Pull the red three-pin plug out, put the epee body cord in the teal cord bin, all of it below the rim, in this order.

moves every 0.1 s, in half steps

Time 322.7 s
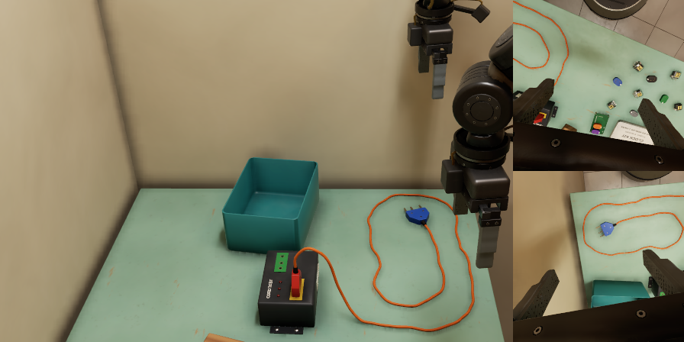C532 R574649554500600500501500400110e606543507 L564654439500600500501500400110e599553390

hold
R494502492500492500500
R483506483500480500495e476516475
R466514466500458500500e462526461
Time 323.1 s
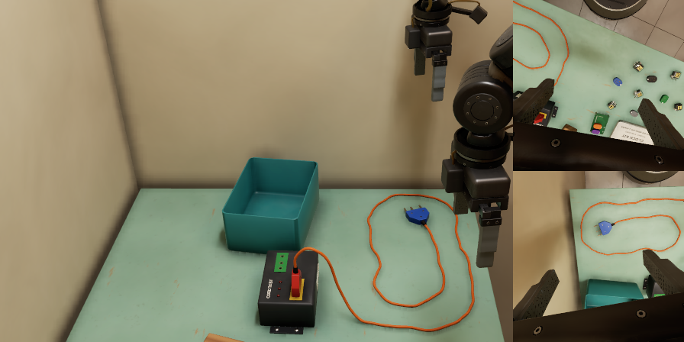C532 R572650552500600500510500401110e604544505 L564654439500600500501500400110e599553390

R448520449500440500491e450538448
R433526434500424500500e448544441
R426530426500414500496
R425530422500408500500
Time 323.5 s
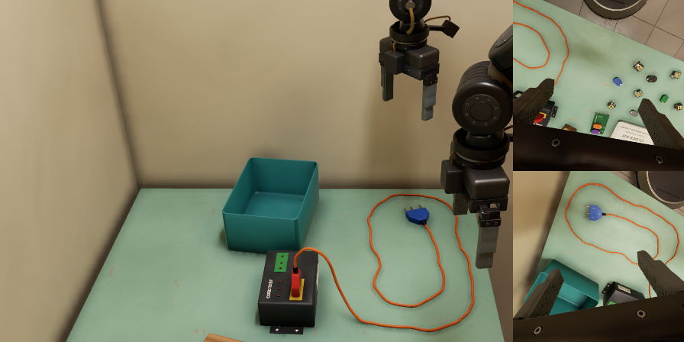C532 R558655538500600500560500420097e594553494 L564654439500600500501500400110e599553390

R425530425499408502496
R425530425499408502500
R422530422499406502496
R422530422500408500500
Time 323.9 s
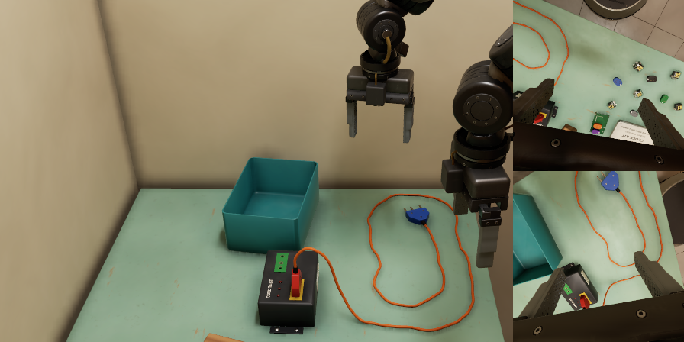C532 R543661523500600500596500473089e587561485 L564654439500600500501500400110e599553390

R423530423500408500496
R423530423499408502500
R423530423499408502496e466562472
R423532423499408502500e465568476
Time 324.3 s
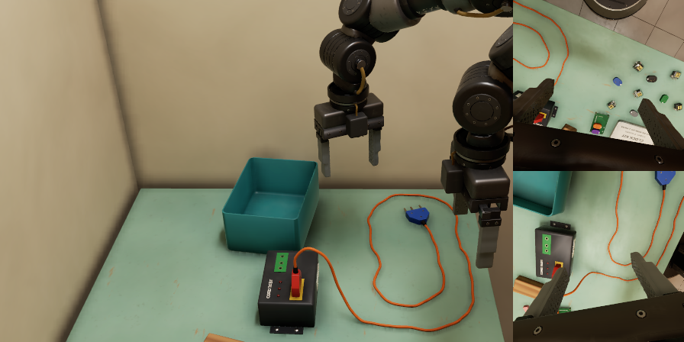C532 R528667508501600500593499536081e581572479 L564654439500600500501500400110e599553390

R423532423499408502496
R420530424499408502500e466574498
R420530424499408502496e463584511
R428530430500414500500
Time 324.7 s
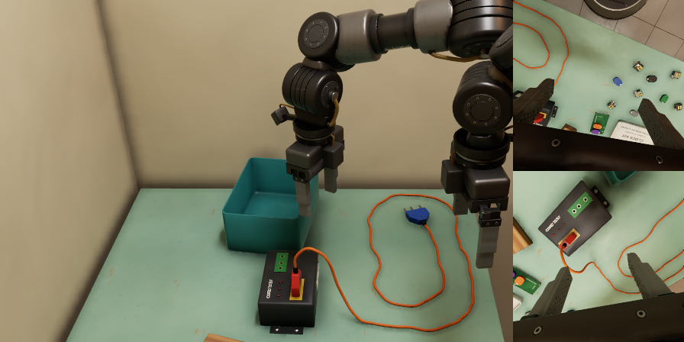C532 R512673492501600500553499585073e574588479 L564654439500600500501500400110e599553390

R434528435500420500500
R444522448499434502500
R460514467499454504500
R479506485499476504500e493524521
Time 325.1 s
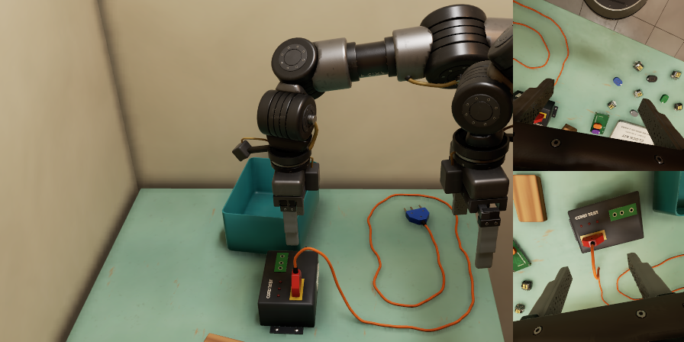C532 R502678483500600501514499599073e568603489 L564654439500600500501500400110e599553390

R491500495e499504504
R498498499500498500500e500498503
hold
hold
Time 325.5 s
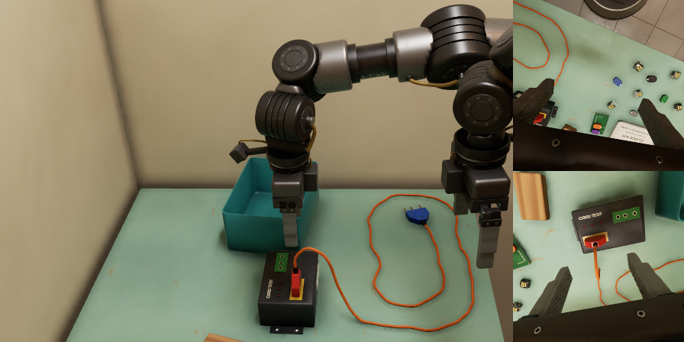C532 R502678482500600501512499599073e567603489 L564654439500600500501500400110e599553390

hold
hold
R501502498500500500497
R498516496e493532515
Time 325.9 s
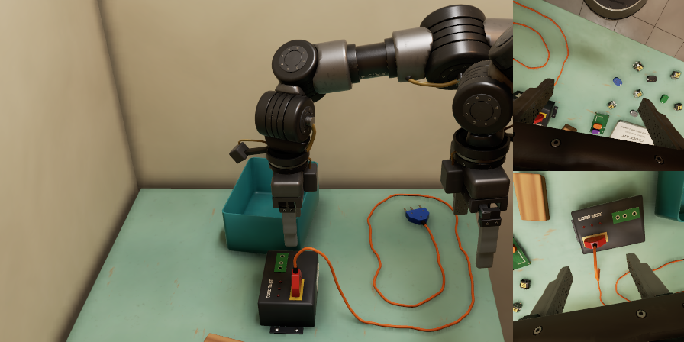C532 R502678482500600501512499599070e567603489 L564654439500600500501500400110e599553390

R497536495500500500496e490548515
R498566496e492556504
R499586494498500499497e494554495
R502588494e497558497
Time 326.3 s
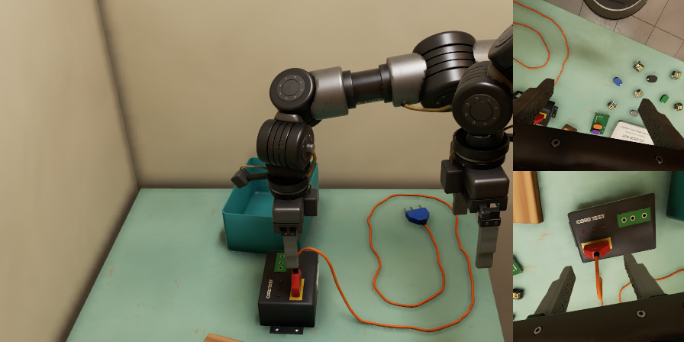C532 R502692481501600500512500599063e566613491 L564654439500600500501500400110e599553390

R501576496e499554502
R500568497e500548500
R498558499e500542503
R498548499e502536504
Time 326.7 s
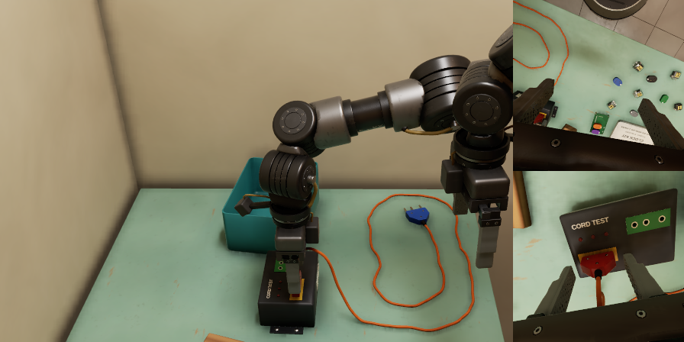C532 R502705481501600500512500599063e565623491 L564654439500600500501500400110e599553390

R500538500e502530504
R500522500e502516501
Re502508501
hold
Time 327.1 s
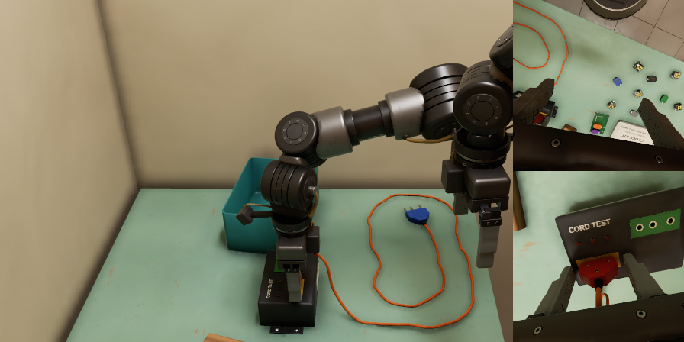C532 R502708481500600500512500599063e566627492 L564654439500600500501500400110e599553390

R500502500500500500460
R500502500500500500460
R500502500500500500460
R500502500500500500460
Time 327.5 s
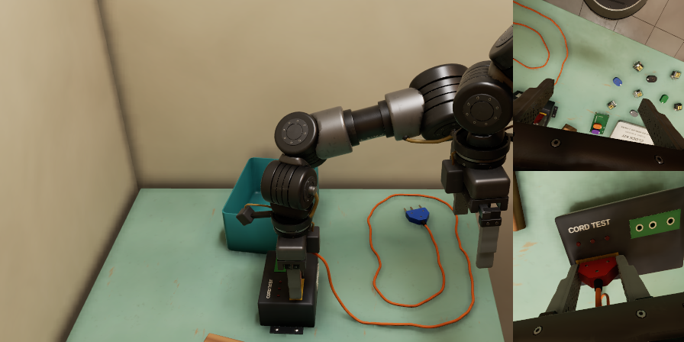C532 R502708481500600500512500599045e566627491 L564654439500600500501500400110e599553390

R500502500500500500460
R500502500500500500490
R500502500500500500490
R500502500500500500490
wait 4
R500500500
R500498500
R500496500
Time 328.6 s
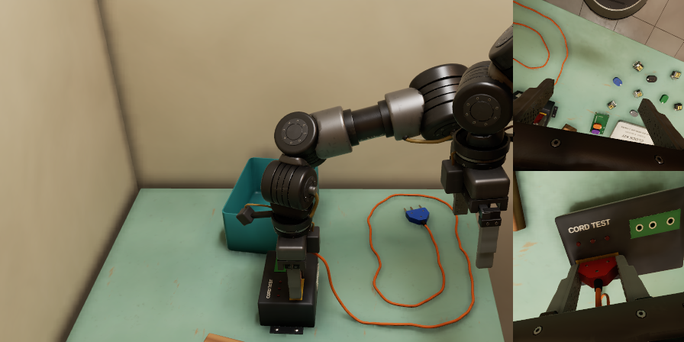C532 R502708481500600500512500599045e566627491 L564654439500600500501500400110e599553390

R500492500
R500490500
R500488500
R500484500
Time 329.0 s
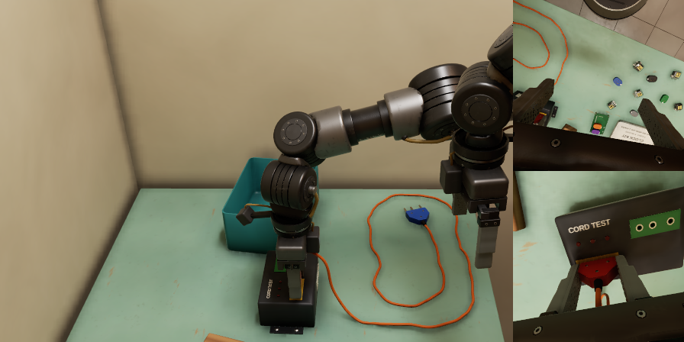C532 R502708481500600500512500599045e566627491 L564654439500600500501500400110e599553390

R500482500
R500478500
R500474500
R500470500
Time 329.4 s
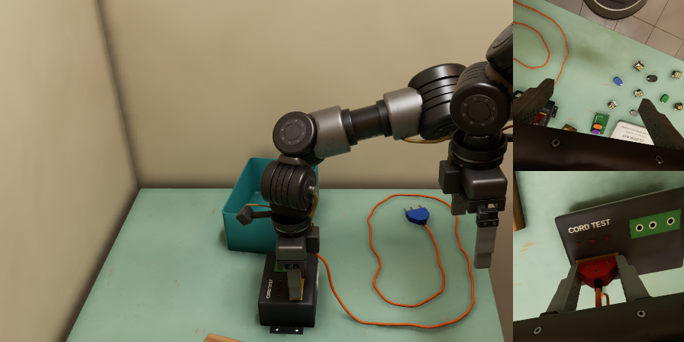C532 R502708481501600500512500599045e566626491 L563654439500600500501500400110e599553390

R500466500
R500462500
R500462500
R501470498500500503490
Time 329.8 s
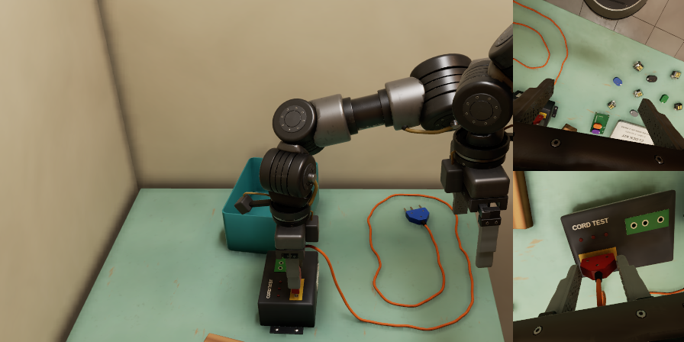C532 R502702481500600500512500599046e565623491 L564653439500600500501500400110e599553390

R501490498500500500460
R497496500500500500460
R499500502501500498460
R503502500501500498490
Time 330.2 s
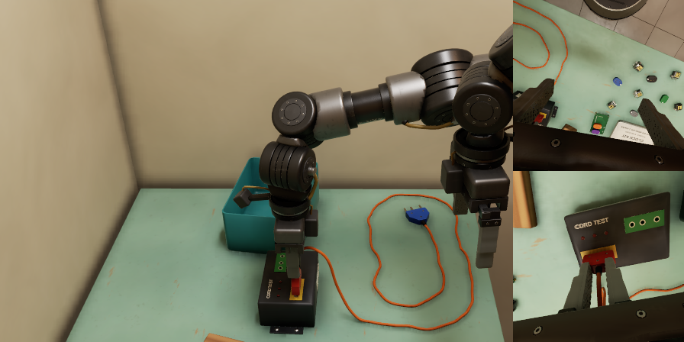C532 R501699481499600500512500599008e566620490 L564654439500600500501500400110e599553390

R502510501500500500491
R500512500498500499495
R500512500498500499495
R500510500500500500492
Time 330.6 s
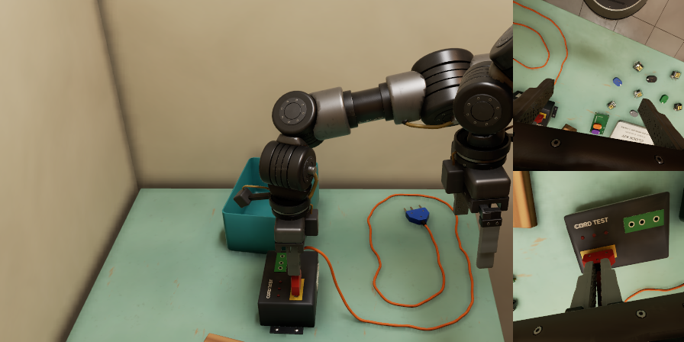C532 R501699481499600500512500599008e566620490 L564654439500600500501500400110e599553390

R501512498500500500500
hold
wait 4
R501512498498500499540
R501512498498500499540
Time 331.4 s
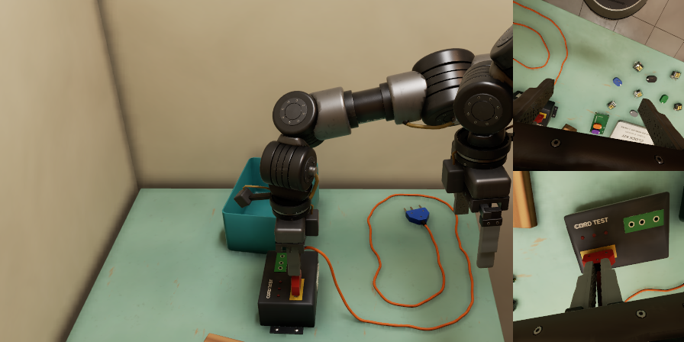C532 R501699481499600500512500599008e566620490 L564654439500600500501500400110e599553390

R501512498498500499540
R501510506501500498540
hold
L502500501
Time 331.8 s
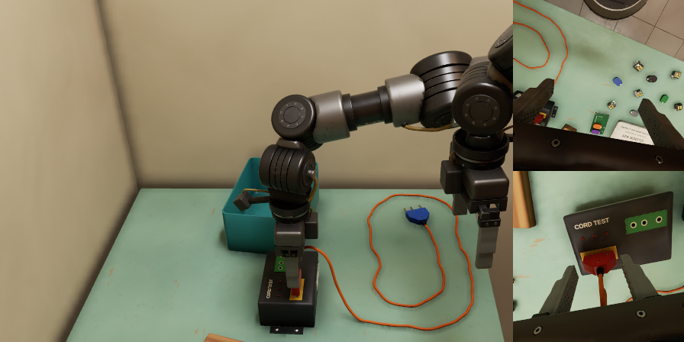C532 R501701481500600500512500599060e566621490 L564654439500600500501500400110e599553390

hold
hold
R500506497
R500518500
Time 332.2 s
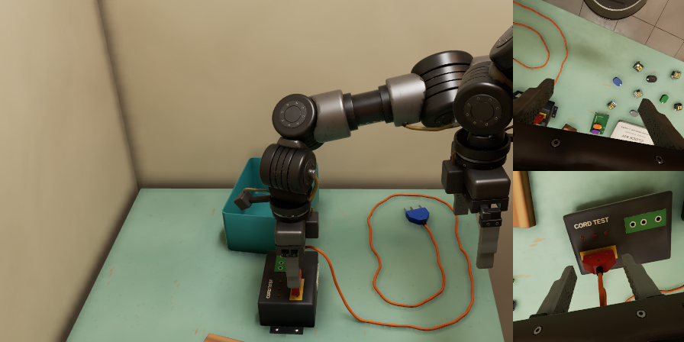C532 R501701481500600500512500599060e566621490 L564654439500600500501500400110e599553390

R502530501
R502538501
R501540498498500499500
R501536498
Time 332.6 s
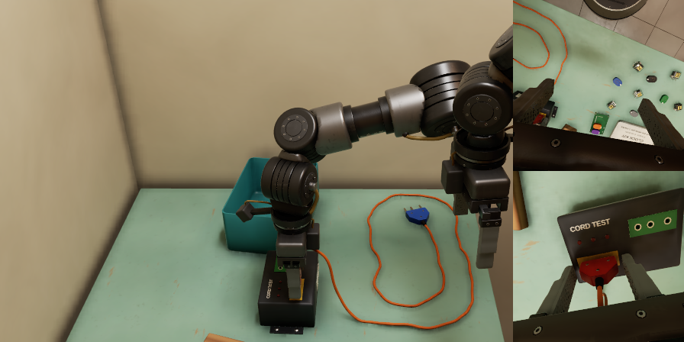C532 R502708481500600500512500599060e566626491 L564654439500600500501500400110e599553390

R500526500
R499516502 L499500502
hold
R499506502501500498460
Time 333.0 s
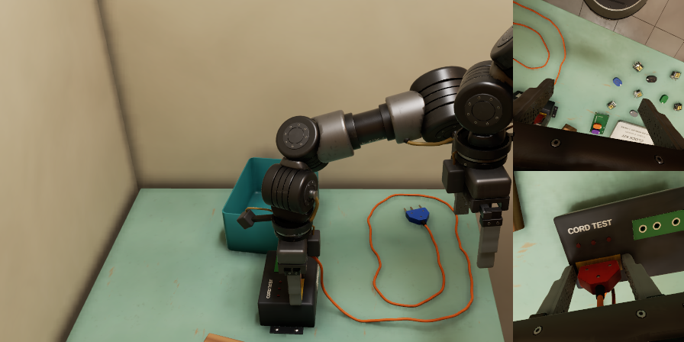C532 R502710481500600499512501599060e566629492 L564654439500600500501500400110e599553390

R499506502501500498460
R499506502500502500460
R500506500500500500460
R500506500500500500490
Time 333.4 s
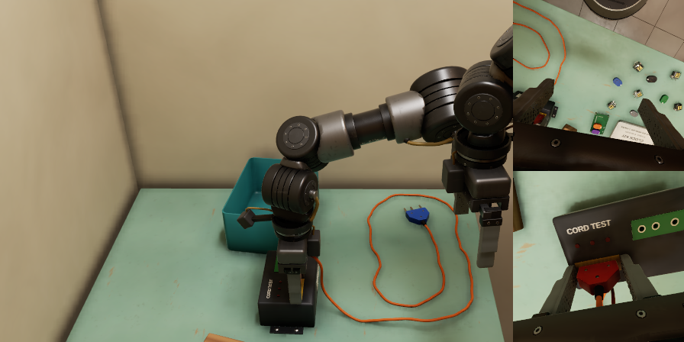C532 R502710481500600500512500599056e566629492 L564654439500600500501500400110e599553390

R500506500500500500490
R500506500500500500490
hold
hold
hold
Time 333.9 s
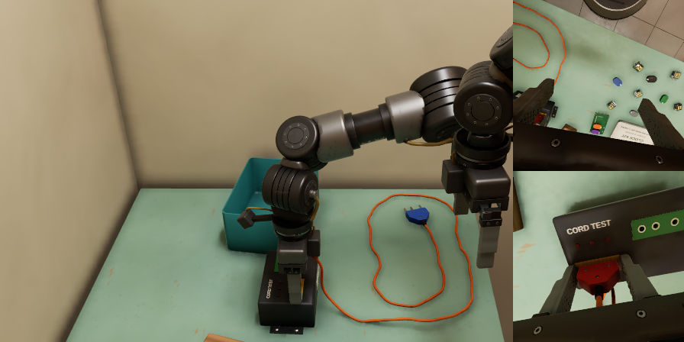C532 R502710481500600500512500599056e566628491 L564654439500600500501500400110e599553390

hold
R498506499498500499510
R498506499498500499504
R499504502
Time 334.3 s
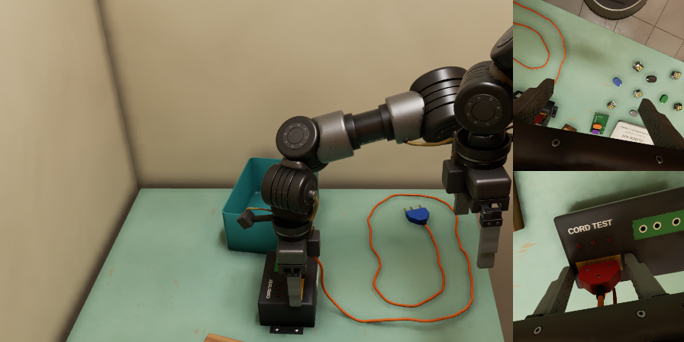C532 R502710481500600499512501599066e566629492 L564654439500600500501500400110e599553390

R497500503501500498500
R497498500
hold
hold
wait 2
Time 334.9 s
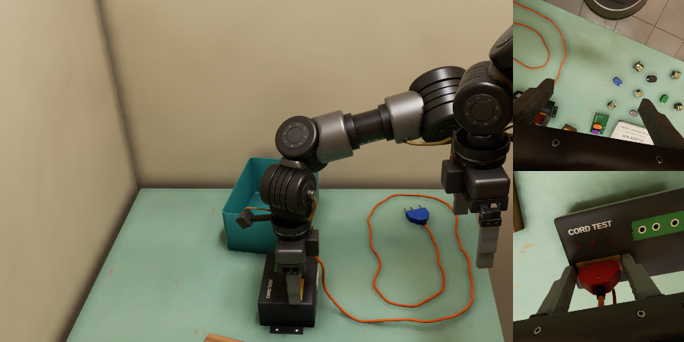C532 R501710481501600500512500599060e566629492 L564654439500600500501500400110e599553390

hold
R499498502
R500496503500500503460
R500498503500500503460
R500500500500500500460
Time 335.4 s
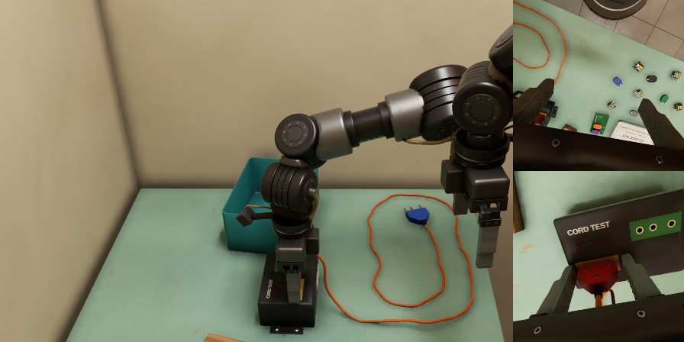C532 R501709481499600500512500599056e566627491 L564654439500600500501500400110e599553390

R501502498500500500460
R500500500500500500460
R500500500500500500490
R500500500500500500490
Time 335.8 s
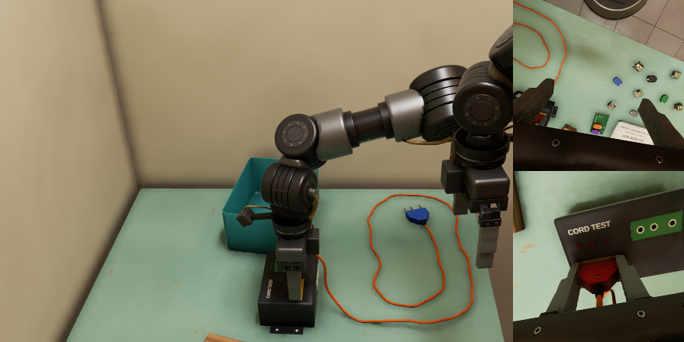C532 R501709481500600500512500599045e566628491 L564654439500600500501500400110e599553390

R500500500500500500490
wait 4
R500498500
hold
R500494500
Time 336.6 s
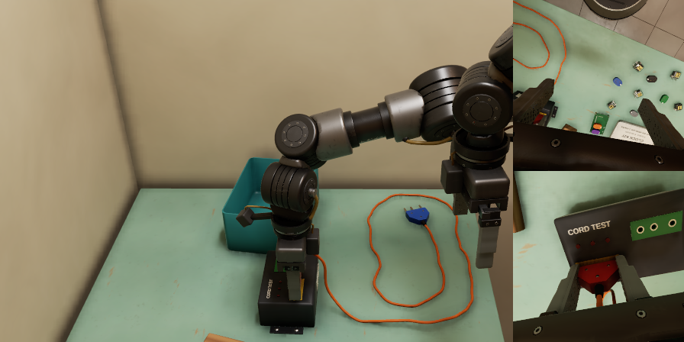C532 R501709481500600500512500599045e566628491 L564654439500600500501500400110e599553390

R500492500
R500490500
R500488500
R500484500
hold
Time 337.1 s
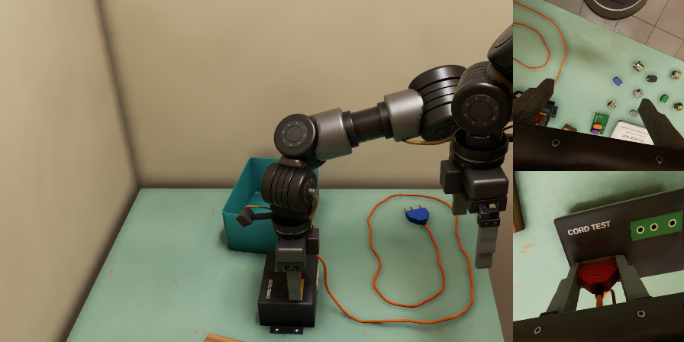C532 R501709481500600500512500599045e566627491 L564654439500600500501500400110e599553390

R500482500
R500480500
R500478500
R500476500
R500474500
hold
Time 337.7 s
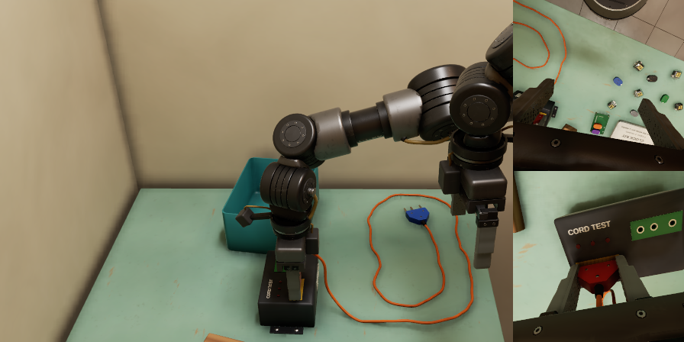C532 R501709481500600500512500599045e566627491 L563654439500600500501500400110e599553390

R500472500
R500474500
R500486500
R500498500
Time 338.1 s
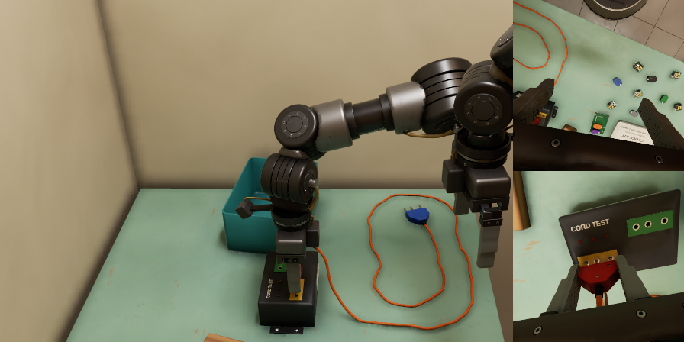C532 R501705481499600500512500599045e566624491 L564654439500600500501500400110e599553390

R500500500
R500498500
R502494501
hold
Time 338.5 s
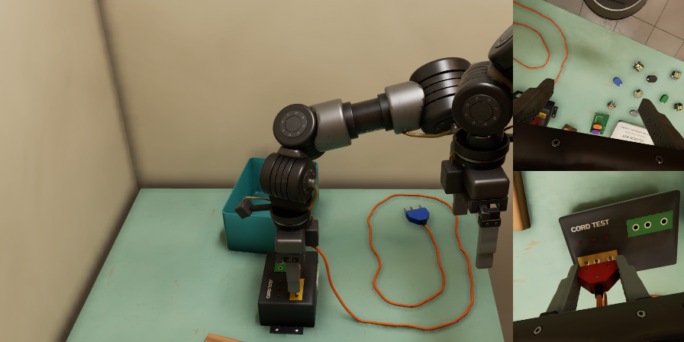C532 R501705481500600500512500599045e566624491 L564654439500600500501500400110e599553390

R500496500
hold
hold
hold
hold
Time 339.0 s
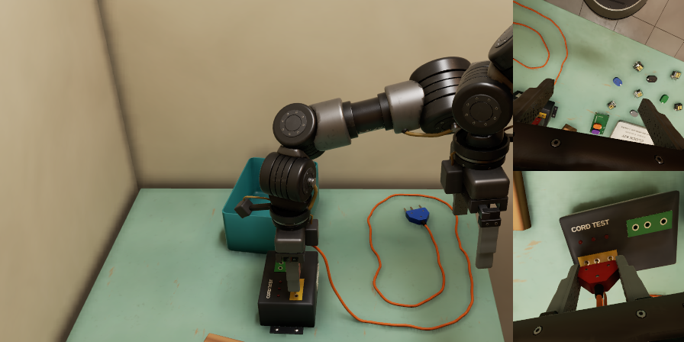C532 R501705481500600500512500599045e566624491 L564654439500600500501500400110e599553390

R503488500
R502474501
R498456509
R495446522
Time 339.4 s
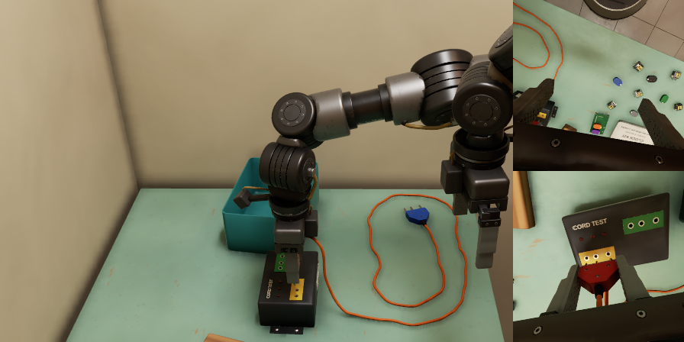C532 R501699482500600500512500599045e566620490 L564654439500600500501500400110e599553390

R490440541
R486438558499498502500
R481440576499498504500
R478440586501498508500
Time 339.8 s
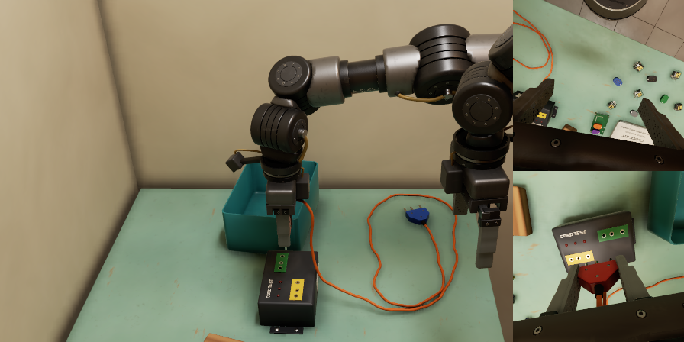C532 R498687495498600500511501599045e565614498 L564654439500600500501500400110e599553390

R476442592501496511500e506474559
R475444593503496515500
R474448598503496521500e506464531
R472450599505498525500e507450501
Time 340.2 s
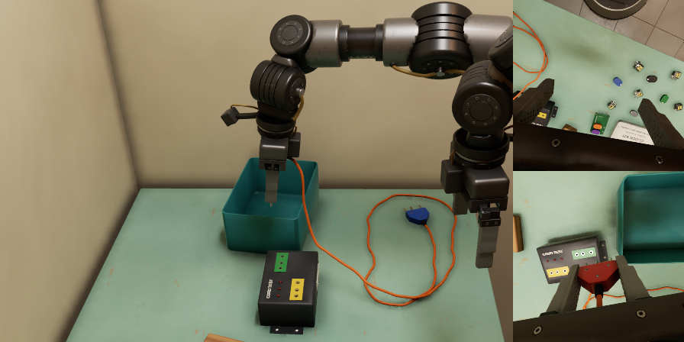C532 R493676514486599501508500600045e566608508 L564654439500600500501500400110e599553390

R474450600507498529500
R472450599509498533500
R471448601513498534500
R471450604516498531500
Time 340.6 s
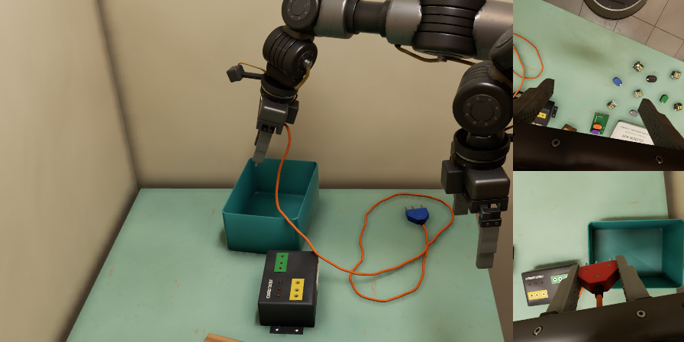C532 R487666534464593507507495600045e568599504 L564654439500600500501500400110e599553390

R471452604517498530500
R474456603517498530500
R474456603520498532500
R478458599521496531500
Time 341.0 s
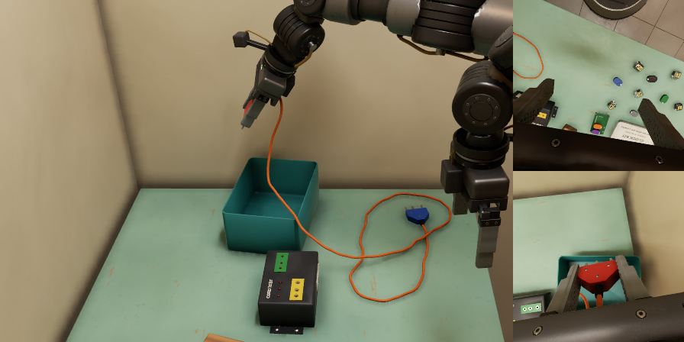C532 R482657555446582517508484598045e568597505 L564654439500600500501500400110e599553390

R493478575520490517500
R510506547516486500500
R521550515507486482500
R525586498500488474500
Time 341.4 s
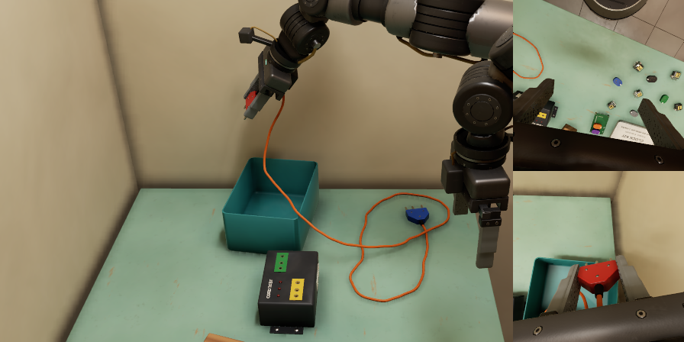C532 R484661563446582519498476597045e568600509 L564654439500600500501500400110e599553390

R524608496499492476500
R518612510500494482500
R513612516500494490500
R508612515501496496500
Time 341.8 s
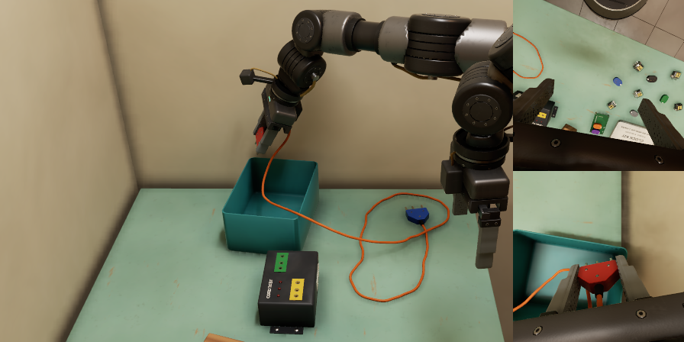C532 R487684565455588517491477597045e567612516 L564654439500600500501500400110e599553390

R503608503503496500500
R499602492
R494588479502496504500
R492578472502498510500
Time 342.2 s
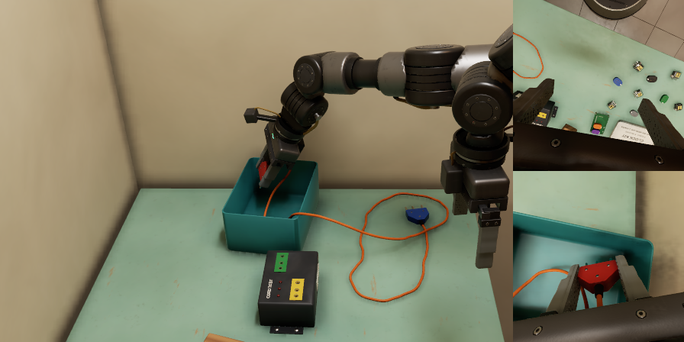C532 R487703563453587517489476596045e567626516 L564654439500600500501500400110e599553390

R491562467501498511500
R491554464501498511500
R491540467501498508500
R492532472502498507500
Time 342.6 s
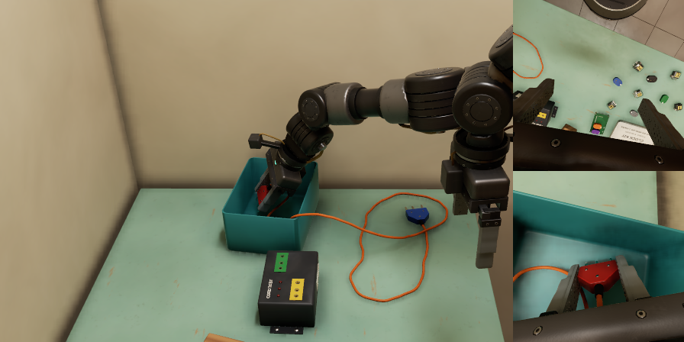C532 R485714556447583517490474596045e566634508 L564654439500600500501500400110e599553390

R494518482501500506500
hold
R501500498
hold
hold
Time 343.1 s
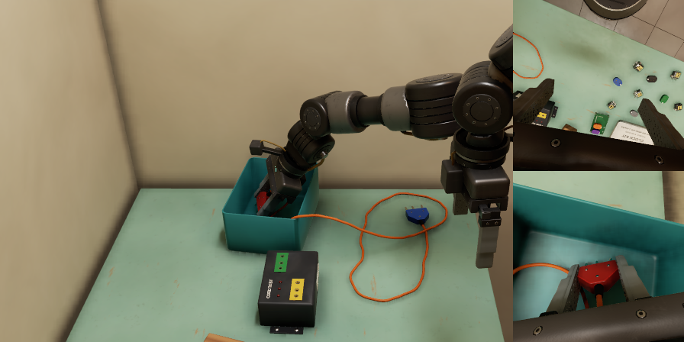C532 R484715555446582517490474596045e566635506 L564654439500600500501500400110e599553390

R498500499500500500521
hold
hold
hold
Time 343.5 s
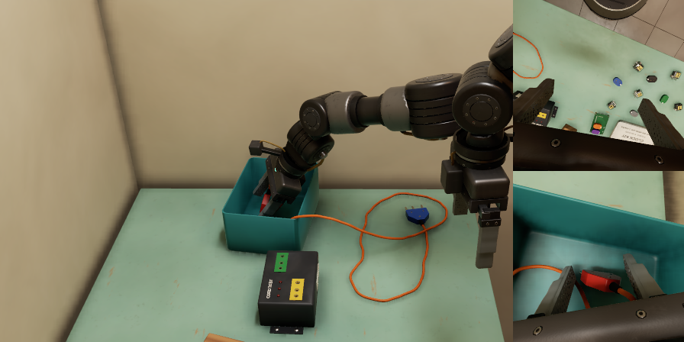C532 R484715555446582517490474596066e566636506 L564654439500600500501500400110e599553390

hold
hold
R503490500
R507476498
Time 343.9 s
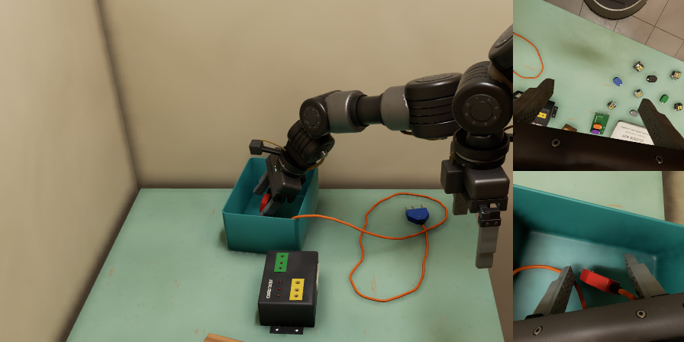C532 R484714555446582517490474596066e566635505 L564654439500600500501500400110e599553390

R512456495
R519438493
R525416492
R529400493
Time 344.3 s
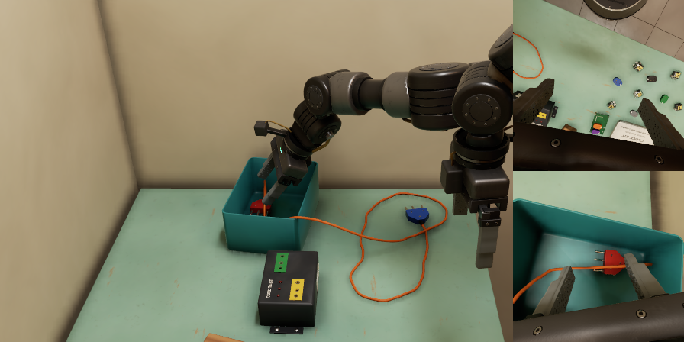C532 R488701553446582517490474596066e565627498 L564654439500600500501500400110e599553390

R537400489498504496500
R546414486495510491500
R554440485485524480500
R560468484474544465500
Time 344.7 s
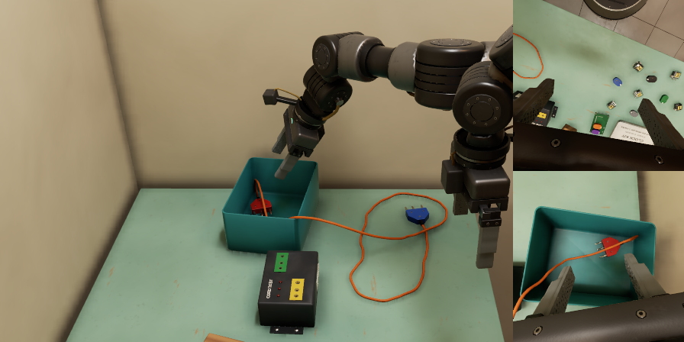C532 R498686550455587517499481598066e566614491 L564654439500600500501500400110e599553390

R565492484467558455500
R571504481464564449500
R575506479464566452500
R576504480469568462500e509464577
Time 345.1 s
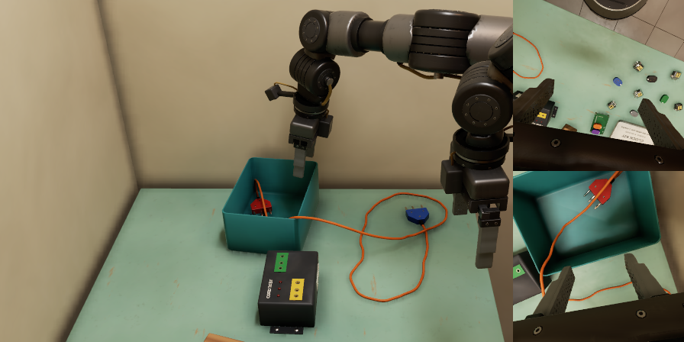C532 R511686546490599506539498592066e566606504 L564654439500600500501500400110e599553390

R579502477478574474500e510454529
R580502473487580487500e507454472
R581502471494584495500e507462438
R580502473498586499500
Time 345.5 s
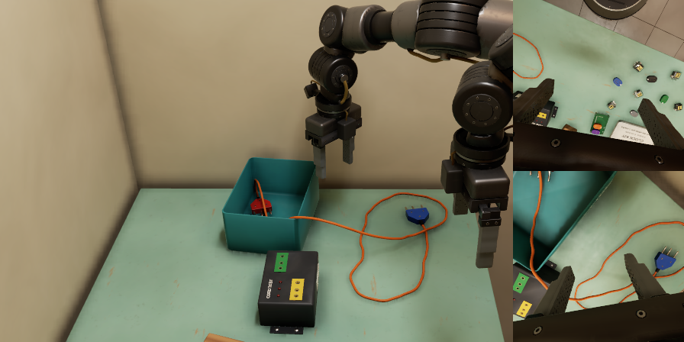C532 R527687541499600500582501558066e568598501 L564654439500600500501500400110e599553390

R579504477501588498500
R580504478501588498500
R580504478500588497500
R579504477498586499500
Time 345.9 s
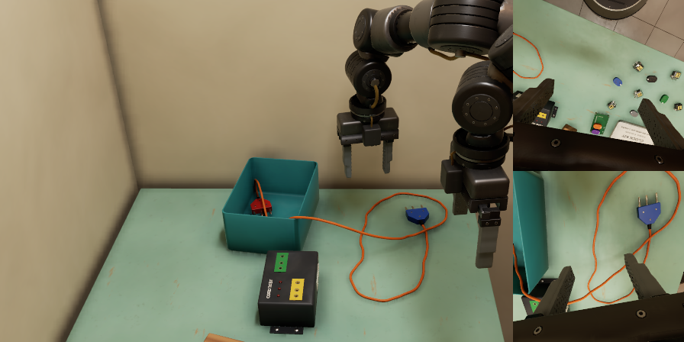C532 R543688537500600500600500501066e570591489 L564654439500600500501500400110e599553390

R580504475498586499500
R579504477501586498500
R579504477501586498500
R573504478500582500500e514478477
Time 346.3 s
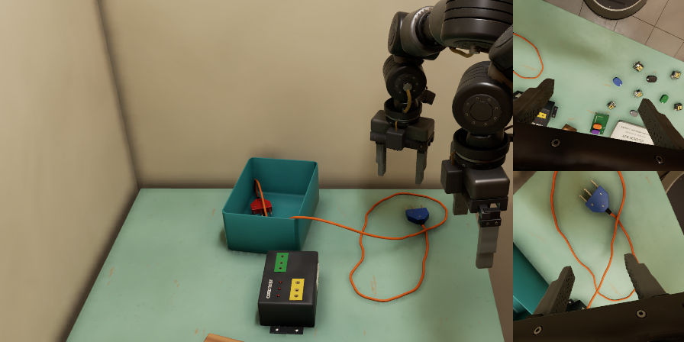C532 R559689532500600500583501444066e573587482 L564654439500600500501500400110e599553390

R565504481498570499500
R548502486498554499500
R530502491500532497500
R514500496501514498500
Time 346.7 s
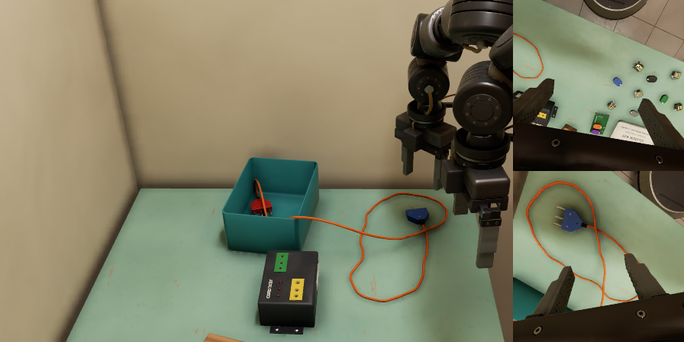C532 R567689530500600500560500420066e575584479 L564654439500600500501500400110e599553390

hold
R500500500500500500500
hold
R498500499500500500495
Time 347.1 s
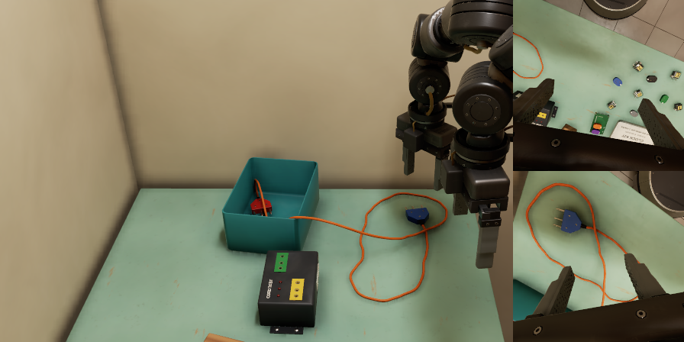C532 R567689530500600500560500420066e575584479 L564654439500600500501500400110e599553390

R488502493500504500500
R474506484500508500484
R455512473500512500500
R438516465500516500486
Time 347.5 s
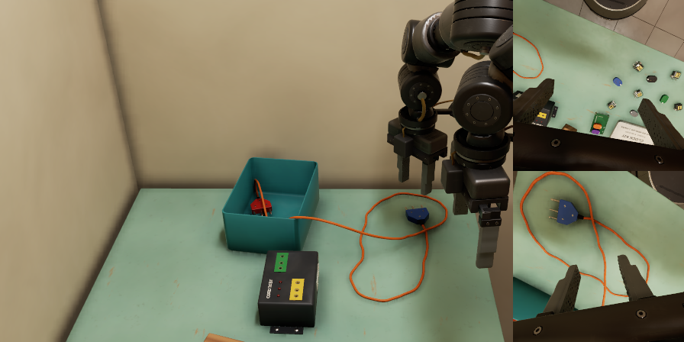C532 R561691526500600500555500416043e575586477 L564654439500600500501500400110e599553390

R423520455500522500500
R417526449500524500494
R431546458499520502500
R451564472499514502500
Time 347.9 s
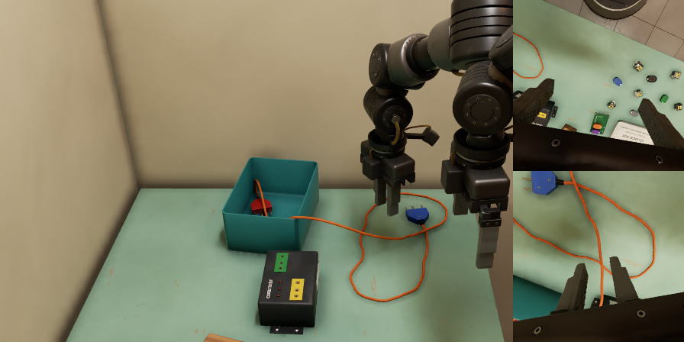C532 R546698517501600500542500409030e574591474 L564654439500600500501500400110e599553390

R475570487
R491562495
R500550500e488534511
R502542501e491524511
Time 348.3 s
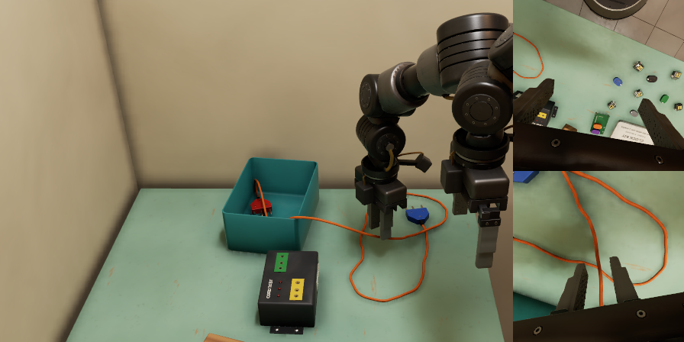C532 R544710516500600500540499408030e571600475 L564654439500600500501500400110e599553390

R502534501
R502530501500500500470
R500518500
hold
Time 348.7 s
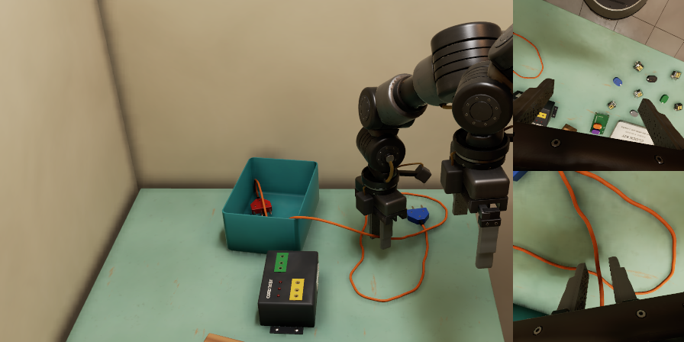C532 R544715516501600500540499408020e569604477 L564654439500600500501500400110e599553390

hold
hold
hold
hold
hold
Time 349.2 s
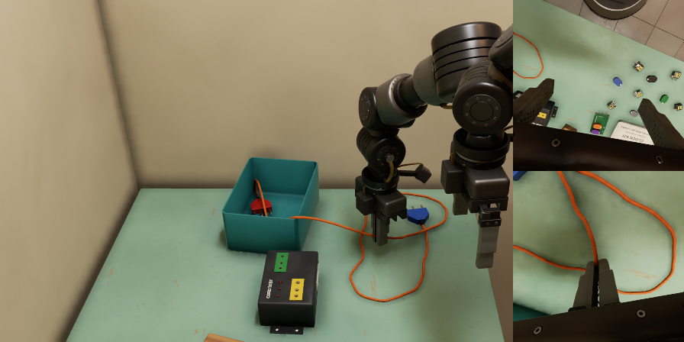C532 R544715516500600500540500408004e569604477 L564654439500600500501500400110e599553390

R497476503500498500500
R491450508500496500500
R480430517502490501500
R474424525500484500500
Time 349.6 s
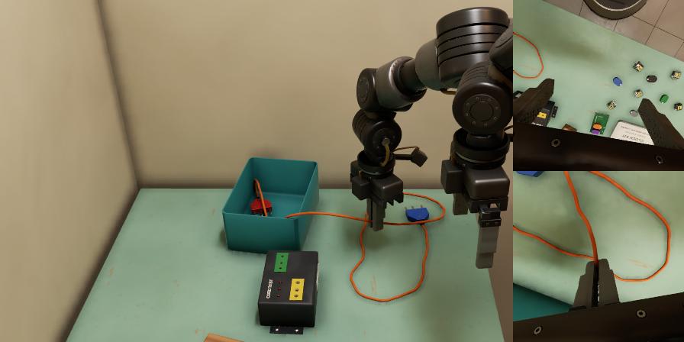C532 R542705519500600500544500410004e570599477 L564654439500600500501500400110e599553390

R463418535500478500500
R456416541500474500500
R450416544500472500500
R448418547500470500500
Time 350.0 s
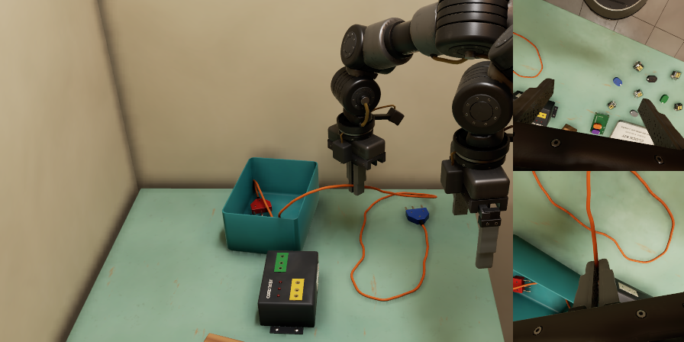C532 R533688527500600500560500420004e571590485 L564654439500600500501500400110e599553390

R448422547500468500500
R445424551500466500500
R439428551500464500500
R435434550499462502500
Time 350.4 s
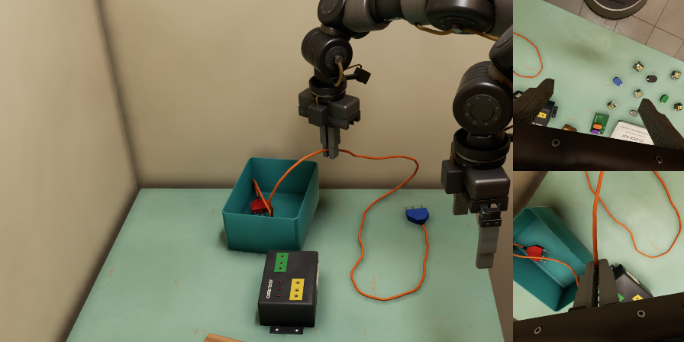C532 R521673537501600501577500437004e572586499 L564654439500600500501500400110e599553390

R425448550502454507500
R415464549504448514500
R406494541511442525500
R404522532516442531500
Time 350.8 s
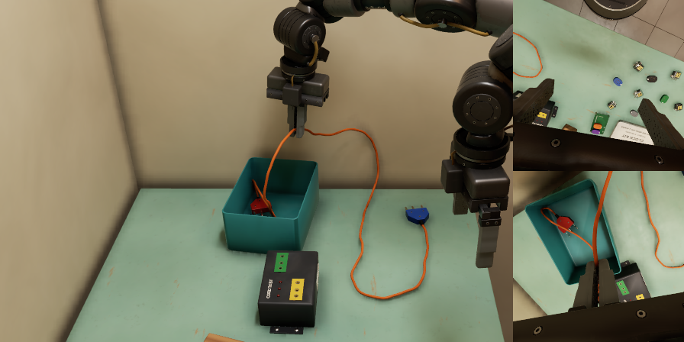C532 R505668546489599503594511469004e572592518 L564654439500600500501500400110e599553390

R411552517519444534500
R418570508520448532500
R426582501523450529500
R430586499527448527500
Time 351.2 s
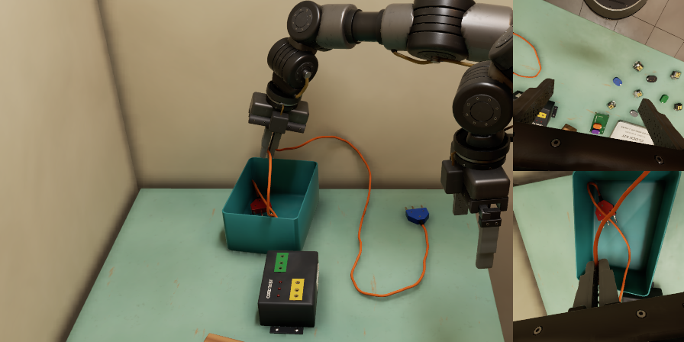C532 R489681548468594509595532506004e568605515 L564654439500600500501500400110e599553390

R439588501532440524500
R449584502536434519500
R474568507536432507500
R498556512537430497500
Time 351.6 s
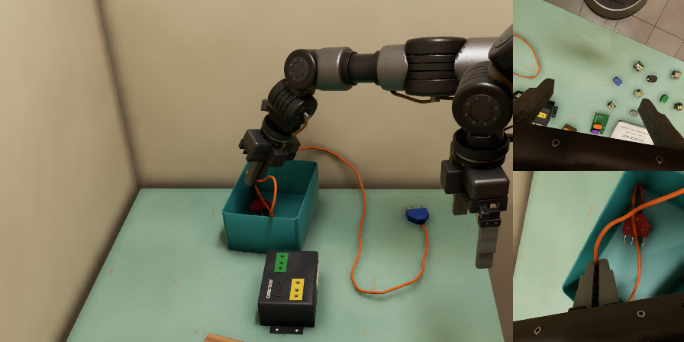C532 R481697549455588513578532554004e566620511 L564654439500600500501500400110e599553390

R518554522535436490500
R525558529530444489500
R526558532525454492500
R521554531521464494500
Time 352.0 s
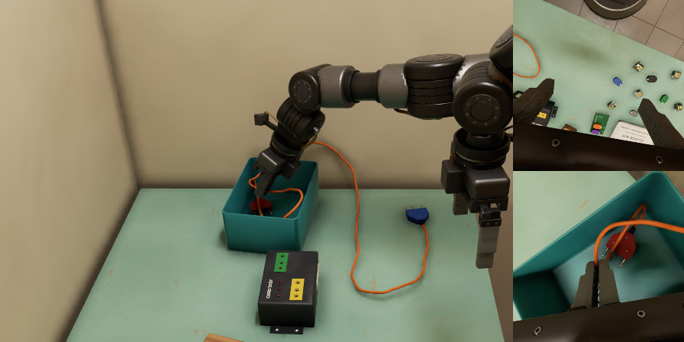C532 R486708555456589514553513584004e566630513 L564654439500600500501500400110e599553390

R518546525517474496500
R515536520513480497500
R509520510
R505508504503496500500
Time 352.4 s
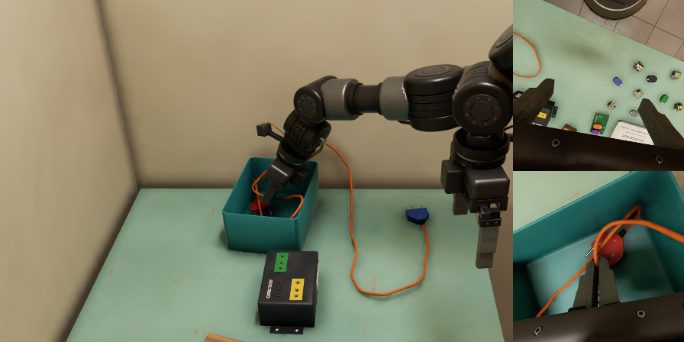C532 R488714558456588515543506590004e567635513 L564654439500600500501500400110e599553390

hold
hold
R490506502
R483518504
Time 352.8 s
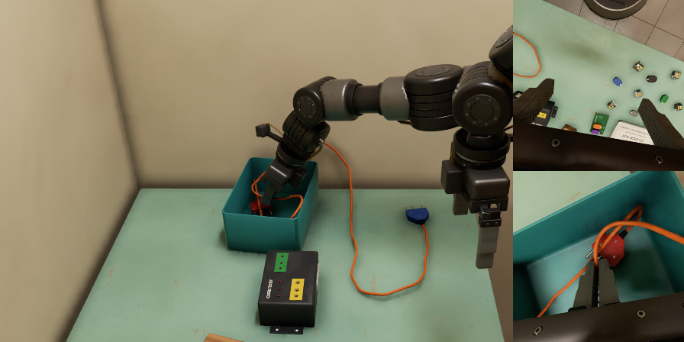C532 R487715558456588516543506590004e567636514 L564654439500600500501500400110e599553390

R481534505500498497500e526528591
R479522506497502500526e532528599
R481500510492514506500e517510555
R488490505485528508540e501492506
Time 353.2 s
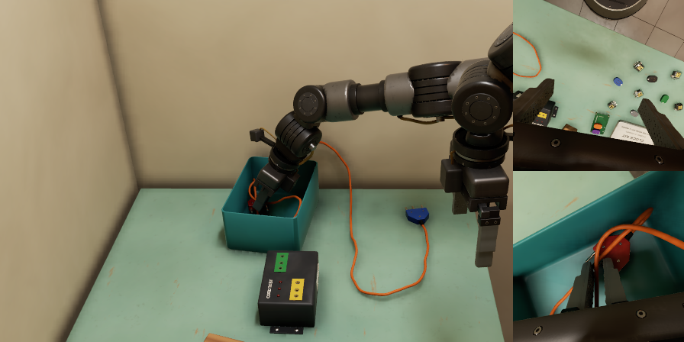C532 R484718560456588515548509587021e572640529 L564654440500600500501500400110e599553390

R497496497482536506540e495488488
R499498494482538506529
R501500498482536506500
R500500500484534507500
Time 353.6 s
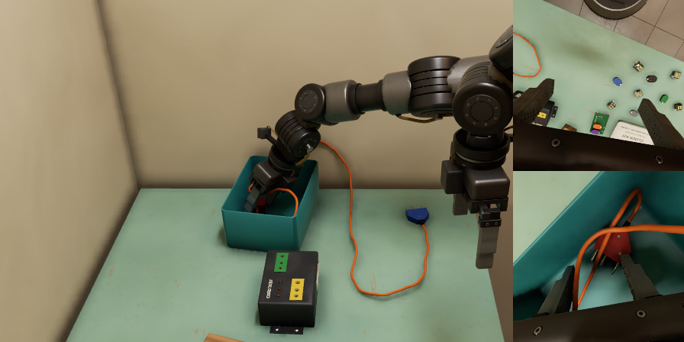C532 R484718559456589515568522570057e570637526 L564654439500600500501500400110e599553390

R500500503489522504500
R500500500
hold
R500500500500500500500
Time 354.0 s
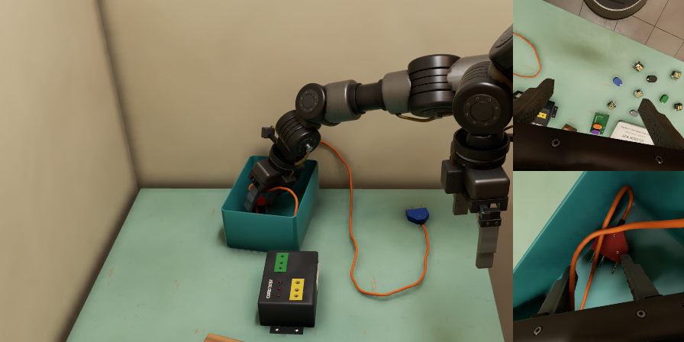C532 R484718560456589515572525564057e570637526 L564654439500600500501500400110e599553390

hold
hold
R497490487
R496476476
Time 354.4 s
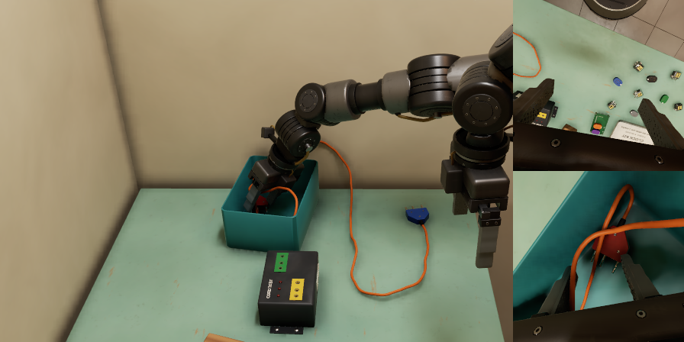C532 R483717558456589515572525564057e570636526 L564654439500600500501500400110e599553390

R499454470
R508434478
R517410483
R526394488
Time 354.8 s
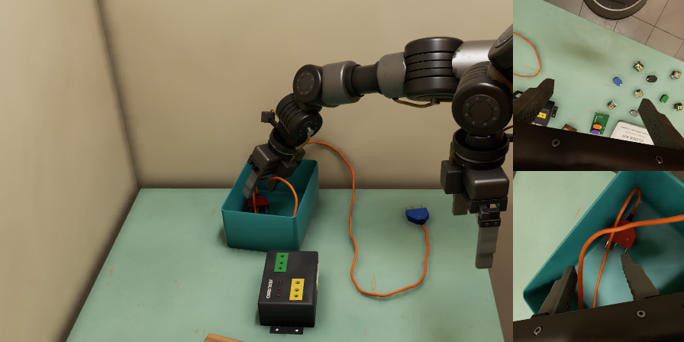C532 R485703554456588515572525564057e566623514 L564654439500600500501500400110e599553390

R540392489
R556404489498506496500
R577430489487528484500
R598456488477552471500
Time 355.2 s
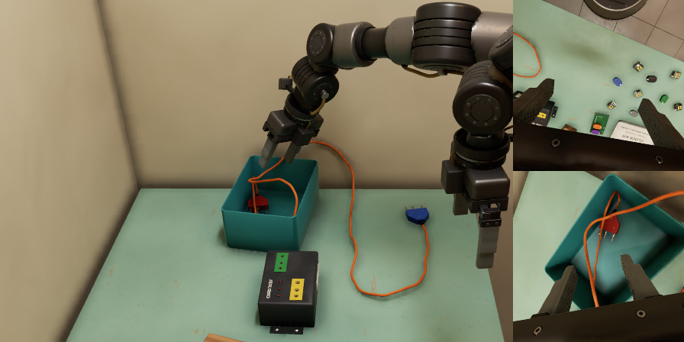C532 R498685552462591515581524554057e567604502 L564654439500600500501500400110e599553390

R615480486471566463500
R622494484469568462500
R616500485471562466500
R604502485476554470500
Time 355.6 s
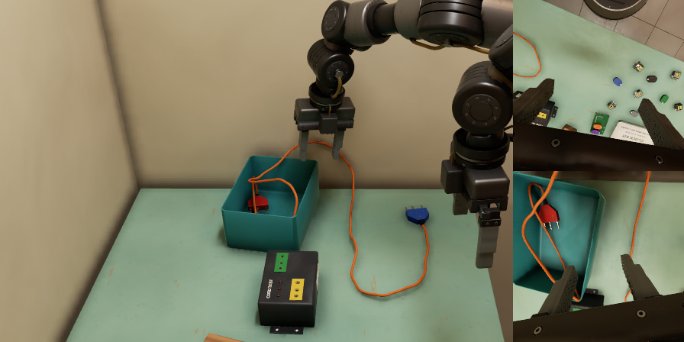C532 R520684549490599507599510510057e569593503 L564654439500600500501500400110e599553390

R580502488482540478500
R553500492487526484500
R527500496492514491500
R510502498497506495500
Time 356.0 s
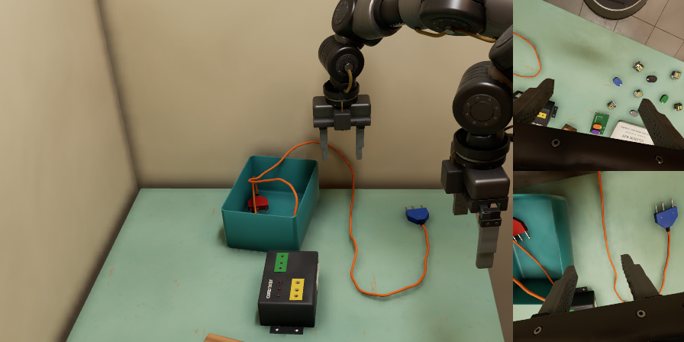C532 R530684548499600500600501493057e571589506 L564654439500600500501500400110e599553390

R501502498
hold
hold
R514502496500498500497
R529506493500496500493
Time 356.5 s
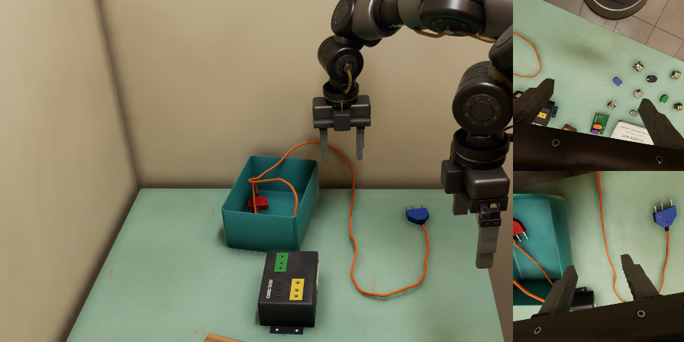C532 R530684547500600500600500493057e571589505 L564654439500600500501500400110e599553390

R550512484500494500500
R568518478500492500493e499502445
R583522472500490500500e499508439
R594526471500488500493e500510438
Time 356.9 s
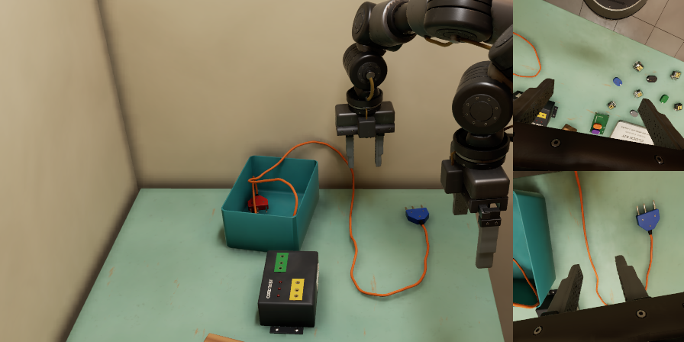C532 R543687544500600500600500499043e571589495 L564654439500600500501500400110e599553390

R598528470501488498500e502508444
R598532470501488498494
R590544473500488497500
R579558477498490499500
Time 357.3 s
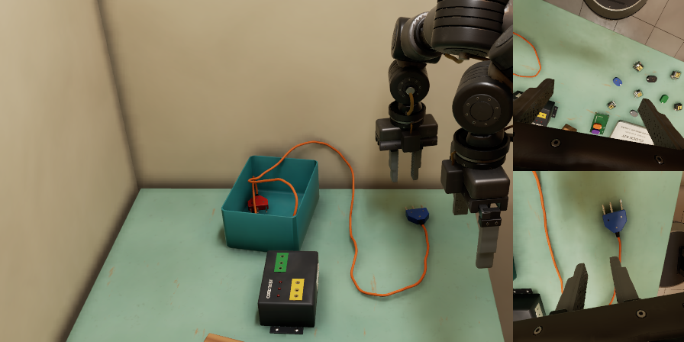C532 R562694538500600501600500507030e571592486 L564654439500600500501500400110e599553390

R555570483498494499500
R533570491
R514558496
R507540498
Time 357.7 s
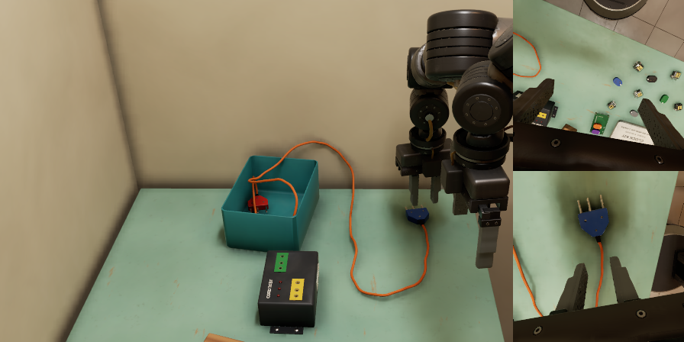C532 R570707535500600500600500510030e568602486 L564654439500600500501500400110e599553390

R501520498
hold
hold
hold
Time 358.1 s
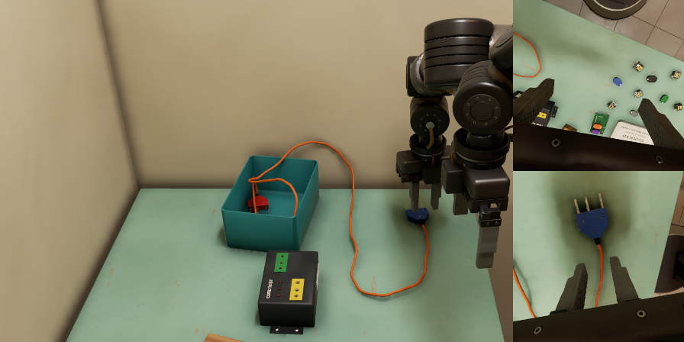C532 R570710535500600500600500510030e568605486 L564654439500600500501500400110e599553390

R500512500
R500526500
R500540500
R500546500
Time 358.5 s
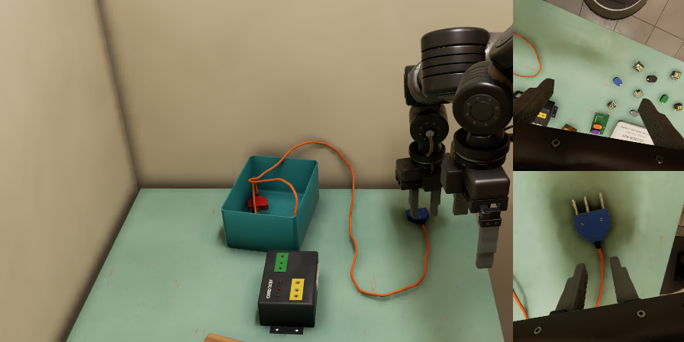C532 R570716535500600500600500510030e567608486 L564654439500600500501500400110e599553390

R500546500
R502538501
R500532500
R501528498502500501470
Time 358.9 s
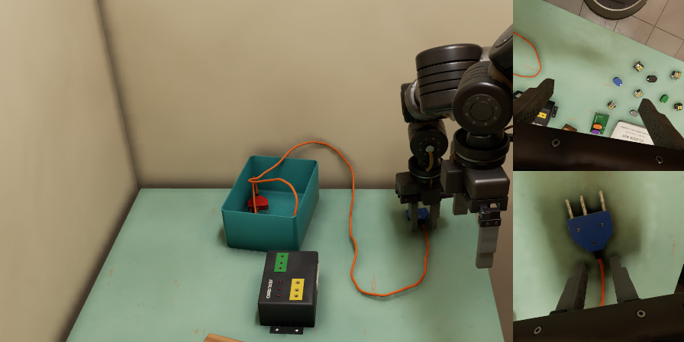C532 R570723535500600500600500510030e566615487 L564654439500600500501500400110e599553390

R501518498
hold
hold
hold
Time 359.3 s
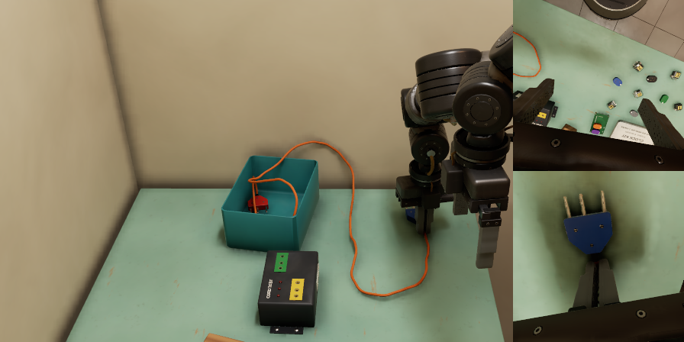C532 R570725535500600500600500510004e566617487 L564654439500600500501500400110e599553390

hold
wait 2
R494476501500494500500
R484450500500488500500e504454495
R472428500500480500500
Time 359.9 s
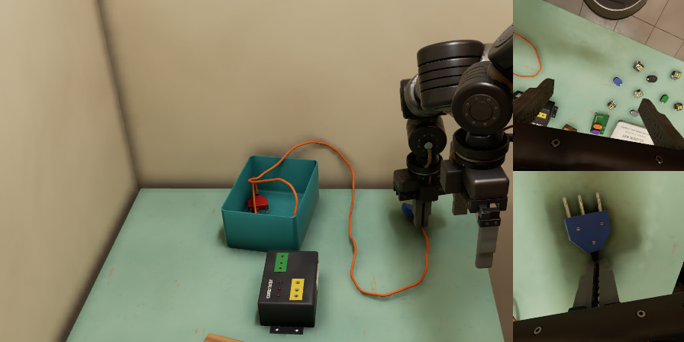C532 R568719535500600500599500515004e566613487 L564654439500600500501500400110e599553390

R462422499500474500500
R450414500500464500500
R439410501500458500500
R431408502500452500500
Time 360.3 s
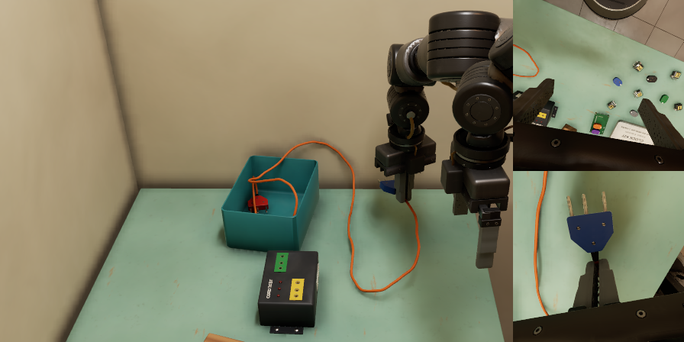C532 R557701535500600500592500540004e568601484 L564654439500600500501500400110e599553390

R426408501498448499500
R422408500500446500500
R421408502500444500500
R419412500500442500500
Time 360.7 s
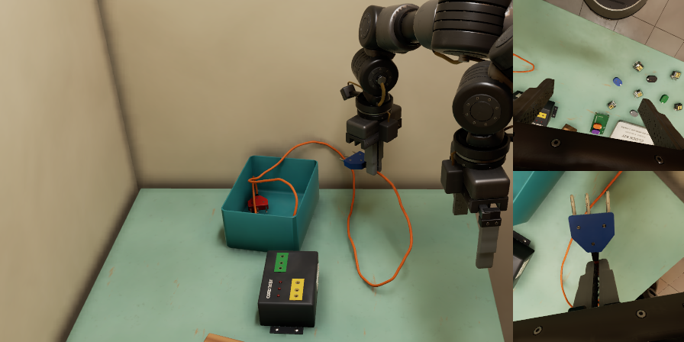C532 R542683536500600500570500571004e571592485 L564654439500600500501500400110e599553390

R416412501500438500500
R417414496500434500500e509464546
R419416495499430502500e513458560
R417416491499422502500e511466571
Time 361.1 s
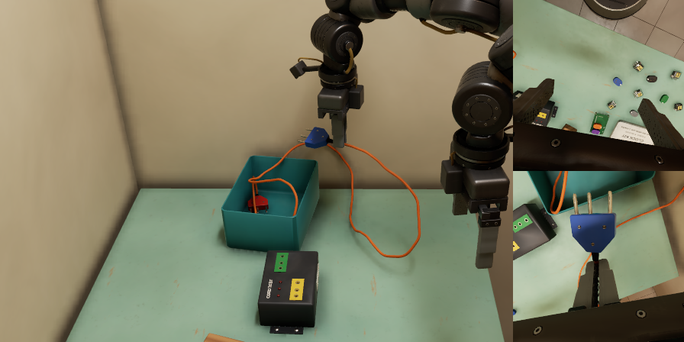C532 R525666535501600500531499595004e573584494 L564654439500600500501500400110e599553390

R418420486500414503500e508476584
R426432480501410506500e506490575
R433444478501410508500e506500559
R443458471504408511500e500506528
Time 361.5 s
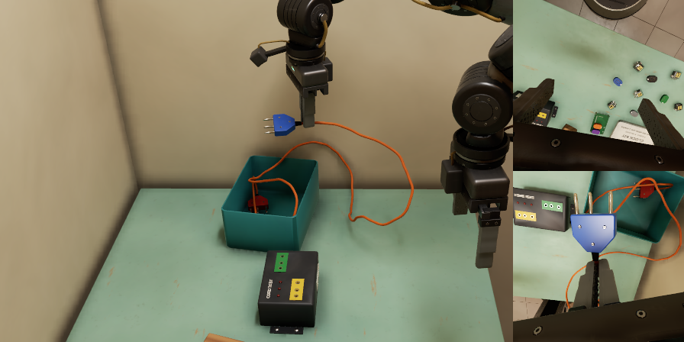C532 R511653531497600501469498595004e574582509 L564654439500600500501500400110e599553390

R452470468507410514500e496508502
R461482462508408512500e497504482
R469492462508410509500e497506479
R474504465511408506500e494510476
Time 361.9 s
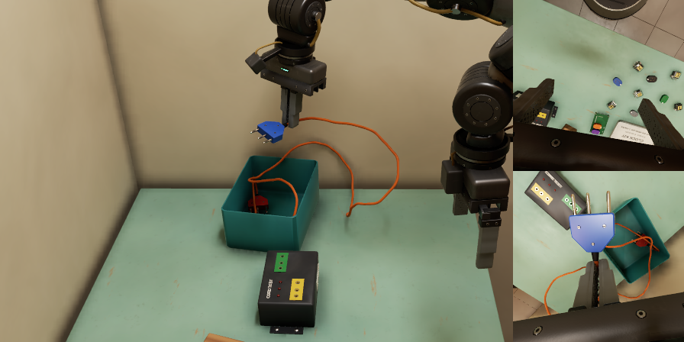C532 R503650524488599502419490558004e574583508 L564654439500600500501500400110e599553390

R478514474512408505500e492516478
R480528486512410505500e489524485
R480542499513410503500e486534498
R483564520513412500500e483550514
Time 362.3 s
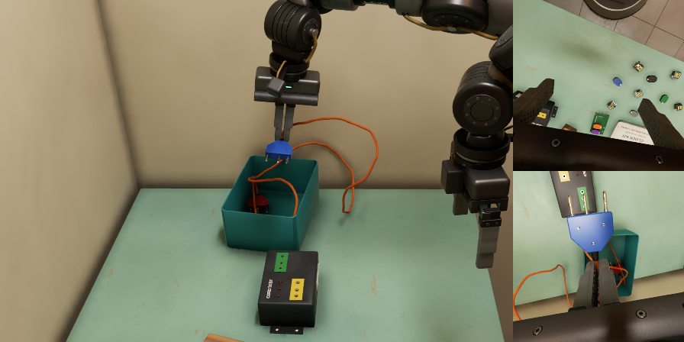C532 R499657522485599502401485498004e571588505 L564654439500600500501500400110e599553390

R487580538513420500500e480564530
R490592556511432499500e482574540
R493594565511444499500e487574547
R496594567510456500500e493572546
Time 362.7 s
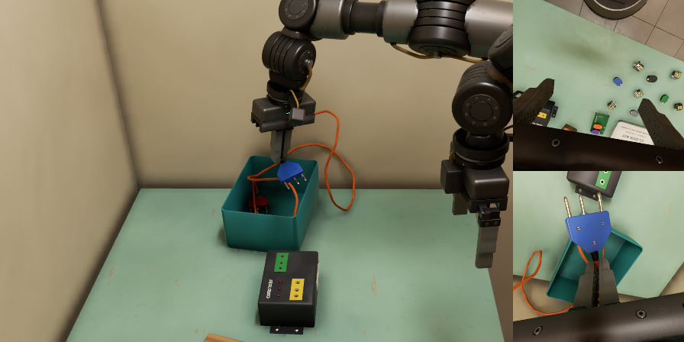C532 R497675533485599503412488453004e568602512 L564654439500600500501500400110e599553390

R499594564509462502500e497574544
R498590553507466504500e496570536
R496584546507470504500e500560531
R496582536509472505500e500558513
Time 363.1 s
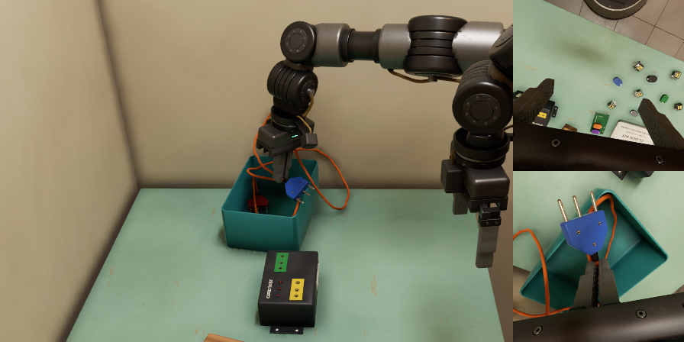C532 R497693544483598504426490434004e568616521 L564654439500600500501500400110e599553390

R495576527508476506500e498550499
R495568519508478509500e495544478
R494558513508482509500e495536472
R495552506508484509500
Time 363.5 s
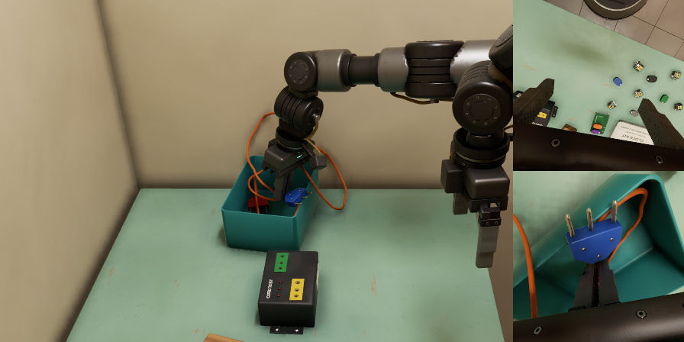C532 R496706547477597506437490423004e567625519 L564654439500600500501500400110e599553390

R495546503506488508500
R497528500
R499510502
hold
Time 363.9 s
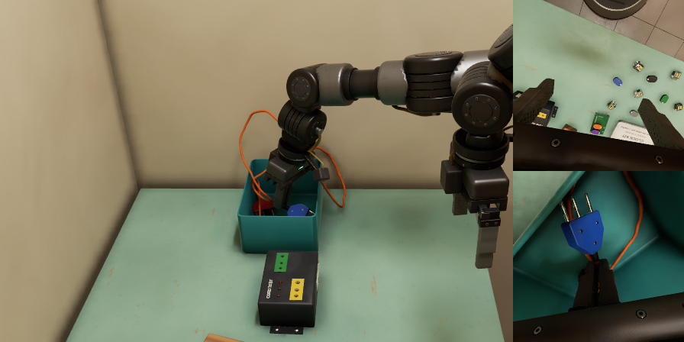C532 R496711548474596507440490421004e567629515 L564654439500600500501500400110e599553390

hold
hold
hold
R500500500
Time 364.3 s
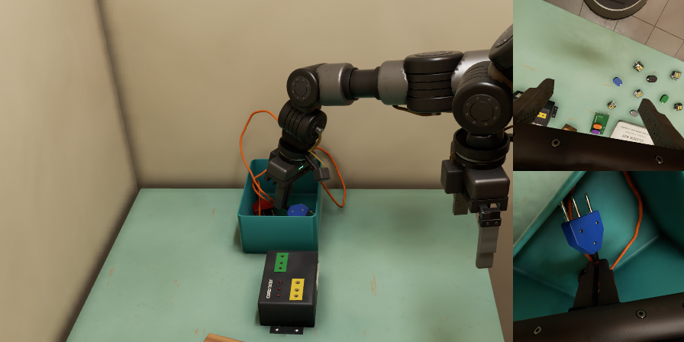C532 R496711548474596507440490421004e567629515 L564654439500600500501500400110e599553390

hold
hold
hold
R499504504497512503500
R498508509495524503500
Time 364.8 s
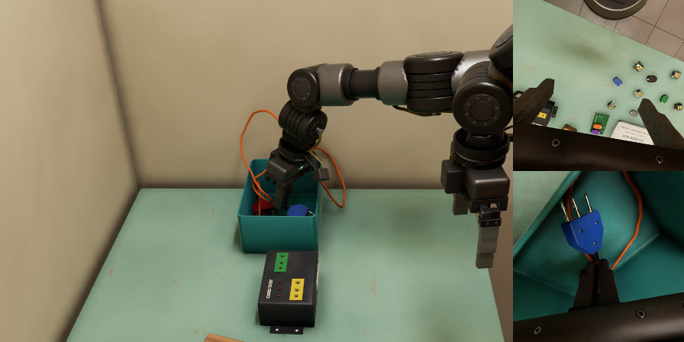C532 R496711548473596508436488424004e567629515 L564654439500600500501500400110e599553390

R497510510493528505500
R500510510493526505540
R499506507496516505540
R500502503499506502540
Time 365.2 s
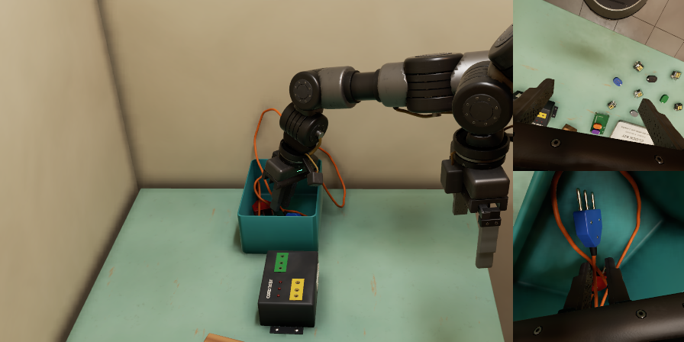C532 R495713550471595508426484434025e567629515 L564654439500600500501500400110e599553390

R500498500500502500534
R501500498500500500500
hold
R500500500
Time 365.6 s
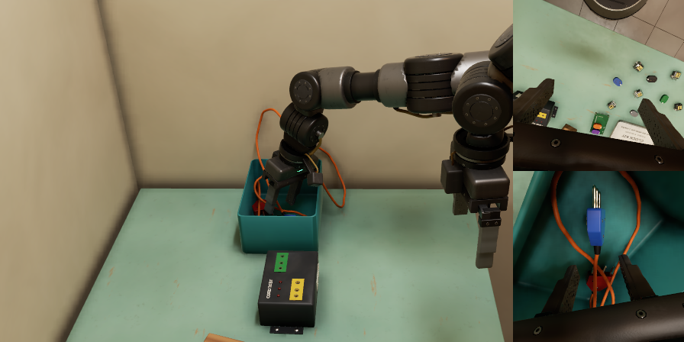C532 R495713550471595508426484435052e567629515 L564654439500600500501500400110e599553390

hold
hold
hold
R503484500
R506468499
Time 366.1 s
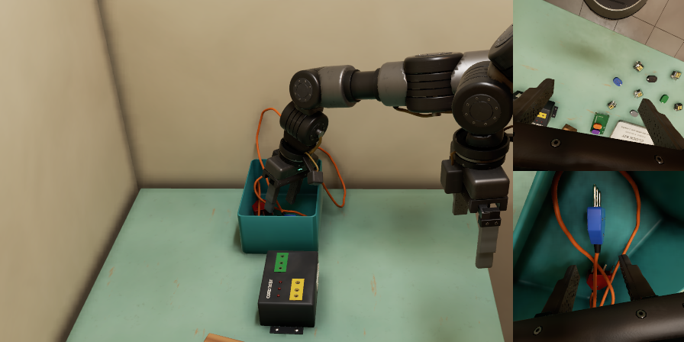C532 R495711550471595508426484434052e567629515 L564654439500600500501500400110e599553390

R508444496
R509430495
R514410496
R523402498500500497500
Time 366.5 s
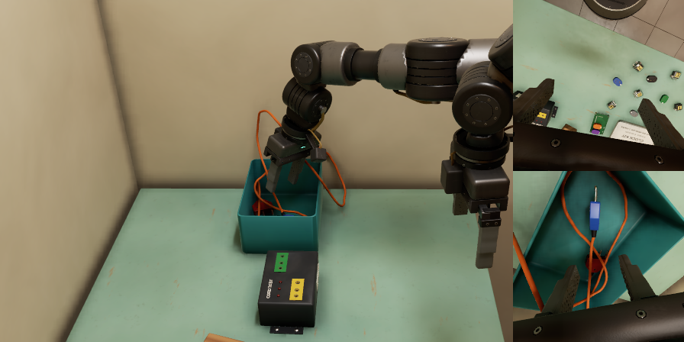C532 R498696549471595508426483434052e566620508 L564654439500600500501500400110e599553390

R539400506496502489500e505424494
R555410515494506479500e511416527
R567430522490508468500e519424565
R570452525488508464500e522448589
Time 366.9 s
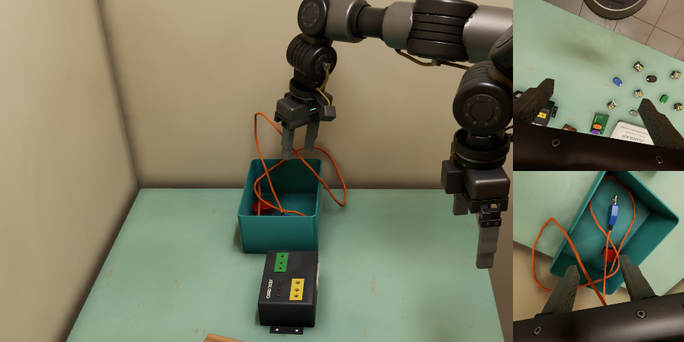C532 R509680552486599505422492438052e567604511 L564654439500600500501500400110e599553390

R558468524489506470500e524466584
R540478518492504478500e520476561
R522490508e510490535
hold
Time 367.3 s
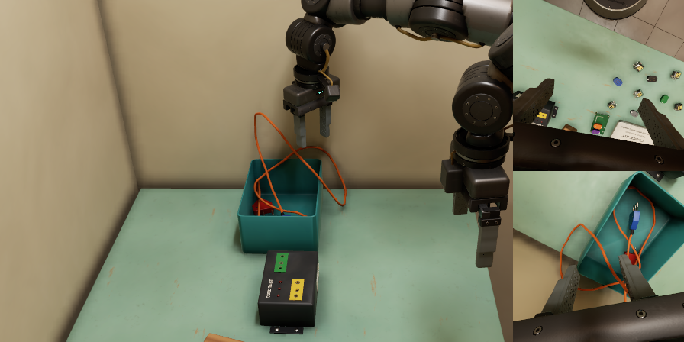C532 R516676555499600500420499440052e571599524 L564654439500600500501500400110e599553390

hold
hold
R500500500
R500506500500494500494
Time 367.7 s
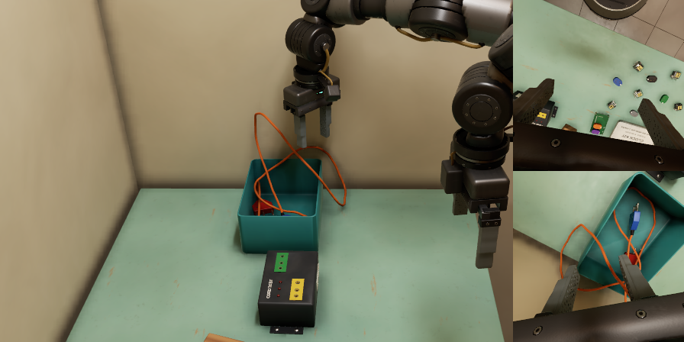C532 R516676555499600500420499440052e571599524 L564654439500600500501500400110e599553390

R501518498500484500500e497508500
R498536499500470500484e496520502
R497554497501454498500e493538502
R496562499501450498494
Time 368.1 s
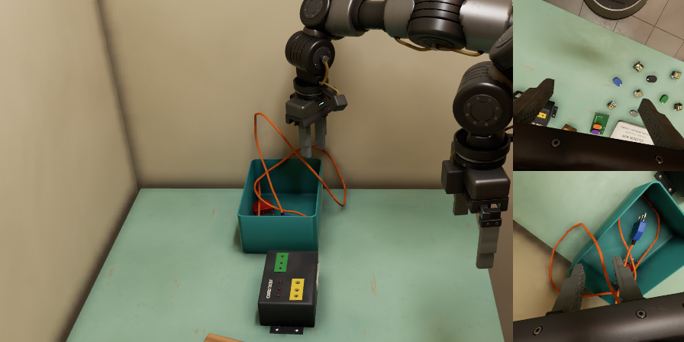C532 R515685554499600500437500423030e570603524 L564654439500600500501500400110e599553390

R497558500501456498500
R499548502500472500500
R500540500
R501534498500496500500
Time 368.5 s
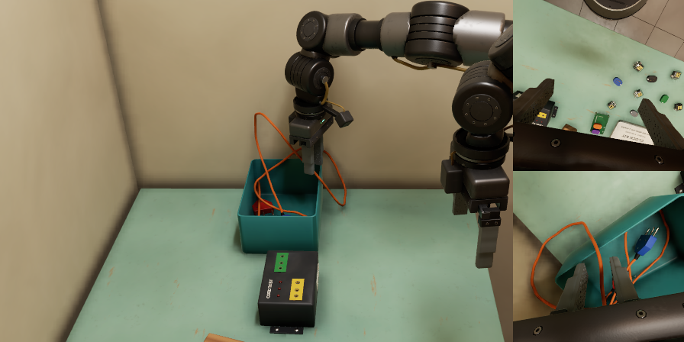C532 R515694555500600500450500413030e569612525 L564654439500600500501500400110e599553390

R498530499
R498522499500500500470
R500512500
hold
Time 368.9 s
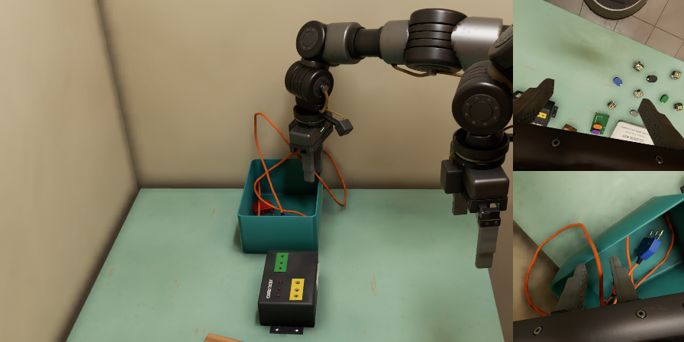C532 R515698555500600500451500413023e569615526 L564654439500600500501500400110e599553390

hold
hold
hold
hold
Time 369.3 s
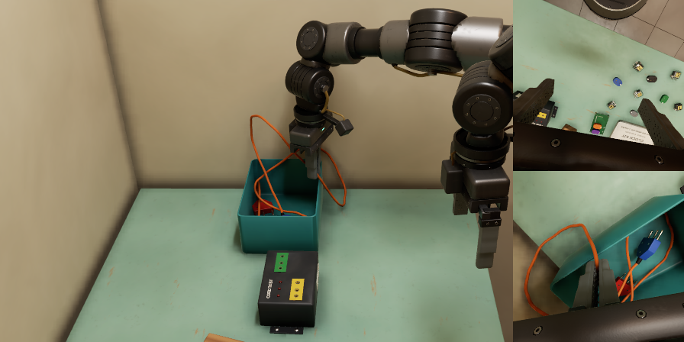C532 R515698555500600500451500413004e569615526 L564654439500600500501500400110e599553390

hold
hold
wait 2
R496474502499506502500
R489448504500514503500
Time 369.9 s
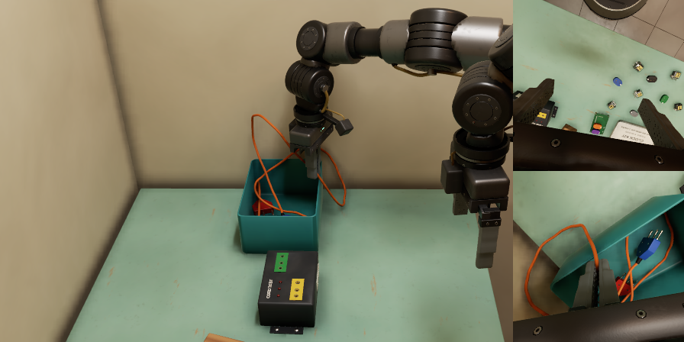C532 R515697555500600500450500414004e569614526 L564654439500600500501500400110e599553390

R478426511501532506500
R469424516502548510500
R455422523502566520500
R443424525501580530500
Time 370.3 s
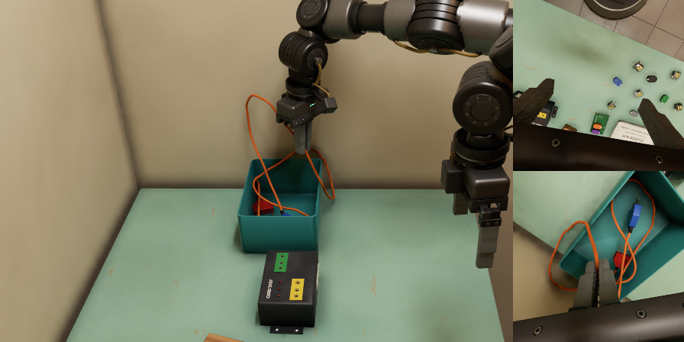C532 R509682558493600502426496433004e571605530 L564654439500600500501500400110e599553390

R437430529499586538500
R437434529497588544500
R441444527491588545500
R446454525486588545500
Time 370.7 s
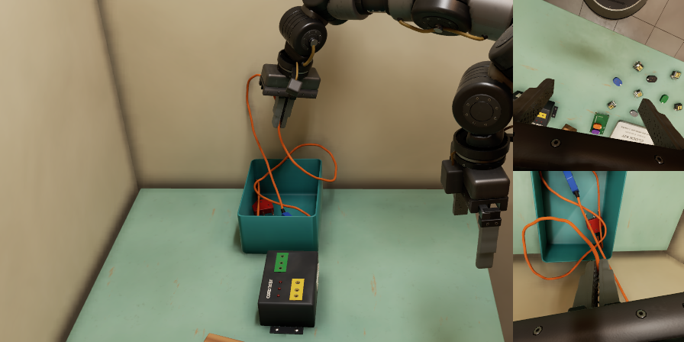C532 R497669563470595511405471487004e572595522 L564654439500600500501500400110e599553390

R452470523478586542500e500480472
R461480519474584541500e495494472
R470492514468582536500e492506478
R478502508464580530500e494508485
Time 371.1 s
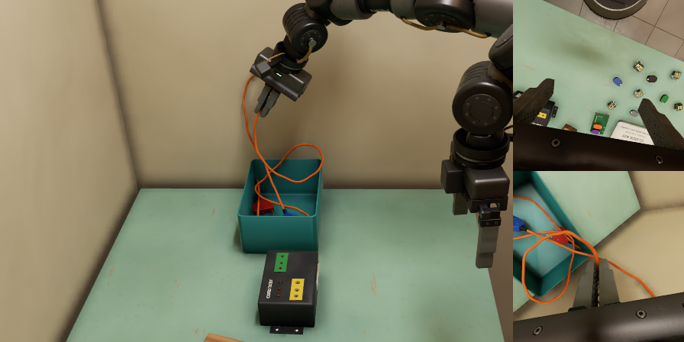C532 R489664567453587518426451546004e571593518 L564654439500600500501500400110e599553390

R488514505460578524500e495514493
R494524501457578521500e494518495
R498524499455578517500e494520495
R501522496453578516500e496516499
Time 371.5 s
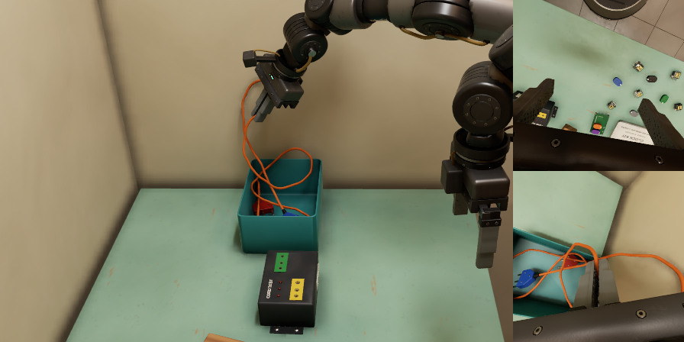C532 R487668568451585519470463588004e570596517 L564654439500600500501500400110e599553390

R502516494454580514500e497508500
R508516494453580513500e499506502
R509510492454580511500e499502502
R509508492454580509500e502502504
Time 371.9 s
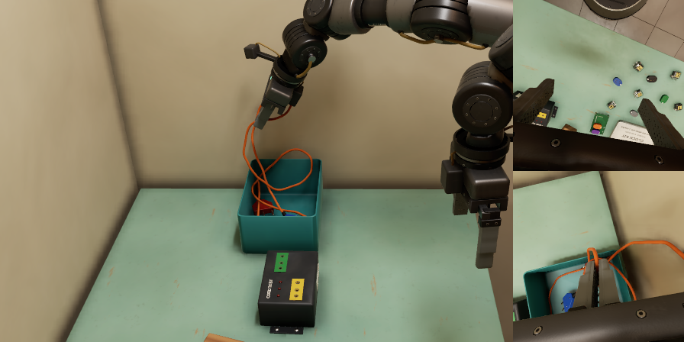C532 R488671566453586518525493597004e570597517 L564654439500600500501500400110e599553390

R509504489455580507500e502500504
R512504489455582507500e502500504
R513502487458584507500e500498500
R514502486459582505500e502496501
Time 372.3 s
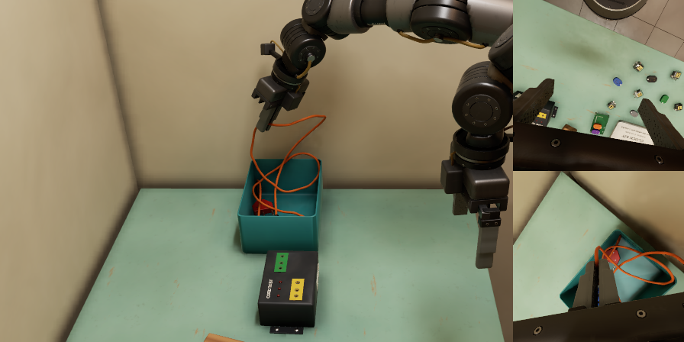C532 R490672564458589516572521566004e570597518 L564654439500600500501500400110e599553390

R514506480459582502500e502500501
R515518473460584501500e496510505
R510540459463578498500e491528498
R508562444467568493500e489542494
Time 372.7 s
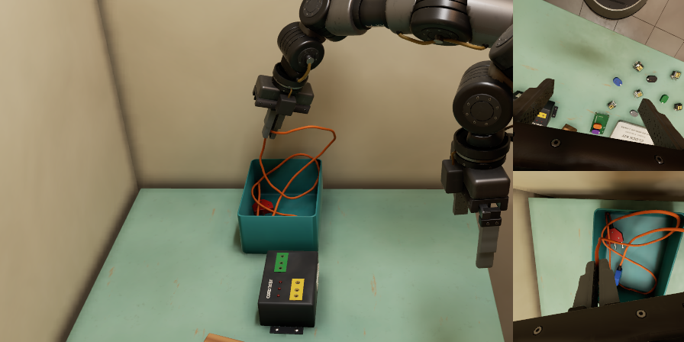C532 R493676559466593513594533510004e569599517 L564654439500600500501500400110e599553390

R503574437475546492500e488552490
R499574439485524493500e487558487
R496574442492506494500
R494566451497496495500
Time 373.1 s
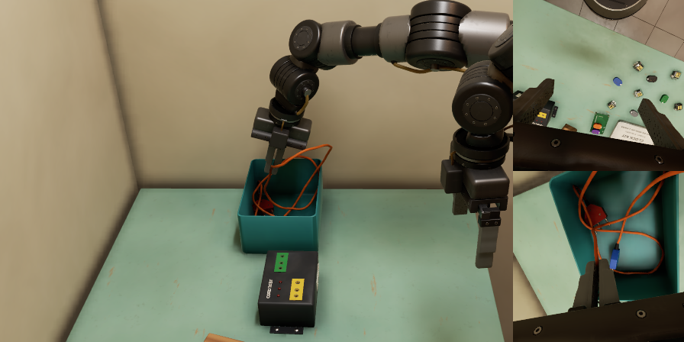C532 R492691547473596508595528486004e567610515 L564654439500600500501500400110e599553390

R495562456500488497500
R494552464503486500500e494542479
R496546468503486503500e495536472
R496536473503488503500
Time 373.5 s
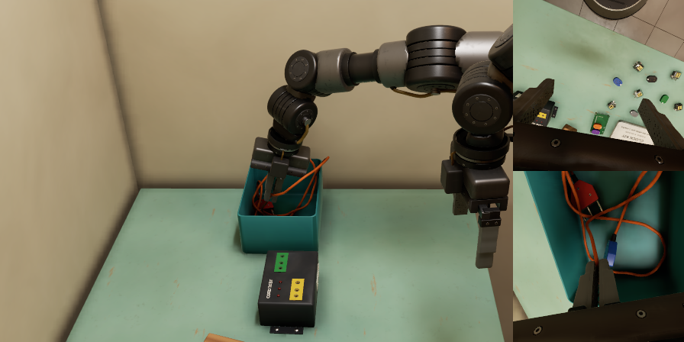C532 R491702539474596507596527494004e566618511 L564654439500600500501500400110e599553390

R498520483502492501500
R499508494
hold
hold
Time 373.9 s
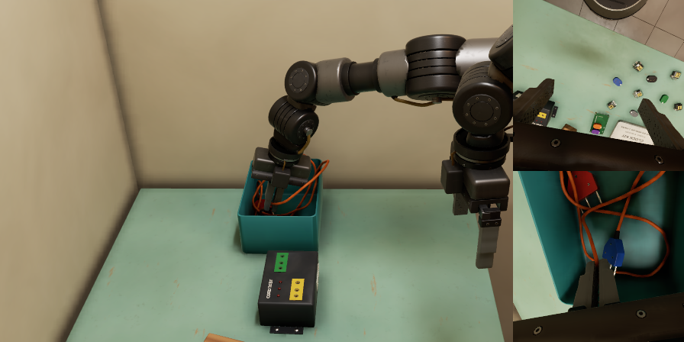C532 R491705537473596506596527498004e566620510 L564654439500600500501500400110e599553390

hold
hold
hold
R501480496504484498500
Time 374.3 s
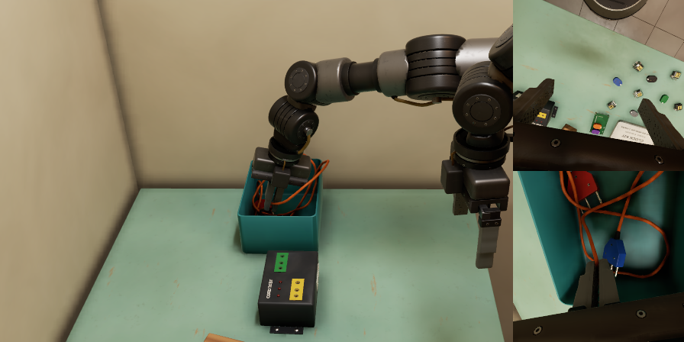C532 R491705537473596506596527498004e566620510 L564654439500600500501500400110e599553390

R503462490508466494500
R504452485509456492500
R506454487511454493500
R506450484511446496500
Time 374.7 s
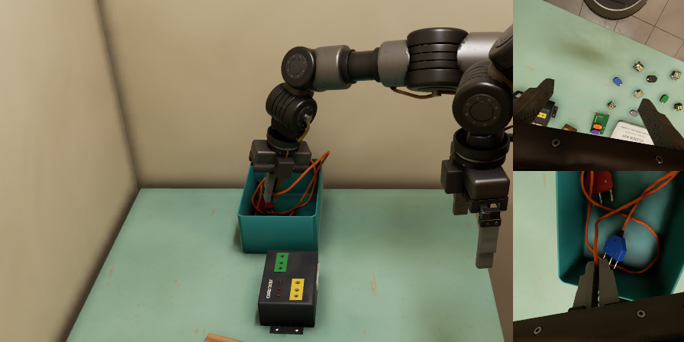C532 R491697535475597505594523525004e566616509 L564654439500600500501500400110e599553390

R505446481514438496500
R506446477517430496500
R508450475517426496500
R509464476515426497500
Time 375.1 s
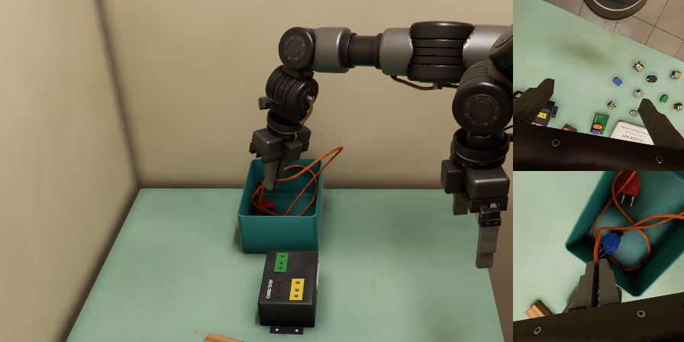C532 R493686531475597504573516567004e566611505 L564654439500600500501500400110e599553390

R508478478515426497500
R507500482516430500500
R506520489516434500500e499514470
R506542502513446503500e498524477
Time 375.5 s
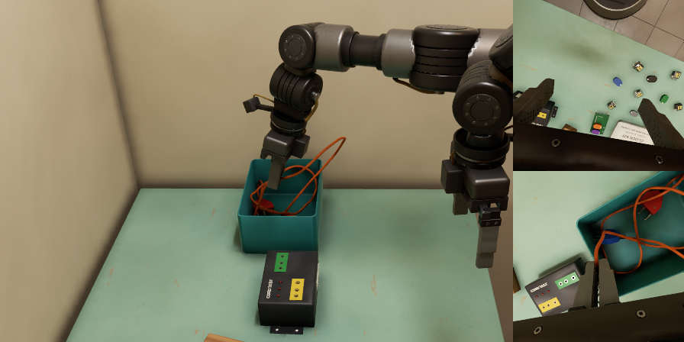C532 R494685528475597502533506594004e566612499 L564654439500600500501500400110e599553390

R501556514509462505500e497538485
R500564526505478507500e496546499
R496560530505492507500
R497554532502500507500
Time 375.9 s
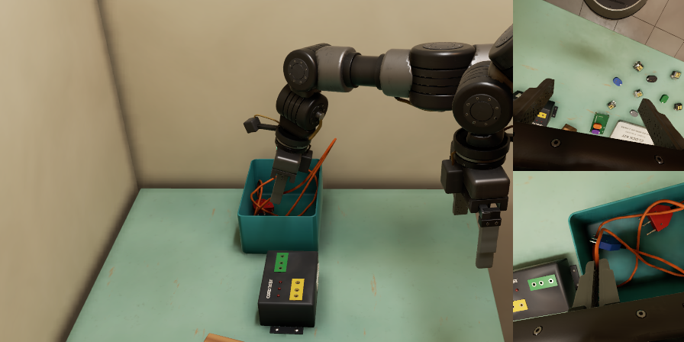C532 R494697532471596502514502599004e565619499 L564654439500600500501500400110e599553390

R496548530502504510500
R496542530502506510500
R497536526502508510500
R497522519
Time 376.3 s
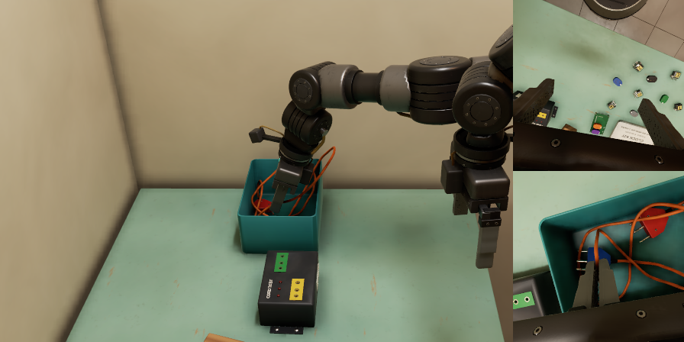C532 R493705538465594505518502598004e565626500 L564654439500600500501500400110e599553390

hold
hold
hold
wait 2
R500500500500500500540
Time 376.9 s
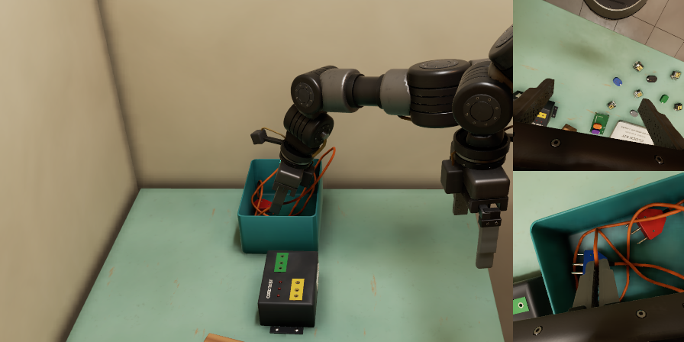C532 R493707538464593505519502598004e565626499 L564654439500600500501500400110e599553390

R500500500500500500540
R500500500500500500540
R500500500500500500540
R500500500500500500532
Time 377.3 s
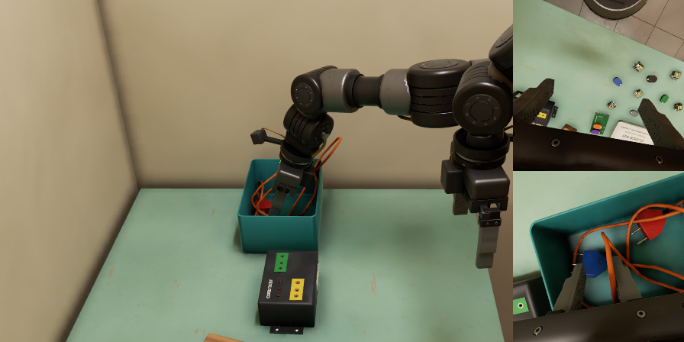C532 R493707538464593505519502598041e565626500 L564654439500600500501500400110e599553390

hold
hold
hold
R503490500
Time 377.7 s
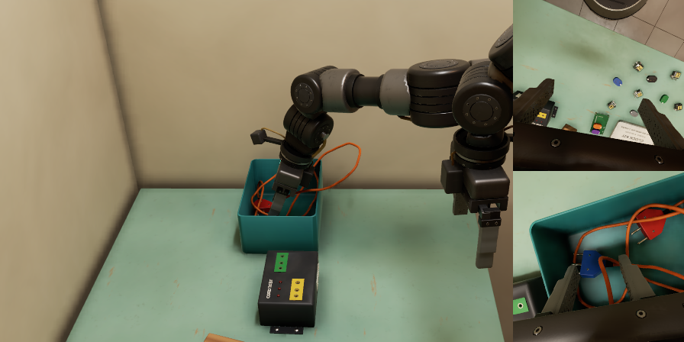C532 R493707538464593505519502598052e565626500 L564654439500600500501500400110e599553390

R506474499
R508450499
R513426497
R524408499500496500500
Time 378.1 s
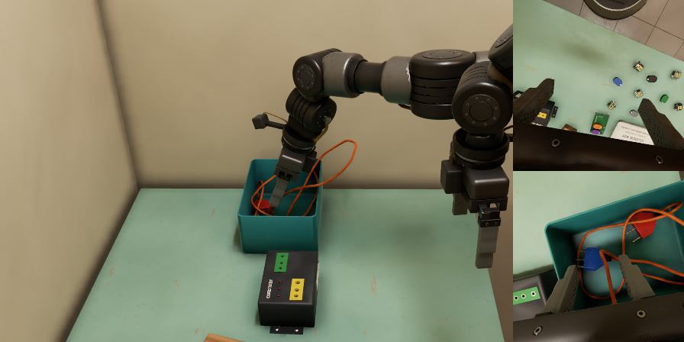C532 R495696538464593505518502598052e565621496 L564654439500600500501500400110e599553390

R537404502501490496500
R554416511505472488500
R568436515508446478500e506438524
R581452521510424472500e508428543
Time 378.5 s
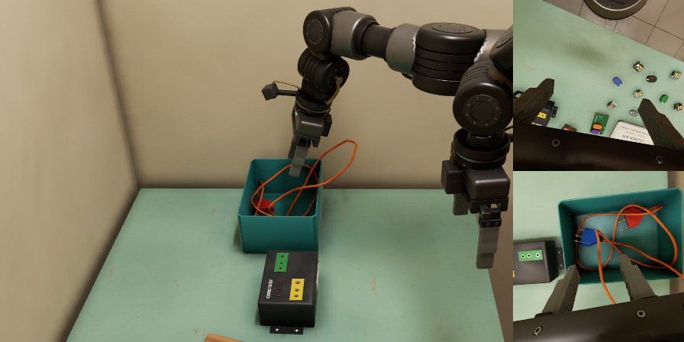C532 R506680540472596501493497600052e566610495 L564654439500600500501500400110e599553390

R592458524510416469500e511424546
R593462525511416468500e515432536
R593462525511420471500e515436526
R579468521510430475500e515446513
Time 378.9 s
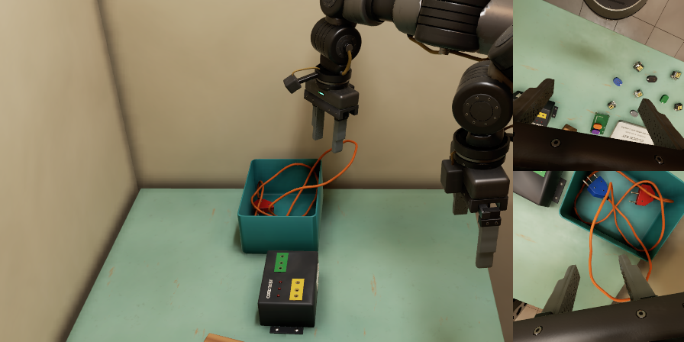C532 R524673545491600498441497581052e569595501 L564654439500600500501500400110e599553390

R558476517507448479500e513464503
R535486511504468485500e507478504
R518494507e503490503
Re502496501
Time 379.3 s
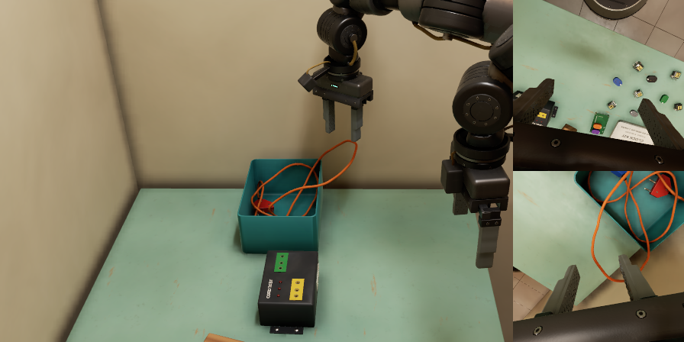C532 R530670547499600499426500567052e570590502 L564654439500600500501500400110e599553390

R502500501501498498500
hold
R500500500500500500500
R500502500500500500497
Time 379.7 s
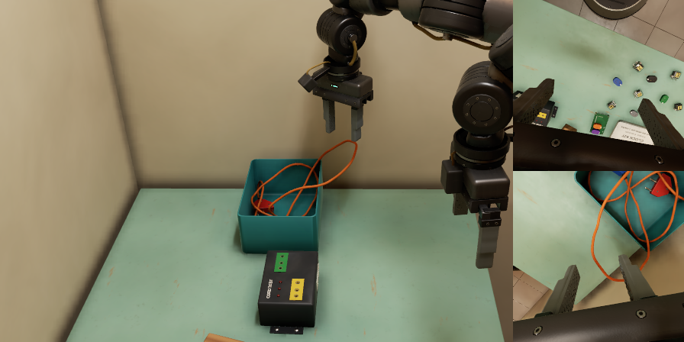C532 R530670547500600500426500567052e570590502 L564654439500600500501500400110e599553390

R503506505503488500500e500500497
R508510512505474497500e501498496
R516518521511454493491e500498490
R520524529515440492485e499502486
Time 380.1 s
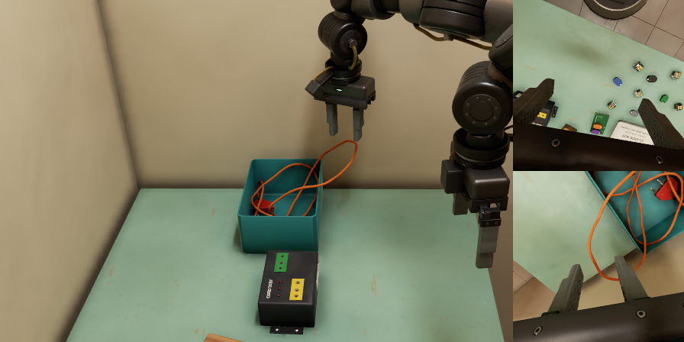C532 R532673550502600505413499549035e570590501 L564654439500600500501500400110e599553390

R523528532516432490500e493520474
R520530532516430490496e488538467
R517530527515436492500
R511528522512450495500
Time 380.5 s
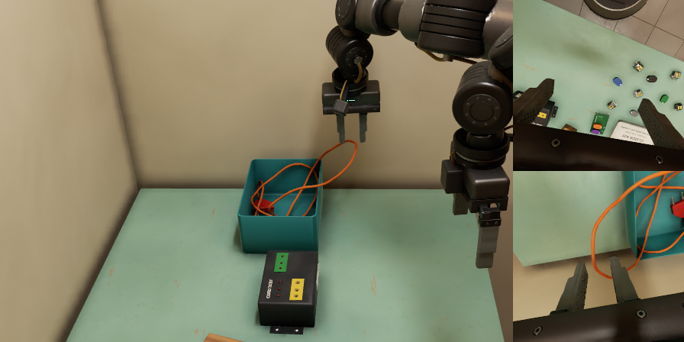C532 R536679556503599517400502505030e569596496 L564654439500600500501500400110e599553390

R509530518507470498500
R507532514
R507532511
R504526508500500500470
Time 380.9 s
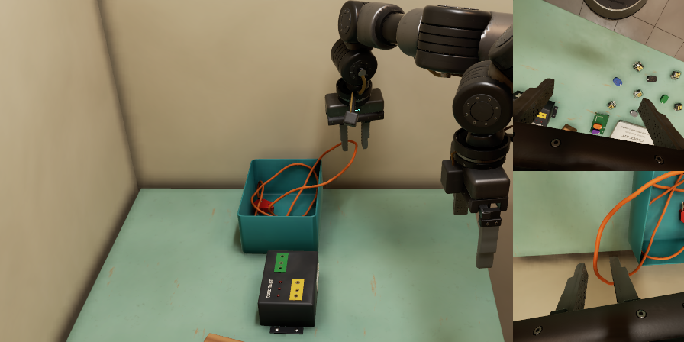C532 R537685559502598519400503497030e567602494 L564654439500600500501500400110e599553390

R502516504
hold
hold
hold
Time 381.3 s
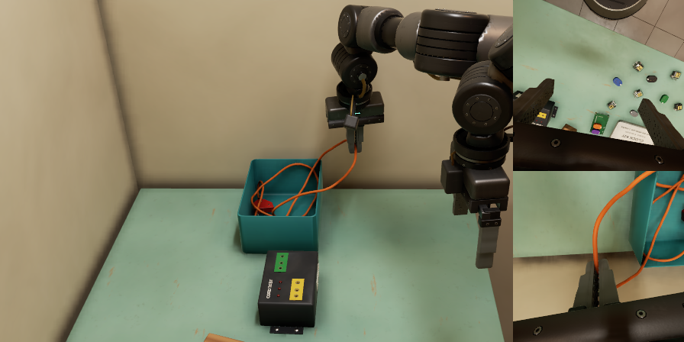C532 R537686559502598519400503496003e567603495 L564654439500600500501500400110e599553390

hold
hold
hold
R496482502502514501500
R492464506503530505500
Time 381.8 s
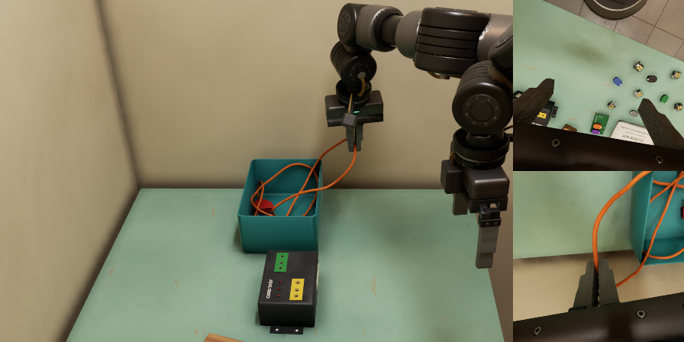C532 R537684560503598519400502502003e567603495 L564654439500600500501500400110e599553390

R488466511508550509500
R489482514510562513500
R483498517510574516500
R481506520510580519500e503488515
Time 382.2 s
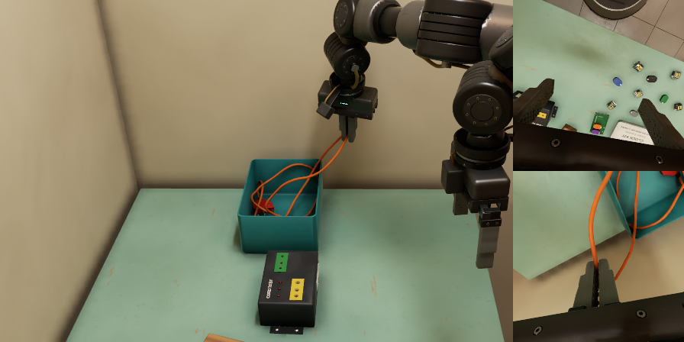C532 R534681562503597524411492545003e568599496 L564654439500600500501500400110e599553390

R481514520512584520500e501494514
R482516519514584524500e500500510
R482520519514584524500e500504510
R480524517514584527500
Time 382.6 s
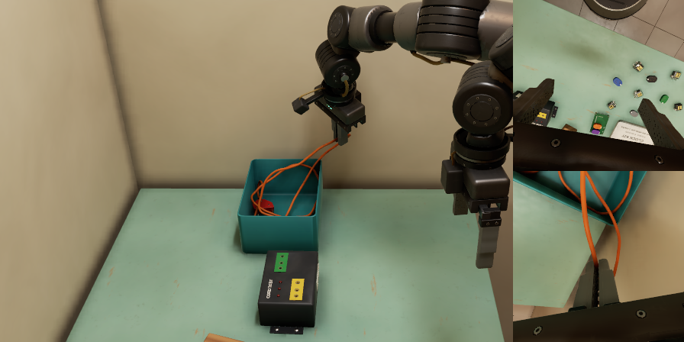C532 R530685566504595530453475585003e568598499 L564654439500600500501500400110e599553390

R478526518514584527500
R476526519513584529500
R475524521514582530500
R472522518513582531500
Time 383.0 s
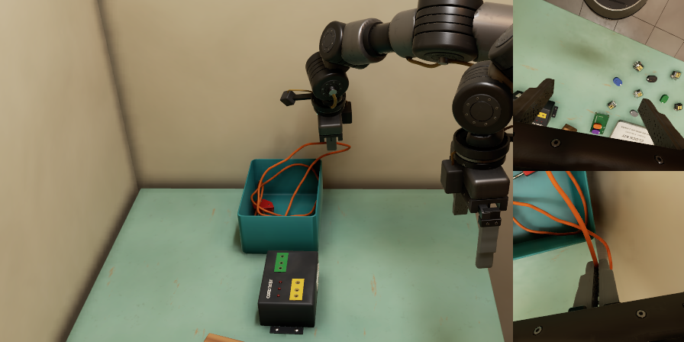C532 R525690570505593537512463592003e567600503 L564654439500600500501500400110e599553390

R462520515510578535500
R448512509508566535500e497524526
R433492496500522526500e497520516
R422474482494478516500
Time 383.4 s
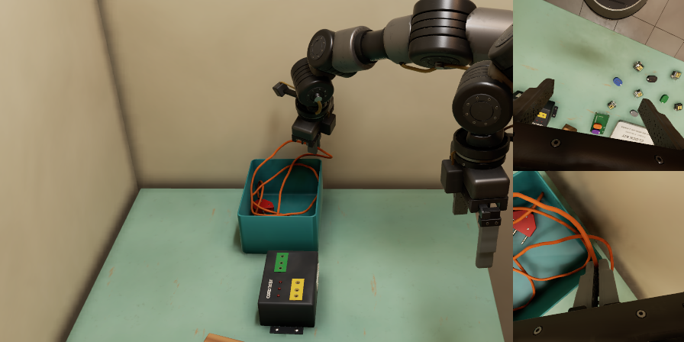C532 R514691571498592538546467582003e567604508 L564654439500600500501500400110e599553390

R411474476493458518500
R407494477495466527500
R412526490495502543500
R422552500492538556500e492556494
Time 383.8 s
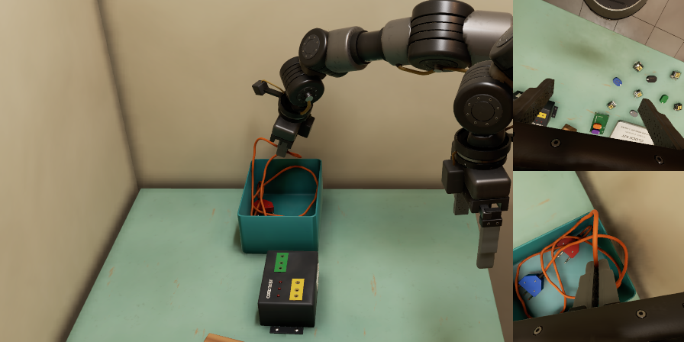C532 R497691568474590534543479588003e567607511 L564654439500600500501500400110e599553390

R444562505486564558500e492566485
R463560501478572552500e493562486
R485550493468576541500e497546497
R502546486460576532500e499534507
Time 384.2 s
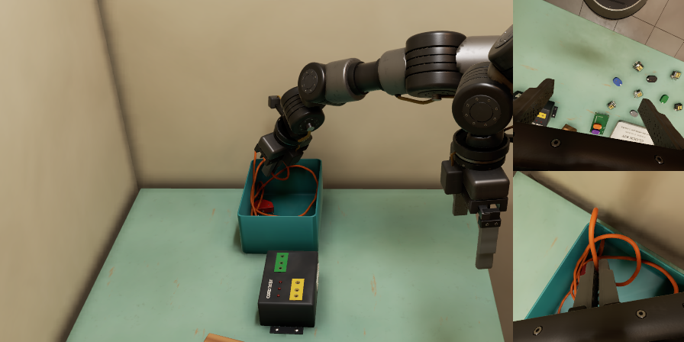C532 R491702567463586535582512556003e566619510 L564654439500600500501500400110e599553390

R515538482457576524500e501516511
R525534476454574514500e502510520
R530526473455568507500e502506523
R533522473457564501500e504508529
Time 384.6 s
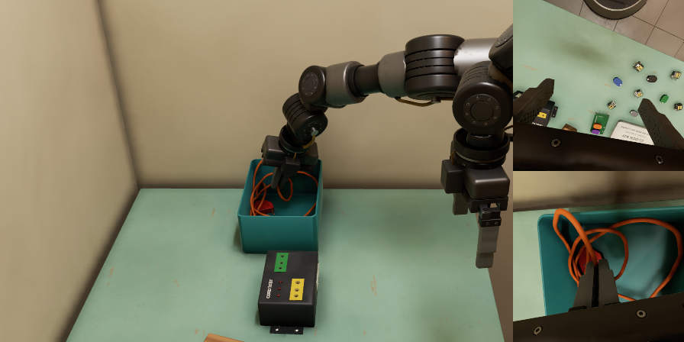C532 R495709563470592526595530504003e566621512 L564654439500600500501500400110e599553390

R533516473463556495500e508504535
R533512476468552492500e506502536
R531510479474542491500e504502532
R525506482478534492500
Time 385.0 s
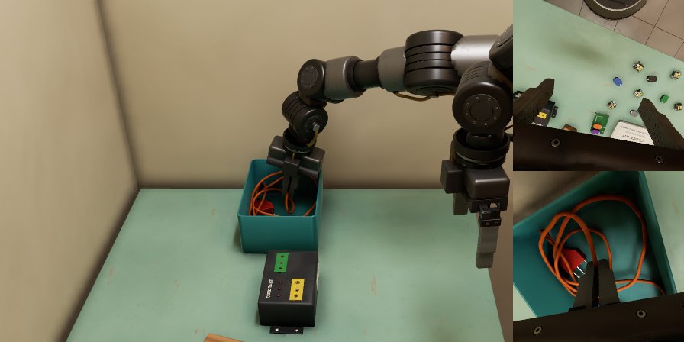C532 R501711558481597514592523467003e567622518 L564654439500600500501500400110e599553390

R516504487487520494500
R505500494494508498500
hold
hold
hold
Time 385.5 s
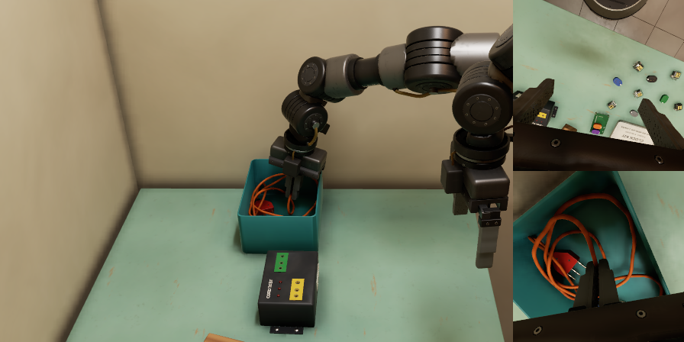C532 R503712557483598511590520460003e567622521 L564654439500600500501500400110e599553390

R492504478482500509500
R485506459466504519500e505504525
R483502468458520522500e511504540
R488496490457538521500e514502546
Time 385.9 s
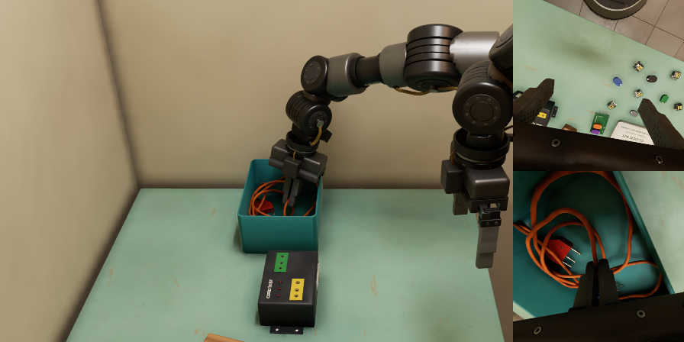C532 R500712551474597495586520452003e568622525 L564654439500600500501500400110e599553390

R495492509457548514500e515502551
R506490518462552505500e516498547 Le500498500
R515490520471554494500
R517486520482554487500
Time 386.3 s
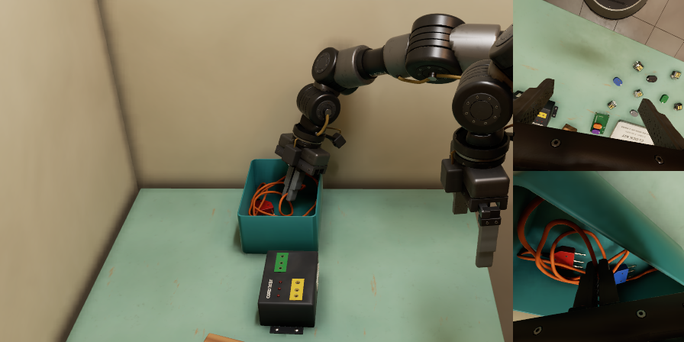C532 R501710554465592482562508422003e571621534 L564653439500600500501500400110e599553390

R523494516490548484500
R520492514494538485540
R512494507496522489540
R505498504499510494540
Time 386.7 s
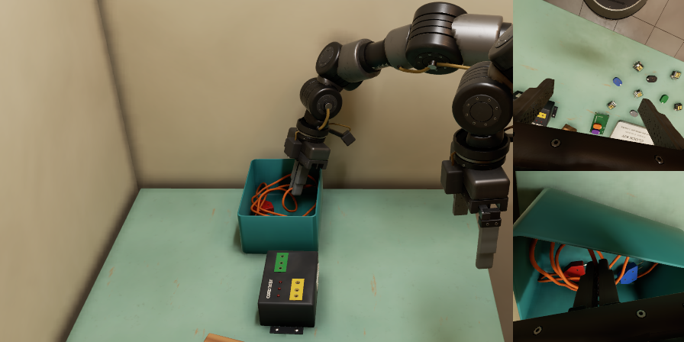C532 R504709557470594485539498408009e571617534 L564654439500600500501500400110e599553390

R502500501500502500536
R500500500500500500500
hold
hold
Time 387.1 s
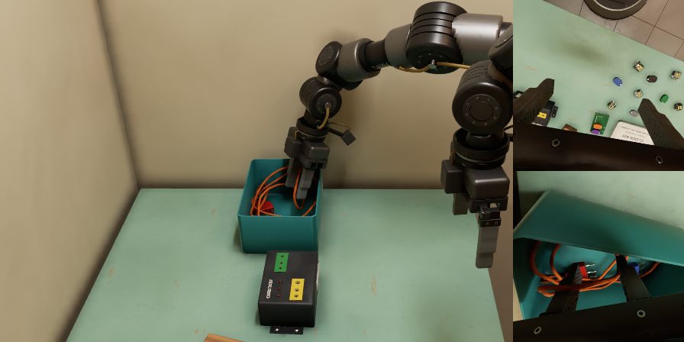C532 R504709557470594486538498408045e572617534 L564654439500600500501500400110e599553390

hold
R500484500503496500500
R500466500504490498500
R500446500508480496500
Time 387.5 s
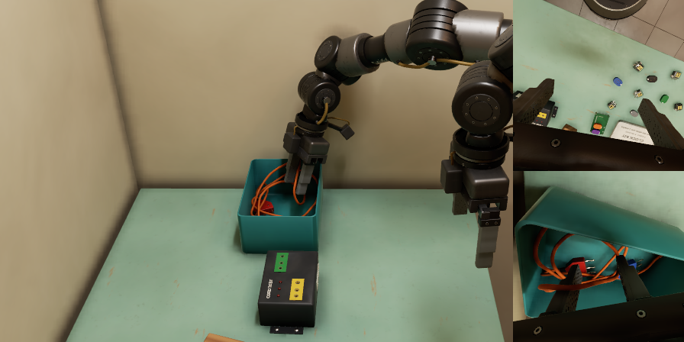C532 R504705557472595486542499409045e571615533 L564654439500600500501500400110e599553390

R503440503515470494500
R503436505523450491500
R505442512533432486500
R509452520542412480500
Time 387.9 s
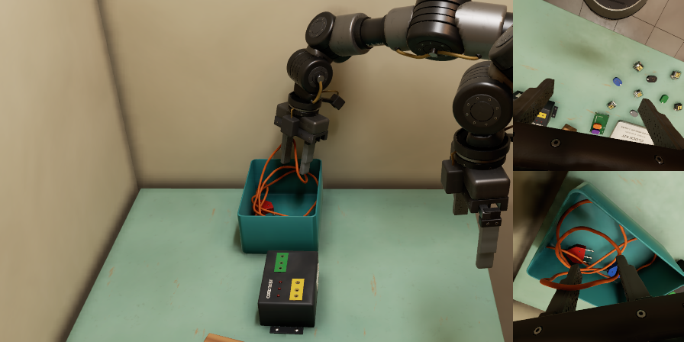C532 R505693559483598495573510432045e571610532 L564654439500600500501500400110e599553390

R511466525549398478500
R511480525549396478500
R509488520546402479500
R506494515538420482500
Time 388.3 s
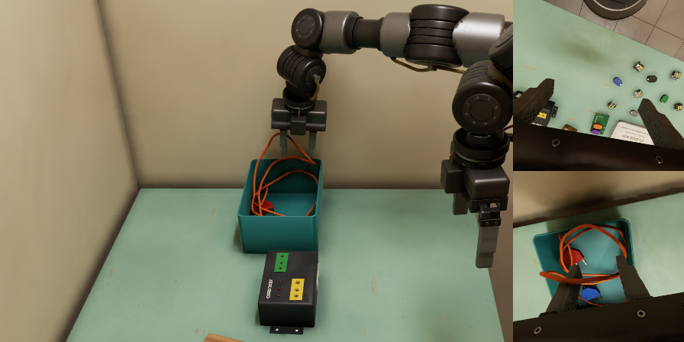C532 R507689564492598520600508500045e569612525 L564654439500600500501500400110e599553390

R504496511529440487500
R502498507515468494500
hold
R502500501
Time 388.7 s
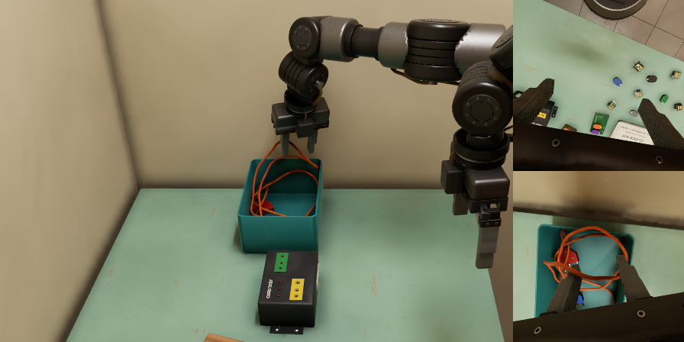C532 R507689565491596527598503520045e567614515 L564654439500600500501500400110e599553390

hold
hold
hold
hold
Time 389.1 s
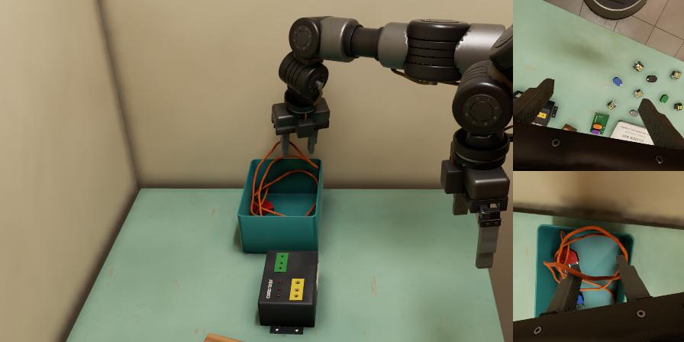C532 R507689565491596527598503520045e567614515 L564654439500600500501500400110e599553390

hold
hold
R500494497502478494500
R500488497506452487500
R501474498508424478500
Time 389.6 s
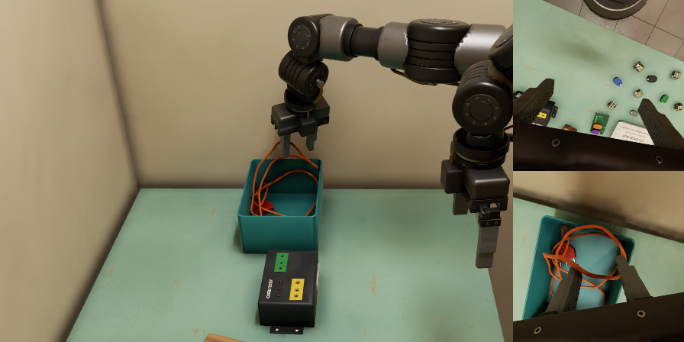C532 R507687565491596528592497540045e567614515 L564654439500600500501500400110e599553390

R500460500509406474500e503478505
R500448500510392469500e504460501
R501448496508386468500e505450497
R504458493508384468500e506460499
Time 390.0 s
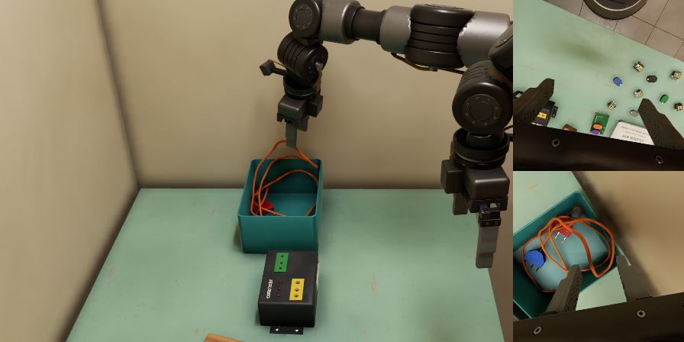C532 R507678564491596527538479590045e567608515 L564654439500600500501500400110e599553390

R504470493508384468490e504472498
R502486491508382468500e501490498
R502496491508382468500e501492498
R503502490508382468500e500498497
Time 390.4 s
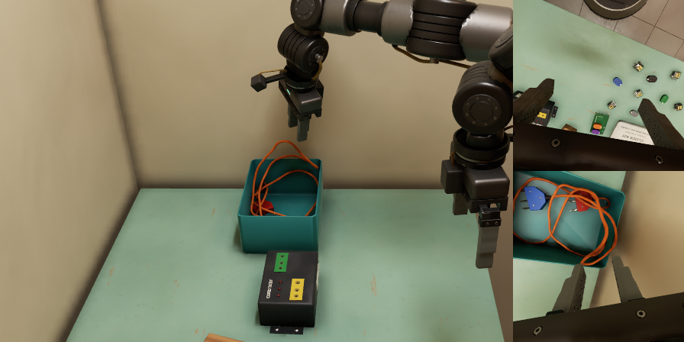C532 R508675563491596525457474586035e568605515 L564654439500600500501500400110e599553390

R505500488507384470500e500496497
R505498488506382471500e501490498
R503500490506382471500e501492498
R502500491507382472500e501494498
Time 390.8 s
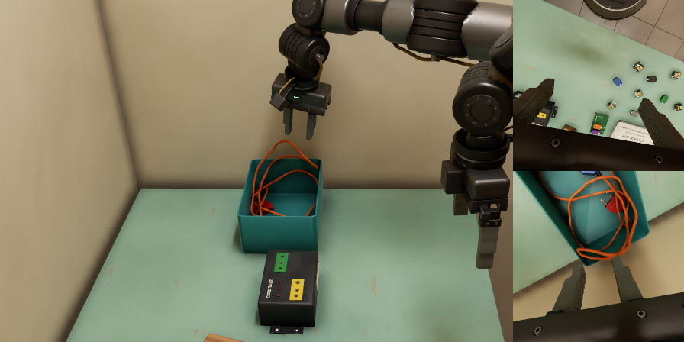C532 R509675560492597522404486525035e568603514 L564654439500600500501500400110e599553390

R502500491507384472500e500498500
R502500494507386472500e502496501
R503498497508388475500
R503500500506396477500e500502503
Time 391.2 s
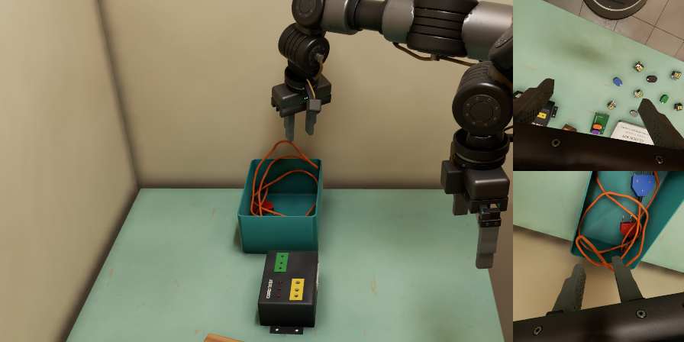C532 R509675560492597521414504450035e568603514 L564654439500600500501500400110e599553390

R501500498508404478500e500498500
R500500500507420482500
R501500498506438487500e500498497
R500500500502466491500
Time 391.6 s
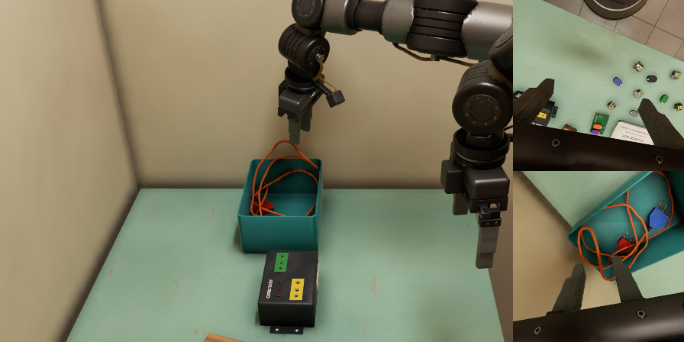C532 R509676559493597521451515414035e568603514 L564654439500600500501500400110e599553390

R500498497500486497500
R502498501500498500500
hold
hold
hold
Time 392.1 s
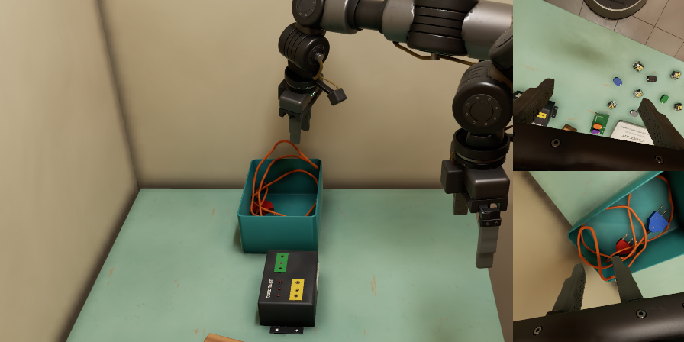C532 R509675559493598521453515413035e568603514 L564654439500600500501500400110e599553390

R500500500
hold
R502500501
hold
R500500500
hold
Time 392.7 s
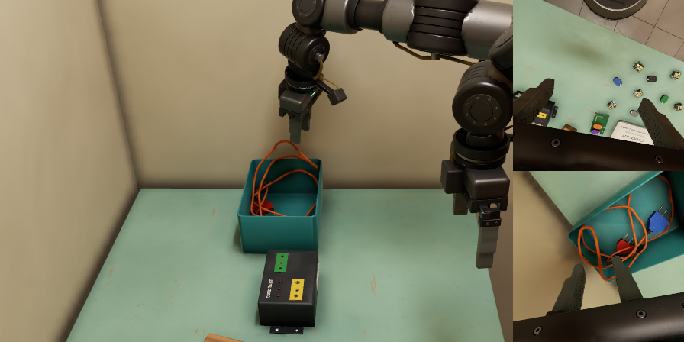C532 R509675560493598521453515413035e568603514 L564654439500600500501500400110e599553390

hold
R500518503500498500492
R501538506500494497500
R501556511501492496500
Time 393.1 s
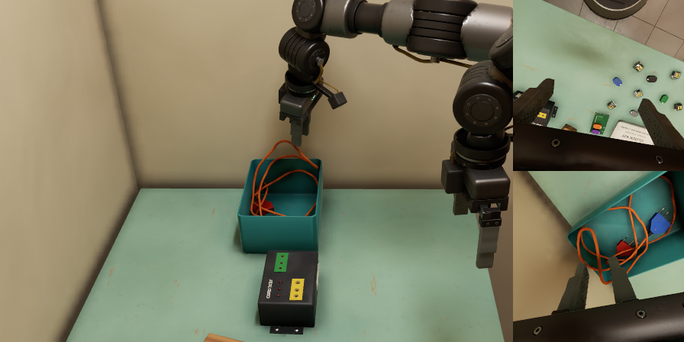C532 R509679560493598521454515412027e568605515 L564654439500600500501500400110e599553390

R498558512500492497500
R500550510
R501534506498498499472
R500516503
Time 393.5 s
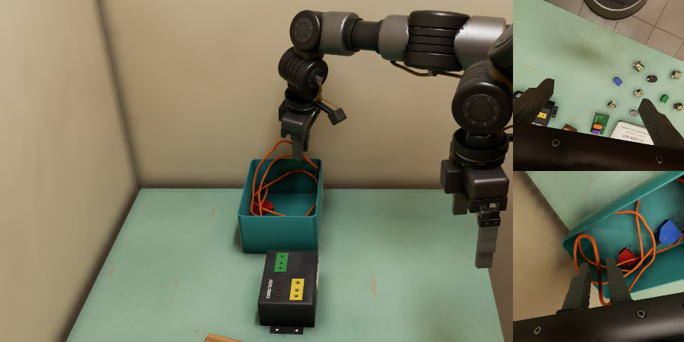C532 R509689562494598520458516411013e567612519 L564654439500600500501500400110e599553390

hold
hold
hold
hold
R500474497500504503500
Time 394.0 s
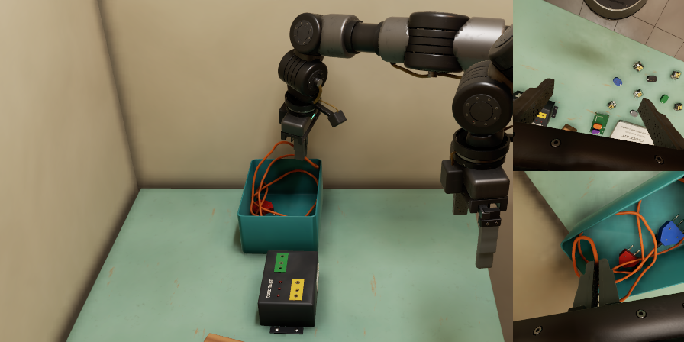C532 R509690562494598520458516411004e568613519 L564654439500600500501500400110e599553390

R500448497499508504500
R499424492496520507500
R499414489492532509500
R494406482487548515500
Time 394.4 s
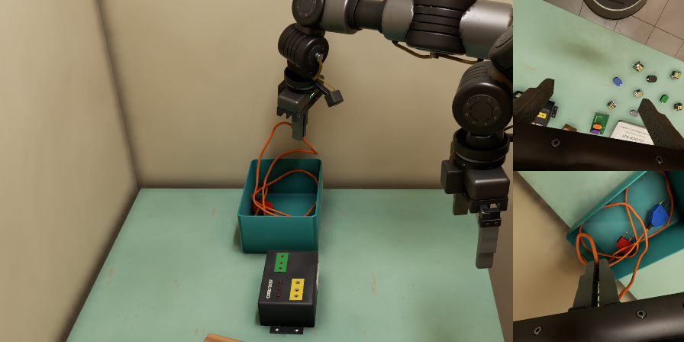C532 R508674561492598518443510419004e569604518 L564654439500600500501500400110e599553390

R493406481483562520500e519420505
R491422480482572522500e518428500
R487442484483574520500e518442497
R482472493486574520500
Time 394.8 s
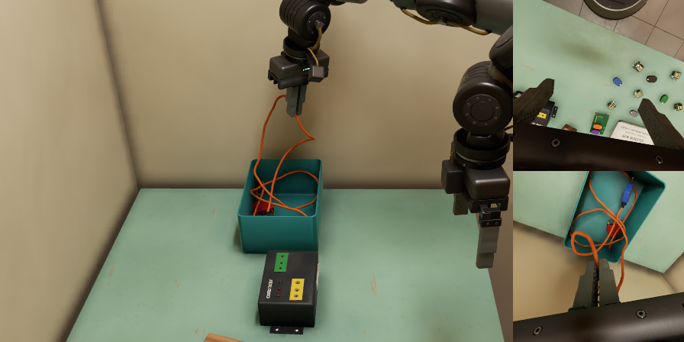C532 R506660557485598512411492455004e572590518 L564654439500600500501500400110e599553390

R479498501488576521500
R474530510492576522500
R470550514495576522500
R470566517495576522500
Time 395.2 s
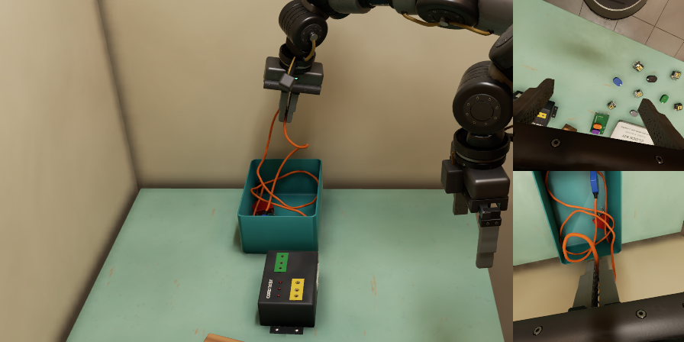C532 R501666559479596516403477507004e572590516 L564654439500600500501500400110e599553390

R473572517494576523500
R480576512489574522500e483552489
R486576507486574520500e484558494
R493576502483576517500e486560501
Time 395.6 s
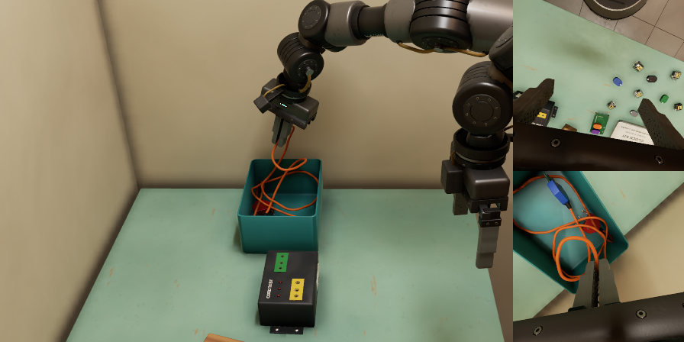C532 R497682561475595521423468555004e569600514 L564654439500600500501500400110e599553390

R498572496479576513500e491554508
R508574491475576511500e493558515
R513576487472574508500e495556519
R519582487475568505500e497558519
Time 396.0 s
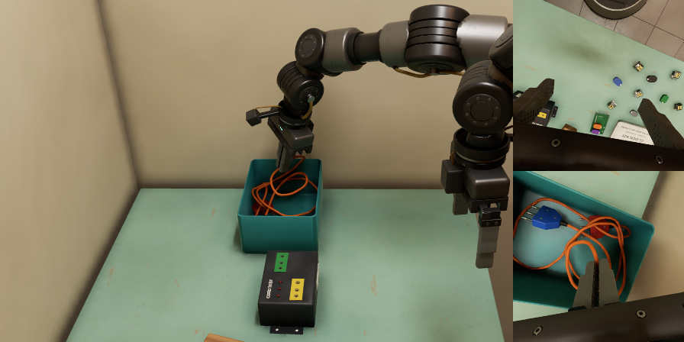C532 R499697559479596517465476590004e567611517 L564654439500600500501500400110e599553390

R523580488479558501500e499554520
R525572489486542498500e500548510
R525560492490528500500e500540503
R522550492494516498500e502534501 Le500502500
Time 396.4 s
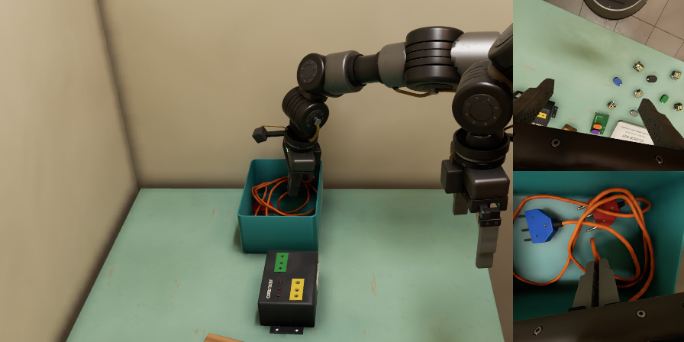C532 R504710557483598513490486598004e567621519 L564654439500600500501500400110e598552391

R519540495495510496500
R513526497
R503508500498502499500
hold
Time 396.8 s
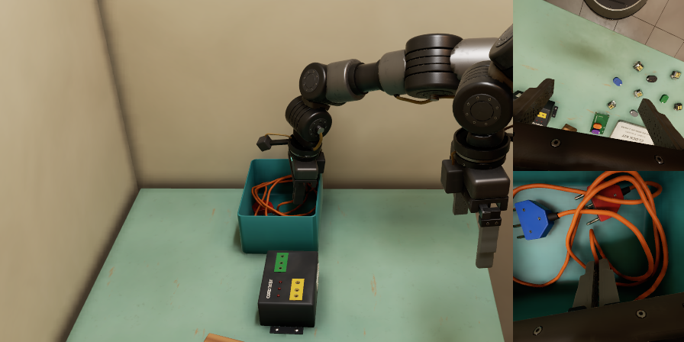C532 R506715557485598511493488599004e567624519 L564654439500600500501500400110e599553390

hold
hold
R501484493493506499500
R500472484486512498500e506490524
R490470481485514503500
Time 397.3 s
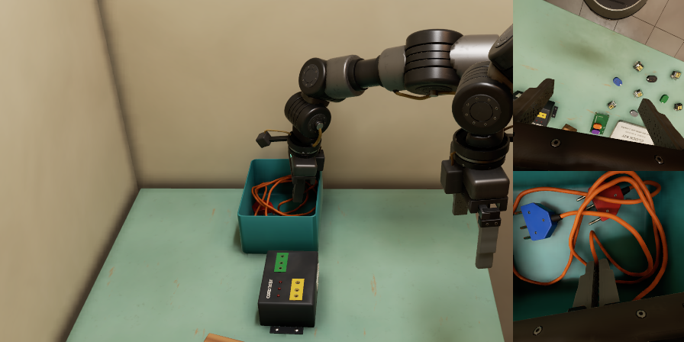C532 R505712555486599508497492600004e568622521 L564654439500600500501500400110e599553390

R480486483491514508500
R476504491495508512500
R483520499500500513500
R505526507502494504500e497524495
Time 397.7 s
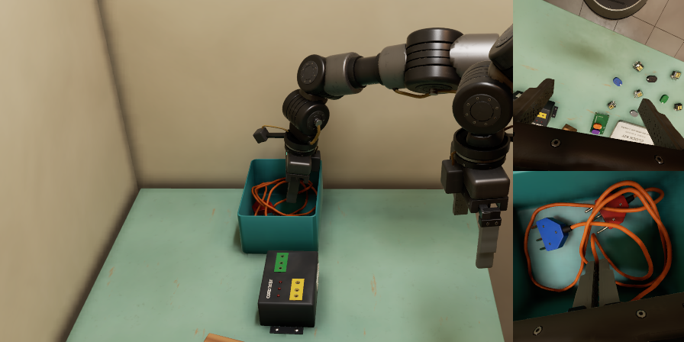C532 R502712554480598504503496600004e568623522 L564654439500600500501500400110e599553390

R522524508502492494540
R522514505502490491540
R513508500501490496540
R505502494501488498540
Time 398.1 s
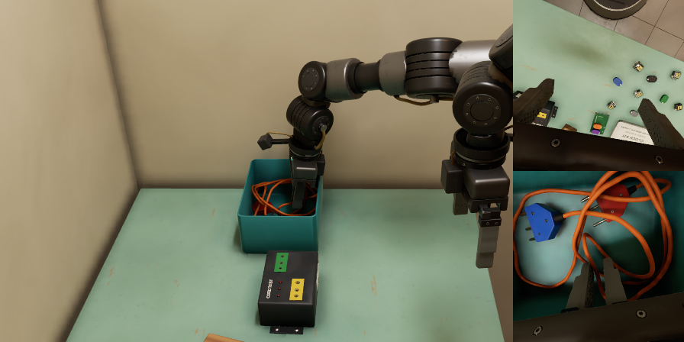C532 R505715554483598504497495600021e568626522 L564654439500600500501500400110e599553390

R503500490503486500529
R502498491503488500500
R502498494503490500500
R503498497
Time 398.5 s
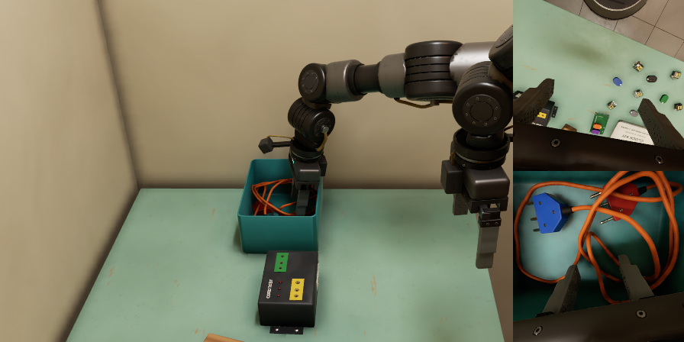C532 R505715553483598504488493599050e567626519 L564654439500600500501500400110e599553390

hold
hold
hold
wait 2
R500486500
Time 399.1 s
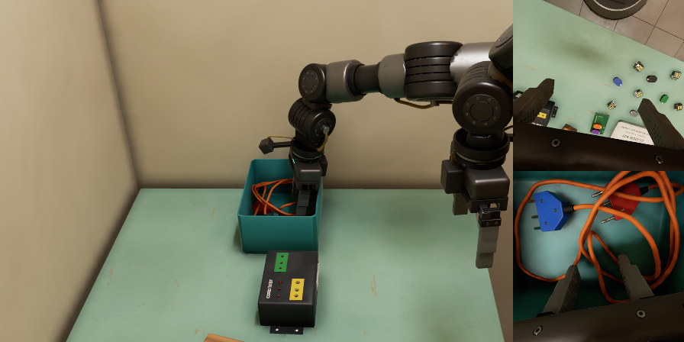C532 R506715553483598505488493599050e567626518 L564654439500600500501500400110e599553390

R500470500
R500448500
R501432498
R501412498
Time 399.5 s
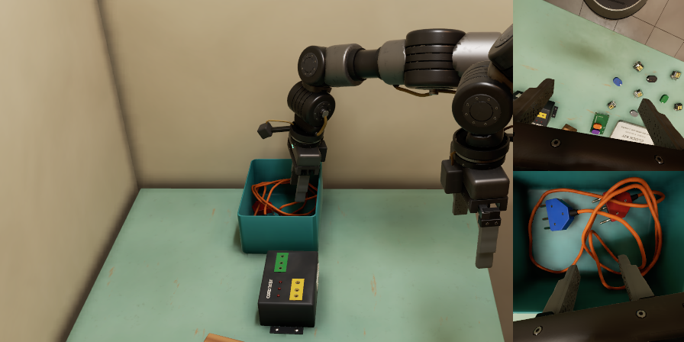C532 R506704553482598505488493599050e567619516 L564654439500600500501500400110e599553390

R505398497
R510382498
R512376495
R515372494
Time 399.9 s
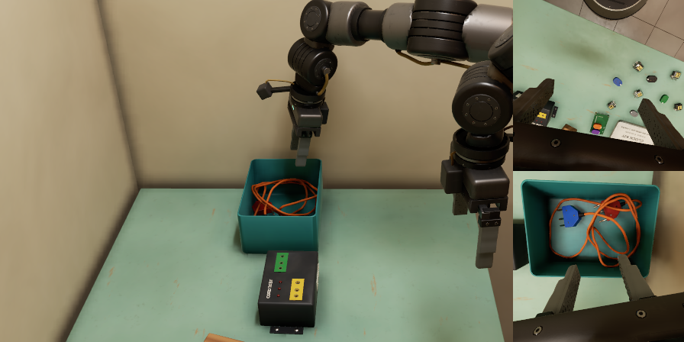C532 R507681552482598505488493599050e568604512 L564654439500600500501500400110e599553390

R516376493e522410492
R518386491e525410495
R518402491
R516424493
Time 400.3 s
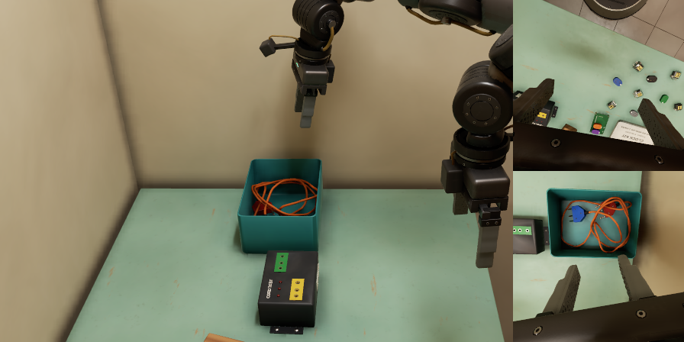C532 R511659551482598505488493599050e572587510 L564654439500600500501500400110e599553390

R512448495e518456500
R507474498
R503492500
hold
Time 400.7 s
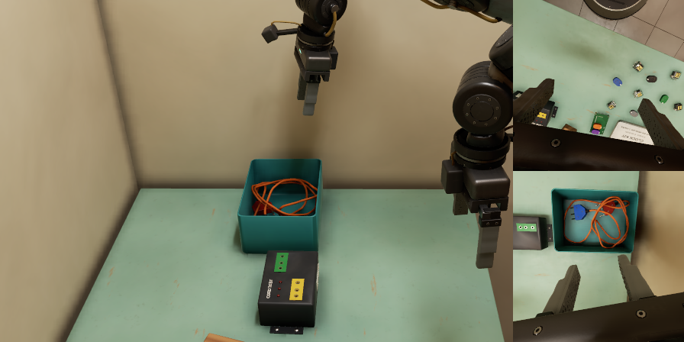C532 R512654550483598505488493599050e575581510 L564654439500600500501500400110e599553390

hold
hold
hold
hold
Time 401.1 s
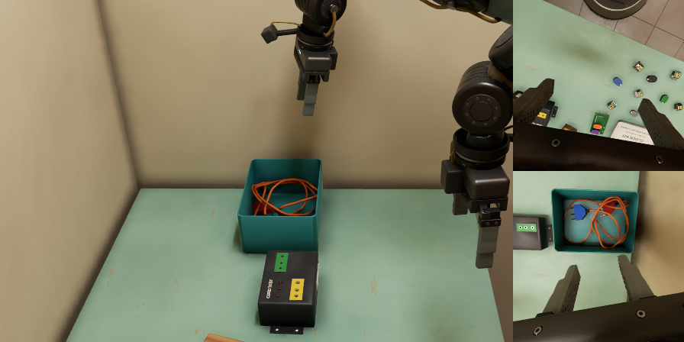C532 R512654550483598505488493599050e574581510 L564654439500600500501500400110e599553390

hold
hold
hold
hold
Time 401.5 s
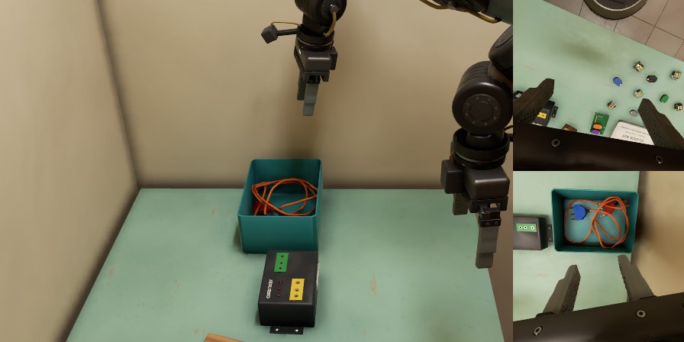C532 R512654550483598505488493599050e574581510 L564654439500600500501500400110e599553390

done
